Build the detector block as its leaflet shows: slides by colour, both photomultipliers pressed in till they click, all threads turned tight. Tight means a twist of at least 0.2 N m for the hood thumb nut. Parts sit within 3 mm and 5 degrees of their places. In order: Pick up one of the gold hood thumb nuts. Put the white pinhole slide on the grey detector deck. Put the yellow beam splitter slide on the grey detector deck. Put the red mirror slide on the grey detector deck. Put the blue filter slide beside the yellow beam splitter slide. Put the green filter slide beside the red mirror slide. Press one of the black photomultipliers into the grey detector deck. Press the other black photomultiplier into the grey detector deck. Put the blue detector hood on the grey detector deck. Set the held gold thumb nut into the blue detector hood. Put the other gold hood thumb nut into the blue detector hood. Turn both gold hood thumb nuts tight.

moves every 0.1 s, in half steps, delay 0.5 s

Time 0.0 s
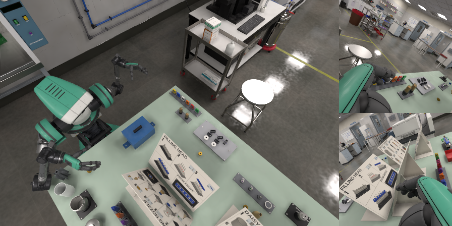C559 R402736324571548551561494421096t515488623i521606624m504606625r487607622l472604602e311787298 L449751478542534416409510459096t515512623i521394624m504394625r487393622l472396602e386821506

hold
Lm500502500
Li498500500m500519499r500511501l500502501
Li496500500m500544485r500542494l502524507
Li495500500m501556462r502564467l506554496
Lm502543456r503553448l507562468
Li498500500m502520467r502526452l504540454
Lm501505486l502514464
Lm501502493
Lm500500495r500500498l501500497
Lr500499499l501500498
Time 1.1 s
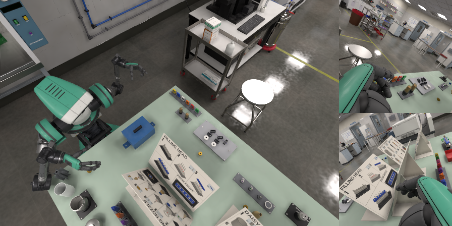C559 R402736324571548551561494421096t515488623i521606624m504606625r487607622l472604602e311787298 L449751478542534416409510459073t515512623i516395624m505452592r489456593l477448599e386821506

Ri501500500r500489501l500498501 Ll501500498
Ri502500500m501500500r500458494l502476507
Rm502500500r502436467l506446496 Ll500500498
Rm502500500r503447447l507438468
Ri501500500r502475452l504460454
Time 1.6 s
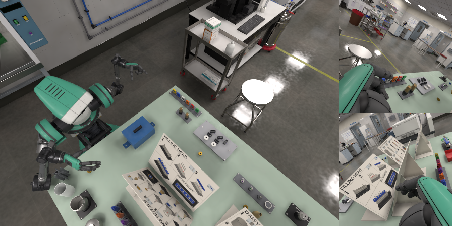C559 R402736324571548551561494421096t515488623i521606624m504606625r487607622l472604602e311787298 L449751478542534416409510459071t515512623i516395624m506457574r490460567l479462563e386821506

Rl502486464 Ll500499499
hold
Rr500500498l501500497
R498496501l501500498 L500498500
R499490502r500500499l501500498e490486501 L498492501e500492500
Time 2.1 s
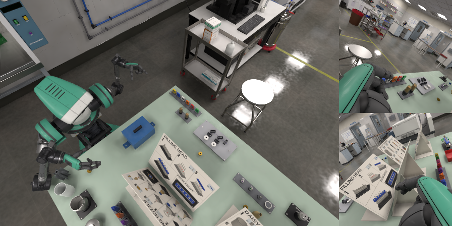C559 R402736324571548551561494421096t515488623i523606624m506606625r490540574l478538578e311787298 L449751478542534416409510459072t515512623i516395624m506457574r490460566l479462561e386821506

R499482502e480474504 L497482503e498484501
R497472503499500498500l500500498e477466507 L497474503499500498500e496478501
R497468503e477462508 L499470502e494472502
R498464501e476454511 L499466502e492466502
R498456501l500501499e476446511 L498460501e493458504
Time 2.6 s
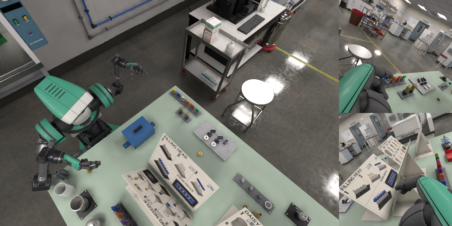C559 R402735324571548551561494421096t515488623i524605624m506606625r490540567l479538562e311786298 L449751478542534416409510459072t515512623i516395624m506457574r490460566l478461560e387821506

R498452501e480444512 L498454501e498454507
R498448501e484442511 L500446500e503448512
R500450500e484444511 L500450500e498452509
R500456500e484448511 L501456502e495456505
R500460500e484452511 L500458500e495460504
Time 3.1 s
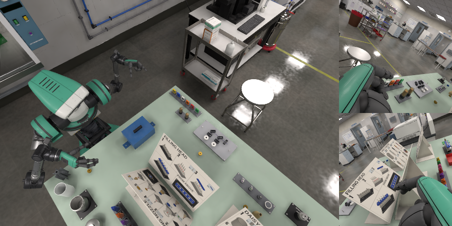C559 R401725325571548551561493421096t515488623i524605624m506606625r490540566l479538560e305774300 L448741478542533415409511459072t515512623i516395624m506457574r490460566l478461560e385812507

R500460500e484454511 L500460500e494460502
R500458500e486452510 L500460500e494460502
R500458500e486452510 L500458500e497458503
R500462500e486454510 L500460500e494460502
R500460500e488454510 L500458500e495458504
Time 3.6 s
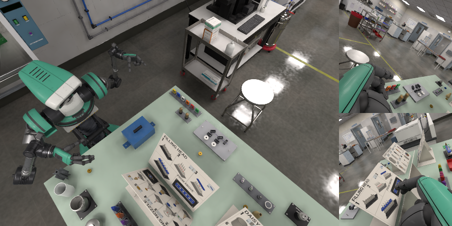C559 R401712325571548551561494421096t515488623i524605624m506606625r490540566l478539560e301759303 L448728479542533415409511459072t515512623i516395624m506457574r490460566l478461560e385799509

R499458498e490452509 L500456500e497456505
R500458500e490452509 L500458500e497458503
R500458500e490452509 L502458499e499458502
R501460498e492454508 L500460500e499460502
R501462498e492456508 L500460500e499460502
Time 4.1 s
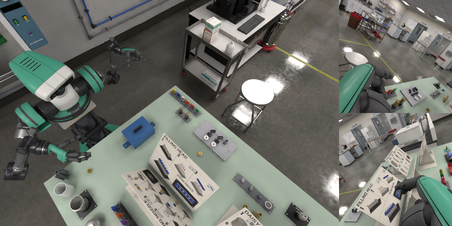C559 R401700325571548551561494421096t515488623i524605624m506606625r490540566l478539560e297745306 L448717479542533415409511459072t515512623i516395624m506457574r490460566l478461560e384787510

R500460500e494454508 L500458500e499458504
R500458500e494454508 L502458499e499458504
R500460500e493456506 L500460500e498460501
R500458500e493454506 L500458500e501458502
R500460500e495456505 L500460500e501460502
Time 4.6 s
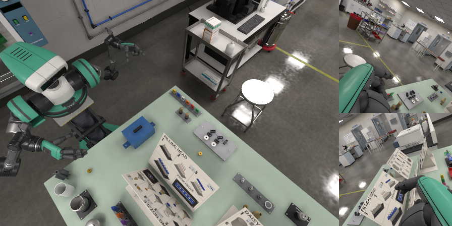C559 R401689325571548551561494421096t515488623i524605624m506606625r490540566l478539560e295732309 L448706479542533415409511459072t515512623i516395624m506457574r490460566l478461560e384776511

R502464499e495460505 L502462499e500462500
R502466499e493460506 L501464498e498462499
R499460498e495456505 L499460498e500460500
R499462498e495458505 L500462500e500462500
R500462500e497458505 L500462500501500502500e502460499
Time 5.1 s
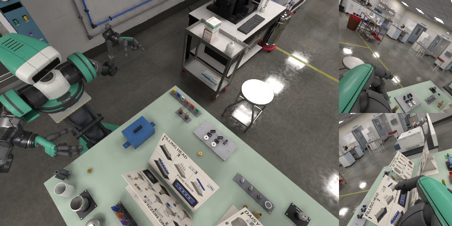C559 R401678325571548551561494421096t515488623i524605624m506606625r490540566l478539560e294720310 L448694478542533415409511459072t515512623i516395624m506457574r490460566l478461560e384764511

R502460499e497454505 L500458500e504458499
R502460499e495452504 L502458499e499458498
R500460500e495454504 L502460499e499460498
R499460498e497456503 L500460500e501462498
R499460498e497456503 L500458500e503460497
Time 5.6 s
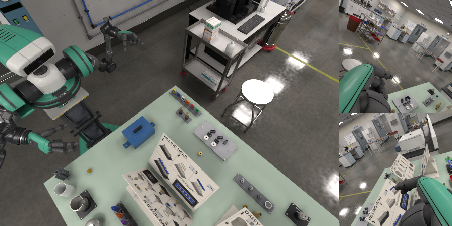C559 R401668324571548551561494421096t515488623i524605624m506606625r490540566l478539560e292709312 L448684478542533415409510460072t515512623i516395624m506457574r490460566l478461560e384754511

R502460499e497456503 L500460500e501460496
R502460499e497454503 L501460498e503460495
R500462500e496456501 L501462498e503462495
R500466500e494460502 L500464500e502466493
R500472500e494464502 L498472501e497472488
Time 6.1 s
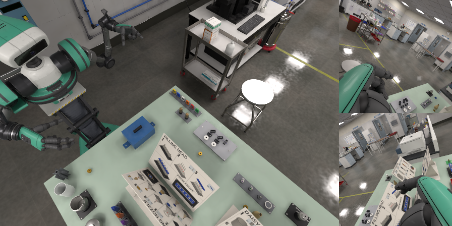C559 R401656324571548551561494421096t515488623i524605624m506606625r490540566l478539560e291696313 L448672478541533415409510459072t515512623i516395624m506457574r490460566l478461560e385742511

R500478500e494472502 L500480500e499478488
R499486498501500502500e496482501 L500486500e504486491
Re498492501 Le507494496
R500498500
hold
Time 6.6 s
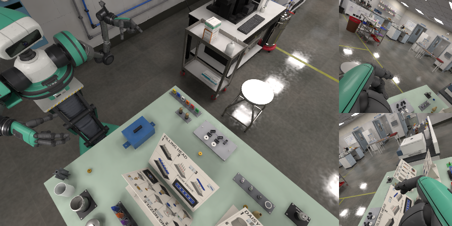C559 R402647324571548551561494421096t515488623i524605624m506606625r490540566l478539560e290685313 L449663478542534415409510459072t515512623i516395624m506457574r490460566l478461560e385732509

L500496500
L500496500
hold
R501498502502500499500
R502500508510498497500
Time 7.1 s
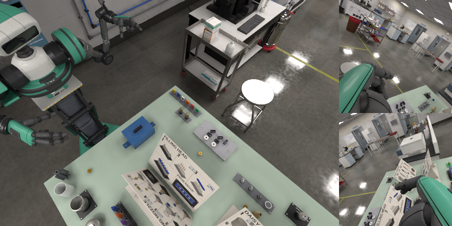C559 R402646324571548551561494421096t515488623i524605624m506606625r490540566l478539560e289682313 L449661478542534415409510459072t515512623i516395624m506457574r490460566l478461560e385731508

R503502518519494495500
R503502526533492493500
R503500534548488493500
R503500539562486493500
R499496540574484491500e494536508
R494490537587482492500e488540510
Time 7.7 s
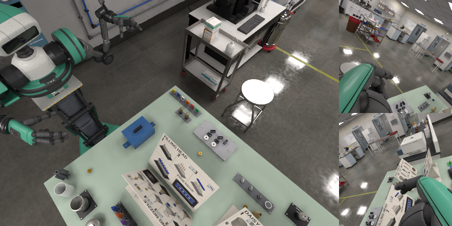C559 R402645325571544555562498422096t515488623i524605624m506606625r490540566l478539560e289684313 L449661478542534415409510459072t515512623i516395624m506457574r490460566l478461560e386731508

R487484529600480495500e489548513
R482484516613478497500e491556519
R476482496625478500500e484560523
R473486472634476504500e479562529
R471496448643472507500e476564534
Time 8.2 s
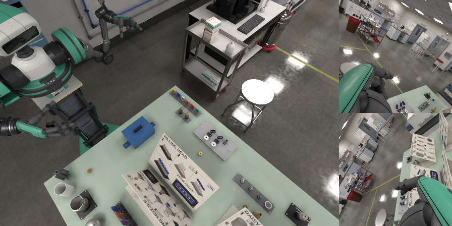C559 R402643336565501576572533439096t515488623i524605624m506606625r490540566l478539560e288693315 L449661478542534415409510459072t515512623i516395624m506457574r490460566l478461560e386731508

R469510426652468507500e469562538
R468534407656468508500e464562543
R466560395658466507500e460562551
R466586393661466504500
R465610400663468502500
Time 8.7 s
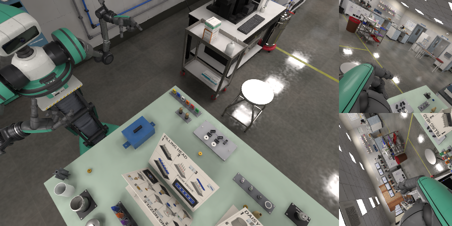C559 R396636334552425540576562518096t515488623i524605624m506606625r490540566l478539560e283709322 L449661478541534415409510459072t515512623i516395624m506457574r490460566l478461560e386731508

R462632411662470498500
R458648427658474493500
R455658444653482490500
R449660460645490490500
R440660473637498491500
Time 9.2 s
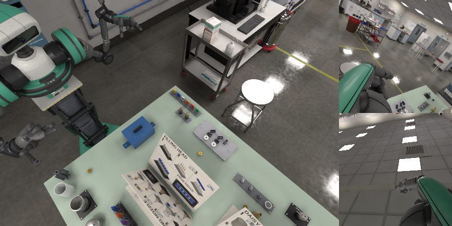C559 R387653304562447442555476580096t515488623i524605624m506606625r490540566l478539560e271723335 L449661478541534415409510460072t515512623i516395624m506457574r490460566l478461560e385731508

R433656484629506493500e447504556
R429646493617514494500e450498551
R428632504605518495500
R429616512593520497500
R435598518580520498500e465490539
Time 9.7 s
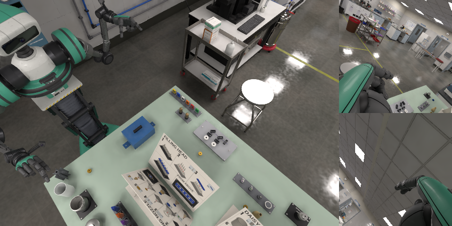C559 R375698288575538446539408491096t515488623i524605624m506606625r490540566l478539560e256730352 L449661478541534415409510459072t515512623i516395624m506457574r490460566l478461560e386731508

R444580522566518500500
R452562522554514499500
R462546519542512501500e480490518
R473530514528510503500e486490510
R486516508515506502500
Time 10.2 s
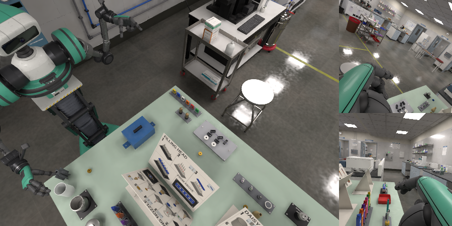C559 R356735290575565492526460412096t515488623i524605624m506606625r490540566l478539560e244729365 L449661478542534415409510459072t515512623i516395624m506457574r490460566l478461560e386731508

hold
hold
hold
Rt500503501i500494501m500497500 L506508490502504499500t500497501i500502501
Rt500508501i500489501m500492500 L512518478504508501500t500492501i499508501
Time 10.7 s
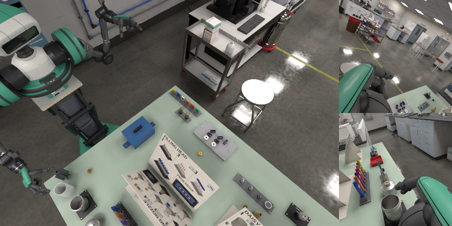C559 R345749296576564510514499401096t515488623i524605624m506606625r490540566l478539560e240727370 L449661478542534415409510459072t515512623i516395624m506457574r490460566l478461560e386731508

Rt500512501i500486501m500488500 L519528464506514500500t500489501i499511501
Rt500512501i500488500m500488500 L524540452508520500500t500489501i500512501
Rt500512500i500489500m500488500 L524554439511524501500t500488500i500513500
Rt500512500i500489500m500488500 L524562429513526501500t500488500i500513500
Rt500511500i500488500m500488500 L516568423512526499500t500489500i500512500
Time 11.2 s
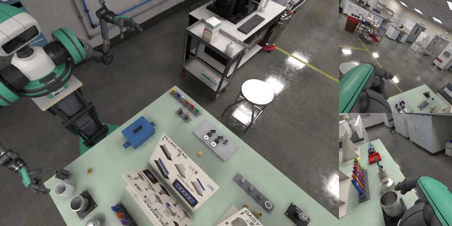C559 R345749296576565510514500401096t515491624i524599625m506603625r490540566l478539560e240727370 L450663476539535415408511462067t515509624i515398625m506457574r490460566l478461560e385731507

Rt500512500i500490500m500488500 L507570421512526499500t500488500i500510500
Rt500510500i500495500m500495500 L497570422513524501500t500491500i500505500
Rt500503500i500497500m500495500 L490572422511522501500t500497500i500504500
R500500500t500503500m500496500 L485572423510520499500t500498500
Rt500502499i500497499m500497499 L480572422510520499500i500504500
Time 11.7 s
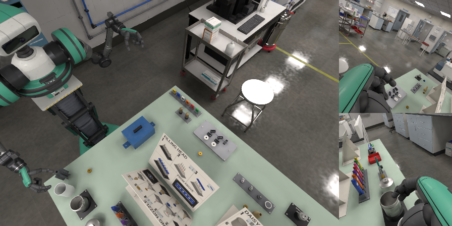C559 R345749296576565510514500401058t515510625i524581626m506584625r490540566l478539560e240727370 L455678458519544412402513485039t515491625i515418625m506457574r490460566l478461560e380736503

Rt501515497i499492498m500493498r500500498l501500498 L474572424508518500500t501486497i502515497m500500498r500500498l501500498
Rt500503500i500499500m500499500r501500500l501500500 L471570425508518500500t500498500i500502500m500500501r500500499l501500500
Rt500498501i500503501m500501501 L467568426508518500500i500497500m500500501
Rr500500501l500500501 L465568427509516502500r500500501l500500501
L461568428508514500500
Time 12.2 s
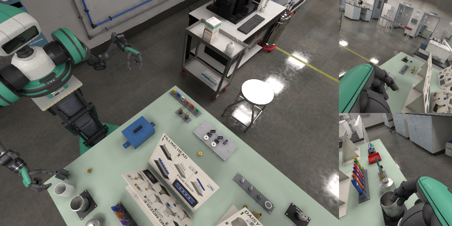C559 R345749296576565510514500401041t515518625i524574625m506575625r490540566l478539560e240727370 L451698437501552415401514507028t515483625i515425625m506457574r490460566l478461560e371739499

L459568428508514500500
L457566429506514500500
L455564430506514500500e482502497
L455564430506512500500e500494515
R500500500 L455564430506512500500e503496510
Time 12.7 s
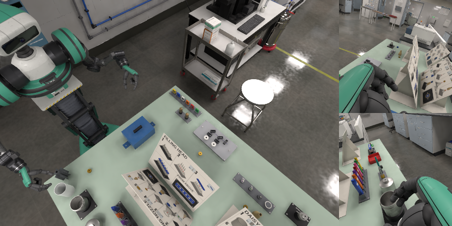C559 R345749296576565510514500401040t515520625i523574626m506574625r490540566l479539560e240727370 L441718417488558420404513524025t515481625i516425625m506457574r490460566l479461560e363741497

L451564431506512500500e495504489
L451562431506512500500e490510474
L451562429506512500500e503508482
L449560429504512499500e515506487
L449560431504512499500e506508477
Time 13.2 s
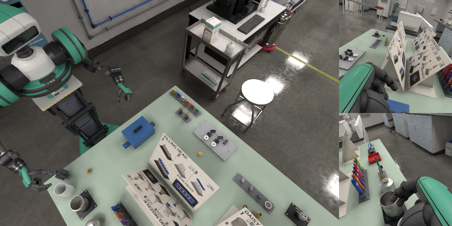C559 R345749296576565510514500401040t515519625i523575626m506575625r490540566l479539560e240727370 L428736398478563425408511537025t515481625i516425625m506457575r490460566l479461560e360741497

L449560431506512500500e510510470
L449558429506510500500e517508470
L449558429506510500500e523508471
L447556430504510501500e526508466
L447558430504510501500e531506462
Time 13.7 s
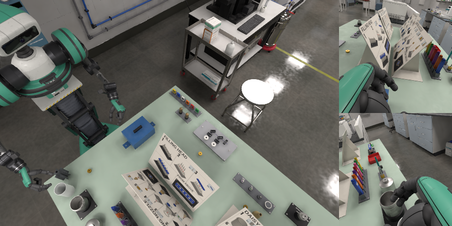C559 R345749296576565510514500401040t515519625i523575626m506575625r490540566l479539560e240727370 L413753378469566432413509548025t515481625i516425625m506457575r490460566l479461560e360743491

L449558429504510499500e534506457
L449556429506510498500e541504453
L448556427506510500500e547500447
L450554427504510501500e547496439
L451552431504510501500e532494435
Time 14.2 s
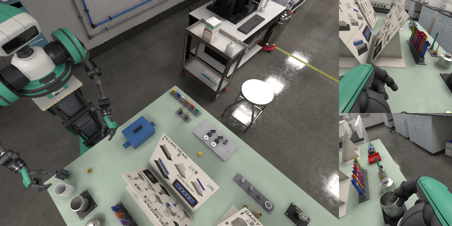C559 R345749296576565510514500401040t515519625i523575626m506575625r490540566l479539560e240727370 L398769359462569439418506557025t515481625i516425625m506457575r490460566l479461560e367746482

L452550434504510501500e508496431
L456546440504508501500e493496431
L460542445504506501500
L465536450504506501500
L469530455504506499500
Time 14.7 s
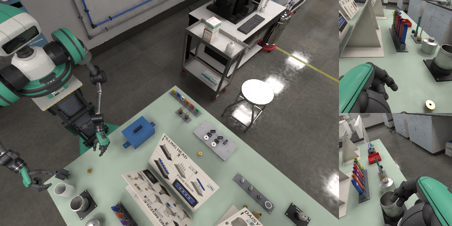C559 R345749296576565510514500401040t515519625i523575626m506575625r490540566l479539560e240727370 L382785340456572447425503566025t515481625i516425625m506457575r490460566l479461560e377745466

L476522465502504499500e500486456
L485516477500502500500e512488470
L495508489
hold
hold
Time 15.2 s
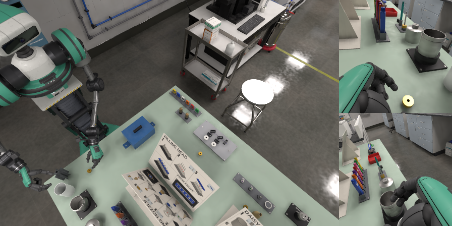C559 R345749296576565510514500401040t515519625i523575626m506575625r490540566l479539560e240727370 L371796325452574453430500572025t515481625i516425625m506457575r490460566l479461560e375743448

hold
L501508496
L503516489e509490481
L503518489e513490480
L503520495
L501520498
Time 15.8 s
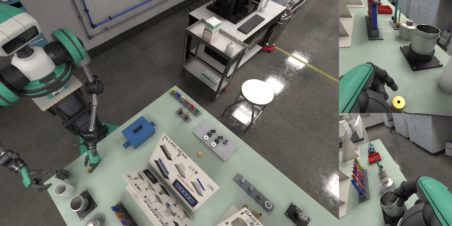C559 R345749296576565510514500401040t515519625i523575626m506575625r490540566l479539560e240727370 L369798322452574454431500572025t515481625i516425625m506457575r490460566l479461560e376742444

L500516500e505494488
L500516500e509492489
L502516499
hold
L501508502502500499500
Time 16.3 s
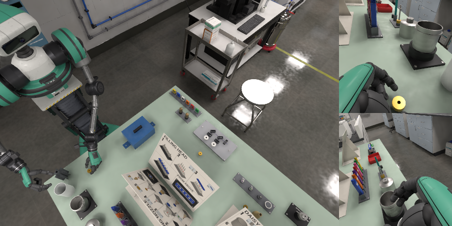C559 R345749296576565510514500401040t515519625i523575626m506575625r490540566l479539560e240727370 L369803320452574454431500572025t515481625i516425625m506457575r490460566l479461560e377740440

Lt497501500i499499501
hold
L499506502t497496500i499501501
L499500504t498490500i499506500
L500494506t499487500i500512500
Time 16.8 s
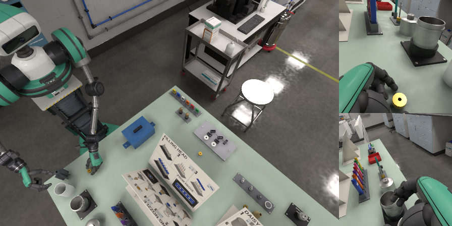C559 R345749296576565510514500401040t515519625i523575626m506575625r490540566l479539560e240727370 L369806320451574454431500573025t517481625i516425625m506457575r490460566l479461560e378738438

L499494504t499496499i500507499m500500499e510500507
Lt500491497i501512497m500500497r500500498l500500498
Lt501487496i502514496r500500497l501500497
Lt501491498i501508498m500500497
Lt501494499i501505499m500500497r500500497l501499497
Lm500500497r500500497
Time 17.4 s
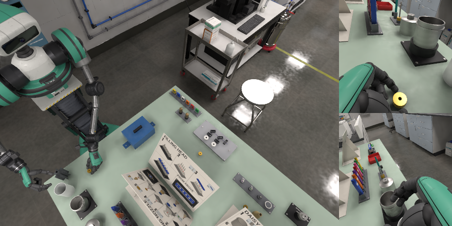C559 R345749296576565510514500401040t515519625i523575626m506575625r490540566l479539560e240727370 L369805321452574454431500572012t515472625i515433626m506457574r490460566l479461560e379739440

Lm500500497l500500498
Lm500500497r500500497l500500498
hold
Lm500499498r500499498l500499498
hold
hold
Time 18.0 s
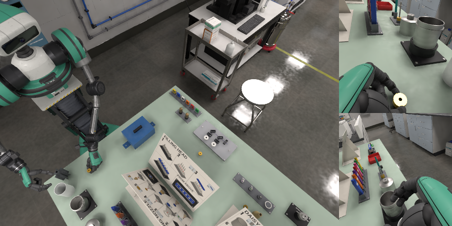C559 R345749296576565510514500401040t515519625i523575626m506575625r490540566l479539560e240727370 L369805321451574454431500573010t515472624i516436625m506456568r490460561l479460555e380739440

L500486500
L502472501
L512460511500496500500
L523450523498494501500
L538446537497490503500t500493499i500506499m500500499r500499499
L550444550495486504500t501491498i501508498m500500498l500499499
L556444557495484504500t501490498i501510498r500499498
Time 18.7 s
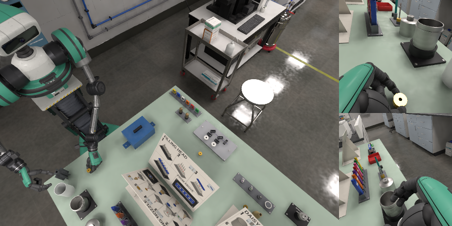C559 R345749296576565510514500401040t515519625i523575626m506575625r490540566l479539560e240727370 L369802321452575454431500573011t515471624i516436625m506455566r490459559l478459553e381739441

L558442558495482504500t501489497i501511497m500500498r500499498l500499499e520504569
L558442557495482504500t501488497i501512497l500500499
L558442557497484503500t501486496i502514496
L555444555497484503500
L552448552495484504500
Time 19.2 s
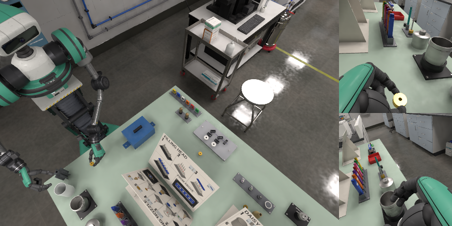C559 R345749296576565510514500401040t515519625i523575626m506575625r490540566l479539560e240727370 L380787332456572447423501564010t515471624i515436625m506455564r490458558l478459552e384743457

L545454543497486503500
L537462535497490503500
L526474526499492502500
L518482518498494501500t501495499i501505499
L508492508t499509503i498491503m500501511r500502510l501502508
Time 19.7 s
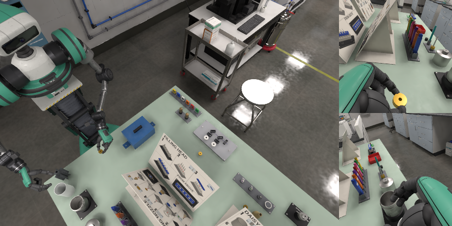C559 R345749296576565510514500401040t515519625i523575626m506575625r490540566l479539560e240727370 L396772346463569437414500551010t515471624i515436625m506455563r490457556l478459551e388742474

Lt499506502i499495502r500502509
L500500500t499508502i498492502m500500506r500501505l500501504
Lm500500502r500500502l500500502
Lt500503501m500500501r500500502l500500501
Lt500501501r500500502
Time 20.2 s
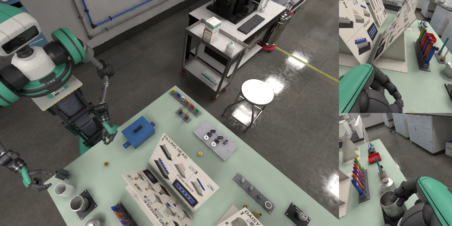C559 R345749296576565510514500401040t515519625i523575626m506575625r490540566l479539560e240727370 L403765353467567434411500545000t516460622i517447623m506456565r490458558l478459552e389741480

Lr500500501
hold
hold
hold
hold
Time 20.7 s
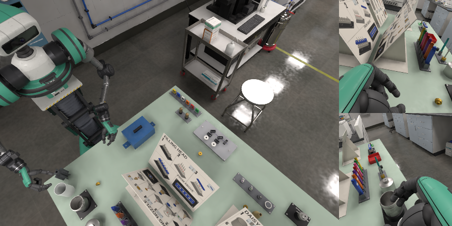C559 R345749296576565510514500401040t515519625i523575626m506575625r490540566l479539560e240727370 L403765353467567434411500545005t515468624i515439625m507457574r490460566l478461559e389741480

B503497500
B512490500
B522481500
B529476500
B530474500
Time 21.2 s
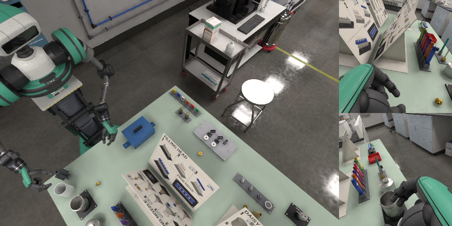C559 R345749296576565510514500401040t515519625i523575626m506575625r490540566l479539560e240727370 L403765353467567434411500545005t515468625i515439625m507457574r490460566l478461559e389741480

B527477500
B519484500
hold
hold
hold
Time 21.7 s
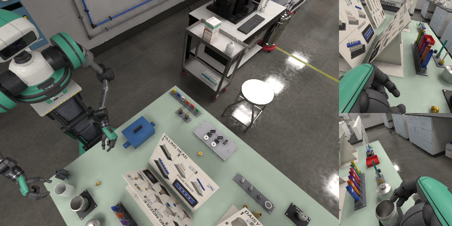C559 R347750280576565510514500401040t515519625i523575626m506575625r490540566l479539560e242727355 L405765337467567434411500545005t515468625i515439625m507457574r490460566l478461559e391741465

hold
hold
hold
hold
hold
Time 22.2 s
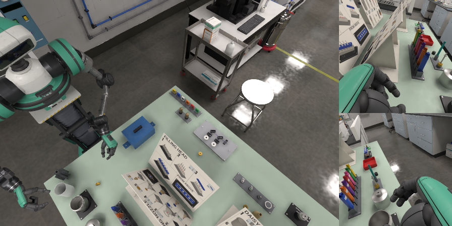C559 R348749276576565510514499401040t515519625i523575626m506575625r490540566l479539560e243727349 L405765332466567434411500545005t515468625i515439625m507457574r490460566l478461559e392741459

hold
hold
L496508493500504500500t500503500i500496500
L491518482502510499500t500509500i500491500
L484526473503516497500t500513500i500486500
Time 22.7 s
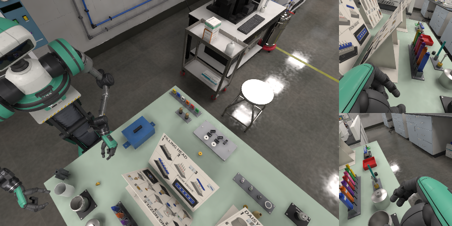C559 R348749274576565510514500401040t515519625i523575626m506575625r490540566l479539560e243727349 L406765331466567434411500545005t515468625i515439625m507457574r490460566l478461559e392741459

L479534469503520497500
L473544462503526497500
L469552455503530497500
L467556449503532497500
L464558448503534497500
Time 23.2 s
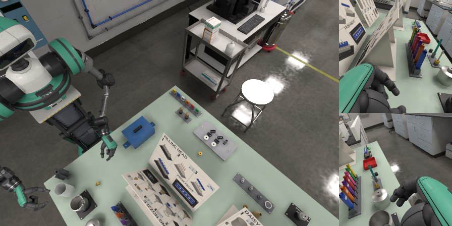C559 R348749274576565510514500401040t515519625i523575626m506575625r490540566l479539560e243727349 L403769328463568437414500551016t515475625i516431625m507457574r490460566l478461559e394740456

L464556448505534496500
L467552451505532496500e541458416
L472544458503528497500
L479536469503522497500
L483524478501516498500
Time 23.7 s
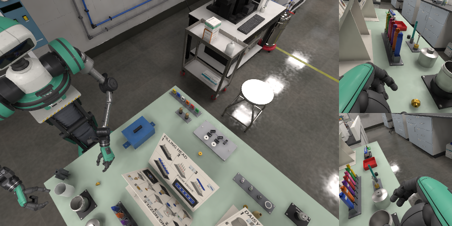C559 R348749275576565510514500401040t515519625i523575626m506575625r490540566l479539560e243727349 L394783316449571452432501573026t515481625i515424625m507457574r490460566l478461559e402736441

L491514484501510498500
L497508490e504484476
Le504490491
hold
hold
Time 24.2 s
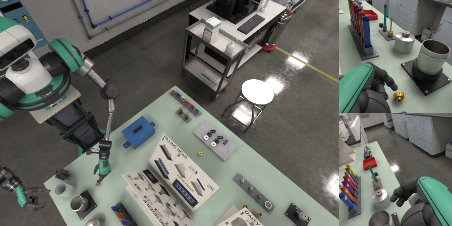C559 R348749274576565510514500401040t515519625i523575626m506575625r490540566l479539560e243727349 L386795307441574467451500587026t515481625i515424625m507457574r490460566l478461559e409727422

hold
hold
L499498498
hold
L500498500
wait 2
L500508492
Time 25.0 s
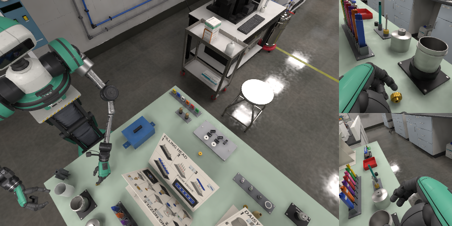C559 R348749274576565510514500401040t515519625i523575626m506575625r490540566l479539560e243727349 L386796306441575468452500588026t515481625i515424625m507457574r490460566l478461559e409725418

L500514484
L499518482
L499524488501502502500
L499520496
L497514505
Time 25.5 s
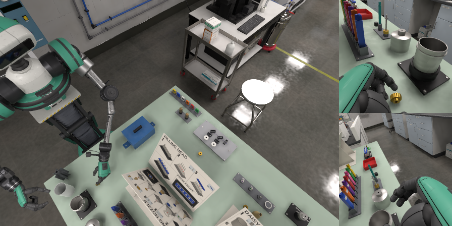C559 R348749275576565510514500401040t515519625i523575626m506575625r490540566l479539560e243727349 L386796306441575468452500588026t515481625i515424625m507457574r490460566l478461559e409724417

L498506509
L499500513499498498500
L497496511
L496494509
L496496509
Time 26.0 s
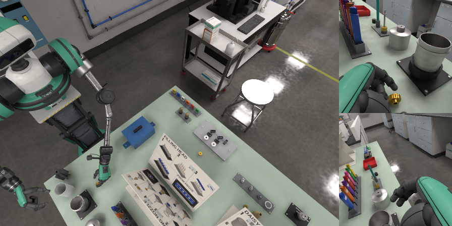C559 R348749274576565510514500401040t515519625i523575626m506575625r490540566l479539560e243727349 L385801302441574469453499588026t515481625i515424625m507457574r490460566l478461559e404726413

L497494511
L495494512
L497494511
L496490507
L497488505
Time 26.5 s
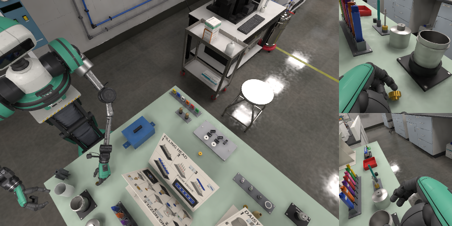C559 R348749274576565510514500401040t515519625i523575626m506575625r490540566l479539560e243727349 L385801305441575468452500588026t515481625i515424625m507457574r490460566l478461559e407725416

L499490502
hold
hold
hold
L505508495
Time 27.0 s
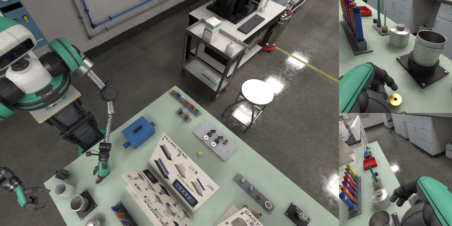C559 R348749275576565510514500401040t515519625i523575626m506575625r490540566l479539560e243727349 L384799308441574468452500588026t515481625i515424625m507457574r490460566l478461559e409726420

L509514487
L509518487
L506520492
L503520495
L502520499
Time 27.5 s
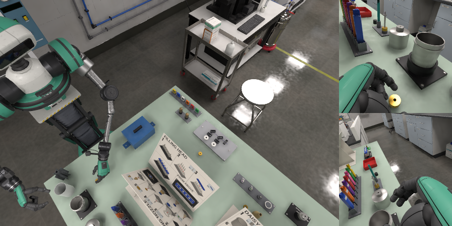C559 R348749275576565510514500401040t515519625i523575626m506575625r490540566l479539560e243727349 L384799308441574468453500588026t515481625i515424625m507457574r490460566l478461559e409725419

L500518500
L500516500498500501500
L498510501
L501506502500500500500
hold
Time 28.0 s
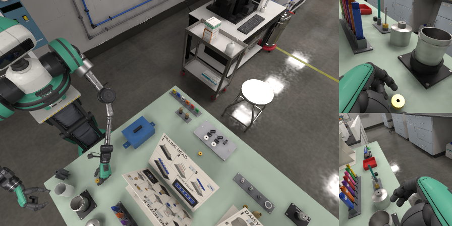C559 R348749274576565510514500401040t515519625i523575626m506575625r490540566l479539560e243727349 L385804305441575468452500588026t515481625i515424625m507457574r490460566l478461559e405726415

hold
L502506499
L503510497t497501499
Li499500500
Lt496498500
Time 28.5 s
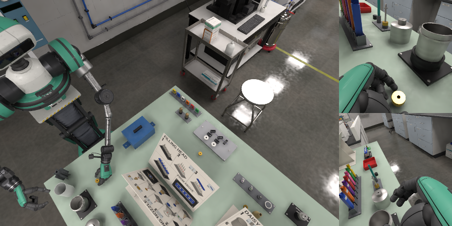C559 R348749275576565510514500401040t515519625i523575626m506575625r490540566l479539560e243727349 L386807305441574468452500588026t517481625i515424625m507457574r490460566l478461559e401728414

hold
Lt498492500i500505500m500500499r500500499l501500499
Lt499486498i501510499m500500497r500500497l501500497
L501500502t499483497i501513498
L499494502t499486497i501513497m500500497r500500497
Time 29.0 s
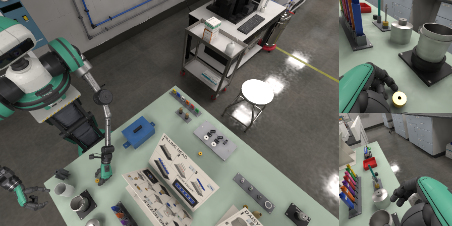C559 R347749275576565510514500401040t515519625i523575626m506575625r490540566l479539560e243727349 L386807305441574468452500588027t517484624i516427625m507457574r490460566l478461559e400729414

L500492500t499490498i500510498m500500497r500500497l500500498
Lt500496499i500505499m500500497l500500498
Lt500499500i500501500m500500497r500500497l500499498
Li500501500m500500497r500500497l500499498
L500498500t500497500i500503500m500500497r500499498l500499498
Lm500499498
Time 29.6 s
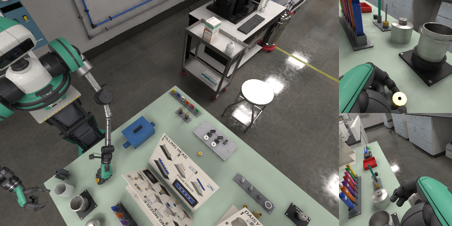C559 R348749274576565510514500401040t515519625i523575626m506575625r490540566l479539560e243727349 L386806305441574468452500588010t516471623i516435624m507456570r490460563l479461556e402728414

Lt500496500
Lt500495499i500505499r499499499
Lt501495499
hold
Lt501495499
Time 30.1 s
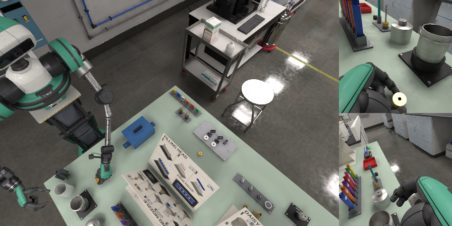C559 R348749274576565510514500401040t515519625i523575626m506575625r490540566l479539560e243727349 L386806305441574468452500588011t516472624i516435625m507456566r490459559l479459553e402728414

hold
Lt500495499
hold
L500496500
L500486500
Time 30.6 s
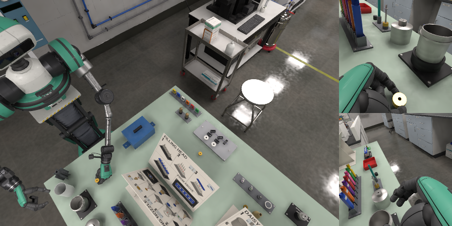C559 R348749274576565510514500401040t515519625i523575626m506575625r490540566l479539560e243727349 L386806305441574468452500588011t516471624i515435625m507456565r490458558l478459553e402728414

L502474499
L504466507500496500500
L506464515500494500500
L508462521501494502500t500494499i501507499
L512450536499486504500t500495499i501506499
L523436552499478502500
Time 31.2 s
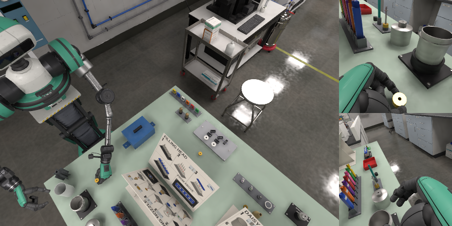C559 R348749274576565510514500401040t515519625i523575626m506575625r490540566l479539560e243727349 L386803305441574468452500588011t516471624i515435625m507456565r490458558l478459553e405726415

L532428562497474503500t500493499i501507498
L533424565497474503500t500492498i501509497m500500499r500499499l500499499
L531424564497474503500t501490497i502510497
L528428561497474503500t501489497i502511497m500500498r500499498
L523438552497478503500t501487497i502512497l500500499
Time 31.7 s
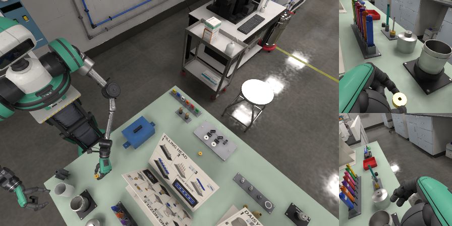C559 R348749274576565510514500401040t515519625i523575626m506575625r490540566l479539560e243727349 L389790313444573461443500582011t516471624i515435625m507456565r490458558l478459553e410729432

L518448543499482502500t501487496
L513462532499488502500
L508476521499492502500i502513496m500499500
L503488510t501490497i501512496
L501496504t501494499i501507498
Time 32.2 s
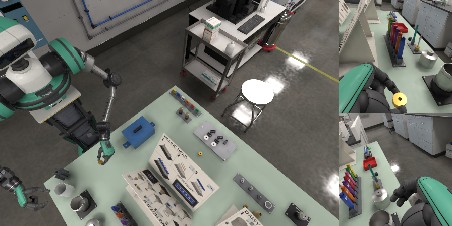C559 R348749275576565510514500401040t515519625i523575626m506575625r490540566l479539560e243726349 L398770328454570446425501566010t516471624i516436625m507456563r490457556l478458551e407733456

L500498500500500500500t501496499i501505498
Li501505499m500501501r500500501l501500501
Lt500494499m500501502
Lr500500502 B500501500
B500504500
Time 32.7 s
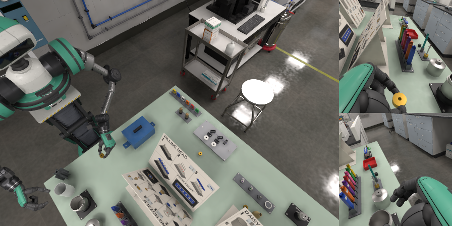C559 R348749275576565510514500401040t515519625i523575626m506575625r490540566l479539560e243727349 L401764333457569443420500560010t516471624i515436625m507455563r490457556l478458551e406733461

B500507500
B500511500
B499515500
B499518499
B499521499
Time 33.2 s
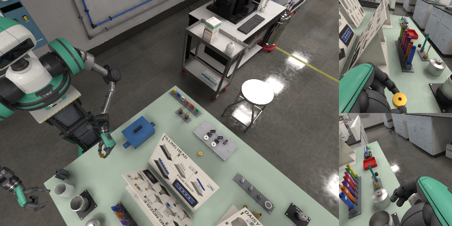C559 R348749275576564510514500401040t515519625i523575626m506575625r490540566l479539560e243727349 L401764334457570443420500560011t516471624i515435625m507456565r490457558l478458552e406733462

B499524500
B499527500
B499531499
B498534499
B498536499
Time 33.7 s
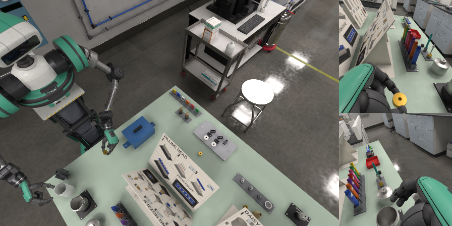C559 R353749282576565510513500401040t515519625i523575626m506575625r490540566l479539560e249727356 L406764340457569443420500560011t516471624i515435625m507456565r490457558l478458552e412733468

B498539499
B498542499
B498544500
B498547500
B498549499
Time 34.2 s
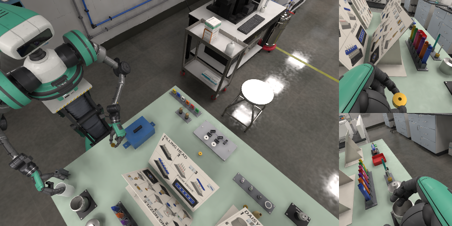C559 R364749295576565510513500401040t515519625i523575626m506575625r490540566l479539560e260727370 L417764353456569443420500561011t516471624i515435625m507456565r490457558l478458552e423733481

B498551499
B498552499
B498554499
B497555499
B497557499
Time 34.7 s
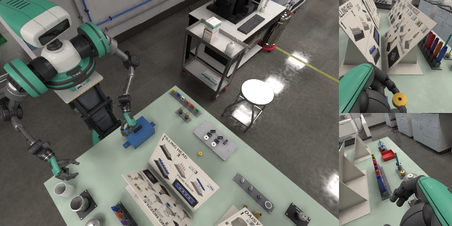C559 R380749314576565510513500401040t515519625i523575626m506575625r490540566l479539560e275727389 L433764372456569443421500561011t516471624i515435625m507456565r490457558l478458552e439733500

B498558499
B498559499
B497559498
B497560498
B497560499
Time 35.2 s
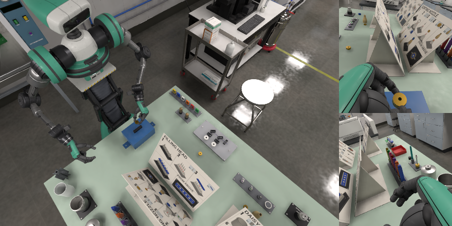C559 R398749337576565509513500401040t515519625i523575626m506575625r490540566l479539560e294727412 L452764395456569443421500561011t516471624i515435625m507456565r490457558l478458552e458733523

B497560499
B498560499
B498560499
B497559499
L500500500 B497558499
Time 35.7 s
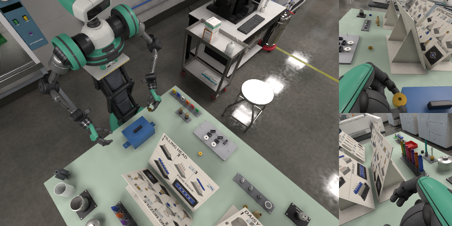C559 R419749362576565509512500401040t515519625i523575626m506575625r490540566l479539560e315727438 L473764420456569443421500562011t516471624i515435625m507456565r490457558l478458552e480733547

B498558499
B498557499
B497555499
B497553499
B498552499
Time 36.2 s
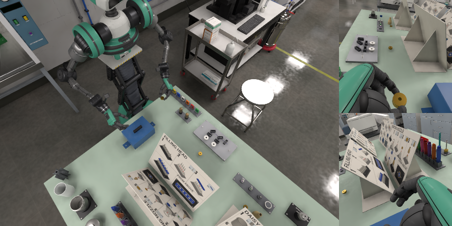C559 R440749386576565509512500401040t515519625i523575626m506575625r490540566l479539560e336727463 L494764444455569443421500562011t516471624i515435625m507456565r490457558l478458552e501733572

B498550499
B498548499
Lt502495499l500501501 B498546499
B498544499
B498541499
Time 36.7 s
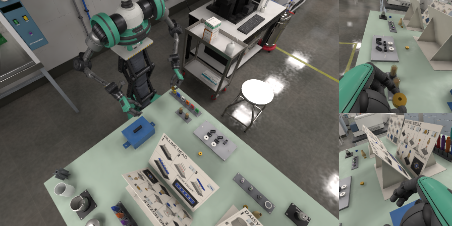C559 R459749409576565508511500401040t515519625i523575626m506575625r490540566l479539560e356727486 L513764467455569444422500562011t516471624i515435625m507456565r490457558l478458552e521733594

B498538499
B498535500
B499533500
Lt499495499 B499530499
B499527499
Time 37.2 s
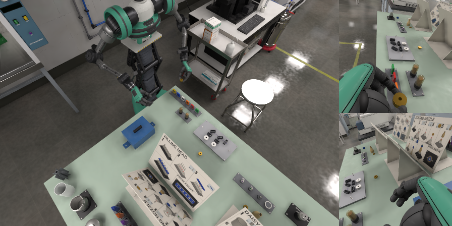C559 R475749428576565508511500401040t515519625i523575626m506575625r490540566l479539560e372727505 L529764485455569444422500562011t517471624i515435625m507456565r490457558l478459553e537733613

B499523500
B499520500
B499517499
B499514499
B499510500
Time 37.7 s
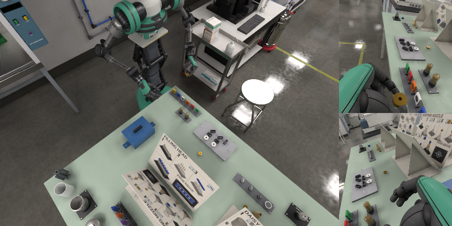C559 R486749441576565508511500401040t515519625i523575626m506575625r490540566l479539560e383727518 L540764498455569444422500563011t516472624i515435625m507456565r490457558l478459553e549733626

B500506500
B500503500
hold
hold
hold
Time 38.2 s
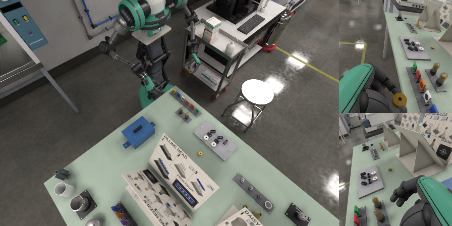C559 R491749448576565508511500401040t515519625i523575626m506575625r490540566l479539560e389727525 L546764505455569444422500563011t516472624i515436625m507456565r490457558l478459553e555733632

hold
hold
B501501498
B502504493
B504508487
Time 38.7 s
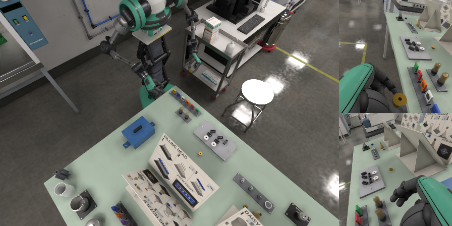C559 R492749448576565508511500401040t515519625i523575626m506575625r490540566l479539560e389727526 L546764505455569444422500563011t516472624i515436625m507456565r490457558l478459553e555733633

B507513480
B510517474
B512520468
B513523462
B515527456
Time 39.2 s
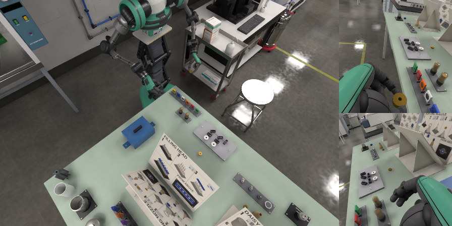C559 R490749448576564506509500400040t515519625i523575626m506575625r490540566l479539560e390727528 L546764504454570445423500564011t516472624i515436625m507456565r490457558l478459553e558733632

B518530451
B520533446
B522536440
B524539436
B526542432
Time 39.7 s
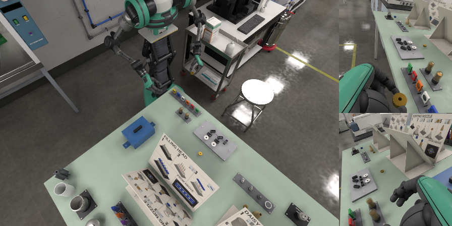C559 R486749451576565496495500400040t515519625i523575626m506575625r490540566l479539560e397727543 L549764499447569451433500574011t516472624i515436625m507456565r490457558l478459553e577733624

B527544429
B528545425
B529546422
B530548420
B531549419
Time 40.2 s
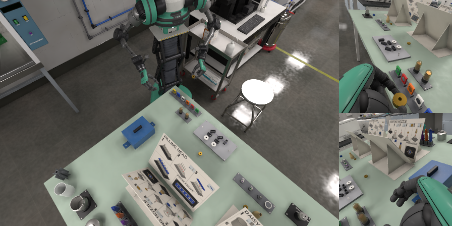C559 R479749456573564479473500404040t515519625i523575626m506575625r490540566l479539560e413727566 L551764489437569465451500587011t516472624i515436625m507456565r490457558l478459553e607733603

B532550417
B532551416
B532551416
B532550416
B532550416
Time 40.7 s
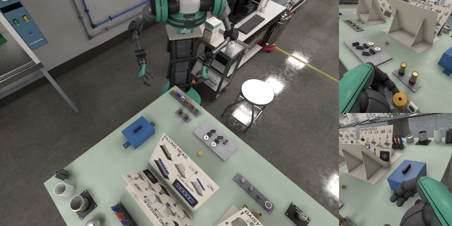C559 R472749466564564458445500416040t515519625i523575626m506575625r490540566l479539560e441727590 L550763475430569485479500598011t516472624i515436625m507456565r490457558l478459553e638733568

B532550417
B531549419
B530547421
B529546424
B527545427
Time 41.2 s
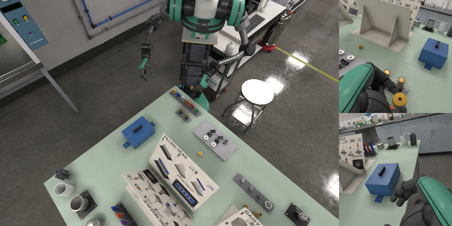C559 R468749477547565440422499438040t515519625i523575626m506575625r490540566l479539560e478727605 L545764462428569508511500599011t516472624i515436625m507456565r490457558l478459553e658733522

B526542430
B525540434
B523538439
B521535443
B519531448
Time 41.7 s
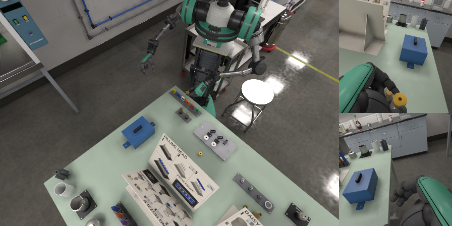C559 R468749488527565429407500464040t515519625i523575626m506575625r490540566l479539560e515727608 L537764451434569529540500592011t516472624i515436625m507456565r490457558l478459553e662733476

B517528453
B515525459
B512522465
B510518471
B508515477
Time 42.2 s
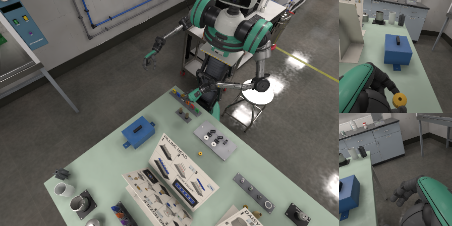C559 R469749497511565424401500486040t515519625i523575626m506575625r490540566l479539560e543727602 L528764444442569543560500580011t516472624i515436625m507456565r490457558l478459553e656733440

B506511483
B504507489
hold
B500505500
B500513502
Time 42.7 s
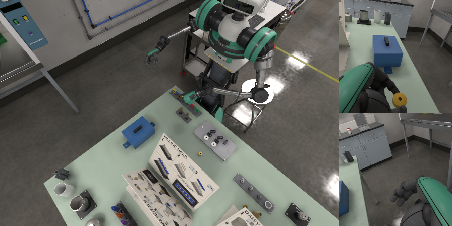C559 R471749501501565424400500498040t515519625i523575626m506575625r490540566l479539560e558727597 L523764442448569550570500572011t516472624i515436625m507456565r490457558l478459553e649733422

B501523503
B501532505
B501540506
B502546506
B502551507
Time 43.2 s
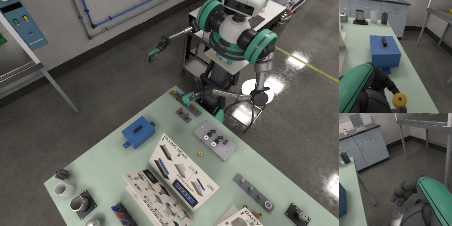C559 R472750501500564423400500500040t515519625i523575626m506575625r490540566l479539560e561727593 L523764441449570551571500571011t516472624i515436625m507456565r490457558l478459553e650733417

B502554507
B502555507
B502555507
B502553507
B502548507
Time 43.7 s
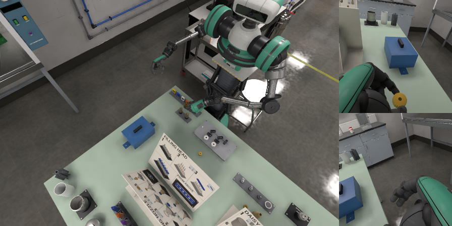C559 R487749479501565424400500498040t515519625i523575626m506575625r490540566l479539560e573727575 L539764420448569550569500572011t516472624i515436625m507456565r490457558l478459553e666733400

B502542506
B502535504
B501527503
B500517503
B500508501
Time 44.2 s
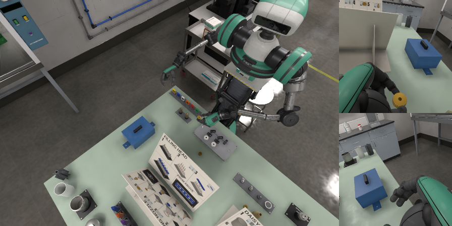C559 R506749453503565424400499495040t515519625i523575626m506575625r490540566l479539560e589727551 L560764395447569549567500574011t516472624i515436625m507456565r490457558l478459553e686733379

hold
hold
hold
hold
hold
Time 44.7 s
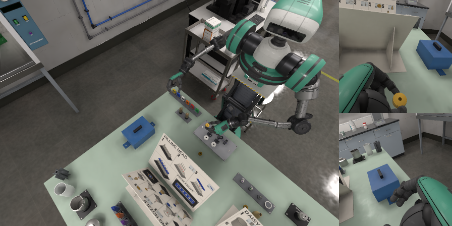C559 R515749442504565424400499494040t515519625i523575626m506575625r490540566l479539560e596727541 L569764384446569548567500575011t516472624i515436625m507456565r490457558l478459553e695733370

hold
hold
hold
R501504504504498501500 L512502497
R505506505509496504500 L528506488501502502500
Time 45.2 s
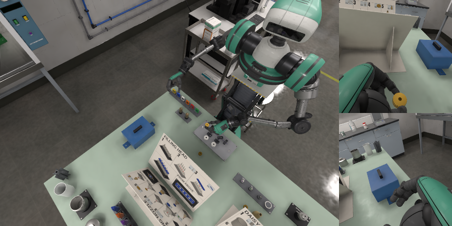C559 R514749442504565424400500494040t515519625i523575626m506575625r490540566l479539560e596727541 L568764385446569548567500575011t516472624i515436625m507456565r490457558l478459553e695733370

R510510507514492506500 L545508481503504503500
R513514511519490509500 L560512477505504503500
R515518515524488510500 L575516471503506503500
R517524516528486511500 L586520465504508505500
R519526517530484512500 L594520463505508505500t501493498
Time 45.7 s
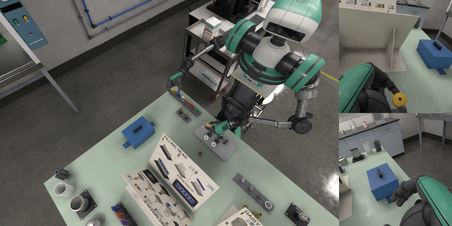C559 R514750443504567426400499493040t515519625i523575626m506575625r490540566l479539560e596726541 L571764384446569548567500574011t516472624i515436625m507456565r490457558l478459553e698732369

R519526517530482512500 L595520463505506505500t501492498i501507498r500500499l500499499
R519526517530484512500 L593522461505506505500t501490498i501509498m500499499
R519526517530484512500 L594522463505508505500t501490497i501510497r500500498
R519526517531484514500 L594522463505508505500t501488497i501512497l501500499
R519526517531484514500 L595520461505508503500t501487496i502513496m500500499
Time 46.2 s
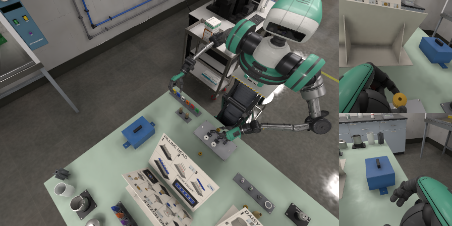C559 R519756448505583444402492480040t515519625i523575626m506575625r490540566l479539560e594721546 L592769376447565554571500571011t516471624i515436625m507456565r490457558l478459553e717717363

R519528517530484512500 L595520461505508503500r500499499
R519528517530484512500 L594520463505508505500i502513496
R519528517530484512500e485484506 L587520469505508505500
R519526517530484512500 L579518471503506503500
R519528517530484512500 L568516475503506503500t501490497i502511497
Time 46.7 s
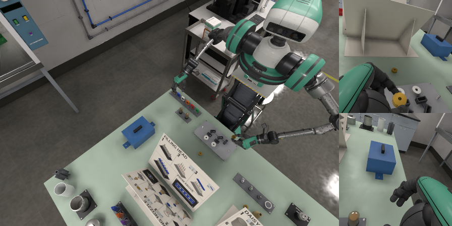C559 R524764454500596471408489462040t515519625i523575626m506575625r490540566l479539560e592716549 L618775365447560560575500566010t516470624i515436625m507455563r490457556l478459551e727694355

R521530517530484512500 L558514477505506503500t500494498i501507498
R521528517530484512500 L543510482t500496499i501505499m500500501
R519526515528484511500 L528506488r500501501l500500501
R516524514524488510500 L513504496m500500502
R514520513521490509500 L504500499
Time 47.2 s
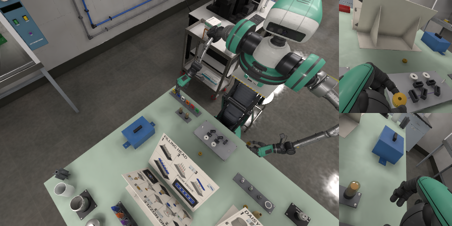C559 R529772460491600499417492445040t515519625i523575626m506575625r490540566l479539560e589713550 L641779357449556565579500562010t516470624i515436625m507455563r490457556l479459551e729686355

R511514509514492506500 L500500500t500493499i501506499r500500501
R506510507509494504500
hold
hold
hold
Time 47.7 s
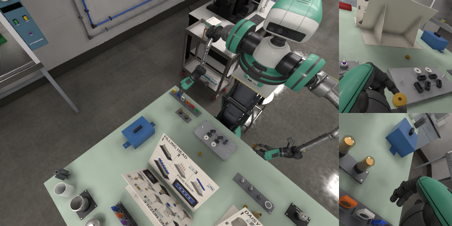C559 R533779465479595521425498434040t515519625i523575626m506575625r490540566l479539560e587713550 L648781354449555567580500560011t516472624i515435625m507455565r490458557l478459552e730685355

R499512496502500499500t500507500i500494500m500495500
R498526492
R497540488504500501500t500507500i500494500m500495500
R496550487t500506500i500494500m500495500
R497550490t500505500i500494500m500495500e500526479
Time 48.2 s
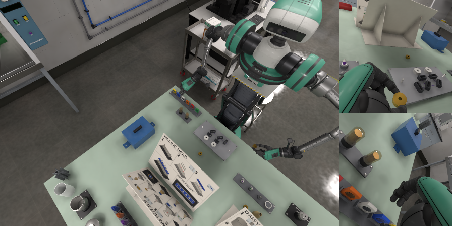C559 R534780466477594525427500432040t515519625i523575626m506575625r490540566l479539560e587713550 L648781354450555567580500560011t516471624i516435626m507455565r490458558l478459552e730685355

R501544496502498499500t500505500i500494500m500495500
R499534498t500505500i500494500m500495500
R500526500t500505500i500494500m500495500
Rt499505500i500494500m500495500 L500498500501502502500
R500504500t499504500m500495500
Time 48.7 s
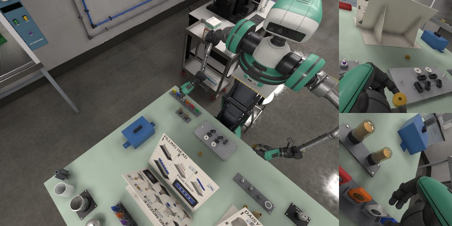C559 R533791463477593527427502432022t515529625i523565626m506567626r490540566l479539560e587720544 L648781354450555567580500560011t516471624i516435626m507455565r490458558l478459552e730685355

R500500500t500505498i500497499m500498499 L500500500500500500500
Rt501514495i499493497m500494497r500500498l500500498
Rt502519493i498489496m500492496r500500497l501500497
Rt502516494m500493497
Rt502518493i498488496m500492497r500500497l501501497
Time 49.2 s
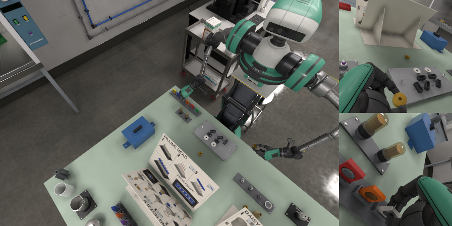C559 R533797463477593528428503431008t515535625i524557626m506559626r490540566l479539560e588722543 L648781354450554567580500560011t516471624i516435626m507455565r490458558l478459552e730686355

Rt502516494i498489496m499493497r500500497
Rt501514495i498491496m499494497l500500498
R500498500t501511496i498492497m499496498r500500497l500500498
R500486500t501509497i498494498m500497499l500500498
R500470500t501508498r500501497l500501498
R500452500t501508497i499493497l500501498
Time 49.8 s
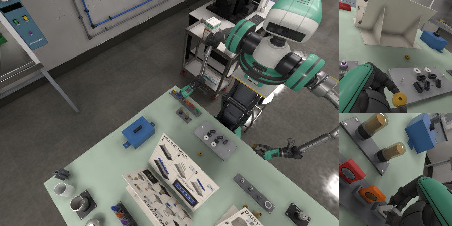C559 R533797463477593528427502431003t515539624i524557626m507557624r490540562l479540556e588722543 L648781354450554567580500560011t516471624i516435626m507455565r490458558l478459552e730686355

R502438499t501507497m500497498r500501498l500501498
R506422492500498500500t501507498i499495498m500498499r500501498
R515418481500492500500t501508498l500501499
R534444459500480500500t502513496i498493498m500495498r499502499e473484499
R549476438500470500500t503517494i498491497m500493497
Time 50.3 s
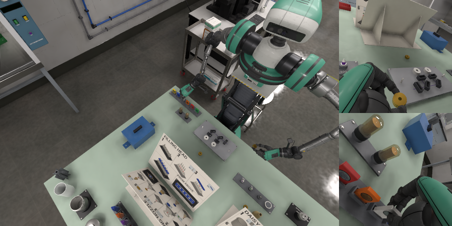C559 R533791463477593528427502431004t515538624i523556626m506557625r490541558l479541553e587720544 L648781354450554567580500560011t516471624i516435626m507455565r490458558l478459552e730686355

R557496430500464500500t502514495
R559502429499464498500t502512496m499494497
R560504427499464498500t502510497i499493498m499495498 Lt501495499i500507498l501500501
R560504427499464498500t502509497i499494498m499496498
R558506427498464499500t502508497
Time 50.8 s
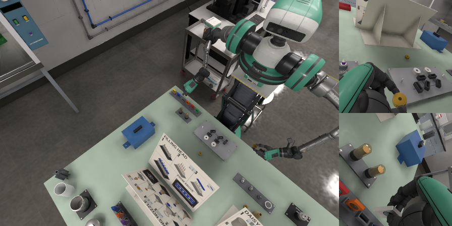C559 R540775454473593524438502422003t515538624i523556626m506558625r490542556l478542551e581716545 L648781354450554567580500560011t516471624i516435626m507455565r490458558l478459552e730686355

R558506427498464499500t501506498i499495498m500497499
R559504429498464499500t501506498m500498499
R559504429499464498500t502507498m500497499
R558504427499464496500t502509497i499495498
R558504427497464497500i499494498m500496498
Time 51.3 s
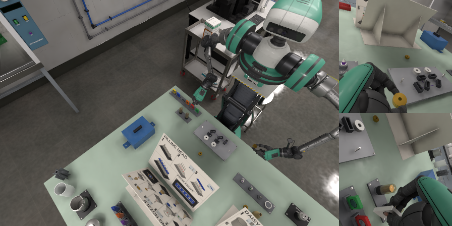C559 R556776434467593514467502405004t515538624i523556626m506557625r490543556l478542551e579725535 L648781354450554567580500560011t516471625i515436625m507455565r490457558l479459553e730686355

R558506427498464499500
R558504427498464499500t502510497
R558504427499464498500i499493498m500496498
R559504429499464498500
R559504429498464499500
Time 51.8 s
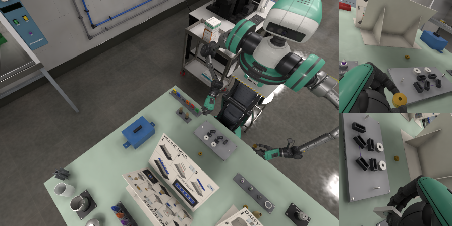C559 R572777414465594502501502400004t515538624i524556625m506557625r490543556l478542551e578734521 L648781354450554567580500560011t516471625i515436625m507455565r490457558l479459553e730686355

R557504428497464497500t502509497i499494497
R557504428499464496500t502508498i499495498m499497499
R557504428499464498500t502507498i499496498
R555502430498466499500t502508498
R552506435497468497500i498495498
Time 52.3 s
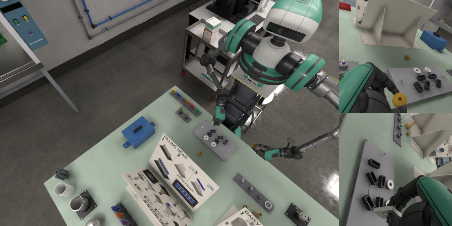C559 R589779394466594490534502406004t515538624i524555626m507557624r490543556l478542551e577739503 L648781354450555567580500560011t516471625i515436625m507455565r490457558l479459553e730686355

R540520451499476496500
R524532468499484498500
R511534487 Lt499494498i501506498
R503528497t501507498
R499516502
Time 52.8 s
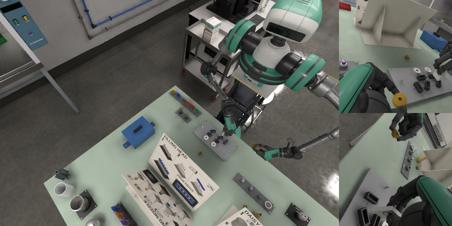C559 R604780374473594479563501422004t515537624i524556625m506557625r490543556l478542551e577739482 L648781354450554567580500560011t516471625i515436625m507455565r490457558l479459553e730686355

Rt501506498
hold
R500500500r500500501
hold
R499506496498502501500t502509497
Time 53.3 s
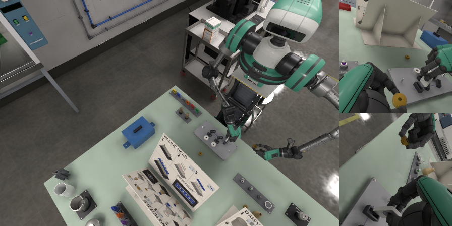C559 R607788370475594477568500427004t515537624i523556625m506557625r490543556l478542551e578739478 L648781354450554567580500560011t515471624i515436625m507455565r490457558l479459553e730686355

R498510494497506503500t502510497i499494498m500496498r500501499
R498514494497506503500
R498514494497506503500
R499514496
R500514500
R500514500 Lt502494499
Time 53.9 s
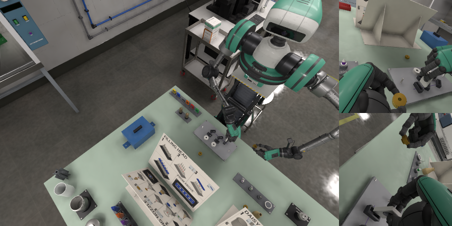C559 R607789370474594476567500426004t515537624i523556625m506557625r490543557l478542551e579739478 L648781354450554567580500560011t515471624i515436625m507455565r490457558l479459553e730686355

R500514500
R498516501
R498516501
R500510500t501509497
hold
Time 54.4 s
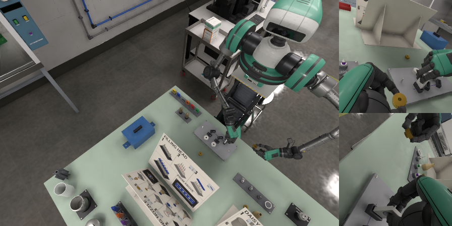C559 R607793369472593476565500424004t515538624i524556625m506557625r490543556l478542551e581740478 L648781354450554567580500560011t515471624i515436625m507455565r490457558l479459553e730686355

hold
Re511504503
Re533512507
Rt502510497m500495498e549518511 Lt499493499i501506499
Ri499494498e555518510
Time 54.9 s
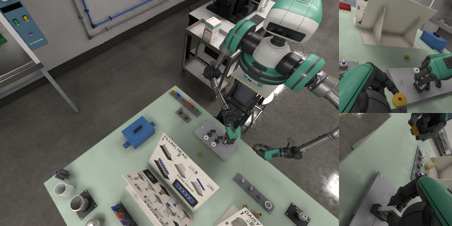C559 R607796369472593475565499424004t515538624i524556625m506557624r490543556l478542551e582740478 L648781354450554567580500560011t517472624i515436625m507455565r490457558l479459553e730686355

Rt501506499i499497499m500497499e545514506
Rt500501500i500499500m499500500
Rt500499500i500501500m500501500
Rt500499500i500502500m500502500
Rt500498500i500503500m500503500
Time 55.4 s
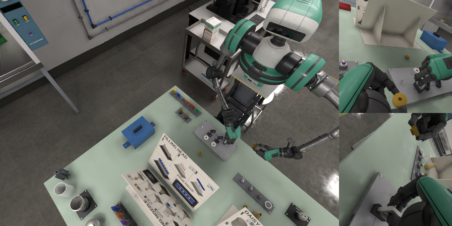C559 R607796369472593475565499424004t515538624i524556625m506557624r490543556l478542551e591744480 L648781354450554567580500560011t516471624i515436625m507455565r490457558l479459553e730686355

Rt500497500i500503500m500503500
Rt500492500i500509500m500508500r500499502l500499501
Rt501487500i500513500m500513501r500498506l501498505
Rt501487500i500514500m500513501r500499504l500499504 Lt502494498
Rr500498506l501498504
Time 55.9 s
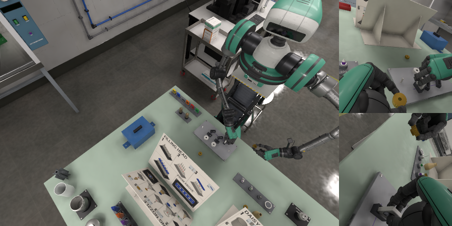C559 R607796369472593476565500424007t514536624i524557625m506558625r490543556l478542551e593744480 L648781354450554567580500560011t515471625i515435625m507455565r490457558l479459553e730686355

Rt500495500r500499505l501498503
Rr500498503l501499504
Rr500500502
Rr500500501
R500492500
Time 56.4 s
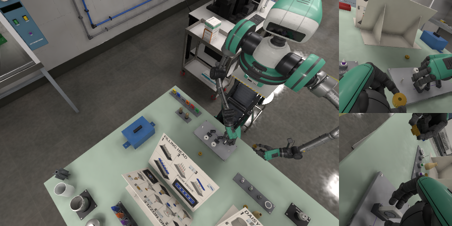C559 R607796369472593476565500424035t515522625i524572626m506573626r490542561l478540555e593744480 L648781354450554567580500560011t516471624i515435625m507455565r490457558l479459553e730686355

R500478500r500500501
R499460502
R499442502 Lt500494499
R487438514501506496500e481498514
R464452541499516490500
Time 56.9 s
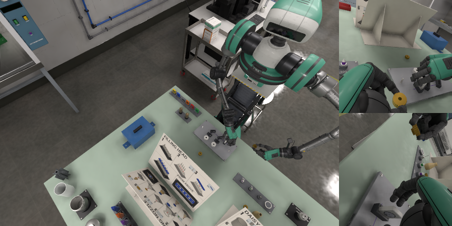C559 R607795369472593476565500424040t515519625i524574626m506574626r490540566l479539559e593744480 L648781354450554567580500560011t517471624i515435625m507455565r490457558l479459553e730686355

R444472568500524484500
R434488581501530481500
R428496585500530479500
R428500585500530479500
R428502585501532481500
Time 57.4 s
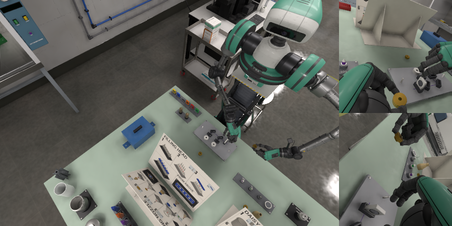C559 R603782373474594477560497420040t515519625i524574626m506575626r490540566l479539559e590744485 L648781354450554567580500560011t516471624i515435625m507455565r490457558l479459553e730686355

R428500585501532481500
R430500584501532481500e501470583
R430500584501530481500e503466578
R428500585498530480500
R428500585498530480500
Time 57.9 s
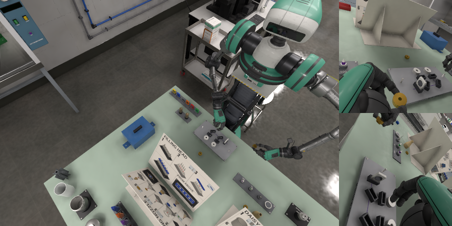C559 R585781396487597482534488407040t515519625i524574626m506575626r490540566l479539559e586741510 L648781354450554567580500560011t516471624i515435625m507455565r490457558l479459553e730686355

R428500585501532481500
R430500584501532481500e502456558
R430500584501530481500e504456553
R431500586501530481500e507458546
R429500587501530481500e509462539
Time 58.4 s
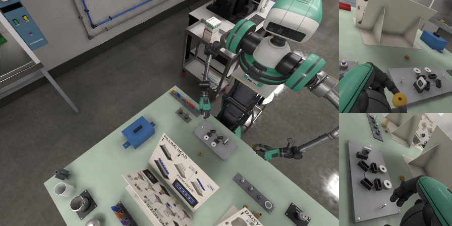C559 R566780419501599483503483402040t515519625i524574626m506575626r490540566l479539559e585731531 L648781354450554567580500560011t516471624i515435625m507455565r490457558l479459553e730686355

R428502585500530479500
R428500585500530479500
R431500586501530481500
R431500586501530481500 Lt499494498
R431500586501530481500
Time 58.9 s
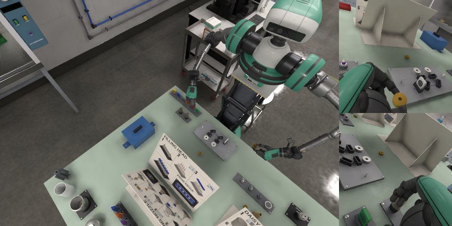C559 R547780443514597481471485405040t515519625i524574626m506575626r490540566l479539559e587719545 L648781354450554567580500560011t516471624i515435625m507455565r490457558l479459553e730686355

R430500584501530481500
R432502584500530479500
R442510573500526484500
R460530549501518489500
R478542527502510493500
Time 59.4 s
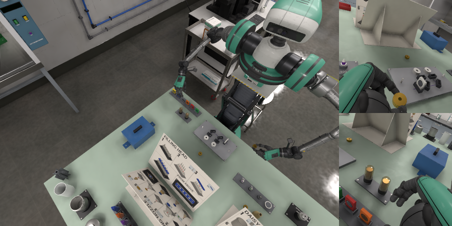C559 R528780466526593475443493418040t515519625i524574626m506575626r490540566l479539559e590714550 L648781354450554567580500560011t515471624i515435625m507455565r490457558l479459553e730686355

R493538510
R499526502
hold
hold
hold
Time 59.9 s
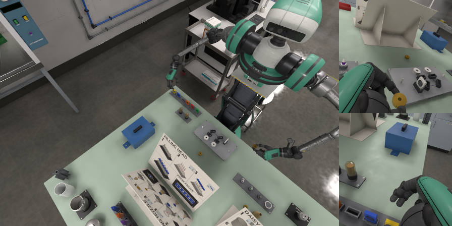C559 R515786482533589468428502431040t515519625i524574626m506575626r490540566l479539559e588716548 L648781354450554567580500560011t515471624i515435625m507455565r490457558l479459553e730686355

R500510500t500506500i500495500m500494500
R500518500 Lt502494499
R500524500498500501500i500495500m500494500
R500528500t500505500i500494500m500494500
R500526500t500505500i500495500m500494500
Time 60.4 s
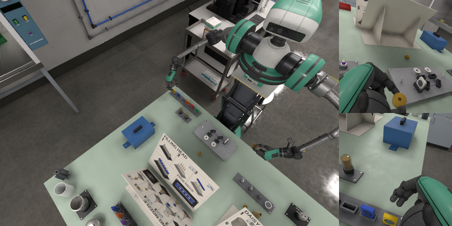C559 R515789482532589469427502431040t515519625i524574626m506575626r490540566l479539559e588718547 L648781354450554567580500560011t515471624i515435625m507455565r490457558l479459553e730686355

R500518500i500494500m500494500
R500508500t500505500i500494500m500494500
Rt500505500i500494500m500494500
Rt500505500i500494500m500494500
Rt500505500i500495500
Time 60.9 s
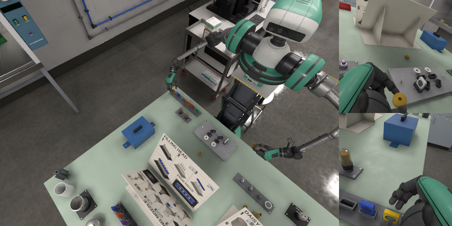C559 R515795482533589468427502431024t515527625i524566626m506565626r490540566l479539559e587721544 L648781354450554567580500560011t516471624i515435625m507455565r490457558l479459553e730686355

Rt500504499i500497499m500497499
Rt501514495i499493497m500493496r500500498l500500498
Rt502522491i498490496m500489494r500500497
Rt502519493l501500497
Rt502520492i498490496m499489494r500500497l501501497
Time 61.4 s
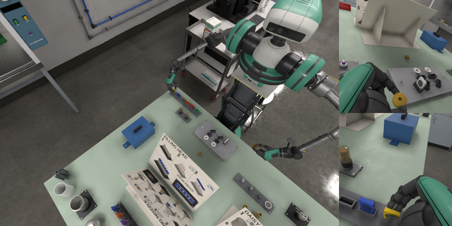C559 R515797482532589468427502431008t515534625i524558626m506557626r490540566l479539559e587721543 L648781354450554567580500560011t516471624i515435625m507455565r490457558l479459553e730686355

Rt502519493m498489495r500500497
Rt502517494i498492497m498490496l501500498
R500498500t502516494m499491496r500500497l500500498
R500486500t502514495i499493498m500492496l500500498e498488509
R501472502t501512496i499494498m500493497r500501497l500500498e500480516
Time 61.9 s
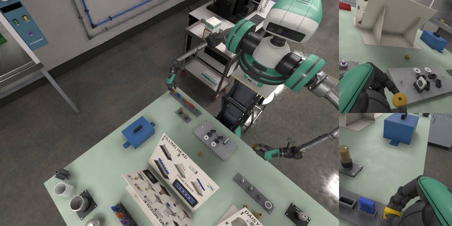C559 R515797482532589468427502431003t516537624i524555625m507555625r490540563l479539556e587721543 L648781354450554567580500560011t516471624i515435625m507455565r490457558l479459553e730686355

R500452500t501510496i499495498m500494497l500501498
R501436498t501509497i499496498m500495497r500501498
R508420492500498500500t501507498m500496498r500501498 Lt499494499
R515416481500496500500t501509497m500495497l500501499
R535444455499490498500t501513496i499494498m500493497r499501499
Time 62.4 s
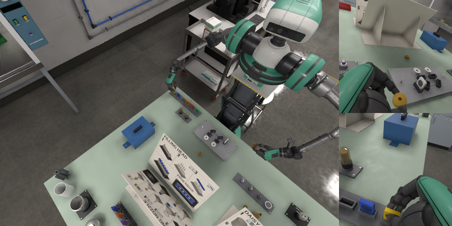C559 R515794482532589468427502431003t515537624i524555625m506555625r490540559l479540553e587719545 L648781354450554567580500560011t516471624i515435625m507455565r490457558l479459553e730686355

R553474431498484499500t501514495i499493498r499501499e495488505
R563492420498482501500t501515495m499492497r499502499
R564498418500482500500
R564502418499482498500t501513496m499493497
R562500418498482499500t501511497i498495498m500494497
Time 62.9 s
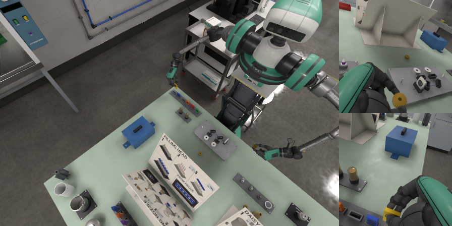C559 R519775477533589469430502429004t516537624i524555625m506555625r490542556l478541551e589712551 L648781354450554567580500560011t515471624i515436625m507455565r490457558l479459553e730686355

R562500418498484501500t500509497i499496498m500495497
R565500419500484500500t500507498i499497499m500496498 Lt502494498
R565500419498482501500t500505498i500497499m500497498
R562500418498482501500m500497499r500499501l500500501
R564500418498482501500i499497499
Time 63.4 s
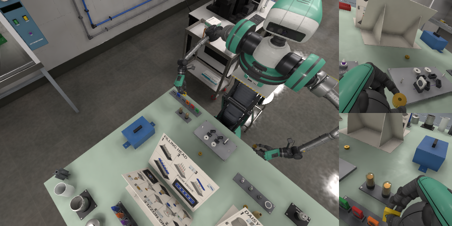C559 R537774455538589475443501418003t516537624i524555625m506555625r489543556l478542551e584712549 L648781354450554567580500560011t515471624i515435625m507455565r490457558l479459553e730686355

R564500418500484500500t500507498i499496499m500496498
R564498418500484500500t500510497i499495498m500494497
R564498418498482501500l501500499
R564500418498482499500i499495498r500501499
R564500418498484499500t501510497
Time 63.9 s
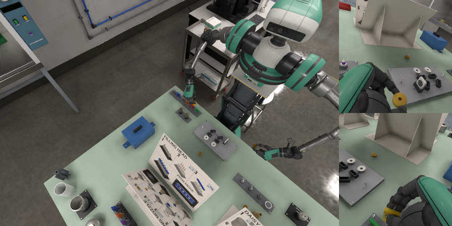C559 R555775433541589481458501409004t515536624i524556625m506556626r490542557l478542552e577718540 L648781354450555567580500560011t516471624i515435625m507455565r490457558l479459553e730686355

R562500418498484501500
R562500418498482501500
R565498419498482501500
R565498419500484500500
R565500419500484500500
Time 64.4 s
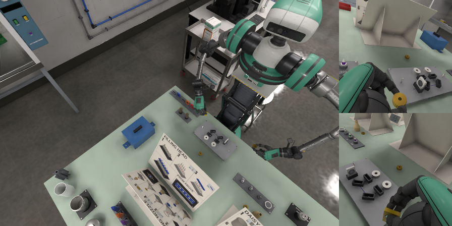C559 R573775410545589488473500404004t515536624i524555625m507555625r490543556l478542551e575731522 L648781354450555567580500560011t516471624i515435625m507455565r490457558l479459553e730686355

R561502422498484501500
R549516438498488501500
R534534457498492501500 Lt500494499
R515546479498496501500
R503548495
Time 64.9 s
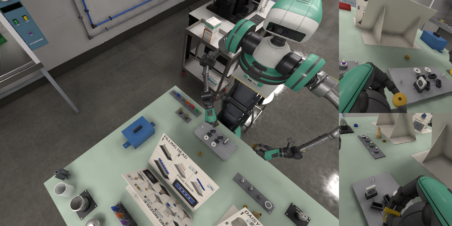C559 R590775388546589496490500401004t515536624i524555625m507555625r490543556l478542551e577739498 L648781354450555567580500560011t516471624i515435625m507455565r490457558l479459553e730686355

R499540502
R499528502
R501516502
hold
hold
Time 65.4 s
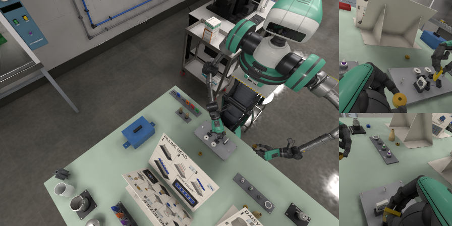C559 R598784378546589498497499400004t515536624i524555625m507555625r490543556l478542551e580741487 L648781354450554567580500560011t516471624i515436625m507455565r490457558l479459553e730686355

hold
R498504499499500502500
R499508496497500503500
R499512496
R500514500
R500514500
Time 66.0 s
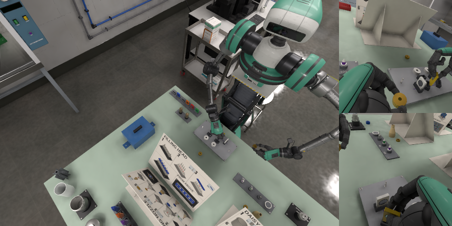C559 R598788378546589498497499400004t515536624i524555625m507555625r490543556l478542551e581741487 L648781354450554567580500560011t516471624i515436625m507455565r490457558l479459553e730686355

R500516500501500502500
R500516500
R500516500
hold
hold
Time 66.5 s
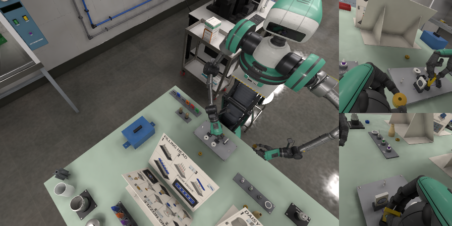C559 R598791378545589497497498400004t515536624i524555625m507555625r490543556l478542551e582741487 L648781354450554567580500560011t516471624i515436625m507455565r490457558l479459553e730686355

hold
Rt501507498i499497499m499496498
Rt500502500i500499500m500499500
Rt500499500i500501500m500501500
Rt500499500i500501500m500501500
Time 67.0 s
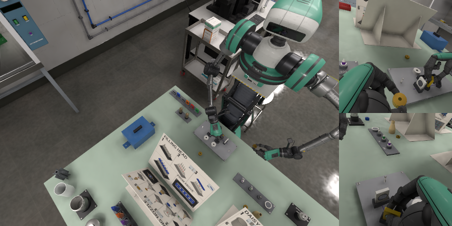C559 R598795377544590497497498400004t515536624i524555625m507555625r490543556l478542551e582742486 L648781354450554567580500560011t516471624i515436625m507455565r490457558l479459553e730686355

Rt500498500i500502500m500502500
Rt500498500i500503500m500503500
Rt500494500i500506500m500507500r500499501l500499501
Rt500489500i500512500m500512500r500500503l501498503
Rt500486500i500515500m500515500r500499504l500498505
Rt500490500r500497505
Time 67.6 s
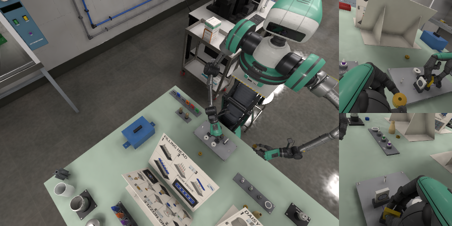C559 R598795378544590497497498400007t515534624i524557625m506557626r490543556l478542551e582742486 L648781354450554567580500560011t516471624i515436625m507455565r490457558l479459553e730686355

Rr500498506
Rl501500502
Rr500501503
Rr500500502l501500502
R500498500l500500502
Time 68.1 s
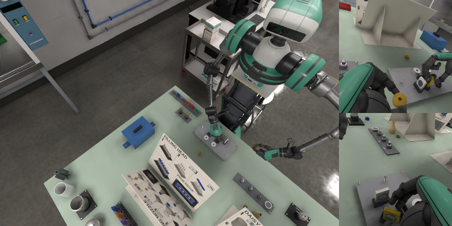C559 R598795378544590497497498400036t515521624i524572625m507572626r490541560l478539555e582742486 L648781354450554567580500560011t516471624i515436625m507455565r490457558l479459553e730686355

R500486500
R498470501l500500502
R498452501
R496440507
R480446531499510498500e494500539
R461462559501520498500e499500571
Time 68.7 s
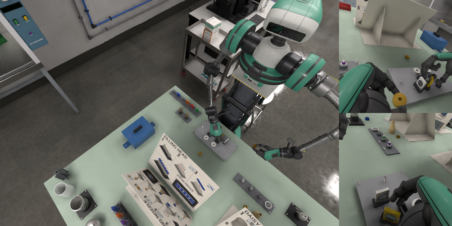C559 R598794378544590497497498400040t515519624i524574625m507574626r490540566l478539558e582742487 L648781354450554567580500560011t516471624i515436625m507455565r490457558l479459553e730686355

R448482579502526499500
R441496587502528499500
R438502590501528498500
R440504590501528498500
R440504588501528498500
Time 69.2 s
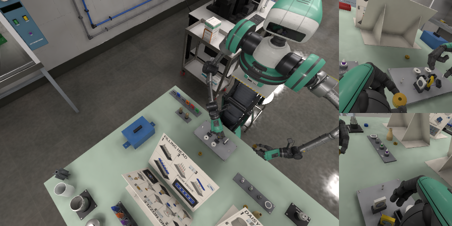C559 R595782382544590494492498400040t515519624i524574625m507574626r490540566l478539560e580741495 L648781354450554567580500560011t516471624i515436625m507455565r490457558l479459553e730686355

R440504588502530499500
R440502588502530499500
R442502589502528499500
R440504588502528499500e520452569
R440504588501528498500e524454562
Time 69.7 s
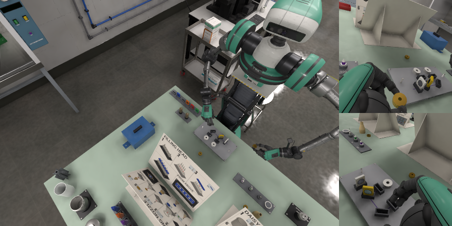C559 R579780405542589484466499406040t515519624i524574625m507574626r490540566l478539560e581734522 L648781354450554567580500560011t516471624i515436625m507455565r490457558l479459553e730686355

R441504585501528498500e523454554
R448506579502528499500e523460545
R462524558502520499500e519478524
R477542536502512499500e512500505
R487542514
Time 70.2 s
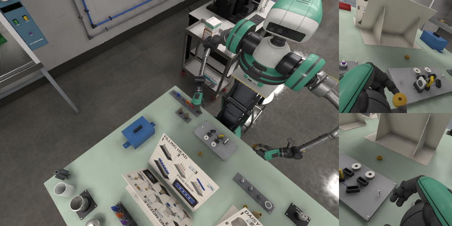C559 R562781429537589473441500419040t515519624i524574625m507574626r490540566l478539560e585722542 L648781354450554567580500560011t516471624i515436625m507455565r490457558l479459553e730686355

R497534503
R498516501 Lt499494499i501507498
hold
hold
hold
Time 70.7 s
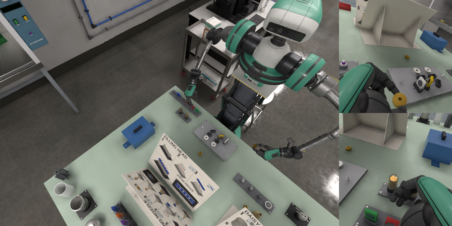C559 R551787444532589468427502431040t515519624i524574625m507574626r490540566l478539560e589717548 L648781354450554567580500560011t516471624i515436625m507455565r490457558l479459553e730686355

R500512500t500505500i500496500m500495500
R499526498500498500500
R498528499i500496500m500495500
R498524499t500504500i500496500m500494500
R499514498501500502500t500504500i500496500m500494500 Lt502493498
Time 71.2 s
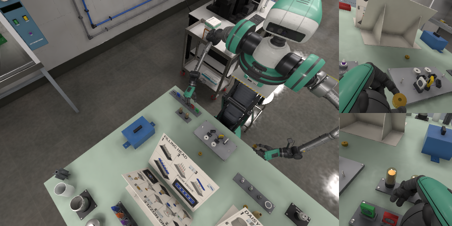C559 R551790444532589468427502431040t515519624i524574625m507574626r490540566l478539560e589718547 L648781354450554567580500560011t515472624i515436625m507455565r490457558l479459553e730686355

R500506500i500496500m500494500
Rt500504500i500496500m500494500
Rt499504500i500496500m500494500
Rt499504500i500496500m500494500
Rt500504500i500496500
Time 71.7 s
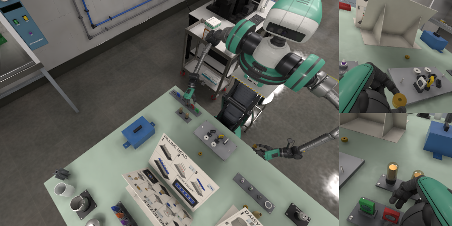C559 R551796444533589468428502431028t515525624i524569625m506567626r490540566l478539560e588720545 L648781354450554567580500560011t515472624i515436625m507455565r490457558l479459553e730686355

Rt500504500i500496500
Rt500504500i500495500
Rt500504500i500495500
Rt500504499i500498500m500497499l501500499
Rt502517494i498493497m499491496r500500498l501500498
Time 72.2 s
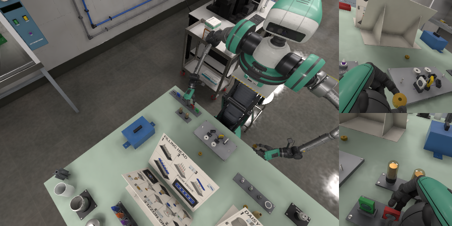C559 R551797444532589469428501431015t515531624i524563625m506558626r490540566l478539560e588720545 L648781354450554567580500560011t516472624i515436625m507455565r490457558l479459553e730686355

Rt503527488i497488495m499484493r500500497l501500497
Rt503524489i498489495m499486493
R500496500t502522491r500500497l501500497
R500484500t502519492i499492497m497488494r500500497
R500470500t501517494i499494498m497489495l500500498
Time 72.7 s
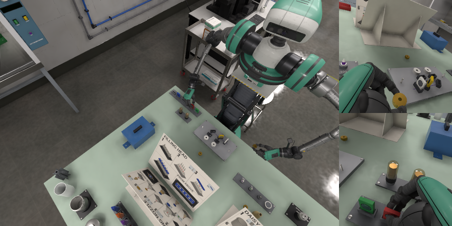C559 R551797444532589469428501431006t515536624i524557625m507556626r490540566l479539559e588720545 L648781354450554567580500560011t516472624i515436625m507455565r490457558l479459553e730686355

R502454501t501514495i499495499m498491496r500500497l500500498
R502436499t501511496i499496498m498492496l500500498
R506422490499496498500t500509497i499497499m499493497r500501497l500501498
R512418478499490498500t500507498m499494497l500501498
R532444451499480498500t500508498m500493497
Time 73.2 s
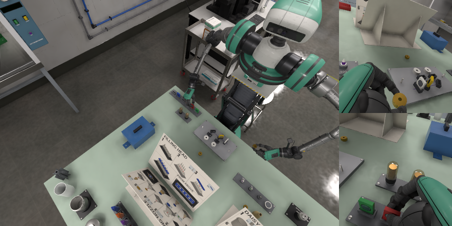C559 R550794444532589468428501431003t516538623i523556624m508555625r490540561l479539555e588719546 L648781354450554567580500560011t516472624i515436625m507455565r490457558l479459553e730686355

R548474426500470500500t500510496i499495498r500501499l500501499
R553492414500464500500t500511496l500501499
R554500412498464499500t500510497m499493497r500501499
R554502412498464499500t500511497r499501499l500501499
R556500411498464499500t500513496i500494498m499491496
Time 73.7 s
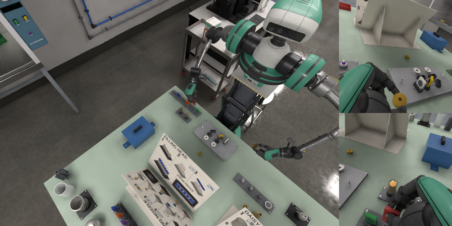C559 R553776441534589470432501427004t516537624i523557625m506555626r490541558l479540552e585714548 L648781354450554567580500560011t516472624i515436625m507455565r490457558l479459553e730686355

R556500411498464499500r499501499e486554406
R556500411500464500500t499511496i500495499m499492496r500501499
R558500411500464500500t499510497i499497499m499493497
R555504414498466499500t499508498i499498500m499494497r500501500
R543518432498472499500t499506498i499499499
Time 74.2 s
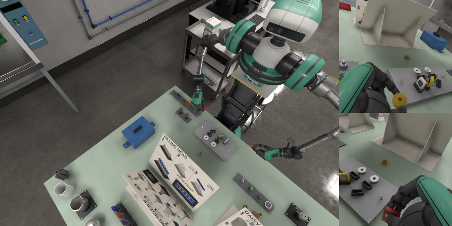C559 R568775418542589482459501409003t516537624i523556625m506554626r490542556l478542551e574726529 L648781354450555567580500560011t516472624i515436625m507455565r490457558l479459553e730686355

R530534452498480501500t499505499m500495498r500500501l501499501
R514544477t499503499i500499500m500496498r500499502l501499502
R505546495i500499500r500499503
R501540502l500499502
R501530502t499503499m500497499r500500502l500499502
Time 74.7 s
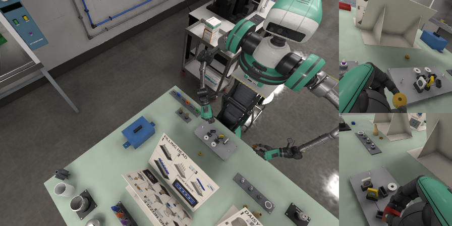C559 R583776395547588497491501400004t515537624i524557625m506554626r490543556l478542551e572736503 L648781354450555567580500560011t516472624i515436625m507455565r490457558l479459553e730686355

R500516500500500500500t499502499i501500500m500498499r500499502l500499502
Rr500499502l501499502
Rr500499502l501500502
Rt499505498i499499499m500497498
Rt500509498i499497499m500495498r500501499l500501499
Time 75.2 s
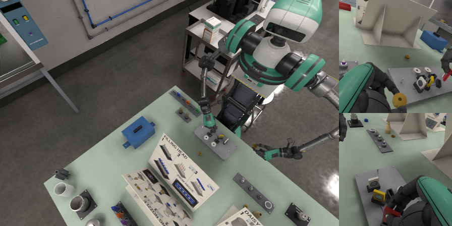C559 R586787391546589499497501400005t515535624i523557625m506554626r490542559l478541553e574738498 L648781354450554567580500560011t516472624i515436625m507455565r490457558l479459553e730686355

R498502501499498502500t500510498r500501497l500500498
R499506498495494504500t500513496i499495498m499493496l500500498
R499508498495492504500i499494498m499492496r500501497l500501498
R499508498495492505500t500509497i499497499m499493497l500501498
R499510498497494503500t500506498i499498500m500495498r500501498
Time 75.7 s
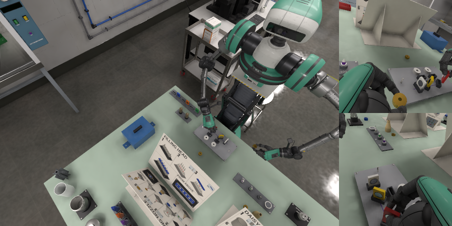C559 R586788391546589499498501400005t515535624i524557625m506554626r490541562l479540556e574738498 L648781354450554567580500560011t516472624i515436625m507455565r490457558l479459553e730686355

R500512500t500505499
R500514500t499504499i500499500m500496498
R500518500t499503499r500499501l501500501
R499522502501500502500t498502499i500499499m500497498r500499503l501499502
R500516500t499502499m500497499r500499504l501499503
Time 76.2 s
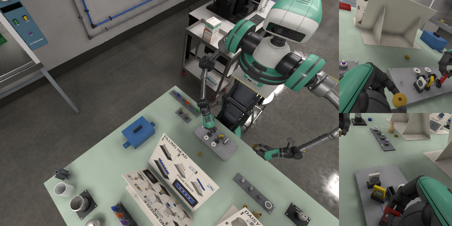C559 R586790390543590499503497400004t515537624i524557625m506554626r490542558l478541553e574738497 L648781354450554567580500560011t516472624i515436625m507455565r490457558l479459553e730686355

R500510500m500498499l500499503
Rt500505499m500497499r500499503
Rt500509498i500498500m500495498r499500500
Rt501512496i499496499m499494497r500501498l500501498
Rt500508497i500497499m499495498r500500498
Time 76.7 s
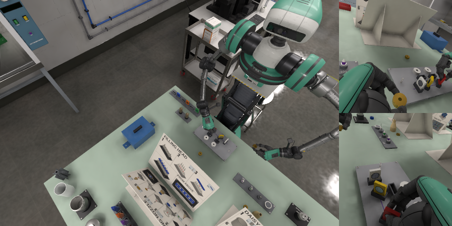C559 R586795390543590499504497400005t515535624i523557625m506554626r490542559l479541553e575739497 L648781354450554567580500560011t516472624i515436625m507455565r490457558l479459553e730686355

Rt500502499i500499499m500498499r501500500l501500500
Rt500498500i500501500m500501500l500499501
Rt500498500i500502500r500500502
Rt500498500i500503500m500502500l500500501
Rt500497500i500503500m500503500
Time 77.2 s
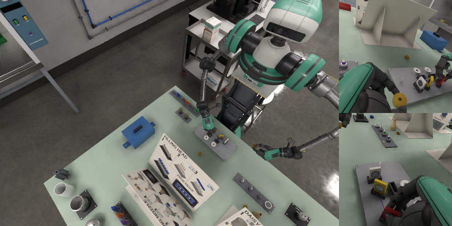C559 R586795390543590499504497400004t515537624i523557625m506554626r490542560l478540555e575739496 L648781354450554567580500560011t516472624i515436625m507455565r490457558l479459553e730686355

R500498500t500494500i500506500m500507499
Rt500489500i500511500m500514499r500500502l500500502
Rt500487501i500515501m500516500l500499503
Rt500491500i500510500
Rt500495500i500505500r500500502
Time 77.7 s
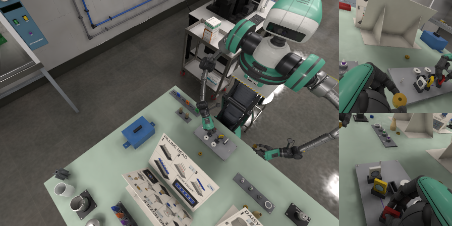C559 R586796390543590499504497400010t515533624i524559625m507557626r490541562l478540556e575739497 L648781354450554567580500560011t516472624i515436625m507455565r490457558l479459553e730686355

Ri500501500l501500501
hold
Rr500499501
R500498500
R500486500
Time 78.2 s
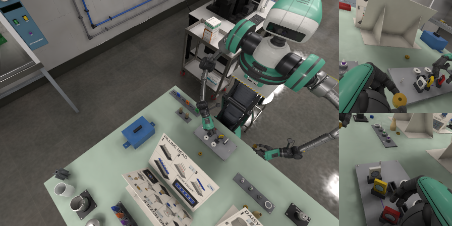C559 R586795390543590499504497400039t515520624i524574625m506574625r490541564l478539559e575739497 L648781354450554567580500560011t516472624i515436625m507455565r490457558l479459553e730686355

R500470500
R498452501
R495440505
R479446529500508500500
R459460555501516498500
R446478575501520498500
R440492583501524498500
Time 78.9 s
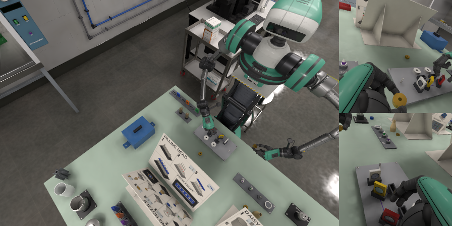C559 R586791390543590499504497400040t515519624i524574625m506574625r490540566l479539559e574738498 L648781354450554567580500560011t516472624i515436625m507455565r490457558l479459553e730686355

R437500584501524498500
R437500584501524498500
R438500584502524499500
R438500584502524499500
R437500584501524498500e506446565
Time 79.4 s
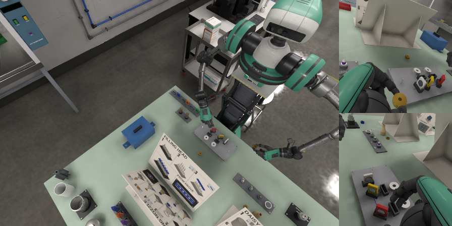C559 R576780403543590494491497400040t515519624i524574625m506574625r490540566l479539559e571732515 L648781354450554567580500560011t516472624i515436625m507455565r490457558l479459553e730686355

R436500582501524498500
R438500584502524499500
R438500584502524499500
R438498582501524498500
R438498582501524498500
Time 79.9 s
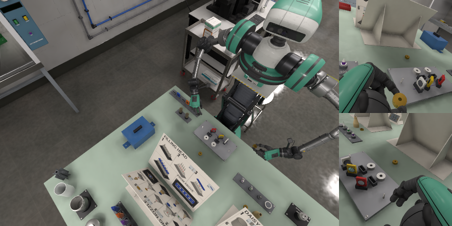C559 R559780426541590484468498405040t515519624i524574625m506574625r490540566l479539559e571718536 L648781354450554567580500560011t516472624i515436625m507455565r490457558l479459553e730686355

R438500584502524499500
R438502584502524499500
R440502583502522499500
R445504578501522498500
R459522555501516498500
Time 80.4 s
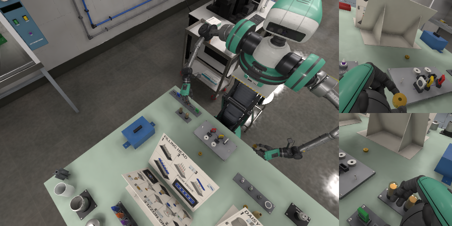C559 R542779448538589476447500415040t515519624i524574625m506574625r490540566l479539559e574704549 L648781354450554567580500560011t516472624i515436625m507455565r490457558l479459553e730686355

R476540532502508499500
R489540512500504500500
R497530503
R500516500
R502506499
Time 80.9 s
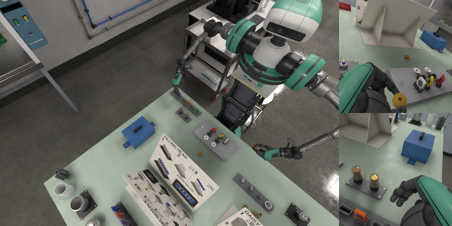C559 R526780470533589469430501429040t515519624i524574625m506574625r490540566l479539559e583705553 L648781354450554567580500560011t516472624i515436625m507455565r490457558l479459553e730686355

hold
hold
R501510502t500503500i500497500m500497500
R502522501t500505500i500495500m500495500
R502528501t500505500i500495500m500495500
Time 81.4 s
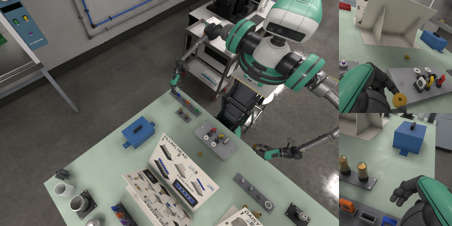C559 R523788472533589468428501430040t515519624i524574625m506574625r490540566l479539559e584709551 L648781354450554567580500560011t516472624i515436625m507455565r490457558l479459553e730686355

R503530503500502500500t500505500i500495500m500495500e500512492
R503528503t500504500i500495500m500495500
R501522502t500504500i500495500m500494500
R500512500t500504500i500495500m500494500
Rt500504500i500495500m500494500
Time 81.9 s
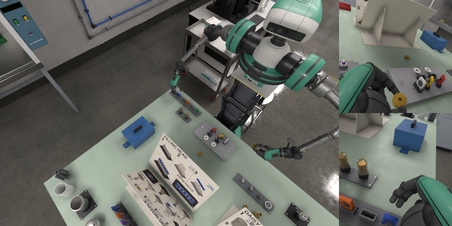C559 R524792472532589468428501430032t515523624i524570625m506570626r490540566l479539559e584711550 L648781354450554567580500560011t516472624i515436625m507455565r490457558l479459553e730686355

Rt500504500i500495500m500494500
Rt500504500i500495500m500495500
Rt500505500i500495500
Rt500505500
R500500500499500498500t500505500
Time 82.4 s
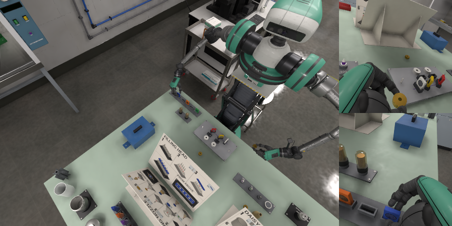C559 R524797473532589468428501431018t515529624i524563626m506562626r490540566l479539559e584714548 L648781354450554567580500560011t516472624i515436625m507455565r490457558l479459553e730686355

Rt500507498i499496499m500496498
Rt501513495i498492497m499491496r500500497l500500498
Rt501514495i498491497m499490496
Rt501511496i499493497m499493497l501500497
R502496499i499494498m500493497r500500497l501500497
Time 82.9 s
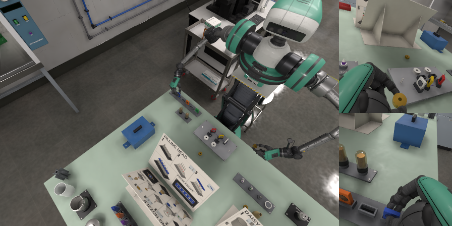C559 R524797473533589468428501431007t515535625i524557626m506557626r490540566l479539559e584714548 L648781354450554567580500560011t516472624i515436625m507455565r490457558l479459553e730686355

R501486502
R501472502t501510497i499495499m500494498r500500497l500500498
R500454500r499500497l500500498
R501436498t501509497i500496498m499495498l500500498
R506420492t500506498i500497498m499496498r500501497l500501498
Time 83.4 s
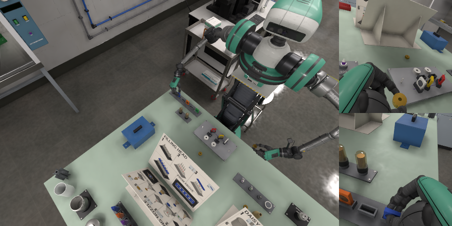C559 R524797473533589467428502431003t515536624i523555625m506555625r491540562l479539556e584714548 L648781354450554567580500560011t516472624i515436625m507455565r490457558l479459553e730686355

R515418479t500505499i500498499m500497499r500501499e508464523
R532444451t500504499m500498499r500502500l500501500e507486510
R548474426t500507498i499497499m500497498
R555490414t500506498l500501500
R557498413t500504499i499498500m500497499
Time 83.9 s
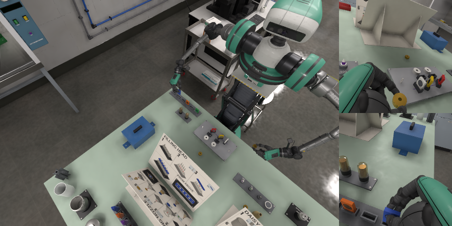C559 R525782472532589467427501431004t515536624i524555625m506555626r490540558l479540553e585705553 L648781354450554567580500560011t516472624i515436625m507455565r490457558l479459553e730686355

R557500413t500504499l500500501e486530479
R557500415t501507498i499497499m500496499e502556470
R557500415t501506498l501500500
R557500415t500504499i500498499m499498499
R557498415t500503499i500499499r500500501l501500500
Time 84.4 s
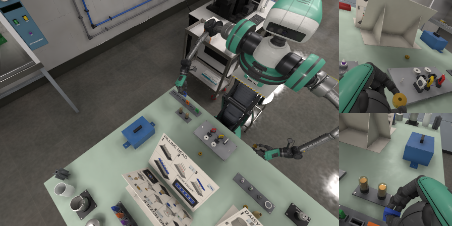C559 R537775453533589468428502431004t515536624i524555625m506555625r490542558l478541553e581703553 L648781354450554567580500560011t516472624i515436625m507455565r490457558l479459553e730686355

R557500413t500502500r500500502l500499501
R557500413r500499502l500499502
R557500413t500506498i500497499m500497498
R557500415t500508497r500500499l500501500 Lt501493499i500505499
R557500415499500502500t500507498l500501499
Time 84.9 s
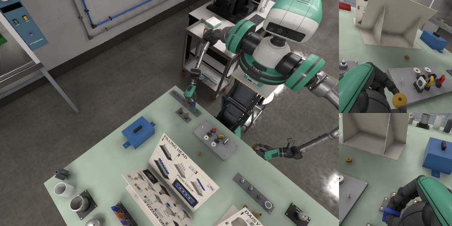C559 R553775430533589468428502431005t515535624i523555625m506555626r490542559l479541553e584721542 L648781354450554567580500560011t516472624i515436625m507455565r490457558l479459553e730686355

R557500415t500508498i499496499m500496499l500501498
R557502415t501511497i499494499m500494498r500501498
R557500413t501513496i498494498m500493497l500501498
R557500413t500510497i499495498m500494497r499501498
R557500415t500507498i499497499m499496498r499501498e516514423
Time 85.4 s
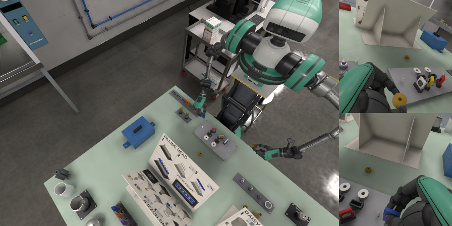C559 R568775406532589467428501431004t515536624i524555625m506555625r490541560l478541554e591738522 L648781354450555567580500560011t516471624i515435625m507455565r490457558l479459553e730686355

R554502420t500505498i500498499m499497498r500500499e487504431
R542516436t500504499m499497499r500500501l501499501e469498449
R529534456t500503499i500498499m500498499r500499503l501499502e467494466
R513546480r500499503l501499503e481496485
R503548495t500504499
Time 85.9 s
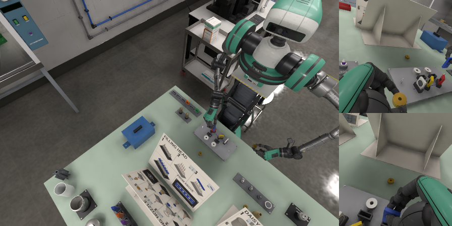C559 R584775382532589467428500431004t515536624i524555625m507554626r490543557l478542552e598746499 L648781354450554567580500560011t516471624i515435625m507455565r490457558l479459553e730686355

R499542502
R499530504t500505499m500497499
R501516502
hold
Rt500504499
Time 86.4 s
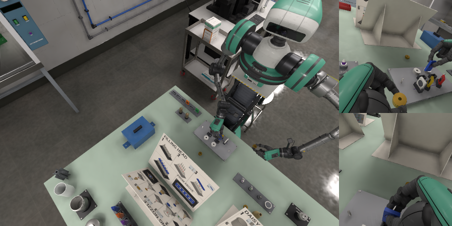C559 R591784371532589467428500431005t515535624i524555625m506555626r490542560l479541554e593745490 L648781354450554567580500560011t516471624i515435625m507455565r490457558l479459553e730686355

Rt500503499i499499500m500498499r500500501l500499501
Rt500502499r500499502 Lt500494498i501507498
R498502499502500501500l500499502e491498496
R495506497504500505500t500502500r500499502e485496490
R495510497504500505500e483496492
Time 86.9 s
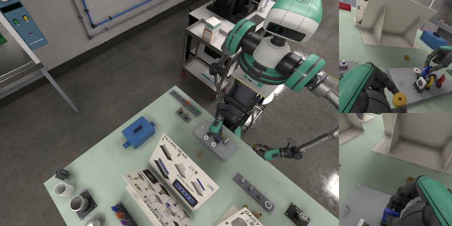C559 R591789372532589467428500431005t515535624i524555625m507555626r490542560l479541555e594745491 L648781354450554567580500560011t516471624i515435625m507455565r490457558l479459553e730686355

R498512499t500505499e486496496
R498514501t500504499e493498498
R500516500t500503499e499500498
R500518500t500502499
R500518500
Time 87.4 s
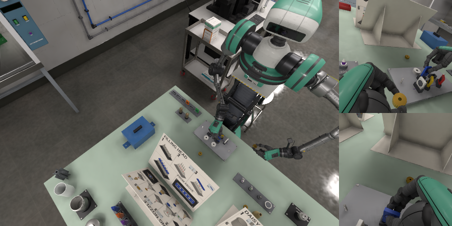C559 R591790371529590469428500431006t515534625i523555626m507555626r490540563l478539557e591745489 L648781354450554567580500560011t516471624i515436625m507455565r490457558l479459553e730686355

Ri500499500r500500501l501500501
R501502502t500502500
Rt500503499
hold
Rt500502499
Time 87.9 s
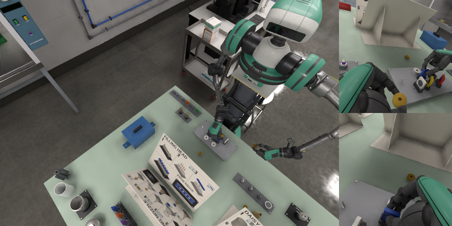C559 R590795371529590469428500431006t515534624i523555626m507555626r490540563l478539557e591745489 L648781354450554567580500560011t516471624i515436625m507455565r490457558l479459553e730686355

R500500500t500501500m500499500
Rt500499500i500501500m500501500
Rt500498500i500502500m500502500
Rt500498500i500503500m500503500
Rt500497500i500503500m500503500
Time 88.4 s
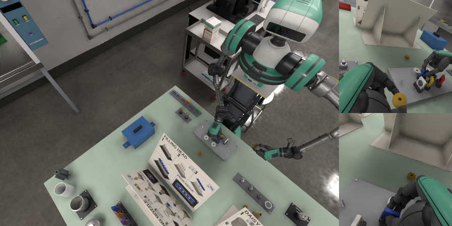C559 R590795371529590469428500431005t516535624i524555626m507555626r490540564l479539558e591745489 L648781354450554567580500560011t516471624i515436625m507455565r490457558l479459553e730686355

Rt500494500i500508500m500508500r500500501l500500501
Rt500489500i500512500m500513500
Rt500486500i500515500m500515500r500500502l500500501
Rt500485500l500500501
Rt499486500
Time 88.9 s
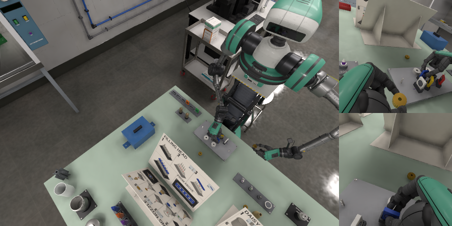C559 R590795371529590469428500431011t516532624i524558626m507558626r490540564l479539558e591745489 L648781354450554567580500560011t516471624i515436625m507455565r490457558l479459553e730686355

Rt498486500
Rt497485500
Rt497485500
R505502505t497484500
R506490507t496484500
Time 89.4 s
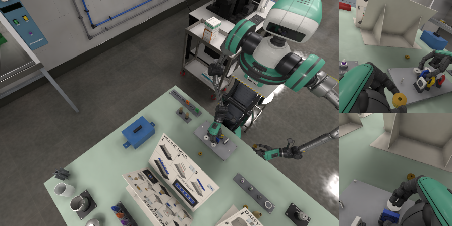C559 R590795371529590469428500431035t517523624i524574626m507574626r490540566l479539559e591744489 L648781354450554567580500560011t516471624i515436625m507455565r490457558l479459553e730686355

R506474507t496483501
R506454507
R499440511t496490500
R483446536t499502500
R468464565t501511500e468488563
R459482584t502513500
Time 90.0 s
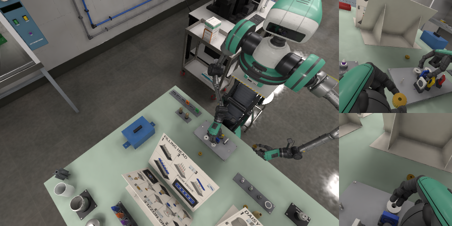C559 R590792370530590469428500431043t517517624i524574626m507574626r490540566l479539559e590744489 L648781354450554567580500560011t516471624i515436625m507455565r490457558l479459553e730686355

R454496594499500498500t502510500
R452502597t501505500
R454500596499500498500
R454502596499500498500
R454502596499500498500e461432590
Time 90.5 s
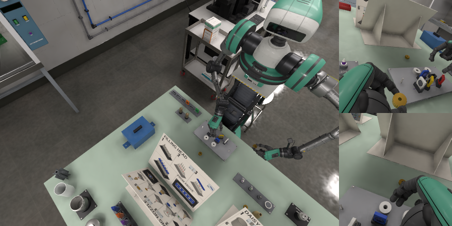C559 R586780381529590469428499431047t514512624i524574626m507574626r490540566l479539559e585742501 L648781354450554567580500560011t516471624i515436625m507455565r490457558l479459553e730686355

R454502594499500496500e459422584
R454502594
R456502594
R458506587
R470522563499500498500
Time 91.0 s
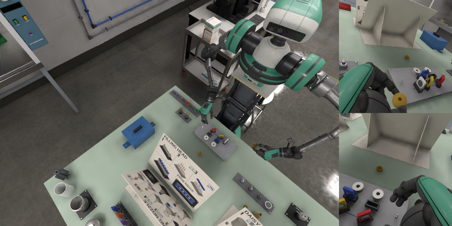C559 R573781407530590468427500431040t515519624i524574626m507574626r490540566l479539559e576729528 L648781354450554567580500560011t516471624i515436625m507455565r490457558l479459553e730686355

R483540536
R492542517
R497532505
R498516501
hold
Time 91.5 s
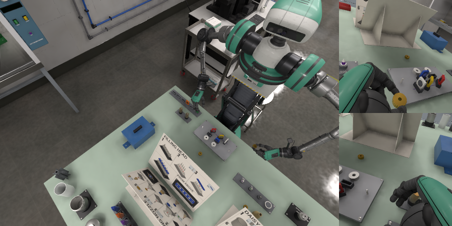C559 R561782432532589467427501431040t515519624i524574626m507574626r490540566l479539559e569707544 L648781354450554567580500560011t516471624i515436625m507455565r490457558l479459553e730686355

hold
R502512499t500502500i500496499m499496499
R502522499t500504500i500494499m499494499
R500524500498498501500t500504500i500494500
R500522500t500504500m500495500
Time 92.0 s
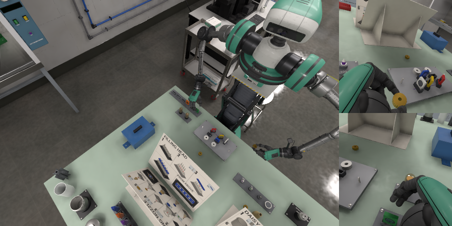C559 R560790435532589467427501431040t515519624i524574626m507574626r490540566l479539559e571709543 L648781354450554567580500560011t516471624i515436625m507455565r490457558l479459553e730686355

Rt500504500i500496500m500496500
R500504500t500504500i500495500m500496500
Rt500504500i500495500m500496500
Rt500504500i500495500m500496500
Rt500505500i500495500m500496500
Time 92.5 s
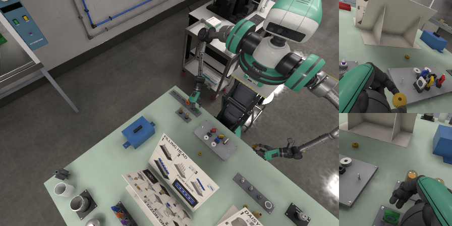C559 R560794435533589467428501431031t515522624i524569625m506569625r490540566l479539559e572712542 L648781354450554567580500560011t516471624i515436625m507455565r490457558l479459553e730686355

Rt500505500i500495500m500496500
Rt500505500i500495500m500496500 Lt499494499
Rt500505500m500496500
Rt500505500
Rt500501500m501500500
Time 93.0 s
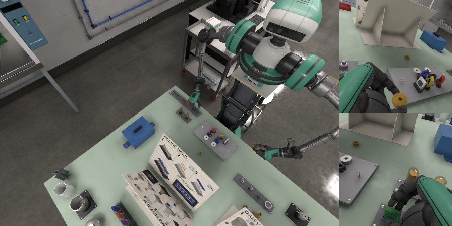C559 R560796435533589467428500431019t515528624i524562625m506562625r490540566l479539559e572713542 L648781354450554567580500560011t516471624i515436625m507455565r490457558l479459553e730686355

Rt500509497i499495498m500496498r500500499l500500499
Rt502520492i498489496m499491496r500500497l500500497
Rt503525489i497486495m499488494l501500497
R500496500r500500497
R500486500t503522491r500500497l501501498
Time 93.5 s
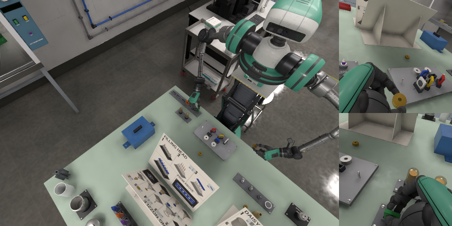C559 R560796435533589467428500431007t515535625i524557625m506557625r490540566l479539559e572713542 L648781354450554567580500560011t515472624i515436625m507455565r490457558l479459553e730686355

R501472502499500498500t502520492i498488495m499490496l500500498 Lt501493499
R501452502t502518493i499489495m499491496r500500497l500500498
R501434498t501515494i499491496m499493497r500500497l500500498
R505420488t501512496i499493497m500495497l500501498
R509418474t501510497i498494498m500496498r500501497l500501498
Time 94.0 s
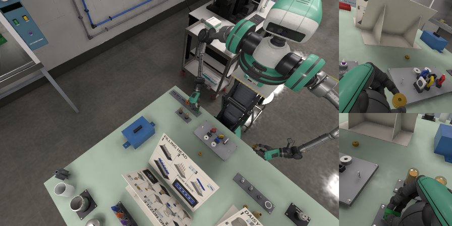C559 R560795435532588467428500431003t515538623i523555625m506556624r490540562l479539556e572712542 L648781354450554567580500560011t515472624i515436625m507455565r490457558l479459553e730686355

R520446446500500500500t501509497l500501498
R531478419i499495498
R537494402i499494498r499501499l500501499
R536500400501500502500
R537502402t501512496i498493497m500495497r499502499e523586411 Lt502493498i501505499
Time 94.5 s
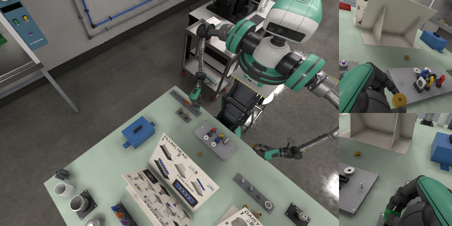C559 R561778433533588466428501431003t515537624i524555625m506556625r490540559l479540553e567703545 L648781354450554567580500560011t515472625i515436625m507455565r490457558l479459553e730686355

R539502402m500494497e521570407
R537502402t501513496i498492497
R534504407t502514495
R529520427t502516495i499491497m499493497
R521534448t502515495
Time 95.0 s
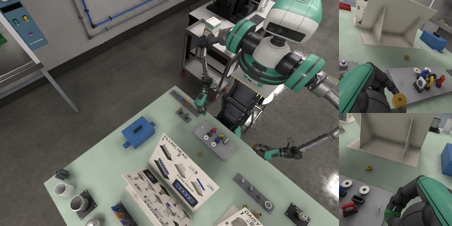C559 R569774410533589467428501431004t515537624i524555625m506556625r490542556l478542551e573728526 L648781354450554567580500560011t515472625i515436625m507455565r490457558l479459553e730686355

R509544474t501514495
R503548495t501512496i498493497m499494497
R499542502t501510497i498494498m499495498
R499530502t501508497i498495498m500496498
R501516502
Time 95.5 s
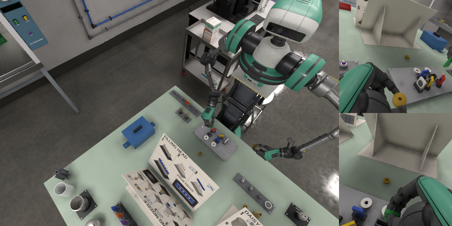C559 R579777386532589467428501431003t515537624i524555625m507556625r490543556l478542551e580740504 L648781354450554567580500560011t516471624i515435625m507455565r490457558l479459553e730686355

Rt501507498
Rt501508498
Rt501512497i499493498m499495498
R498500501t502513496
R498502499502502499500t502512496
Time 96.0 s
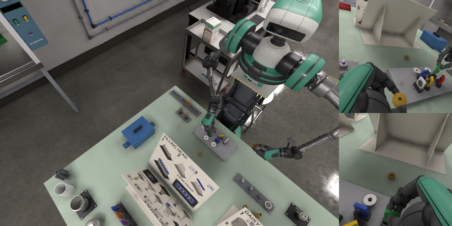C559 R579788384532589467428500431004t515536624i523555625m506556625r490543556l478542551e582741503 L648781354450554567580500560011t516471624i515435625m507455565r490457558l479459553e730686355

R497504497503506497500t501509497i499494497m500495498
R497506497503508497500t501506498i499495498m500497499
R498508499503506497500t501504499i499496498r500500501
R498508499t501504499i499497499m500498499r500499502l501499501
R500510500t501504499l501499502
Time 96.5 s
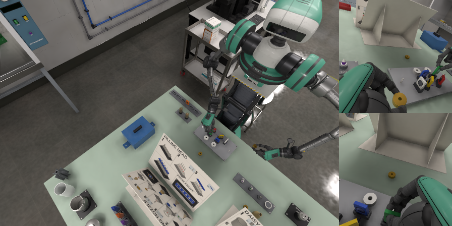C559 R579788384532589467427500431003t515537624i524555626m506556625r490543556l478542551e582741503 L648781354450554567580500560011t516471624i515435625m507455565r490457558l479459553e730686355

R500514500r500499502
R500516500r500500502l500500502
R500516500
R501516502
hold
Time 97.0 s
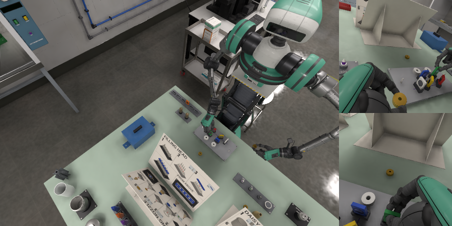C559 R579790384533589467425504435005t515535624i524554625m506556625r490542557l478541552e584742501 L648781354450554567580500560011t516471624i515435625m507455565r490457558l479459553e730686355

hold
Rt500504499i500497499
Rt500501500i500499500m500499500
Rt500499500i500501500m500501500
Rt500499500i500502500m500502500
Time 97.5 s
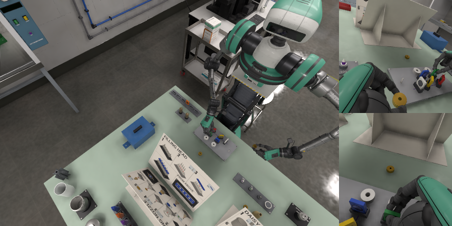C559 R579794384533589467425504434005t516535624i524555625m507556625r490542560l478541554e585742501 L648781354450554567580500560011t516471624i515435625m507455565r490457558l479459553e730686355

Rt500498500i500502500m500503500
Rt500497500i500503500m500503500
Rt500494500i500507500m500506500r500500501l500500501
Rt500490500i500513500m500511500r500499503l500500502
Rt500486500i500517500m500515500r500498503
Rt500484500i500518500m500517501r500499504
Rr500499503l500500502
Rt498490500m500507500
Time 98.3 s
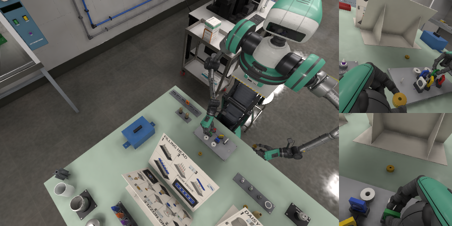C559 R579794384533589468425504434011t515532625i524557625m507559625r490542560l478541554e585742501 L648781354450554567580500560011t516471624i515435625m507455565r490457558l479459553e730686355

Rt497491500r500500502
Rt497491500
Rt496491499l501499501
R501502504t496491499
R501500504t495491499
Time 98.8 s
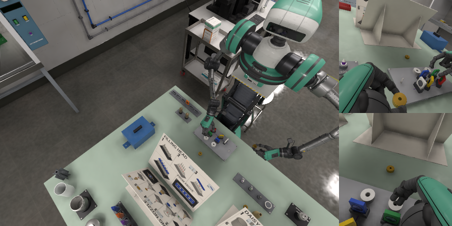C559 R579794383533589467425504435046t517518625i524579626m507579626r490540564l478541557e585742501 L648781354450554567580500560011t516471624i515435625m507455565r490457558l479459553e730686355

R501490504t495491499l500499501
R500474506t494491500
R494456510500502500500e484492511
R486446518498504499500l501500501
R463458539493506496500t500503500
R441478562488510495500t503506500
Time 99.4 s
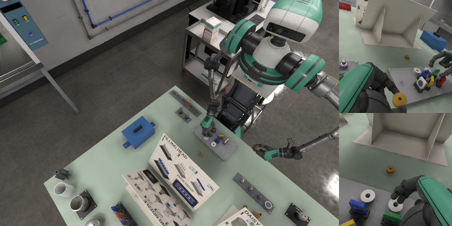C559 R579793383533589467424504435053t516512624i524580625m507581625r490540566l478540559e585742501 L648781354450554567580500560011t516471624i515435625m507455565r490457558l479459553e730686355

R430488576486514494500t503507500
R429492578486516494500
R429494578486516494500
R428494576486516494500e483450573
R428494576486516494500
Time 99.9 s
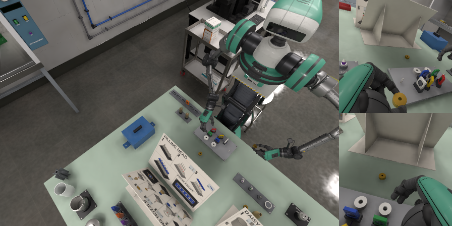C559 R571783392532586461421502439057t513509624i524580625m507581625r490540566l479539560e580738511 L648781354450554567580500560011t516471624i515435625m507455565r490457558l479459553e730686355

R428494576485516492500
R428494576485516492500
R428494576486514494500
R428496576486514494500
R431498571486516494500
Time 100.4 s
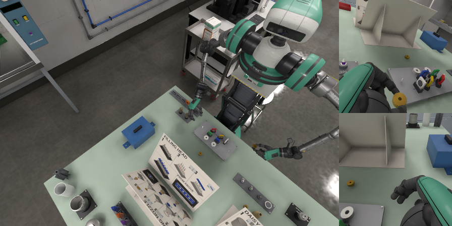C559 R551780412530578445413500451053t515513624i524580625m507581625r490540566l479539560e577726532 L648781354450554567580500560011t516471624i515435625m507455565r490457558l479459553e730686355

R448516552488512495500
R466536528493508498500
R485548504498506499500
R499550488
R504540486500500500500
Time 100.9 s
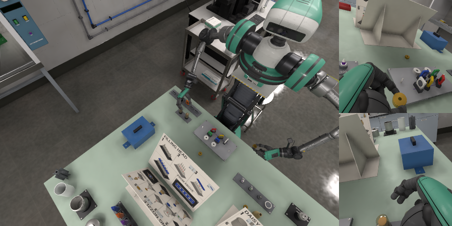C559 R531779433527567431407500464053t515513624i524580625m507581625r490540566l479539560e574711544 L648781354450554567580500560011t516471624i515435625m507455565r490457558l479459553e730686355

R506528490
R503514495
hold
R500500500
hold
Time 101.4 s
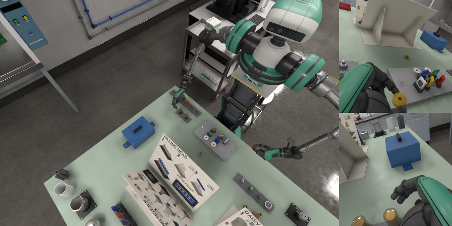C559 R527790434525564428405501468052t515513624i524580625m507581625r490540566l479539560e573716540 L648781354450554567580500560011t516471624i515435625m507455565r490457558l479459553e730686355

Rt500503500i500497500m500497500 Lt500494498i501507498
R498506499t500505500i500495500m500495500
R496510499i500495500
Rt500504500i500495500m500495500
R498502501t500504500i500495500m500495500
Ri500495500m500495500
Rt500503500i500495500m500495500
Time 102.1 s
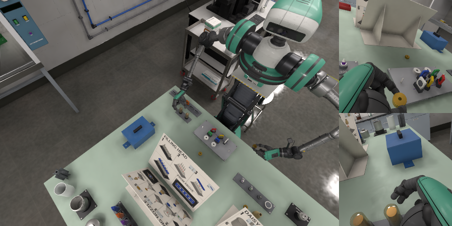C559 R528792433525564428405501468050t515514624i524579625m507579625r490540566l479539560e573718539 L648781354450554567580500560011t516471624i515436625m507455565r490457558l479459553e730686355

Rt500503500i500495500m500495500
Rt500503500i500494500m500495500
Rt500503500i500494500m500495500
Rt500504500i500494500m500495500
Ri500494500m500495500
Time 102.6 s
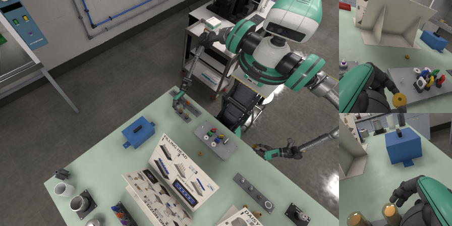C559 R527793433525564428405501468036t515520624i524571626m507571625r490540566l479539560e573718538 L648781354450554567580500560011t516471624i515436625m507455565r490457558l479459553e730686355

R500496500t500501500i500499500m500495500
R500486500t500504499i499497499m500498499
R500470500t501513498i499494498m499496498r500500498l500500498
R500452500t502521494i498490496m499493496r500500497
R502434499t502522494i498489496m499491496l501500497
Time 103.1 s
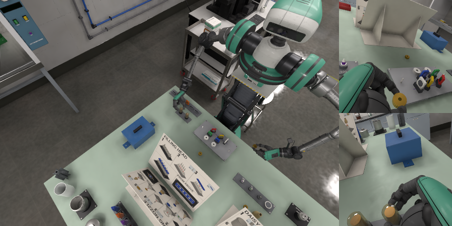C559 R527793433525564428405501468025t515524624i524563626m507564625r490540566l479539560e573718538 L648781354450554567580500560011t516471624i515436625m507455565r490457558l479459553e730686355

R503416497t503522494i498488496m500490496r500500497l501500497
R508410492r500500497
R528434467l500500498e508498506
R551468438r500500497l500500498e526546482
R564492424e544576463
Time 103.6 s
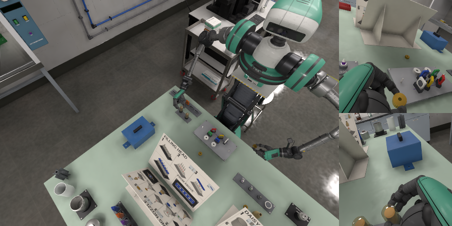C559 R527785433525565428405501468022t515525624i524562625m506562625r490540564l479539558e573714542 L648781354450554567580500560011t516471624i515436625m507455565r490457558l479459553e730686355

R567502421t501515496i499491497m499493497r500501497l500501498
R568504418r500501497l500501498
R568504418t502517495i498490497m499492497
R569504420t502517496m500493498r500501498l500501498
R569506420t502516496i498491498
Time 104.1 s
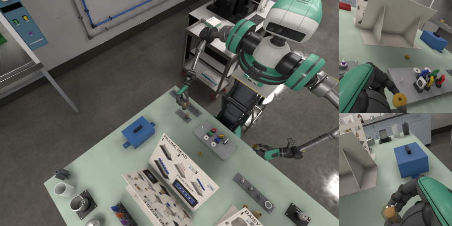C559 R535769424525565428405501468021t515526624i524562625m507562625r490540560l479539554e579719541 L648781354450554567580500560011t516471624i515436625m507455565r490457558l479459553e730686355

R569508420r500501499l500501499e548546428
R567506421i499490497m500493497r499502499
R567504421t502519495i498489496m500492496
R569506420t502521494i498488496m499491496
R569506420t502519495i498490497m499492497e524516431
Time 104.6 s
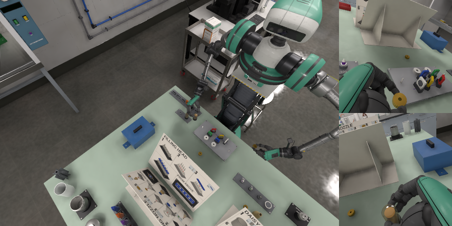C559 R554771402525564428405500468021t515525624i524562626m506562625r490541557l478541552e594738523 L648781354450554567580500560011t516471624i515436625m507455565r490457558l479459553e730686355

R568506423t502521494i498489496m499491496e493510440
R556518434t503522494i498488496e485506446
R544532448e486502456
R525542470e482500474
R508546492e478498489
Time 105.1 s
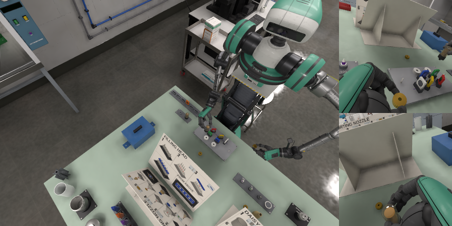C559 R572772380525564428405501468021t514525624i524561626m506562625r490543556l478542551e606746503 L648781354450554567580500560011t516471624i515436625m507455565r490457558l479459553e730686355

R501542502e482498497
R499530502e489498499
R501516502t502516496i498491497m500494498e493500498
Re496500499
hold
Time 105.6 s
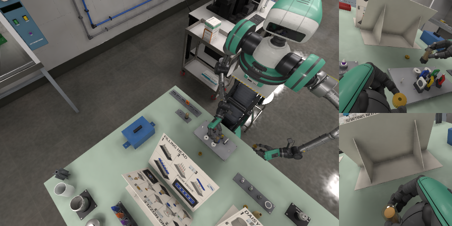C559 R584780365524564427405500468021t515526624i524561626m506562625r489543556l478542551e602746493 L648781354450554567580500560011t516471624i515436625m507455565r490457558l479459553e730686355

R498498501t502516496i499491497
R498500501502500499500
R496502499504500501500
R496504499508500500500
R496504499508500500500
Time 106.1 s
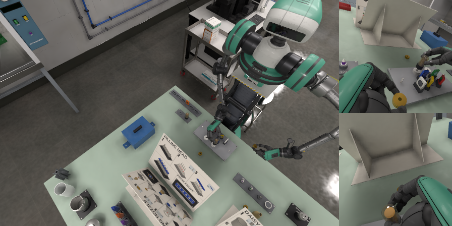C559 R584786366525564427405500468021t514525624i524562626m506562625r489543556l478542551e600746493 L648781354450554567580500560011t516471624i515436625m507455565r490457558l479459553e730686355

R496504499508500500500
R498502499
hold
hold
R502504501
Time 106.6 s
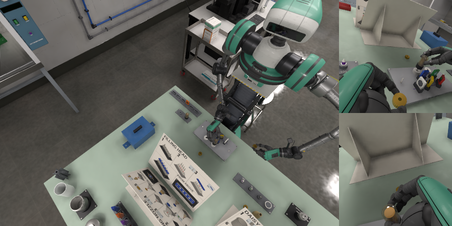C559 R584787366525567430405502468021t514525624i524562626m506562625r489543556l478542551e598746492 L648781354450554567580500560011t516471624i515436625m507455565r490457558l479459553e730686355

R502508501
R502510501
R502510499498500499500
R500506500
R498500501500500500500
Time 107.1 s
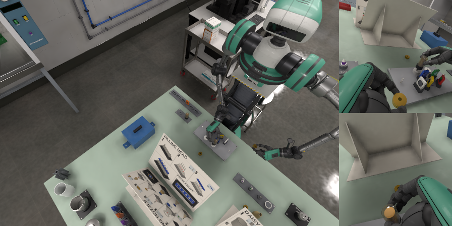C559 R583787365525569432405503468021t514525624i524562626m506562625r489543556l478542551e598746491 L648781354450554567580500560011t516471624i515436625m507455565r490457558l479459553e730686355

hold
Lt501493499i500505499
R500500500t503519495i498489497m500492497
R500506500t504528490i497485494m499488494
R501512502t504530489i497484494m499487494
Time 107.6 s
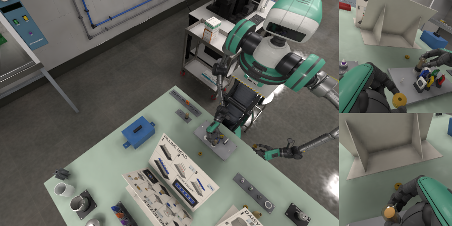C559 R584789366525569432405503468021t514525624i524562626m506562625r489543556l478542551e599746491 L648781354450554567580500560011t516471624i515436625m507455565r490457558l479459553e730686355

R501516502t504532489i497482494m499485494
R499518502t504533488i497481493m500485494
R499522502t504537485i496479492m500483493
R501526502t503540482i495477490m499482491
Rt503542480i495476489m498481490
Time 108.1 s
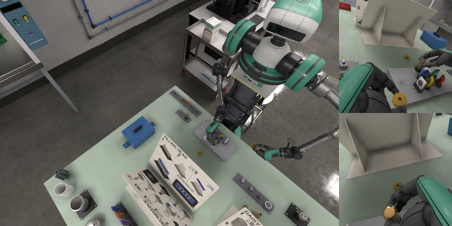C559 R584791365525569432405503468020t515526624i524562626m506561625r489543556l478542551e599746491 L648781354450554567580500560011t516471624i515435625m507455565r490457558l479459553e730686355

Rt504542481i498476490m498480490
R499526502
hold
R500516500
R500506500
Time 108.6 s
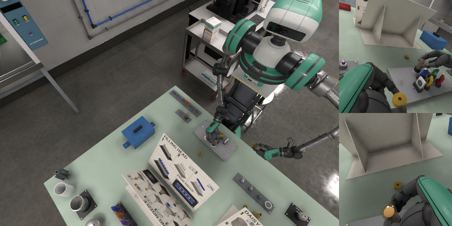C559 R584791365525567430405502468020t515526624i519562626m505561625r489543556l478542551e600746491 L648781355450555567580500560011t516471624i515435625m507455565r490457558l479459553e730686355

R500498500
R500492500
R500492500
R500492500 Lt500494498i501507498
hold
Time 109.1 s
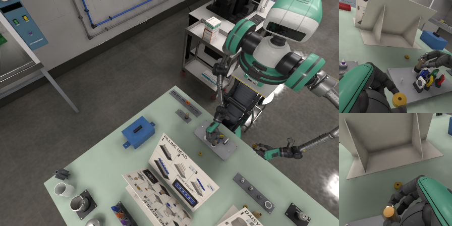C559 R583791366525568431405502468019t517526624i524561626m501559625r489543556l478542551e599746491 L648781354450555567580500560011t516471624i515435625m507455565r490457558l479459553e730686355

hold
hold
Rt504532488i497482493m504485492
Rt501512497i499494498m502495498
Rt500499500i500501500m500501500
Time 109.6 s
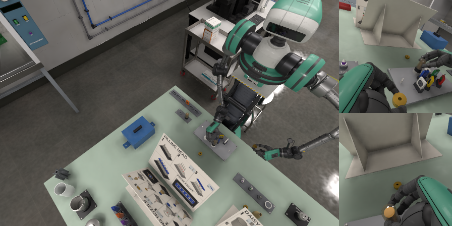C559 R583791366525569432405503468019t515526624i524561626m500560625r489543556l478542551e600746491 L648781354450554567580500560011t516471624i515436625m507455565r490457558l479459553e730686355

Rt500499500i500501500m499501500
R500494500t501499500i500502500m499502500
Rt501499500i500502500m499502500
Rt501497500i500507500m500507500r500499502l500499501
Rt501492499i500511499m502512500r500498504l500499504
Rt501488499i500515499m504516500r500499503l501497504
Rt500492500m503513500r500499506l501499505
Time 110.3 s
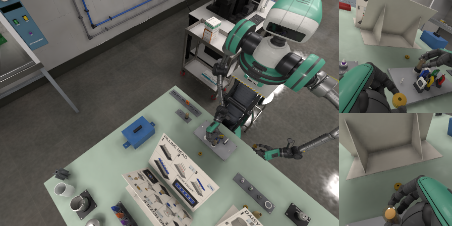C559 R583790365525568432405503468024t514523625i523563626m500561626r489543556l478542551e599746491 L648781354450554567580500560011t516471624i515436625m507455565r490457558l479459553e730686355

Rm504508500
Rr500500504l500500503
R500498500t500501500r500500502
R500486500r500500502l500500502
R499472502
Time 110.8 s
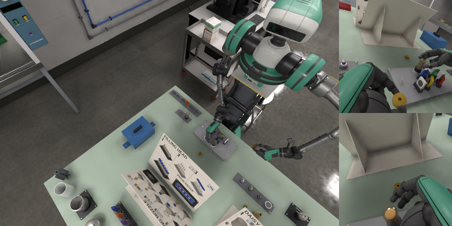C559 R583790365525569432405503468050t515513624i523578625m503577626r490541560l478539555e599746491 L648781354450554567580500560011t516471624i515436625m507455565r490457558l479459553e730686355

R494454508l501500501e475496513
R486446516r500499501e462494521
R468462542498500501500e459490545
R449486569
R438496582498500499500
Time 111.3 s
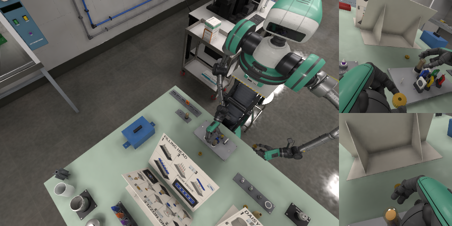C559 R583787366525569432405503468052t515513624i523580625m506581626r490541565l478539559e599746492 L648781354450554567580500560011t516471624i515436625m507455565r490457558l479459553e730686355

R434498583
R436500582496498499500e458464580
R436502582e458456578
R436502582498500501500e465452574
R436500582498500501500e468448569
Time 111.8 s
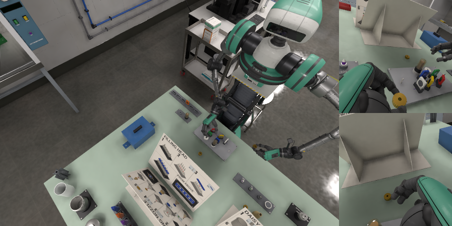C559 R573779379525568431405502469052t515513624i523580625m506581626r490540566l479539559e589743506 L648781354450554567580500560011t516471624i515436625m507455565r490457558l479459553e730686355

R437502584498500501500e471444566
R436500582496500501500e475442559
R436500582
R439506578498500501500
R453522555
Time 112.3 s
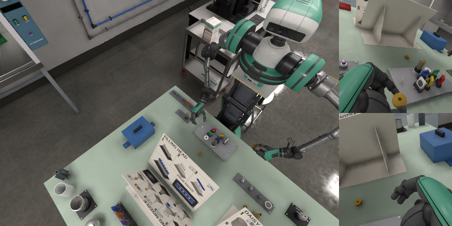C559 R555779402525566430405502468052t515513624i523580625m506581626r490540566l479539559e578731527 L648781354450554567580500560011t516471624i515436625m507455565r490457558l479459553e730686355

R471540529
R487548506
R499548490
R506540486500500500500
R506528490
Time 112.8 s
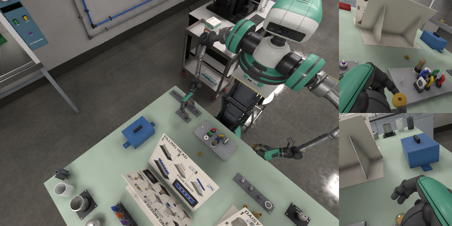C559 R539781423525565428405501468052t515513624i523580625m506581626r490540566l479539559e574717539 L648781354450554567580500560011t516471624i515436625m507455565r490457558l479459553e730686355

R503516497
hold
hold
hold
R498500499t500503500i500497500m500497500
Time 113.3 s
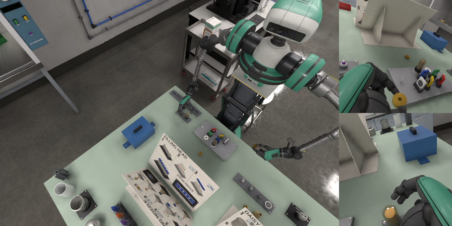C559 R539793421525565428405501468052t515513624i523580625m506581626r490540566l479539559e577724534 L648781354450554567580500560011t516471624i515436625m507455565r490457558l479459553e730686355

R497500497498500499500t500505500i500495500m500494500
Rt500505500
Rt500504500i500495500m501494500
Rt500504500i500495500m501494500
Rt500504500i500495500m500494500
Rt500504500i500495500m500494500
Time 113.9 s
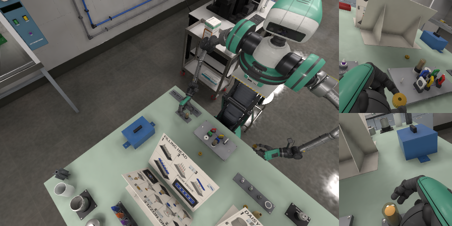C559 R538793421525564428405501468048t515515624i523578625m506578626r490540566l479539559e577725534 L648781354450554567580500560011t516471624i515436625m507455565r490457558l479459553e730686355

Rt500504500i500495500m500494500
Rt500504500i500495500m500494500
Rt500504500i500495500m500494500
Rt500504500i500495500m500494500
R500498500t499500500i500495500m500499499
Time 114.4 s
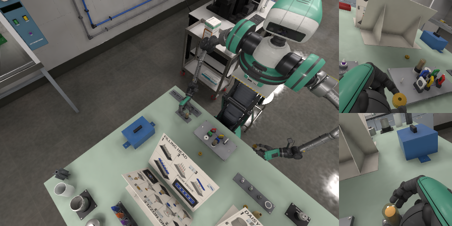C559 R538793421525564427405501468034t515521624i523571625m506569626r490540566l479539559e577725534 L648781354450554567580500560011t516471624i515436625m507455565r490457558l479459553e730686355

R500486500i500495500
R502472499t500503500i500499500m500497499
R500452500t501513498i500498499m500493498r500500499l500500499
R503436497t503521495i499494498m499489497r500500497l500500497
R520434476t503525493i499490497m499488495l501500497e478476510
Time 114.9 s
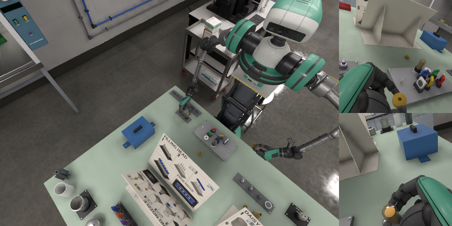C559 R538793421525564427405501468025t515524625i523563626m507563626r490540566l479539559e577725534 L648781354450554567580500560011t516471624i515436625m507455565r490457558l479459553e730686355

R538444452500500500500m499487495r500500497
R552464433i498488496m499486494r500500497l501501498
R561486421l501501498
R565496415501500502500i498489496r500500497l500500498
R566496417m500488495r500501497l500500498e527556434
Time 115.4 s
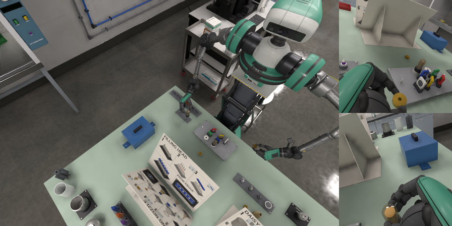C559 R540780419525564427405501468022t516526625i524563626m506562626r490540563l479539557e573719537 L648781354450554567580500560011t516471624i515436625m507455565r490457558l479459553e730686355

R566496419
R565498419502500499500t501524493r500501497l500501498
R561502422
R555508430
R537526454r500501499l500501499e527522455
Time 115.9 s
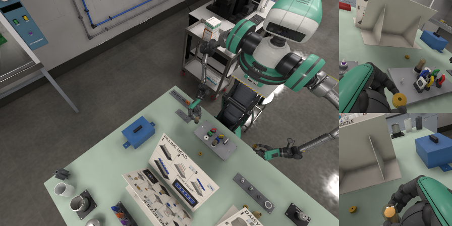C559 R556775398524565428405500468021t516525625i523562625m506561626r490540560l479540554e578732524 L648781354450554567580500560011t516471624i515436625m507455565r490457558l479459553e730686355

R517542479
R505540495
R501530502r500502499
R499516502
hold
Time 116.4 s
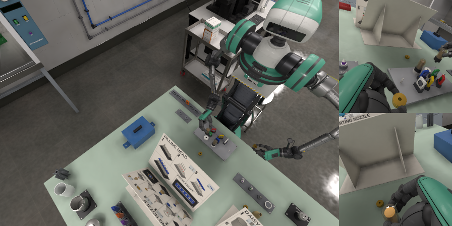C559 R571778379524565428405500468021t516525625i524562625m507561626r490541557l478541552e588742507 L648781354450554567580500560011t516471624i515436625m507455565r490457558l479459553e730686355

hold
R498508501503500503500
R498514501505500505500
R498516501507500504500
R498514501
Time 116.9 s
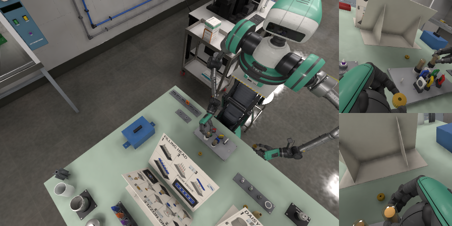C559 R572785378525565428405500468021t516525625i524562625m507561626r490543556l478542551e590743505 L648781354450554567580500560011t516471624i515436625m507455565r490457558l479459553e730686355

R498512501502500501500
R500510500
R500506500
Rt500524492i499490497
hold
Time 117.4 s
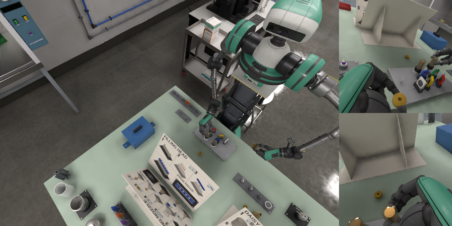C559 R571788378523569431405499468021t516525625i524562625m507561626r490543556l478542551e591744504 L648781354450554567580500560011t516471624i515436625m507455565r490457558l479459553e730686355

hold
R500506500t502534486i497485494m499482491
R500512500t503542481i496481492m498478488
R500514500i496480492
R498518501t503543480m496477488
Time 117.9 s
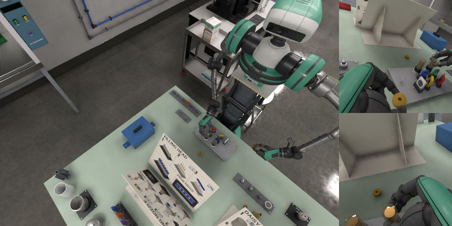C559 R571790378522569431405499468021t516525625i524562625m507561626r490543556l478542551e591744503 L648781354450554567580500560011t516471624i515436625m507455565r490457558l479459553e730686355

R498524501i497480492
R499528502
Rt503543480i497480491m497479489
hold
hold
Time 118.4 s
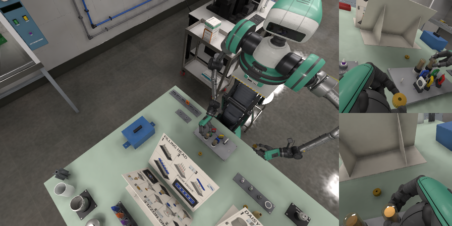C559 R571791378523568430405498468020t517526624i523562625m508561625r490543556l478542551e592744503 L648781354450554567580500560011t516471624i515436625m507455565r490457558l479459553e730686355

hold
R498518501
R498508501
R500500500e490496501
R500494500e488496501
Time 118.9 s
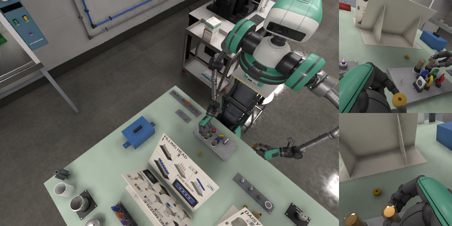C559 R571791378523568430406498467020t517525625i524561625m507560625r490543556l478542551e592744503 L648781354450555567580500560011t516471624i515436625m507455565r490457558l479459553e730686355

R498494501e494498500
Re498500499
hold
hold
hold
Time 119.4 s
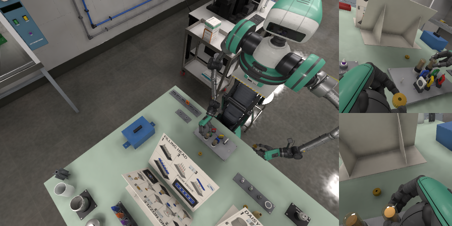C559 R571791378522569431405499468020t516525625i523561625m506560625r490543556l478542551e591744503 L648781354450554567580500560011t516471624i515436625m507455565r490457558l479459553e730686355

Rt502524493i499490497m499489495
Rt501500500i500500501m500499500
Rt500499500i500501500m500501500
R498496501t500499500i500502500m500502500
Rt500500499i500502499m500502499
Rt501499500i500503500m500503500
Rt501496499i500509500m500510500r500498504l501498502
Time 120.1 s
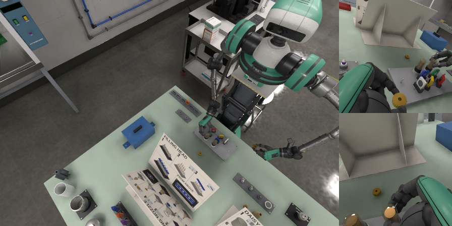C559 R571791378522569431405499468022t516524625i523561625m506560626r490543556l478542551e591744503 L648781354450554567580500560011t516471624i515436625m507455565r490457558l479459553e730686355

Rt500491499i500514500m500515500l501497503
Rt500494499i500511500r500498507l500498505
Rt499498500l500499504
hold
Ri500501500r500500502l501500502
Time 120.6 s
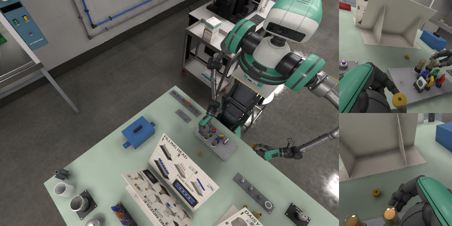C559 R571790378522569431405499468030t516520625i523566625m506565625r490543556l478541551e590744503 L648781354450554567580500560011t516471624i515436625m507455565r490457558l479459553e730686355

R502494499r500500502
R502480499l501500502
R499464502r500500502l500500502
R493448506
R476448519502508499500
R453462538503518497500
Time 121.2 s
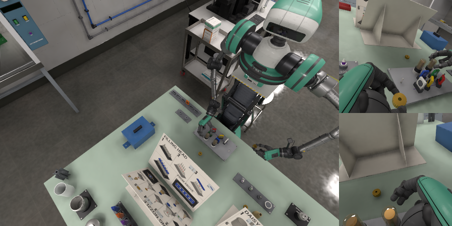C559 R571790378522569431405499468046t515516624i523577625m506578625r490541564l479539557e590744503 L648781354450554567580500560011t516471624i515436625m507455565r490457558l479459553e730686355

R436476553505524496500e491488534
R428482562505526496500e489486536
R424484563505528496500e493488533
R424486563505528496500e494490531
R424484561506528498500e493488527
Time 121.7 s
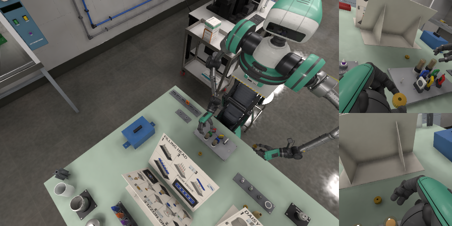C559 R567779381520570431404499472047t515516624i523577625m506578625r490541566l479539559e588742508 L648781354450554567580500560011t516471624i515436625m507455565r490457558l479459553e730686355

R424484561506528498500e494488523
R424484561505528496500e493488521
R426486562505530496500e490490517
R426486562506530498500
R424484561506528498500
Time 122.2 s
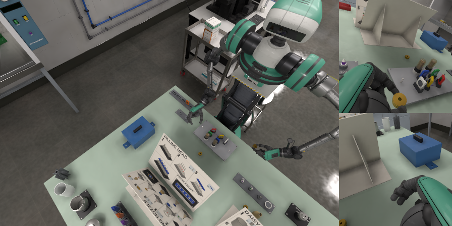C559 R547775398505573431400504497047t515516624i523577625m506578625r490541566l479539559e585739517 L648781354450554567580500560011t516471624i515436625m507455565r490457558l479459553e730686355

R427484558505526496500
R431486557505526496500e485490504
R437488551506524498500e484492502
R447490542504520499500e485494500
R459492532502516499500
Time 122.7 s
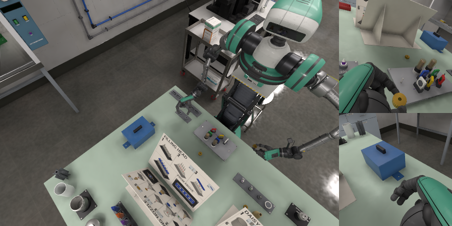C559 R525771415488576436403506525047t515516624i523577625m506578625r490541566l479539559e583736521 L648781354450554567580500560011t516471624i515436625m507455565r490457558l479459553e730686355

R471492523502512499500
R485496513502506499500
R493498506
hold
R500500500
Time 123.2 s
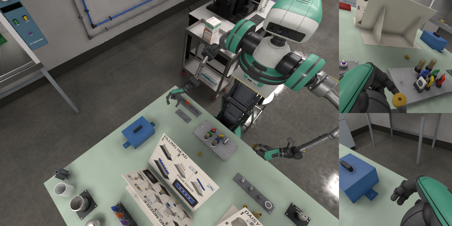C559 R508768429477579442411507545047t515516624i523577625m506578625r490541566l479539559e580734522 L648781354450554567580500560011t516471624i515436625m507455565r490457558l479459553e730686355

hold
B500500503
B499499514
B497497528
B495496541
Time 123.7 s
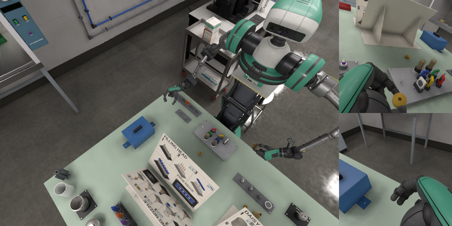C559 R505767432475579444413507548047t515516624i523577625m506578625r490541566l479539559e579734522 L648781354450554567580500560011t516471624i515436625m507455565r490457558l479459553e730686355

B494495553
B493493563
B492492569
B492492572
B493493572
B493493568
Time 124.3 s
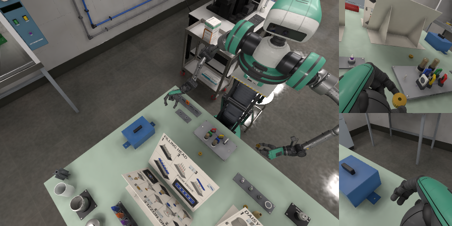C559 R508767419481579442408507539047t515516624i523577625m506578625r490541566l479539559e571734515 L658781356443554562574500568011t516471624i515436625m507455565r490457558l479459553e741686368

B494494561
B495495551
B496496539
B497497525
B498499511
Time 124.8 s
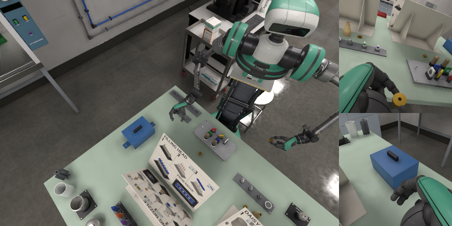C559 R521767390497579439401507514047t515516624i523577625m506578625r490541566l479539559e557734499 L683781368429555545553500585011t516471624i515436625m507455565r490457558l479459553e760686402

hold
hold
hold
hold
hold
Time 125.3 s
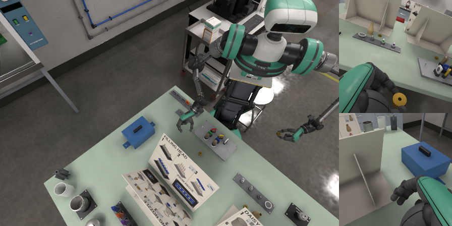C559 R532767375506579439400507499047t515516624i523577625m506578625r490541566l479539559e553734490 L695781378423554534540500592011t516471624i515436625m507455565r490457558l479459553e766686419

hold
R500508500e533530499 L500508500e501510502
R500524500e567564496 L500524500e501526502
R502544501e583582491 L501542502e500542500
R502550499e584582487 L500550500e500550500
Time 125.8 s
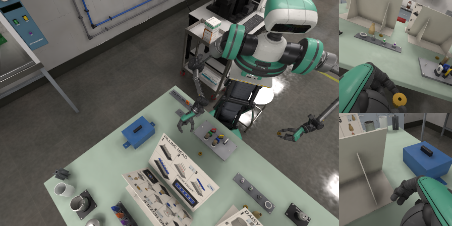C559 R532767375506579439400507499047t515516624i523577625m506578625r490541566l479539559e553734490 L695781378423554534540500592011t516471624i515436625m507455565r490457558l479459553e766686419

R500552500e578574482 L500550500e498552501
R500544500e566564483 L500542500e500544500
R500540500e561558481 L500538500e500538500
R500534500e564554476 L500534500e502534499
R500524500e565552471 L499524498e503524497
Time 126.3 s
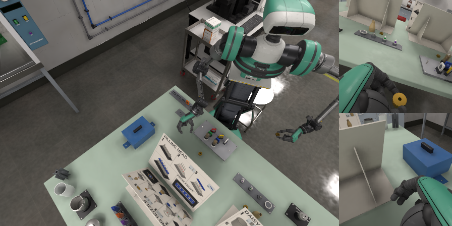C559 R532774375506579439400507499047t515516624i523577625m506578625r490541566l479539559e569749488 L695788378423554534540500592011t516471624i515436625m507455565r490457558l479459553e766694419

Re556530472 Le502510499
hold
hold
hold
hold
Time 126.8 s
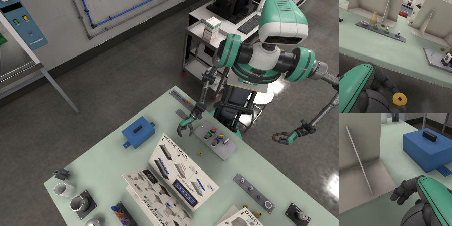C559 R532786375506579439400507499047t515516624i523577625m506578625r490541566l479539559e586765482 L695800378423554534540500592011t516471624i515436625m507455565r490457558l479459553e766705419

R488498503502504499500e486500502
R474494510502508499500e464498506
R454488515502514499500e444494509 L500500500
R439484519504520499500e431490507
R424476524506524500500e434488494
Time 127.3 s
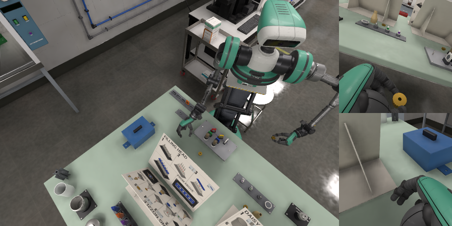C559 R532786375506579439400507499047t515516624i523577625m506578625r490541566l479539559e590766480 L695800378423554534540500592011t516471624i515436625m507455565r490457558l479459553e766705419

R414472528508530500500e452490478
R410466527508534500500e464492462
R408466526508534500500
R405470523508534500500
R401474518508534500500
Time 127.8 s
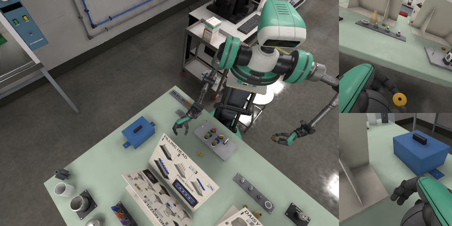C559 R521783379499581441401507512047t515516624i523577625m506578625r490541566l479539559e576764481 L695800378423554534540500592011t516471624i515436625m507455565r490457558l479459553e766705419

R399480512506532500500
R398486508506530500500e449466446
R400492505507528502500e446460449
R404498500507524502500
R414502497504520501500
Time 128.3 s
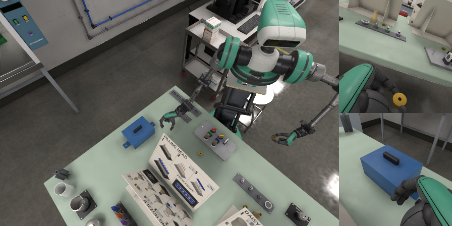C559 R495775386482585450409505542047t515516624i523577625m506578625r490541566l479539559e566760468 L695800378423554534540500592011t516471624i515436625m507455565r490457558l479459553e766705419

R422504497504518501500
R431506497504514501500
R439506497502512501500
R453506497502510501500
R468502499
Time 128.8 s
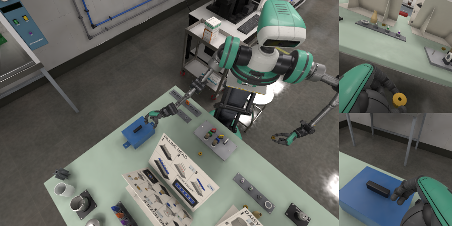C559 R467772388470587461423502564047t515516624i523577625m506578625r490541566l479539559e552749453 L695800378423554534540500592011t516471624i515436625m507455565r490457558l479459553e766705419

R485502498500502500500
hold
hold
hold
hold
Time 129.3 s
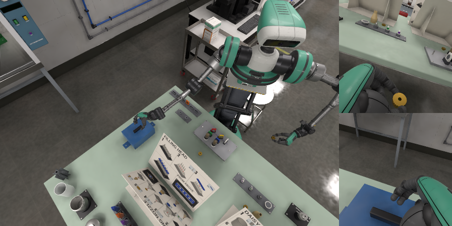C559 R450774387466589468432500573047t515516624i523577625m506578625r490541566l479539559e545738444 L695800378423554534540500592011t516471624i515436625m507455565r490457558l479459553e766705419

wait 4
R500508494t500505500i500495500m500495500
R501520489500498500500i500491500m500490500
R502528491t500505500i500496500m500495500
R501530496t500504500i500496500m500495500
R500526500t500504500i500497500m500498500
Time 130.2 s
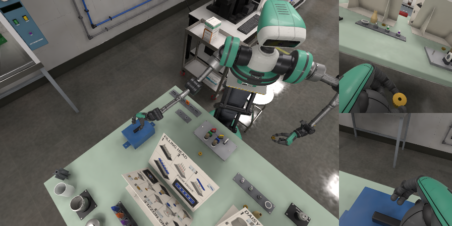C559 R449774387466588468432500573047t515516624i523577625m506578625r490541566l479539559e545737443 L695800378423554534540500592011t516471624i515436625m507455565r490457558l479459553e766705419

R500522500t500504500
Rt500502500i500499500
R500502500t501511498i500496499m500494498r500500498l500501499
Rt500502500i500499500m500499500r500499500l501500500
Rt501511497i500495499m500495498r500500498l500500499
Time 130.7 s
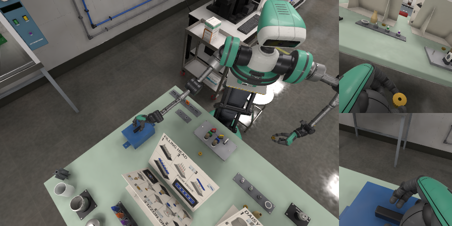C559 R449780385466589468431500573034t515522624i523571625m506570625r490541566l479539559e545736442 L695800378423554534540500592011t516471624i515436625m507455565r490457558l479459553e766705419

Rt500504501i498495500m498494501r500500501l500500501
Rt501512500i498494500m498492499
Rt501510501i498494500m499492499
Rt500511499i499494499m499490496
Rt501516497i499493499m500489495
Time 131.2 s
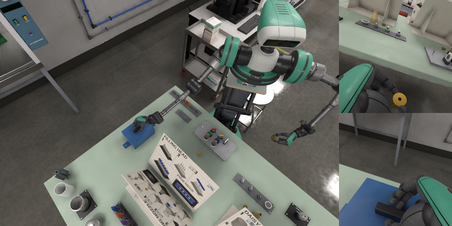C559 R449782385466588468431500573021t516529624i523566625m506566624r490540565l479539559e545736442 L695800378423554534540500592011t516471624i515436625m507455565r490457558l479459553e766705419

Rt501522493i500492498
Rt501523492
Rt501524492
Rt500525491
hold
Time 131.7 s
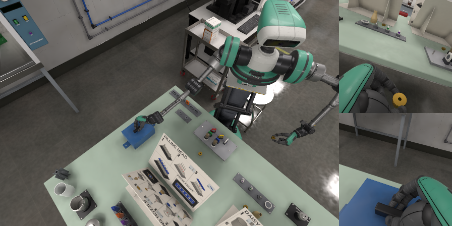C559 R449782385466588468431500573012t516535626i521561625m503561625r490541566l478539560e545736442 L695800378423554534540500592011t516471624i515436625m507455565r490457558l479459553e766705419

hold
R499492502 L492488500
R499480502 L484476500
R498464501 L477466500
R500458500 L473460501
R502460499 L478466502
R502468499 L484476500
L492486500t500494499
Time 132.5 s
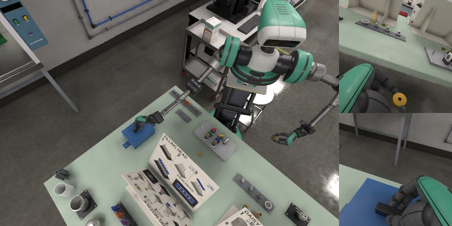C559 R449781385466589468431500573010t515537626i522562626m503562625r490541566l478539560e545736442 L694798378423554534540500592011t516471624i515436625m507455565r490457558l479459553e766703419

hold
hold
R501496502
hold
hold
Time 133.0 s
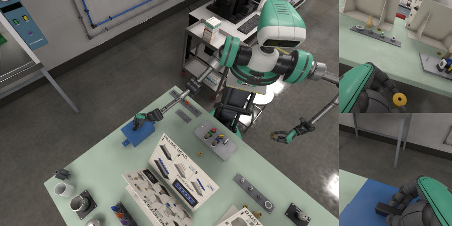C559 R449773385466588468431500573010t515537626i522562626m503562625r490541566l478539560e545736442 L688790378423554534540500592011t516471624i515436625m507455565r490457558l479459553e767697418

hold
L502500499
L504500499500498500500
hold
R500496500
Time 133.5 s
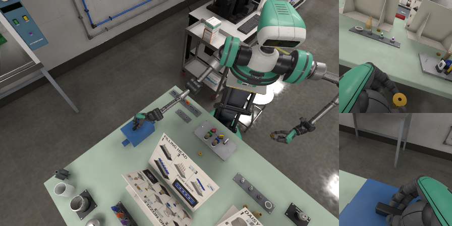C559 R449773385466588468431500573010t515537626i522562626m503562625r490541566l478539560e545736442 L688790378423554534540500592011t515472624i515436625m507455565r490457558l479459553e767697418

hold
hold
B500501497
B502504487
B504508473
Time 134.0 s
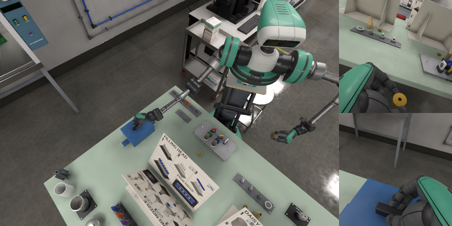C559 R449773385466588468431500573010t515537626i522562626m503562625r490541566l478539560e544736442 L689790377423555533539500592011t515472624i515436625m507455565r490457558l479459553e767697419

B505513459
B507516447
B509518438
B509520432
B509521428
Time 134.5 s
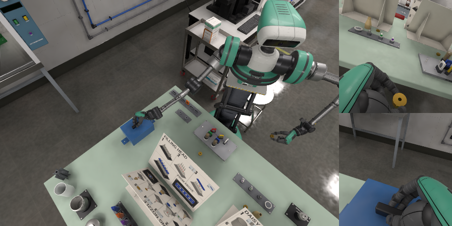C559 R447773393465588469435501576010t515537626i522562626m503562625r490541566l478539560e545736445 L686790375424555536543500590011t515472624i515436625m507455565r490457558l479459553e766697412

B510521428
B510520432
B508519439
B507516448
B505512459
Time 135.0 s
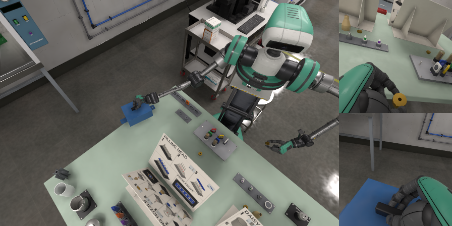C559 R444772434459588478454500589010t515537626i522562626m503562625r490541566l478539560e551736462 L672790360435555553563500578011t515472624i515436625m507455565r490457558l479459553e758697378

B503508473
B501504488
hold
hold
hold
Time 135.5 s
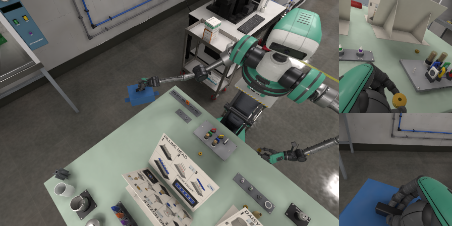C559 R450772470455588488474500597010t515537626i522562626m503562625r490541566l478539560e560736475 L656790349448554566578500562011t515472624i515436625m507455565r490457558l479459553e745697348

hold
R514498492500496500500 L495490504
R527498484500490500500 L486476508
R543500477500482500500 L477464515
R555500468500476500500 L474458518
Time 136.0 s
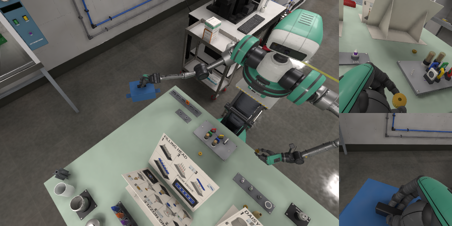C559 R450773474455588489476500597010t515537626i522562626m503562625r490541566l478539560e561736476 L655790349449555567580500561011t515472624i515436625m507455565r490457558l479459553e743697346

R569498456500470500500 L479464514
R578496445500466500500 L486474508500502500500
R583492439500464500500 L493486504
R582490437500462500500e556536530 L498496501
R582486435499462498500e549528528
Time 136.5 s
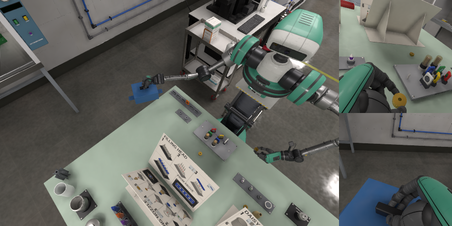C559 R459773468456588483465500594010t515537626i522562626m503562625r490541566l478539560e570746479 L650783351449555567579500561011t515472624i515436625m507455565r490457558l479459553e743693346

R581484434499462498500e543522521
R578484430499462498500e540518518
R577482428500460500500e533514515
R576478429500462500500e529510513
R576478429499462498500e523508508
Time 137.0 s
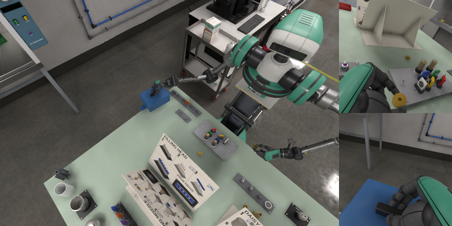C559 R481771452464589470436500577010t515537626i522562626m503562625r490541566l478539560e586757486 L648780352450555567580500560011t515472624i515436625m507455565r490457558l479459553e743691346

R576478429499462498500e518506505
R576478429499462498500e514506504
R576478429499462498500e509504502 Lt502493499
R577476428500462500500e506502498
R578476430500462500500e503502495
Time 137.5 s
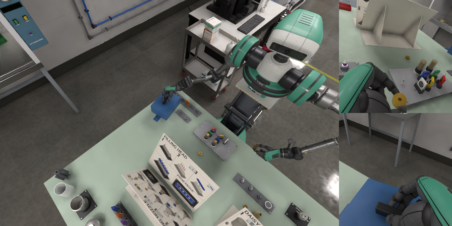C559 R503766432477589460413500550010t515537626i522563626m503562625r490541566l478539560e595761490 L648780353450555567580500560011t515472624i515436625m507455565r490457558l479459553e743691346

R576478431499462498500e500502492
R577478433498460499500
R579478434498462499500
R582480435499462498500
R582482437500462500500 Lt500493498i501506499
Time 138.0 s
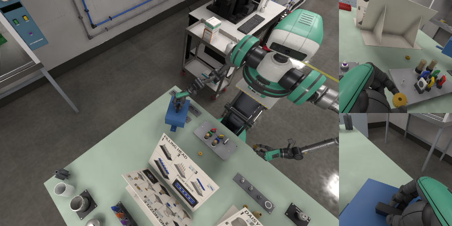C559 R525761413493589455401500517010t515537626i522563626m503562625r490541566l478539560e597762490 L648780353450555567580500560011t517471625i515436625m507455565r490457558l479459553e743691346

R583484439500462500500
R584488443499462498500
R587490446499462498500
R588494450498462499500
R589498456498464501500e501500487 Lt499495499
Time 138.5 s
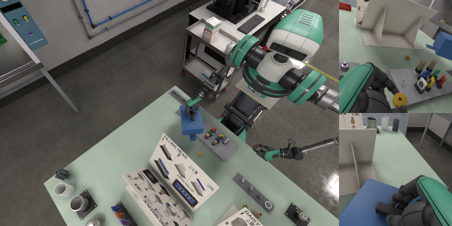C559 R547756395510589455402501481010t515537626i522563626m503562625r490541566l478539560e597762485 L648780353450555567580500560011t517471625i515436625m507455565r490457558l479459553e743691346

R589500462500466500500
R581504471499470498500
R567506479499474498500
R548504486499482498500
R531502491500488500500
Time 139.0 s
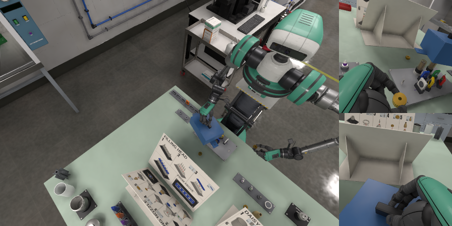C559 R572754381525589461415501448010t515537626i522563626m503562625r490541566l478539560e597762480 L648780352450555567580500560010t516471624i515435626m507455565r490457558l479459553e743691346

R516502498
hold
hold
hold
hold
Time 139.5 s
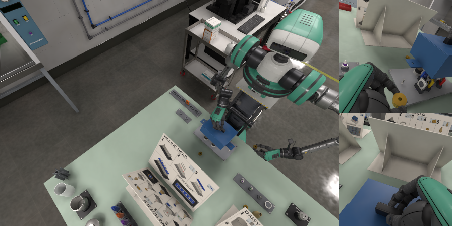C559 R588756375533589467428502431010t515537626i522563626m503562625r490541566l478539560e599763478 L648780352450555567580500560011t515471624i515435625m507455565r490457558l479459553e743691346

hold
R501496502 L498498501t501494498
hold
R499498502
hold
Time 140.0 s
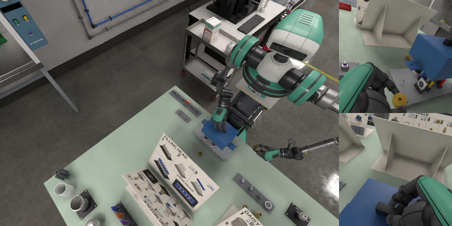C559 R589756375533589468428502431010t515537626i522563626m503562625r490541566l478539560e599763478 L648780352450555567580500560011t515471624i515435625m507455565r490457558l479459553e743691346

hold
R501508502496498499500
R499520504493498498500
R498530507495498497500
R499536504498498499500
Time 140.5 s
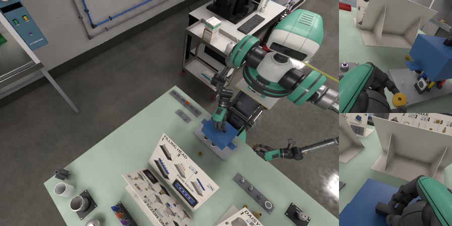C559 R589756376533589468428502431010t515537626i522563626m503562625r490541566l478539560e599763478 L648780352450555567580500560011t516471624i515435625m507455565r490457558l479459553e743691346

R501542502
R500542500
R500534500
R501524502
R501512502
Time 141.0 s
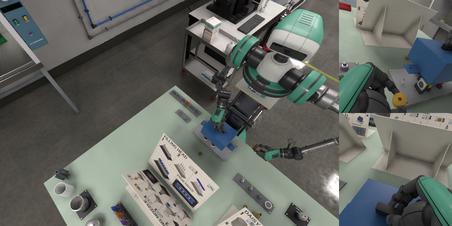C559 R589762376535587465429500429010t515537626i522563626m503562625r490541566l478539560e601763484 L648780353450555567580500560011t516471624i515435625m507455565r490457558l479459553e743691346

hold
hold
hold
R500504500
R502510499
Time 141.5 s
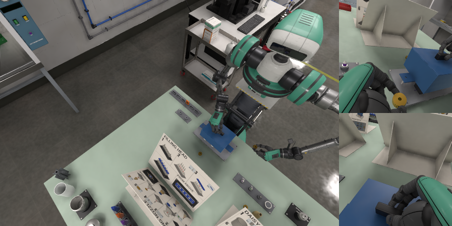C559 R589771376535587465429500429010t515537626i522563626m503562625r490541566l478539560e603764488 L648780353450555567580500560011t516471624i515435625m507455565r490457558l479459553e743691346

R502514499
R500512500
R501516502
R501518502
R500520500
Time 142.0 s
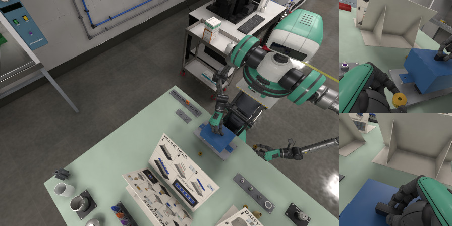C559 R589772376535587465429500429010t515537626i522563626m503562625r490541566l478539560e604764488 L648780352450555567580500560011t516471624i515435625m507455565r490457558l479459553e743691346

R498518501
hold
R501502502
hold
hold
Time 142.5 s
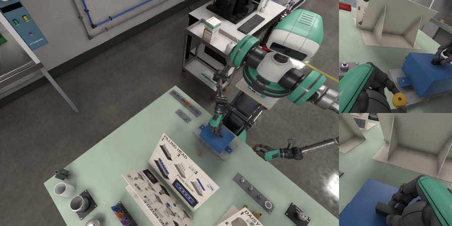C559 R589777376535587465429500429010t515537626i522563626m503562625r490541566l478539560e605764490 L648780353450555567580500560011t516471624i515435625m507455565r490457558l479459553e743691346

R500500500t498508496i499494498
Rt498496500i499506502m502485489
Rt498476501i497524502m502482476
R501500502t499460499i496535500m503481460
Rt500463498i495536496m501489461
Rt502472496m501492470
Ri497512497m501498485
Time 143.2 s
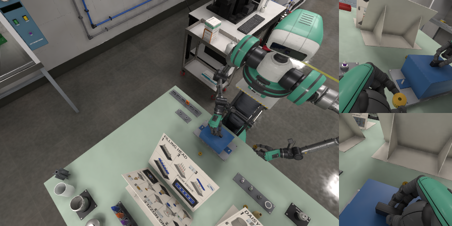C559 R589779376535587465429500429011t515536626i522562626m503561625r490541566l478539560e605764490 L648780353450555567580500560011t516471624i515435625m507455565r490457558l479459553e743691346

Rm500500493
Rm500500496
R499494498t500509501i499495501
R499482498t500515501i499490501
R497466497t500516501i500488501
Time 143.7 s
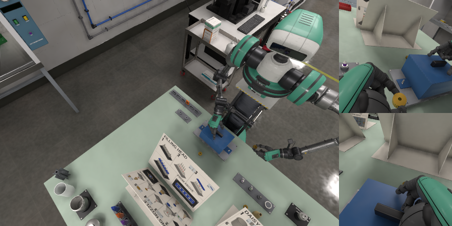C559 R589779376535587465429500429067t514492624i516604624m506544580r490541566l478539560e605764491 L648780353450555567580500560011t516471624i515435625m507455565r490457558l479459553e743691346

R492452492498498499500t500513500i500491500
R475460476497496497500t500513500i500490499
R452486455496494495500t500513500i500489500
R434508442496492493500t500507500i500489500 Lt502494499i501507498
R424518443494490493500t500504500
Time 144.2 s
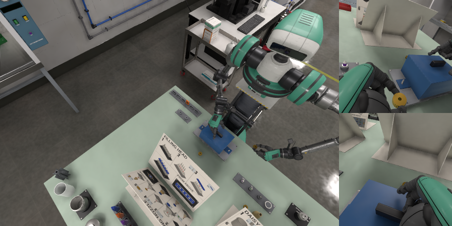C559 R589776376535587465429500429056t515499624i515597626m506544575r490541566l478539560e604764489 L648780352450555567580500560011t516471624i515435625m507455565r490457558l479459553e743691346

R420528452492490494500t500502500i500495500
R417538465492490492500i500495500
R425552476491488490500t500501500i500497500
R441568483491488490500t501510498i501488498m500500498r500500498l500500498
R463574488492490492500t500502500i500496500m500500499r500499500l501500500
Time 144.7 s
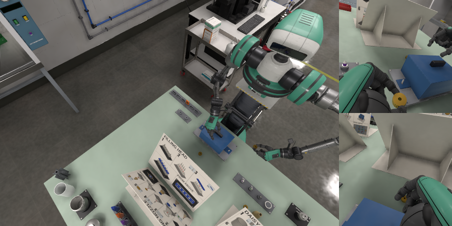C559 R578772366541584465433501425031t515516624i515581626m506543575r490541566l478539560e595761477 L648780353450555567580500560011t516471624i515436625m507455565r490457558l479459553e743691346

R484566488492492494500t500499500i500501500m501500500
R497552490495492495500m500500501r500500501l500500501e490492488
R502538493497496497500e486492496
R501522496498498499500e491496498 Lt499494499
Re498498501
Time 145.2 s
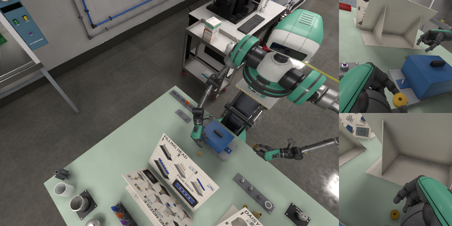C559 R560785358552578465443501418021t516521624i516571625m506543573r490541565l478539559e587756469 L648780353450555567580500560011t517472624i515436625m507455565r490457558l479459553e743691346

hold
hold
hold
R498506492
R498514484e491490484
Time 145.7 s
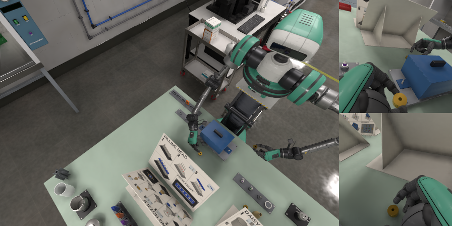C559 R559796355557574465447500415026t515518624i515575625m506543574r490540566l478539560e585755467 L648780353450555567580500560011t517472624i515436625m507455565r490457558l479459553e743691346

R497520476e485484477
R495524474
R496524480
R497522488
R499520496
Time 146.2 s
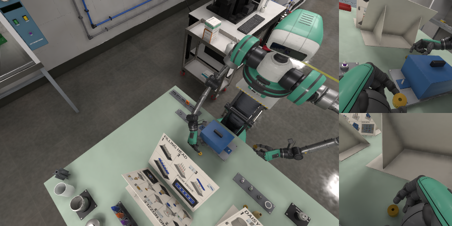C559 R559797354557574464447500415026t515518624i515575625m506543574r490540566l478539560e584754465 L648780353450555567580500560011t516472625i515436625m507455565r490457558l479459553e743691346

R500518500
R500518500
R500514500
R501508502
R501508502
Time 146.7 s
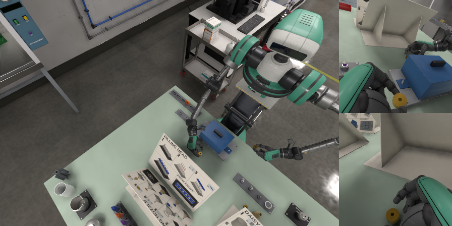C559 R558803349557574465447500415026t515518624i515575625m506543574r490540566l478539560e583751458 L648780352450555567580500560011t516472625i515436625m507455565r490457558l479459553e743691346

Rt498501500i499500500
hold
R502506501t498503500i499498500
R503500503t498509500i499493500 Lt501493498
R501494504t499512500i500489500
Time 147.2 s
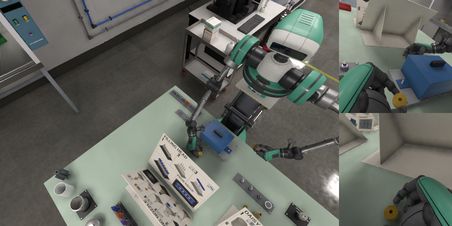C559 R558806349557574464447499415026t516518624i516575625m506543574r490540566l478539560e584751457 L648780353450555567580500560011t516472625i515436625m507455565r490457558l479459553e743691346

Rt499511500i500488500
Rt500502499i500497499
Rt501507498i501492498m500500498r500500498l501500498
Rt501512496i502488496m500500497r500500497
Rt501513497i502488497l501500497
Rt501513497m500500497r500500497
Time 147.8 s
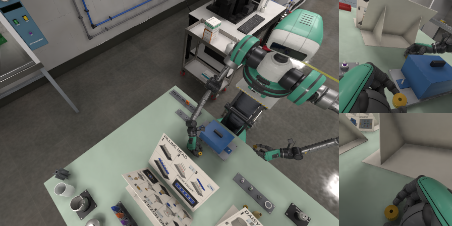C559 R558805349557574465447500415014t515526624i515568625m506543574r490540566l478539560e584751458 L648780352450555567580500560011t516472624i515436625m507455565r490457558l479459553e743691346

Ri501488497m500500497r500500497l501500497
Rm500500497
Rm500500497r499500497l500500498
Rm500500497r499500497l500500498
hold
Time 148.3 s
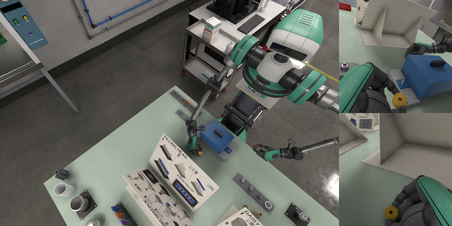C559 R558805349557574465447500415010t515529624i516564625m506543571r491540563l479539557e584751458 L648780353450555567580500560011t516472624i515436625m507455565r490457558l479459553e743691346

Rm500500497r500501498l500501498
hold
hold
R500486500m500501498r500501499l500501499 L489506497499496498500
R499472502 L476514494497490497500
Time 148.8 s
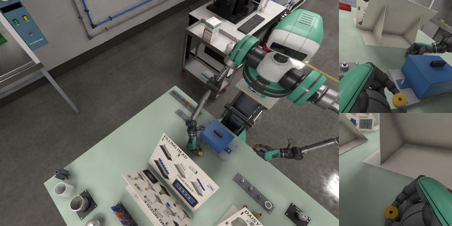C559 R558805349557574465447500415009t515529624i515564625m506544566r490540559l479539554e584751458 L648780353450555567580500560011t516472624i515436625m507455565r490457558l479459553e743691346

R494462516 L460522492495486495500
R490460530500498500500r500501499l500501499 L452528491494482493500t501492498i501507498
R488470530 L460520492494484493500t501491498i501509498m500500499r500500499l500500499
R490484524 L477512498496490495500t501489497i501510497
R493490519 L483508499497494497500t500491498i501509498m500500498r499499498l500500498
R493492519500498500500 L485508498497494497500t500494499i501506499m500500499l500500499
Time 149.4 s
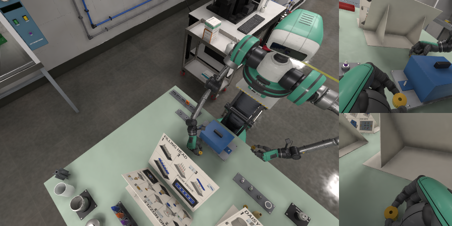C559 R558800350557574465447500415010t515529624i515564625m506545563r490541557l478541552e583752461 L643783351447557563576499565011t516472624i515436625m507455565r490457558l479459553e743696346

R493494519 L483508499497492497500m499500500r499500500
R493492519499498498500 L483508499497492497500i501506498m499500501r500501501l500500501e505530511
R493492519 L484506500e506532513
R493492519500498500500 L485504500499494498500e497520503
R493492519 L483504499498492499500e488510493
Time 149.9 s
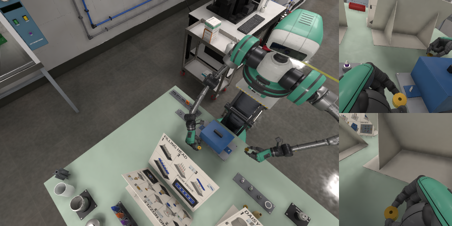C559 R555795357557575465448500414010t515529624i515564625m506545563r490542556l478542551e581753468 L635787350444562555569499572011t516471624i515436625m507455563r490457556l478459551e742703346

R491490526500498500500 L477508500495490497500
R487488535 L473510501495488495500
R483488542500498500500 L474512503494488493500
R485488542 L474512503494486493500t501492498i501507498
R486488552500496500500 L474512503494484493500t501493499i501506499
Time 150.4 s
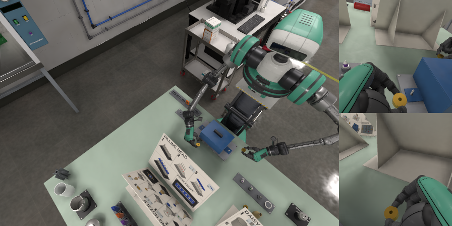C559 R553794362558574466449500414010t515529624i515564625m506545563r490542556l478542551e580753472 L630790350442564550564499577011t516472624i515436625m506455564r490458557l478459552e741709347

R488490576 L473514506494482493500
R497492592499496498500 L475512507494484493500e473524493
R512498594499496498500 L481506507494488493500i501507498
R524504587500496500500 L489502505496492495500t500492498i501509498
R535512571 L497502505499496498500t500494498i500507498
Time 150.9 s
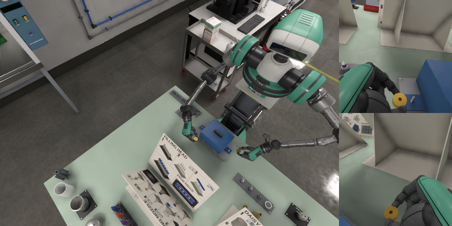C559 R549790374558575467451500413010t515529624i515564625m506545563r490542556l478542551e578753481 L623794350440570539554499584011t516472624i515436625m506455564r490458557l478459552e735714344

R539514558499496498500
R539514549 Li501506498
R534512540e517492545 Lm500501501
R525508528502498499500
R516506518
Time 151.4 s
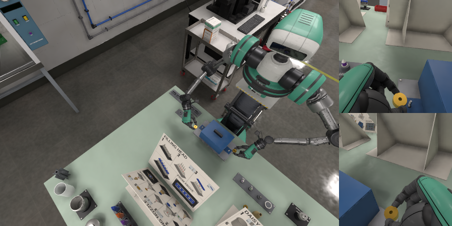C559 R553791397558575468453499412010t515529624i515564625m506545563r490542556l478542551e583752503 L619796351440574531546500589011t516471625i515436625m506455564r490458557l478459552e731719343

L499498498
hold
hold
hold
R506502490 L491502505
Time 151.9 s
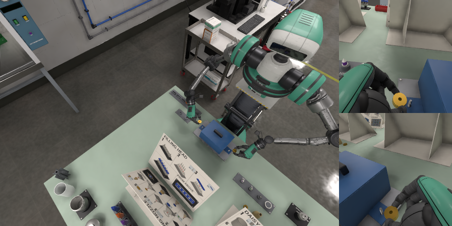C559 R561794407559575470455500411010t515529624i515564625m506545563r490542556l478542551e588751514 L619796351440574531546500589010t516471624i515436625m506456565r490458557l478459552e731719343

R511504480 L482504509
R514506475 L478506510
R516506475 L477506508502500501500
R516506475498500501500 L479506508
R516508477 L485506506
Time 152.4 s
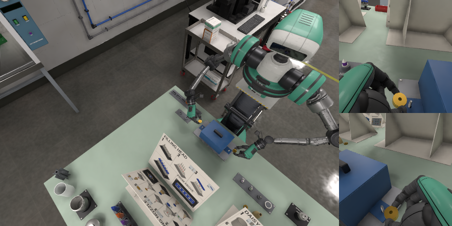C559 R562794406560574470455500411010t515529624i515564625m506545563r490542556l478542551e588751513 L618796351440574531546500589010t516471624i515436625m506456565r490458557l478459552e730719343

R510508485 L490506503
R504506493 L496506499
R501506496t499512497i502487496r499501500 L498506499
R499508496 L499508498t500492498
R499512498 L499512498t499491498i501507499m500499499
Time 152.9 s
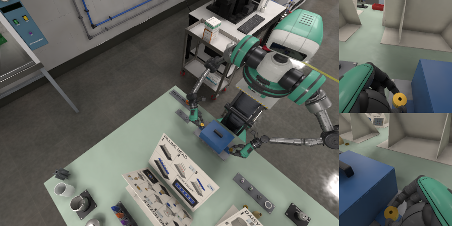C559 R566796399560574470455500411010t515529624i515564625m506545563r490542556l478542551e589754509 L613798353440573532546499589010t516471624i515436625m506456565r490458557l478459552e726724343

R499510498 L499510498t499492498i500506499r500499499
R498506499 Lt500493499
Rt501514496i502489497 Lt500492498r500499500
L499500498t500491498i501507498
R499500498 Lt500493498i501505499
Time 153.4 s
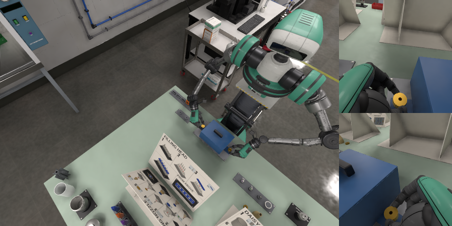C559 R566798398560574469455499411010t514528624i515563625m506545563r490543556l478542551e589754507 L612800354440573531546499589010t517472624i516436625m506456565r490458557l478459552e725726343

R499500498500502500500 Lt500492498i501506498r500501500
R500502500500506500500 L499502498500504500500t500493498i501505499m500500501
R498504501500510500500 L499506498500508500500t501492498
R498506501500514500500 L501508498500514500500t500492498
R500508500500520500500 L501508498501520502500
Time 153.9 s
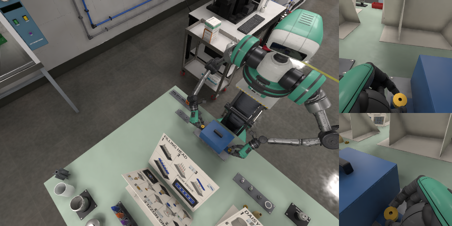C559 R566799398560574470455499411010t514528624i516563625m506545563r490543556l478542551e589754507 L612801353440573531546499589011t516472624i515436625m506455564r490457557l478459552e725726343

R501508502500526500500 L499504496501526502500i500506498
R501504502500528500500t501514497i501490497 L499502496500528500500t500491498i501508498e487478483
R501504502500526500500 L497502497499526498500t500489497i501509497m500500499r500499499l501500499
R500504500500522500500 L499502496499522498500t500488497i502511497
R500504500500516500500 L499502496500516500500t500487497i502512497m500500498l500500499e487488489
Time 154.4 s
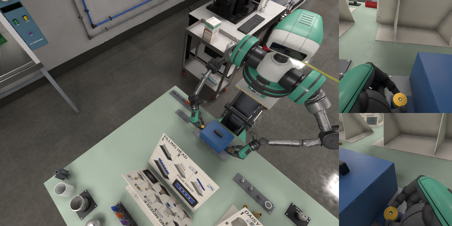C559 R566800399556574463445500416011t514528624i516563625m506545563r490543556l478542551e593755510 L612802354443573538555500584011t516472624i516436625m506455565r490458557l478459552e725725343

R500504500500512500500 L499502498500510500500t499489497i501510497r500500499
L499502498500506500500t499487497i501512497
Lt499486496i502513496
hold
hold
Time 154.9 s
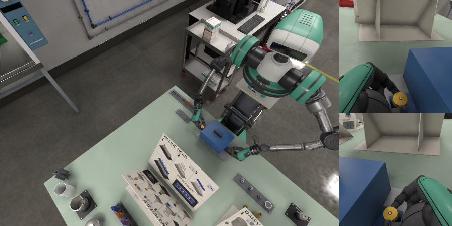C559 R566801399547574452429500430011t515527625i515562625m506545563r490543556l478542551e601756513 L612802353452573549571500570010t517471624i516436625m506455564r490457557l478459551e722720339

Rt501507498i501496499 Lt500493498i501507498
Rt500501500i500500501 Lt500501500i499500500
Rt500499500i500501500 Li499499500
Rt500499500i500502500 Lt500502500i500498500
Rt500498500i500502500 Lt499502500i500498500
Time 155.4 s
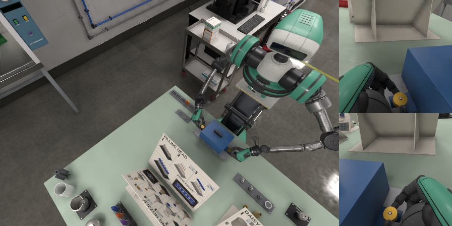C559 R566801399546574450427500432012t515527625i516562625m506545563r490543556l478542551e602757513 L612802353453573550573500568010t517471624i516436625m506455563r490457556l478459551e721720339

Ri500503500 Lt499502500i500498500
Rt500499500 Li500498500
Rt500499500 Lm500501503r500501502l501501502
Lt499501500i500499500m500501507r500501504l500501503
Lm500502508l501503504
R505500496t500501500i500501500m500499505r500498504l500500502 L495500505499500498500t499501500m500500506r500501506l501501505
R514498492i500502500m500499506r500499504l501498505 L489502512498500499500t499500500m500499504r500500504
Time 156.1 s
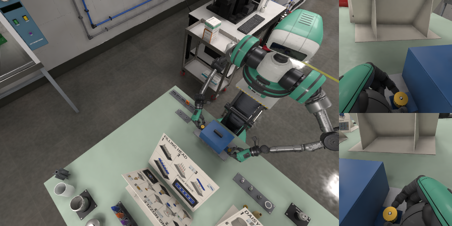C559 R566801399546574451427500432017t515523625i516566625m506545563r490543556l478542551e602757513 L612803353453573550573500568015t517474624i515433625m506455563r490457556l478459551e721720339

R524498491m500500506r500498507l501497505 L480502512498500499500t499500500m500499503r500500503l500500503
R532500497m500500504l501498505 L473502506r500500502l500500502e465494485
R522500511r500499505l500500503 L480500489m500500502l500500502e471488485
R497498526m500500502r500500502l500500502 L501498475
R481498535m500500502r500500502l500500502 L518498462t500494499r500501501
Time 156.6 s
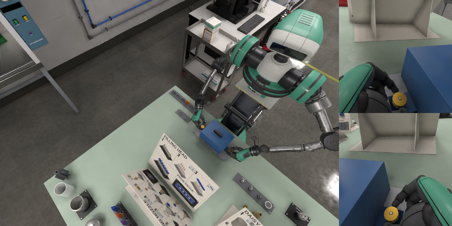C559 R567801398546574451427500432017t515523625i516567625m506543566r490541559l478542553e603757513 L611803354454574549573500568016t516475624i515431625m506457571r490459563l479461557e720720338

R475500542502500501500i499494499m500500504 L522500454t499491499r500501501
R465502524t500501500i499489499 L532498474t497488498e521486502
R453502482i500486499 L548498516t498485498r500500501e535484507
R463500456i500494499 L536500540t499487498e529492508
R497498459i500500499 L503502539499500498500t500498500e498502501
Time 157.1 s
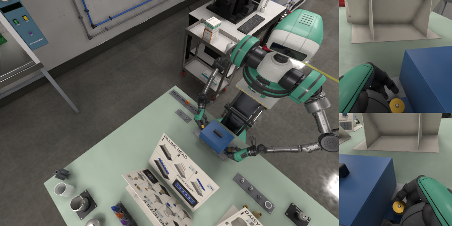C559 R570801401546574450427499432022t515524625i516578626m506544571r490540565l478540558e605756516 L609803351454574550573500568025t517484625i515431625m506456574r490459565l478461559e717718336

R521498465i500502500 L479500535t500503501e477504494
R528502459i500503501 L474502547t500505501e471510494
R535504476t507510499 L467502530e467510493
R547502518t505514498 L453502486i502512499e453504486
R537498544t503510499 L463500456i501508499e463496488
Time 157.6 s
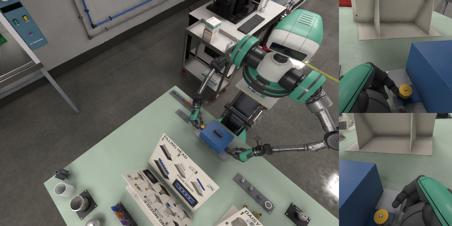C559 R562801398546575452427500431019t511521625i515566625m506543574r490540566l478539559e599756512 L616803353454575548572501569012t515470624i514430625m506456574r490460566l478461559e722716337

R501498541t500501500 L497500459i500503500e497494497
R479498535 L520498461t499494499i499499500e522494504
R474500541t498497500i500493498 L525498458t498490498i499497500e527498507
R467502522i500488498 L532496474t497488498e534500511
R453502482i500486497 L546498516t498485498e546496514
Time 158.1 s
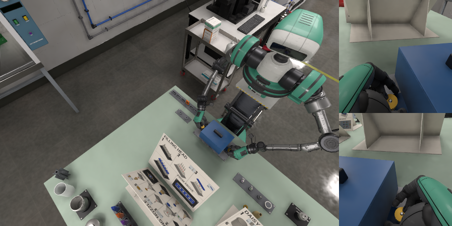C559 R572801398545575451427500432014t517527624i515570626m506544574r490540566l478539559e605757514 L607804354455574549573499568021t516480625i516433625m506456574r490460566l478461559e713717335

R461500457i500493499 L538500539t499487497e532494510
R497500459i500500501 L505500538t500498500
R521500465i500503501 L479500535t501503501
R530502460 L471502546t501505501
R539504475t509508501 L465502531i502507500
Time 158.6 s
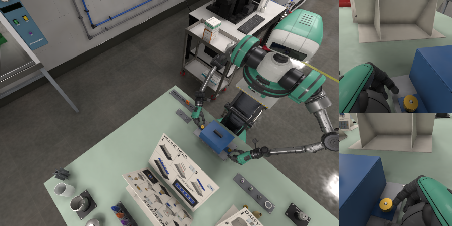C559 R564801402546574451427500432015t515525624i515568625m506543574r490540566l478539559e600755516 L615803350455575549573500568015t514475624i515432625m506456574r490460566l478461559e721716337

R549502513t509514500 L452502484t500502500i502512499
R539500541t506511499 L463500456i501508499
R503500541t501502500 L497500461i500503500e497494497
R479498535t498499500 L520498461t499494499i499499500e521492502
R472500541t497497500i500494499 L523498456t498490499e529496506
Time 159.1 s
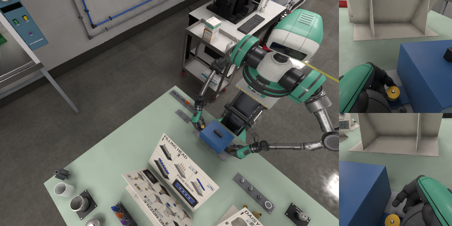C559 R567801394546575452427500431022t513519625i515568625m506544574r490540566l478539559e601758509 L611803359454575548573500569017t515474624i515427626m506456574r490460566l478461559e716717336

R465502524i500488499 L532496474t497488499i499497500e536496511
R453502482i501487498 L548496516t498484498e546494514
R463498456 L538500539t498486498i500499500e532496512
R499500459i499500500 L503502539t500498499e498502501
R521500465i499503501 L477500536t500504500e477504492
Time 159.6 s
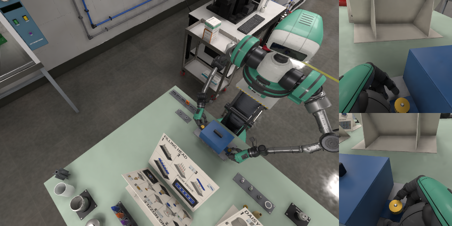C559 R568801403545575451427500432019t516526624i515578626m506544574r490540566l478539559e602754519 L611804349455574549573499568025t516485625i515433625m506456574r490460566l478461559e716716335

R528502459 L473502545t501505501e471508492
R537504475t508509500 L467502530t501504501i502507500
R546500516t506514499 L453502486i502512499
R539500541t503510499 L461500459i501508499
R503500541t500502500 L497498461
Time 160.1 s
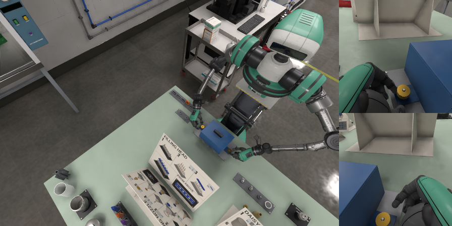C559 R563800397546575452427500431023t508517624i515568625m506544574r490540566l478540559e598756512 L615803355454575548572501569016t514472623i514425626m506456574r490460566l478461559e720715336

R479498535t498498501 L520498461t499494499i499499500
R472500541i500493499 L525498456t498491499i499497501
R465502524t499498500i500488498 L532496472t497488498
R453502482i501486498 L548498516t497485498
R462500455i501495499 L538500539t498486498
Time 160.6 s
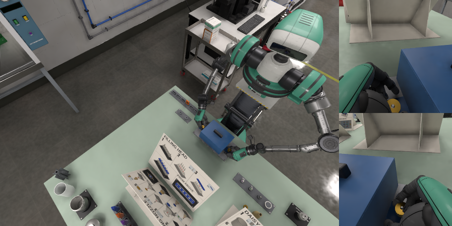C559 R572801400545574451427500432016t517528624i515575626m506544574r490540566l478540559e603756516 L608803353455574549573499568022t516483625i516434625m506456574r490460566l478461559e713716335

R496498457i500501500 L503500539t500497500
R521500465 L477500538t501503501
R530502460 L472502547t501505501
R537504475t508510500 L465504531i502507499
R546500516t506514499 L452502484i502512498
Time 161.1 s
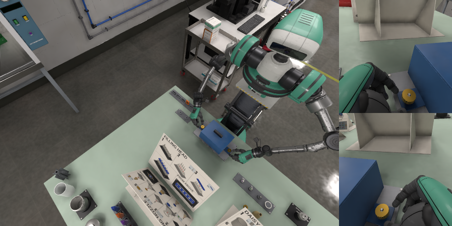C559 R562801400546574451427500431015t515525624i515566625m506543574r490540566l478540559e597755514 L617803352454575548573500569012t514471624i515431626m506456574r490460566l478461559e722715337

R537500544t504510499 L463500458t500501500i501508498
R503500541t500501500 L497500461i500502499
R476498532 L523498464i499499501
R466500533t498497500 L530498465t498491498i499497501
R469502521i500489499 L528498475t497489498
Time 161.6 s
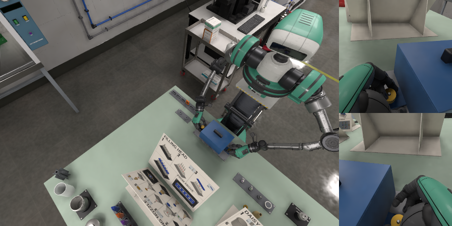C559 R570801395546575452427500431016t516525624i515568625m506544574r490540566l478540559e602757512 L609803356454575549573500568015t515474625i516432625m506456574r490460566l478461559e714717335

R477502498i500489499 L525498501t498488498
R482498486i500496499 L518498512t498488498
Ri500501500 Lt500494499
R499500496 L501500502t501502500
Lt501504501
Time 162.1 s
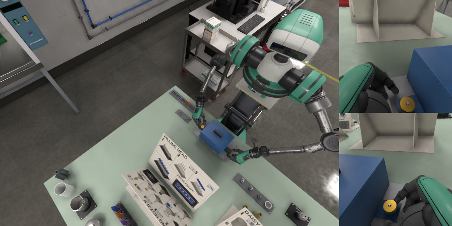C559 R566801404546574451427500432016t516526624i515571625m506543574r490540566l478540559e599753519 L612803349455575549573500568022t516481625i515432625m506456574r490460566l478461559e718716336

Lt501505501
hold
R498500501 L502498501
R490500494 L510498507
R484500488 L515500517
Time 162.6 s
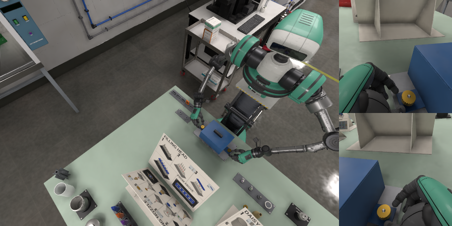C559 R564801402546575451427500432016t515525624i515568625m506544574r490540566l478540559e598753517 L615803350454575549573500568013t515472623i515431625m506456574r490460566l478461559e720716337

R498502478 L501500527
R514500469 L485500535
R522500461 L478500541
R528502461 L473502543
R542502492t506511500 L458502508i502512499
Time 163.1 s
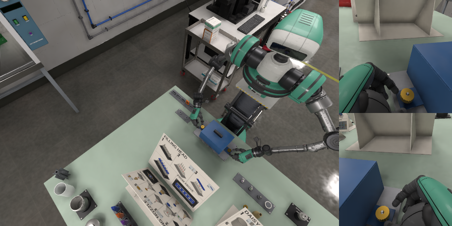C559 R562801401546574451427500432016t515525624i515568625m506544574r490540566l478540559e597754515 L616803352454574549573500568016t515475624i515431625m506456574r490460566l478461559e722716337

R549500532t504512499 L451500466i502511499
R523500545t501504500 L479498456
R488498537t499500500 L512498463i499500500
R473500537 L524498460t499492499i499497500
R467500538t499498500i499491499 L526498461t497490499
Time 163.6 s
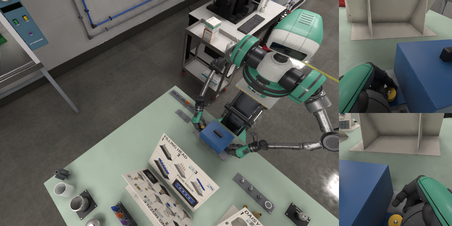C559 R569801394546575452427500431019t515522624i515568625m506544574r490540566l478540559e600757511 L610803358454575549573500568017t515475624i515430625m506456574r490460566l478461559e715717335

R458502506i499485498 L540498493t497487498
R453502466i501487498 L549498532t498485498
R477498455i500497499 L522500542t499492498
R512500463i500502500 L487500535t500501500
R527500463i500503501 L474500541t500504501
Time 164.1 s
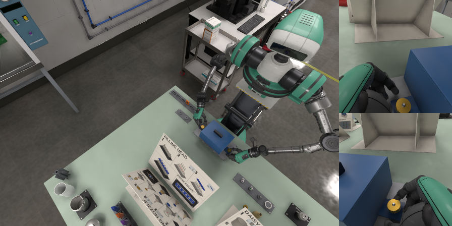C559 R568801404545575451427500432020t515526624i515577626m506544574r490540566l478540559e599752520 L611803349455574549573499568025t516484625i515432625m506456574r490460566l478461559e717716336

R533504464t507506501 L471502546i502506500
R544506494t510511500 L459502509i502512499
R548500530t506513499 L450500464t501501500i501511499
R523500543t501504499 L479498454i500504499e479492491
R488500537t499500500 L512498463i500499500e510490499
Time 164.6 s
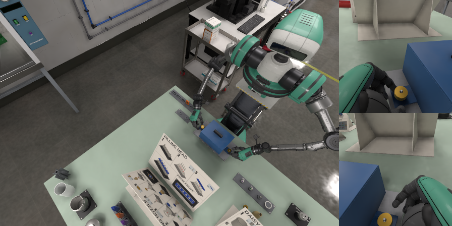C559 R564801396546575452427500431025t508516624i515568625m506544574r490540566l478540559e596755512 L614803357454575548572501569018t514473624i513422626m506456574r490460566l478461559e719716336

R473500537t498498500i499497499 L524498460t499492499e526494505
R469500538t498498500i499491498 L525498462t497490499e529498508
R460502505i500486498 L538498494t497486498i499498500e539498512
R453502466i501488498 L549498532t498485498e543494513
R479498454i500498500 L525500543t500492498e516496504
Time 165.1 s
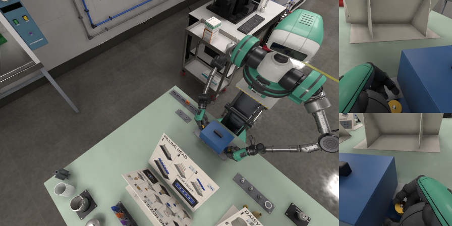C559 R571801400546574451427499431018t517527624i516576627m506544574r490540566l478540559e600754518 L608803352455574549573499568022t517483625i516434625m506456574r490460566l478461559e714716335

R512498463i500502500 L489500534t501501500
R525500464i500503501 L472500541t501504501i501502500
R533506464t508504501 L469502544i501506500
R550508492t512510501 L459502509t500503501i502512500
R551502527t510513500 L454502463i501510499
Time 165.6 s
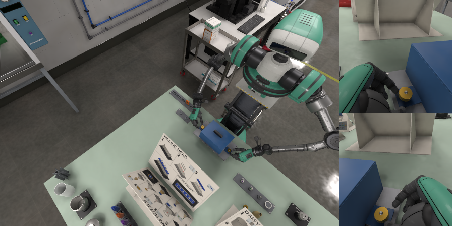C559 R562801399546575451427500431016t512524624i515566624m506543574r490540566l478540559e595754514 L617803353454575548573500569013t514471623i514429625m506456574r490460566l478461559e721715337

R524500541t503505500 L479500454e481494493
R488498537t498500500 L512498463i500499500e513492501
R472500539 L524498460t499492498e527496507
R469500538i499491499 L525498462t497490498e529498508
R460502505i499486498 L538496494t497487498e541496511
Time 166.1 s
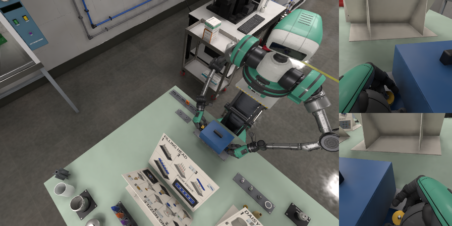C559 R572801397546575452427500431016t517525625i515569625m506544574r490540566l478540559e600755515 L607803356455575549573500568017t515477625i515433626m506456574r490460566l478461559e712716334

R453502466i500487498 L548498530t498485498e543494513
R479498454i500498499 L522500542t500492499i500499500e516500506
R512500463i500502500 L488500537t501501500e484504496
R527502463 L475500542t501504501e471506492
R533504462t507505500 L471502546i501506499e466508491
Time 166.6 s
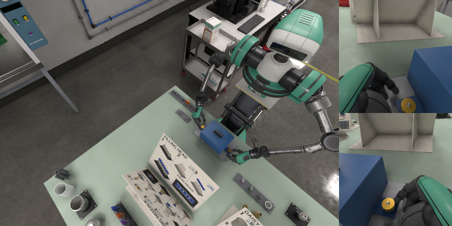C559 R565801404546574451427500432016t515525625i515569626m506543574r490540566l478540559e596751520 L613803349455575549573500568018t515478625i515432626m506456574r490460566l478461559e718715336

R548508493t510511500 L460504507i501511499
R550500530t507513498 L452500464i501510498
R525498543t502505499 L479498456i500504499
R488498537t499500500 L513498465i500501500
R467502532 L528498465t499492499i499498501
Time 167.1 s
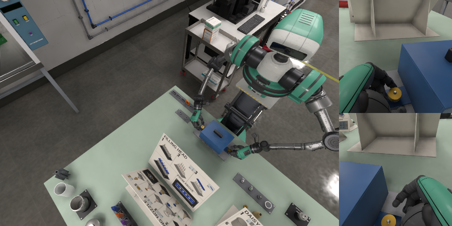C559 R566801394546575452428501431025t511516625i515568625m506544574r490540566l478540559e596756511 L612803360454575548573500569018t515474624i515425626m506456574r490460566l478461559e716716335

R463502531t498498500i500492499 L529498469t498491498i500497501
R470502513i500488499 L525498487t497489498
R479500491t499499500i500490499 L521498509t498489498i500499500
R488500487i500498500 L513500511t499491498
R496500493i500501500 Lt500497499
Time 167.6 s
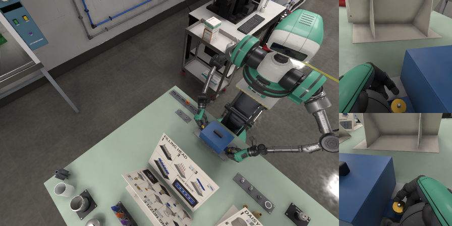C559 R569801402545574451427499431020t516526624i515578626m506544574r490540566l478540559e598752519 L610803351455574549573499568022t517483626i515433625m506456574r490460566l478461559e715716335

Ri500503500 Lt501502501
Lt501503501
Lt501503501
Lt500502500
L501500502
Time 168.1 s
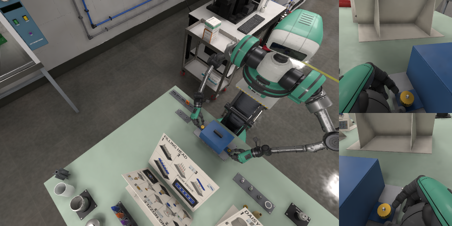C559 R565801402546575451427500432016t515525624i515567625m506544574r490540566l478540559e595752518 L614803351454574549573500568012t514471623i515431625m506456574r490460566l478461559e719715336

Lt500501500
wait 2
R488498493 L510498506
R481498485 L518498512
R495498474 L507498523
R514500467 L486498533
R522500461 L477500544
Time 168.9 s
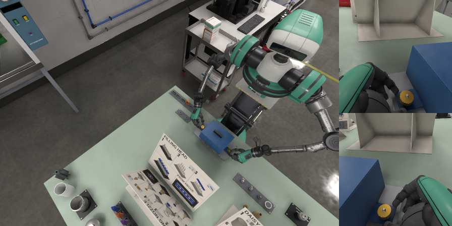C559 R564801402546575451427500432017t515525624i515569625m506544574r490540566l478540559e595752518 L614803351454574549573500568016t515475624i515431625m506456574r490460566l478461559e720715336

R530502460t507506500 L473502545i501506499
R542502494t509514499 L458502506i502513499
R552500537t506515499 L447500461i502512498
R526500549t501505499 L475498455i501504499
R490498538t499499500 L512498461i500499500
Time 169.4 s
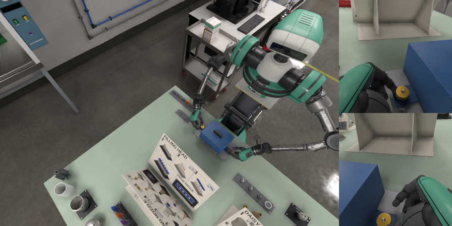C559 R564801397546575452427500431025t509516624i515569625m506544574r490540566l478540559e594754512 L615803355454575548572501569020t515475624i513423626m506456574r490460566l478461559e718715336

R473500537t498497501 L523498458t499490499i499497501
R465502539i499491499 L524498460t497488499
R452506505t499499500i499484498 L540498493t496485498
R447506465i500484498 L552500535t497483497
R474500453i500496500 L526502547t499490498
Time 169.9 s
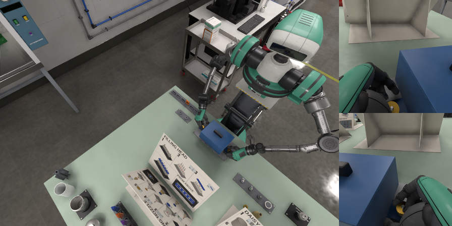C559 R573801400546574451427500431016t517528624i516574626m506544574r490540566l478540559e598753519 L607803353455574549573499568023t516484625i516434624m506456574r490460566l478461559e713716334

R512500461i500502500 L492502540t500501500
R529502463 L478502541t501505501i501512499
R537506462t507505501 L476502540i502514498
R560512491t513507502 L462502505i502517498
R577516522t519509502 L452502464i503520497
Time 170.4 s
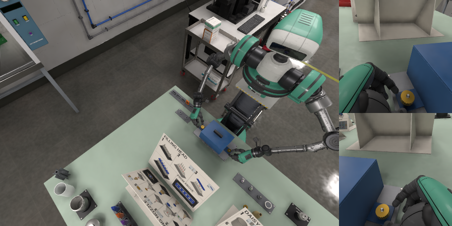C559 R562802400546574451427500431014t515525624i515565625m506543574r490540566l478540559e592752515 L617803353454575548573500569016t514471623i514423626m506456574r490460566l478461559e721715337

R549514528t520506502e542494538 L478502450t501499500i501509498
R494500531t504501500 L513500459t500498500i500498501
R476500540t497498500i500496500 L528496465t498491499i499494501
R466500543 L529496471t496489498
R447500511i499486499 L524496491t496487498
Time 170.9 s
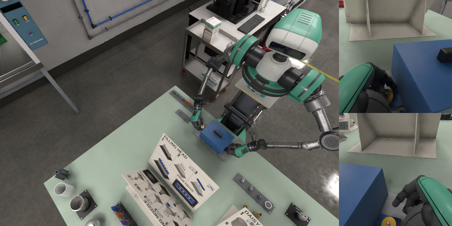C559 R569801398547575453428501430017t509524624i515568625m506544574r490540566l478540559e597754516 L608803358455575548573500568016t514475624i515432625m506456574r490460566l478461559e712717335

R445498468i500484498 L518496514t498487498
R474496453i500495499 L505500519501492502500t499489498
R512498461i499501500 L494504516501484502500t500497500
R528500461 L490502515501476502500t501501500
R537504461t508504500i500503500 L493500512500468500500e484506496
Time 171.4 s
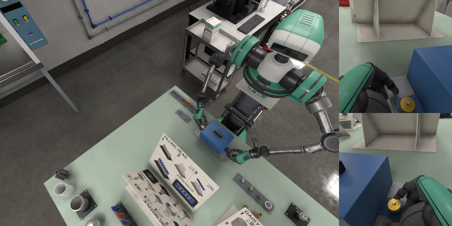C559 R567802404546575452427500431019t516526624i515575626m506544574r490540566l478540559e594750520 L612804349455574549573499568021t516481625i515432625m506456574r490460566l478461559e718716336

R558510492t515506501 L496502507502464499500t502502500
R573514523t519508502i500501500 L499502498502464499500t501503501
R547510528t521506502 L506504498502466501500
R495498533t504501500 L505500503501468502500
R476498540t498498500 L502500506498480501500
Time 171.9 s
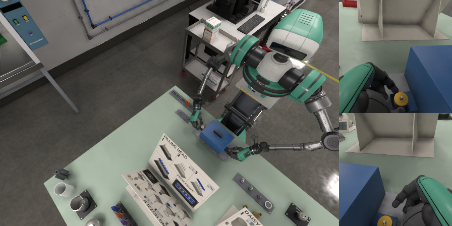C559 R563800396545575452427500431021t501519623i515568625m506544574r490540566l478540559e593754512 L612803354448574542563501578013t514472624i515431625m506456574r490460566l478461559e717717336

R466500543i499493499
R447504511i499488498
R446506470t498499500i500484498
R474502453i500495499
R512500461i499501500
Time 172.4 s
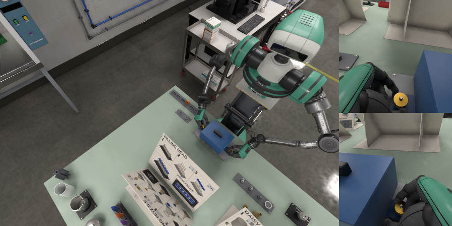C559 R572801400546574451427500431018t520527624i516576626m506544574r490540566l478540559e597751520 L613803353437574524535500594017t516476625i515431625m506456574r490460566l478461559e715722337

R530500465 L501500498
R539506462t506504501i500503501
R559512489t513506502 L499500498502500499500i500501500
R575516522t518507502i500501500
R554516528t523500504
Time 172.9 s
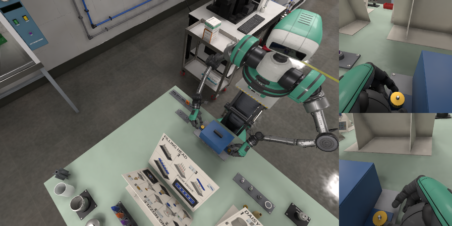C559 R561801398546574451427500432018t512522624i515565625m506543574r490540566l478540559e591752514 L612803354437574523535500594017t515475625i515431625m506456574r490460566l478461559e714722337

R501504527t511498501
R474500532t500498500i500495499
R463500531t496498500i500492499
R461500517t495498500i499488498
R476498494i500488498 Lt499500499
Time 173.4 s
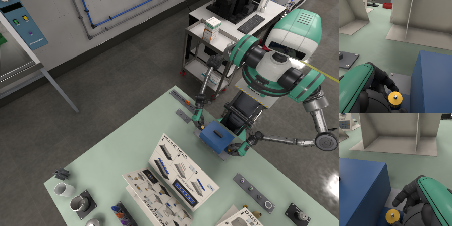C559 R572801399546575452428501431016t514527624i515573626m506544574r490540566l478540559e597753518 L611803355437574523535500594016t515475625i515431625m506456574r490460566l478461559e714722337

R495498481500494500500i500496500
R509500479500484500500i500502501
R510500483500476500500
R507500488500472500500
R500500494500470500500
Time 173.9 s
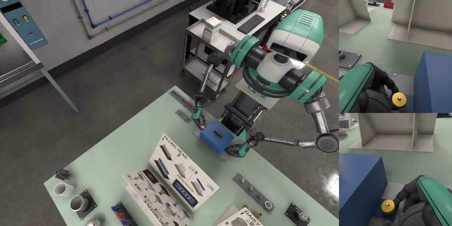C559 R565802403546574451427500431015t516525624i515568625m506543574r490540566l478540559e592750519 L612803354437574523535500594016t515475625i515431625m506456574r490460566l478461559e714722337

R497498497500468500500
R499498496500466500500
R501498496500470500500
R499498496500482500500
hold
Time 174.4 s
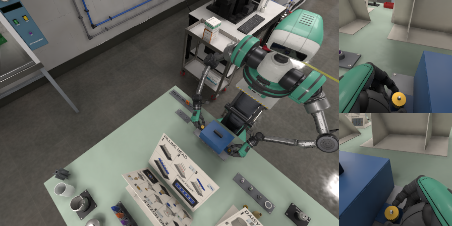C559 R567802399554574461442500419016t515524624i515568626m506544574r490540566l478540559e584749514 L612803354437574523535500594017t515475624i515431625m506456574r490460566l478461559e714722337

hold
hold
Rt500506500i500494500 L501500498t500497500i500504500
R500502500 L503500495
Ri500494500 Lt500497501i500504500
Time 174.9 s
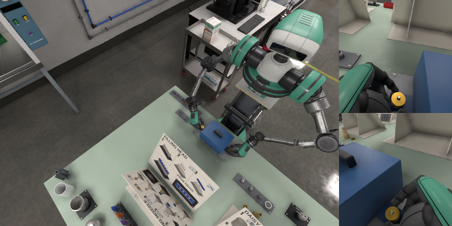C559 R567802398562574475463500407016t515524624i515568626m506544574r490540566l478540559e580749507 L612803354437574523535500594017t515475624i515431625m506456574r490460566l478461559e714722337

Rt500503499i500496499 Lt500497500i500504499
Rt501510497i502489497m500500498r500500499l501500499 Lt501490498i501510497m500500498r500500497l500500498
Rt501517495i503483494m500500497r500500497l501500497 Lt502483495i503517495m500500497l501500497
Rt501519494i503481493 Lt502482494i503518494m500500497r500500497
R500500500500502500500t502519494i503481493m500500497r500500497 L500500500500502500500m500500497r500500497l501499497
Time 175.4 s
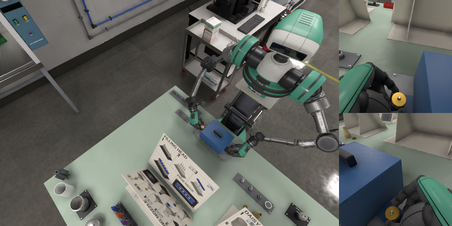C559 R567802398562574475462500407012t515527625i515565626m506544574r490540566l478540559e580749507 L612803354437574523535500594016t515475624i515432626m506456574r490460566l478461559e715721337

R501500502500514500500m500500497r500500497l501500498 L499500498498514501500m500500497r500500497
R501500504500530500500m500500497l501501498 L499500496498528501500m500500497l500500498
R504500505500536500500m500500497r500500497l500501498 L499498496500536500500t501483495m500500497r500500497l500500498
R502500506500538500500m500500497r500501497l500500498 L499498496500536500500
R501500504500538500500 L497498497500536500500m500500497r500499497l500499498
R501500504498536501500m500500497r500501497l500501498 L497498497499538498500
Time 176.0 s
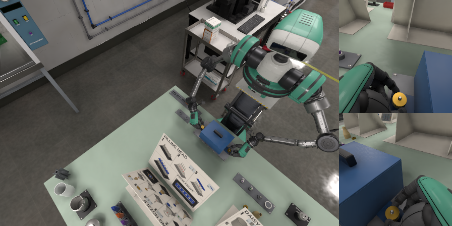C559 R567802398562574474461500408010t515529624i516563625m507544571r490540562l479540556e581749509 L612803354438574525537500593014t515474624i517433625m506456570r490460562l479460556e715721337

R502500506498536501500 L499498496499538498500
R504500505501538502500 L499498496500538500500t500485496m500499498r499499498l500499498
R505500503501538502500t505518495m500501498r500501499l500501499 L499498498500536500500
R505502503500536500500 L499498498500534500500
R503502503500522500500 L499498498500522500500
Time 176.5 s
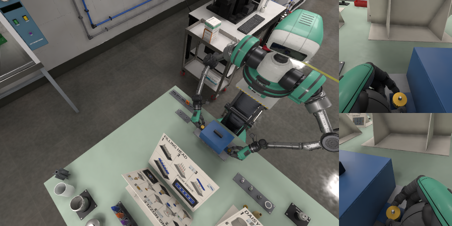C559 R568802398550574455433501426009t513530624i517564626m507544566r490541559l479540553e589749517 L612804353449574544565500576012t516472624i516434625m506456566r490459558l479460553e717716336

Rt509518495r500501499l500500499
L501498502i502517495m500500499r500499500
hold
L501498502502502499500
Lr500499500
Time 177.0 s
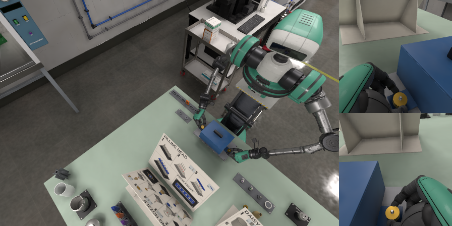C559 R567801399533574441413500452009t511530624i517564626m507545563r490542557l478542551e610758515 L612803353465574557585500552012t519472624i516433625m506455563r490458556l478458551e717719337

R502502499500502500500 L502500501
Rt509518495
Lt498487496i503516495m500500501l500500501
Lt498494498i502509498m500501505r500500503
Rt510518494 Lt497502500i501500500m500499507r500503505l501502504
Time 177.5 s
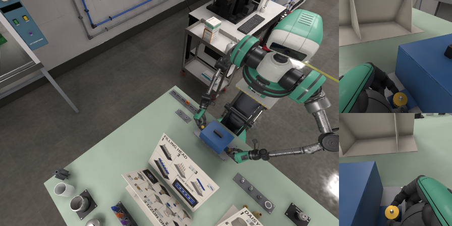C559 R567802399532574441412500452010t512530624i517564626m507545563r490543556l478542551e610758515 L611803353466574558586500551012t518472624i515433625m507455563r490458556l478458551e717719337

Lt497505500i500496500m500501510r500502506l501502507
Lt497506501
Rt511518494 Lt498505501i499497500m500501504r500500503l500501504
Lt499502500i500499500m500500502r500500502l500500502
R500500500 Lr500500502
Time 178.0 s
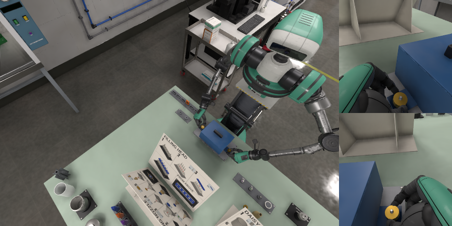C559 R567802399532574441412500452010t513530624i517564626m507545563r490543556l478542551e611758515 L612803353466574558586500551013t518472624i515433625m507456567r490458558l478459552e717719337

Lr500500502
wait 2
Lr500501501
L500498500500494500500
L501498502500478500500
L501500504500468500500
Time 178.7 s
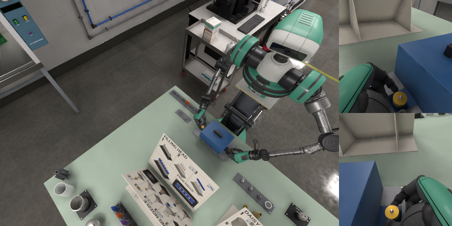C559 R567802399532574441412500452010t514529624i517564626m507545563r490543556l478542551e611758515 L612803353466574558587500550020t515477624i515429625m507457574r490459565l478461559e717719337

L503500503500464500500
L503500503500462500500e499496498
L503500503500462500500
L504502505500464500500
L501500504500464500500
L504500505500464500500
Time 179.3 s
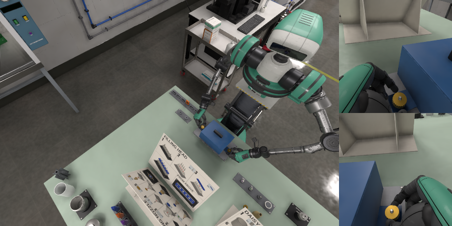C559 R567802399532574441412500452010t514529624i517564626m507545563r490543556l478542551e611758515 L612803353457574552577500564020t515477624i515429625m507457574r490460566l478461559e716715335

L502500506501464502500
L501500504501470502500
hold
hold
hold
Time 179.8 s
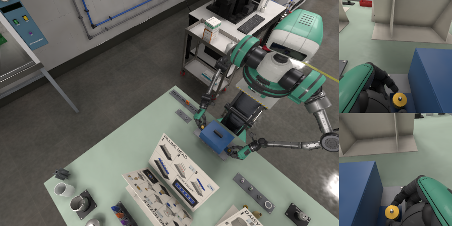C559 R567802399532574441412500452010t514529624i517564626m507545563r490543556l478542551e611758515 L612803353442574533549500587020t515477624i515429625m507457574r490460566l478461559e716718336

hold
hold
Lt500496500i500504500
hold
L500500500
Lt500501500i500504500
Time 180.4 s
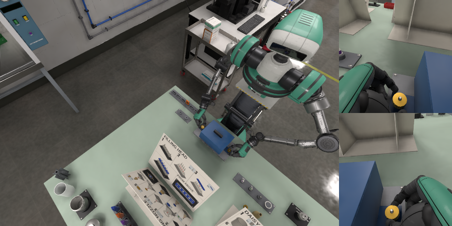C559 R567802399532574441412500452010t514529624i517564626m507545563r490543556l478542551e611758515 L612803354437574523534500594020t515477624i515429625m507457574r490460566l478461559e714721337

Li500504500
Lt500496499i500504499
Lt501491499i501508498m500500497r500500497l501500498
Lt501493499i501506498
Lm500500497r500500497l501500497
Lm500500497r500500497
Lm500500497r500500497l500500498
Lm500500497r500500497l500500498
Lm500500497r500500497l500500498
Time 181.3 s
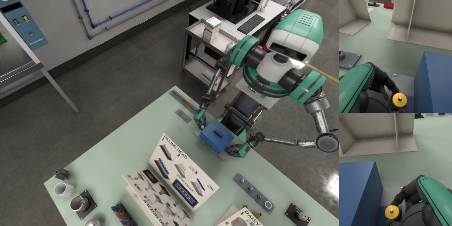C559 R567802399532574441412500452010t514529624i517564626m507545563r490543556l478542551e611758515 L612803354437574523535500594015t515475624i515432625m507456573r490460565l479461558e714721337

hold
Lm500500497r500499498l500499498
hold
L500500500500506500500
L499500498499520498500m500499499r500499499l500499499
L497500497498532499500
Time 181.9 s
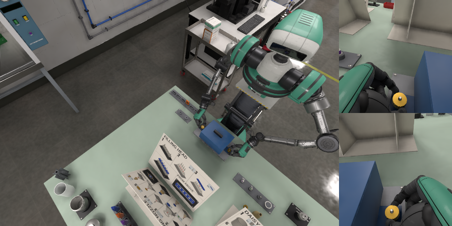C559 R567802399532574441412500452010t514529624i517564626m507545563r490543556l478542551e611758515 L612803354437574524535500594015t515475624i516432625m507456567r490460559l479460554e714721337

L499498496498536501500t500493498i500507498m500499499r500499499
L501498496500536500500t500492498i501508498r499499499
L499498496500538500500t500490498i501510498m500500499l500500499
L499498496500538500500t500490497i501511497m500500499r499499499
L499498496500536500500t501488497i502513497r500499499
L499498496500536500500t500488497i502514496
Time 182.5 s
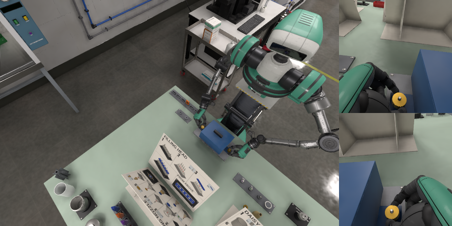C559 R567802399532574441412500452010t514529624i517564626m507545563r490543556l478542551e611758515 L612804354442574533550500586014t516474624i516433625m507455564r490459557l478459552e716718336

L499500496499536498500
L499500496501530498500
L502500499502516499500
L502500501m500500499r500499500
hold
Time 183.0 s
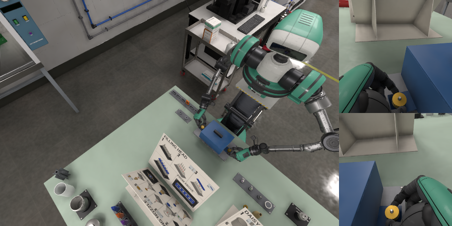C559 R567802399532574441412500452010t514529624i517564626m507545563r490543556l478542551e611758515 L612803353457574551577501564012t517472624i515433625m507455563r490458556l478459551e717717336

hold
hold
hold
hold
hold
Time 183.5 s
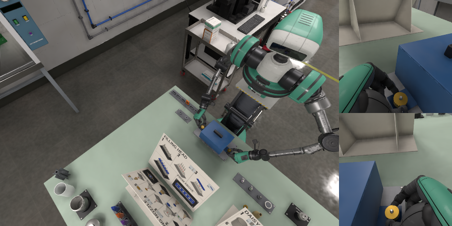C559 R567802399532574441412500452010t514529624i517564626m507545563r490543556l478542551e611758515 L612803353466574558586500550012t518472624i515433625m507455562r490457556l478459551e717719337

Lt498491497i502511497m500500502r500501501l500500501
Lt497498499i501504499m500501506r500502503l501502503
Lt497504500i500498500m500503508r500504506l501502505
Lt497505500i500496500m500501505r500502508l501502507
Lt498506501m500502504
Lt499503500m499500502
Lt500501500m499500502r500500502l500500502
Lm499498503r500500501
hold
Li500501500m500499502
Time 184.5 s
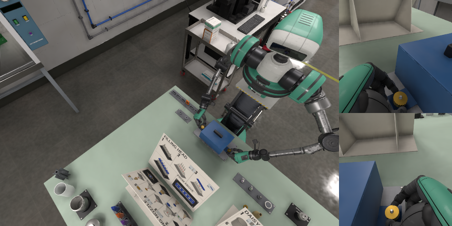C559 R567802399532574441412500452010t514529624i517564626m507545563r490543556l478542551e611758515 L612803353466574558587500550016t515475624i515430625m507457569r490460563l479461557e717719337

hold
Lm500500501
L501500502500488500500
L501498504500472500500
L501498504500464500500
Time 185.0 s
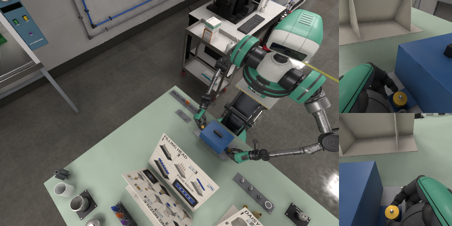C559 R567802399532574441412500452010t514529624i517564626m507545563r490543556l478542551e611758515 L612803353466574558587500550019t515477624i515428625m506457573r490460566l478461560e717719337

L502498501500464500500
L503500503500464500500
L504500505500464500500
L504500505500464500500
L504500505500464500500
L502500506501464502500
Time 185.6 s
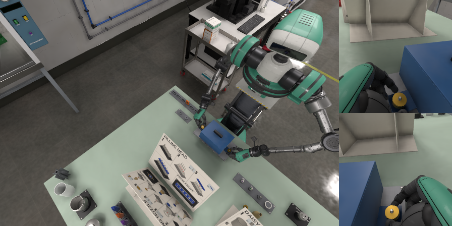C559 R567802399532574441412500452010t514529624i517564626m507545563r490543556l478542551e611758515 L612803353454574549572500569019t515477624i515429625m506457574r490460566l478461560e716714335

L499500504501464502500
L501500502500476500500
hold
L500500500500498500500
hold
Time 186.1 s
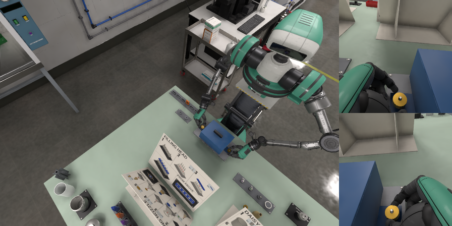C559 R567802399532574441412500452010t514529624i517564626m507545563r490543556l478542551e611758515 L612803354440574530544500590019t515477624i515429625m506457574r490460566l478461560e714717335

hold
Lt500496500i500504500
L500500500
Li500504500
Lt500501500i500505500
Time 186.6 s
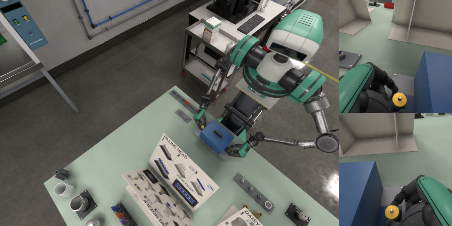C559 R567802399532574441412500452010t514529624i517564626m507545563r490543556l478542551e611758515 L612803354437574523534500594019t515477624i515429625m506457574r490460566l478461560e712719335

Lt500501500i500501500
Lt500495499i501506499m500500499r500500499l500500499
Lt500490498i501509497m500500497r500500497l501500497
Lt500494499i500506498
Lm500500497r500500497
Lt501494499m500500497r500500497l501500497
Lm500500497
Lt501493499m500500497r500500497
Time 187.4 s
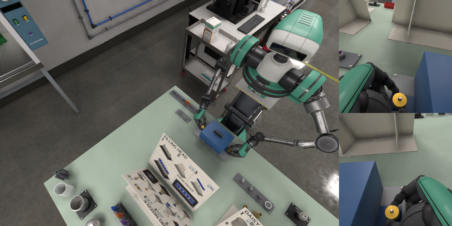C559 R567802399532574441412500452010t514529624i517564626m507545563r490543556l478542551e611758515 L612803354437574523534500594015t515475624i516432626m506457573r490460565l478461559e712719335

Lt501492498i501509498m500500497r500500497l500499498
Lt501490498i501510498m500500497
Lt501489497i501512497m500500497r500499498l500499498
Lt501487497i502513497r500499498l500499498
L499500498498512501500t501486497i502514496m500499498
L499500496498528501500r499499499l500499499
L498500494499534498500r499499499
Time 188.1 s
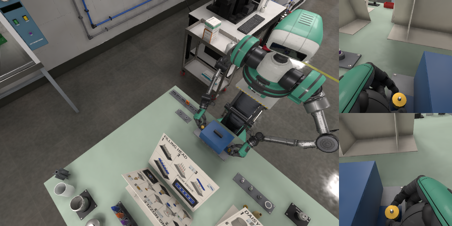C559 R567802399532574441412500452010t514529624i517564626m507545563r490543556l478542551e611758515 L612803354437574524535500594015t515475624i515432625m506457566r490460559l479460553e712719335

L499500496499536498500m500499499l500499499
L499498496500538500500
L498498494500538500500r500498499
L498498494500536500500
L499498496500536500500t500487496i502514496
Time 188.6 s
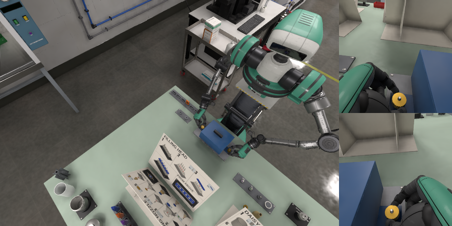C559 R567802399532574441412500452010t514529624i517564626m507545563r490543556l478542551e611758515 L612803354442574533550500587014t516473624i516433625m506456563r490459557l479459551e714717335

L499498496500538500500
L499498496499536498500
L503500495499524498500
Le510518512
hold
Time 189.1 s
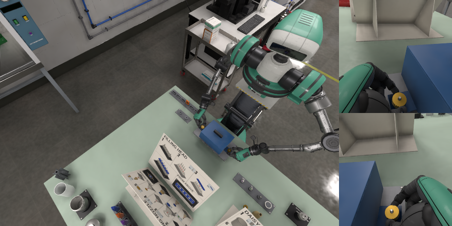C559 R567802399532574441412500452010t514529624i517564626m507545563r490543556l478542551e611758515 L611803353456574551576500565012t517472624i515434625m506455563r490457556l478458551e716715335

Li502515496
hold
hold
hold
Lt498488497
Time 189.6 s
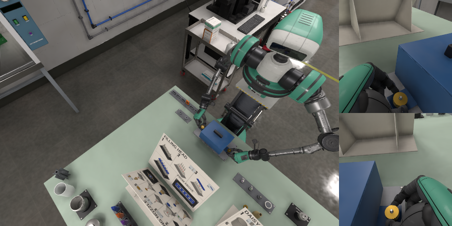C559 R567802399532574441412500452010t514529624i517564626m507545563r490543556l478542551e611757515 L611803353466574558586500550012t519472624i515433625m506455563r490457556l478458551e718721338

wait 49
Lt499481494i504522493
Lt499476491i504526490
Li504527490
Lt499476491
Li505527490
L502500499502504499500
L501500498501514498500
L499500498501522498500
L500498500502528499500
L499498502502530499500
L497500505502530499500
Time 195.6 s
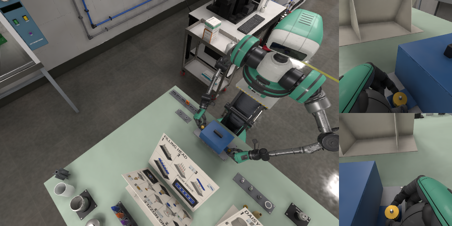C559 R567802399532574441412500452010t514529624i517564626m507545563r490543556l478542551e611757515 L611803353466574558586501550012t519471624i515433625m506455563r490457556l478458551e719721338

L496500507502528499500
L496500507499526498500t501478492i504525491
L498500507499522498500
Lt500477491i504524491
hold
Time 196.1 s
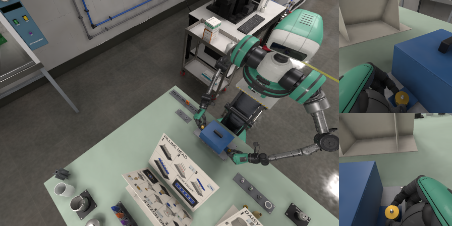C559 R567802399532574441412500452010t514529624i517564626m507545563r490543556l478542551e611757515 L612803352479574564595500531007t517468623i516436625m506455563r490457556l478458551e715725339

L500500515
Lt503482493i501524490
Rt508514496i501485495 Lt502486495i500519492
Rt503505499i500495499 Lt501495499i500506498
Rt500499500i500501500 Lt500501500i501499500
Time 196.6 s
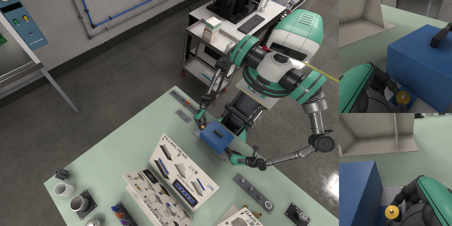C559 R567802399532574441412500452010t514529624i517564626m507545563r490543556l478542551e611757515 L611803351490575566599500515004t516465623i518437625m506455563r490457556l478458551e711727339

Rt500498500i500501500 L500500515t501502500i502499500
Ri500502500 Lt501502500i501499500
Rt500497500i500502500 Lt501503500i501500500
R501498502t501494500i500506500m500500502r500499502l500499501 Lt502508501i501496500m500501502r500501501l500501501
Rt501490500i499513499m500499505 Lt502516502i499490500m500501506r500501502
Ri499511499m500500506r500498506l501498505 Lt502519502i498488500m500502507r500502506l501502505
Ri499506500m500500506r500499504l501499504 Li497493500m500501507r500501504l501501504
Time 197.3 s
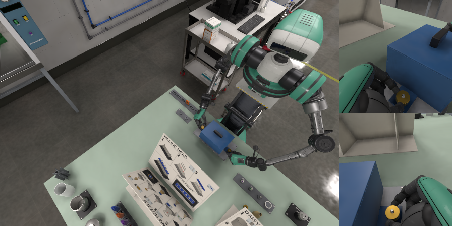C559 R567802399532574441412500453013t513527624i517566626m507545563r490543556l478542551e611758515 L612803352490575566599500515007t514466622i518433625m506455563r490457556l478458551e711727339

Ri499500500m500500506l501499506 Lt500504501i498499500m500500506r500503504l501502504
Rr500500502 Lt499498500r500501505l500501505
Rm500499503r500500502l500499504
Rt501500501l500500502 Li499501500m500500501
R500498500r500500502 L500498500
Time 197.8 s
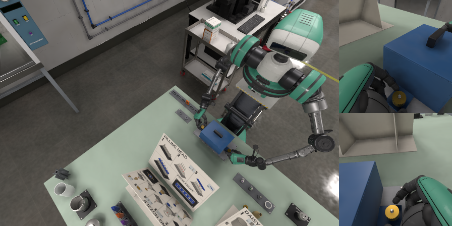C559 R567802399532574441412500453028t514518624i516578625m507544568r490541560l478540554e611758515 L612803353491574566599500514028t516483624i517422626m506457569r490459560l478460554e711727339

R500488500r500500502 L500488500r500500501
R500476500 L502476499
R497464505r500500502 L506462500
R489454512 L514450498
R471456531 L540450495
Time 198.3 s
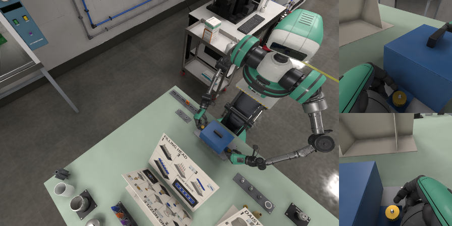C559 R567802399532574441412500453028t515517624i515577625m507543574r490541563l478539559e611758515 L611803353491574566599500514028t515483624i515423626m506457574r490460565l478461559e711727339

R454466550 L566458492
R446472559 L581462492
R446472559 L583460491
R454476550 L581462492
R463482539 L576466491
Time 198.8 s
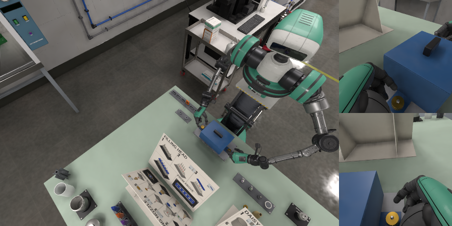C559 R566793401532574441412500453028t515517625i515577625m507543574r490541566l478539559e609755519 L614794353490574566599500515028t515483624i515423626m506457574r490460566l478461560e718720337

R473488528 L564472492502502499500
R480492518 L550476494
R490496509 L536484496
L524488497
L512494499
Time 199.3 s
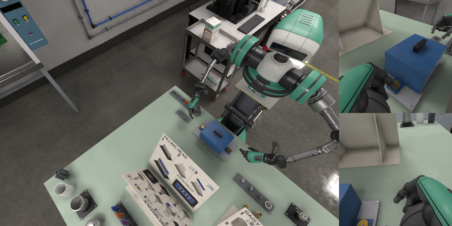C559 R552786416532574441412500453028t515517625i515577625m507543574r490541566l478539559e599744531 L636783350490575566599500515028t515483624i515423626m506457574r490460566l478461560e735706341

hold
hold
L500500500
hold
hold
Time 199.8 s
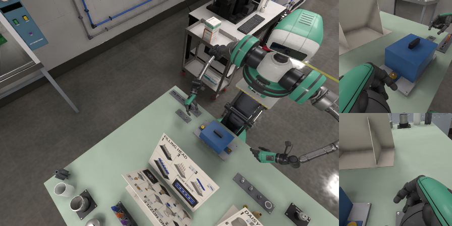C559 R549784419532574441412500453028t515517625i515577625m507543574r490541566l478539559e598741532 L646778349491574566599500514028t515483624i515423626m506457574r490460566l478461560e740698344

L501500498
hold
hold
hold
hold
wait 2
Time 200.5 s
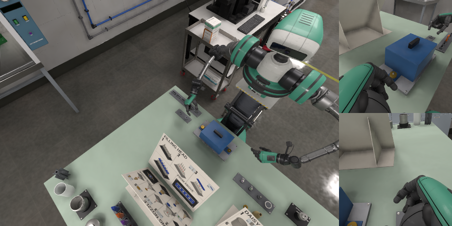C559 R549784419532574441412500453028t515517625i515577625m507543574r490541566l478539559e598741532 L647778348491574566599500514028t515483624i515423626m506457574r490460566l478461560e740698344

hold
hold
hold
hold
hold
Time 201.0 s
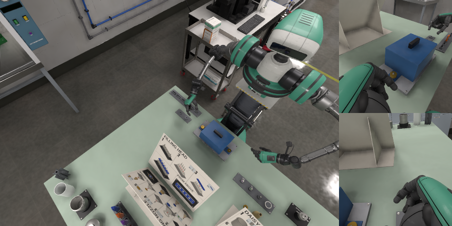C559 R549784419532574441412500453028t515517625i515577625m507543574r490541566l478539559e598741532 L647778348491574566599499514028t515483624i515423626m506457574r490460566l478461560e740698344

hold
hold
hold
hold
hold
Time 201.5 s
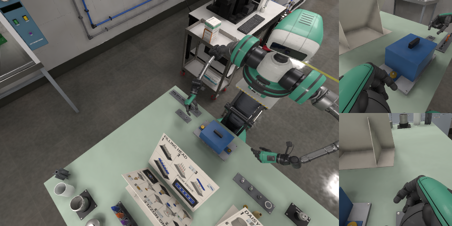C559 R549784419532574441412500453028t515517625i515577625m507543574r490541566l478539559e598741532 L647778348491574566599499514028t515483624i515423626m506457574r490460566l478461560e740698344

done
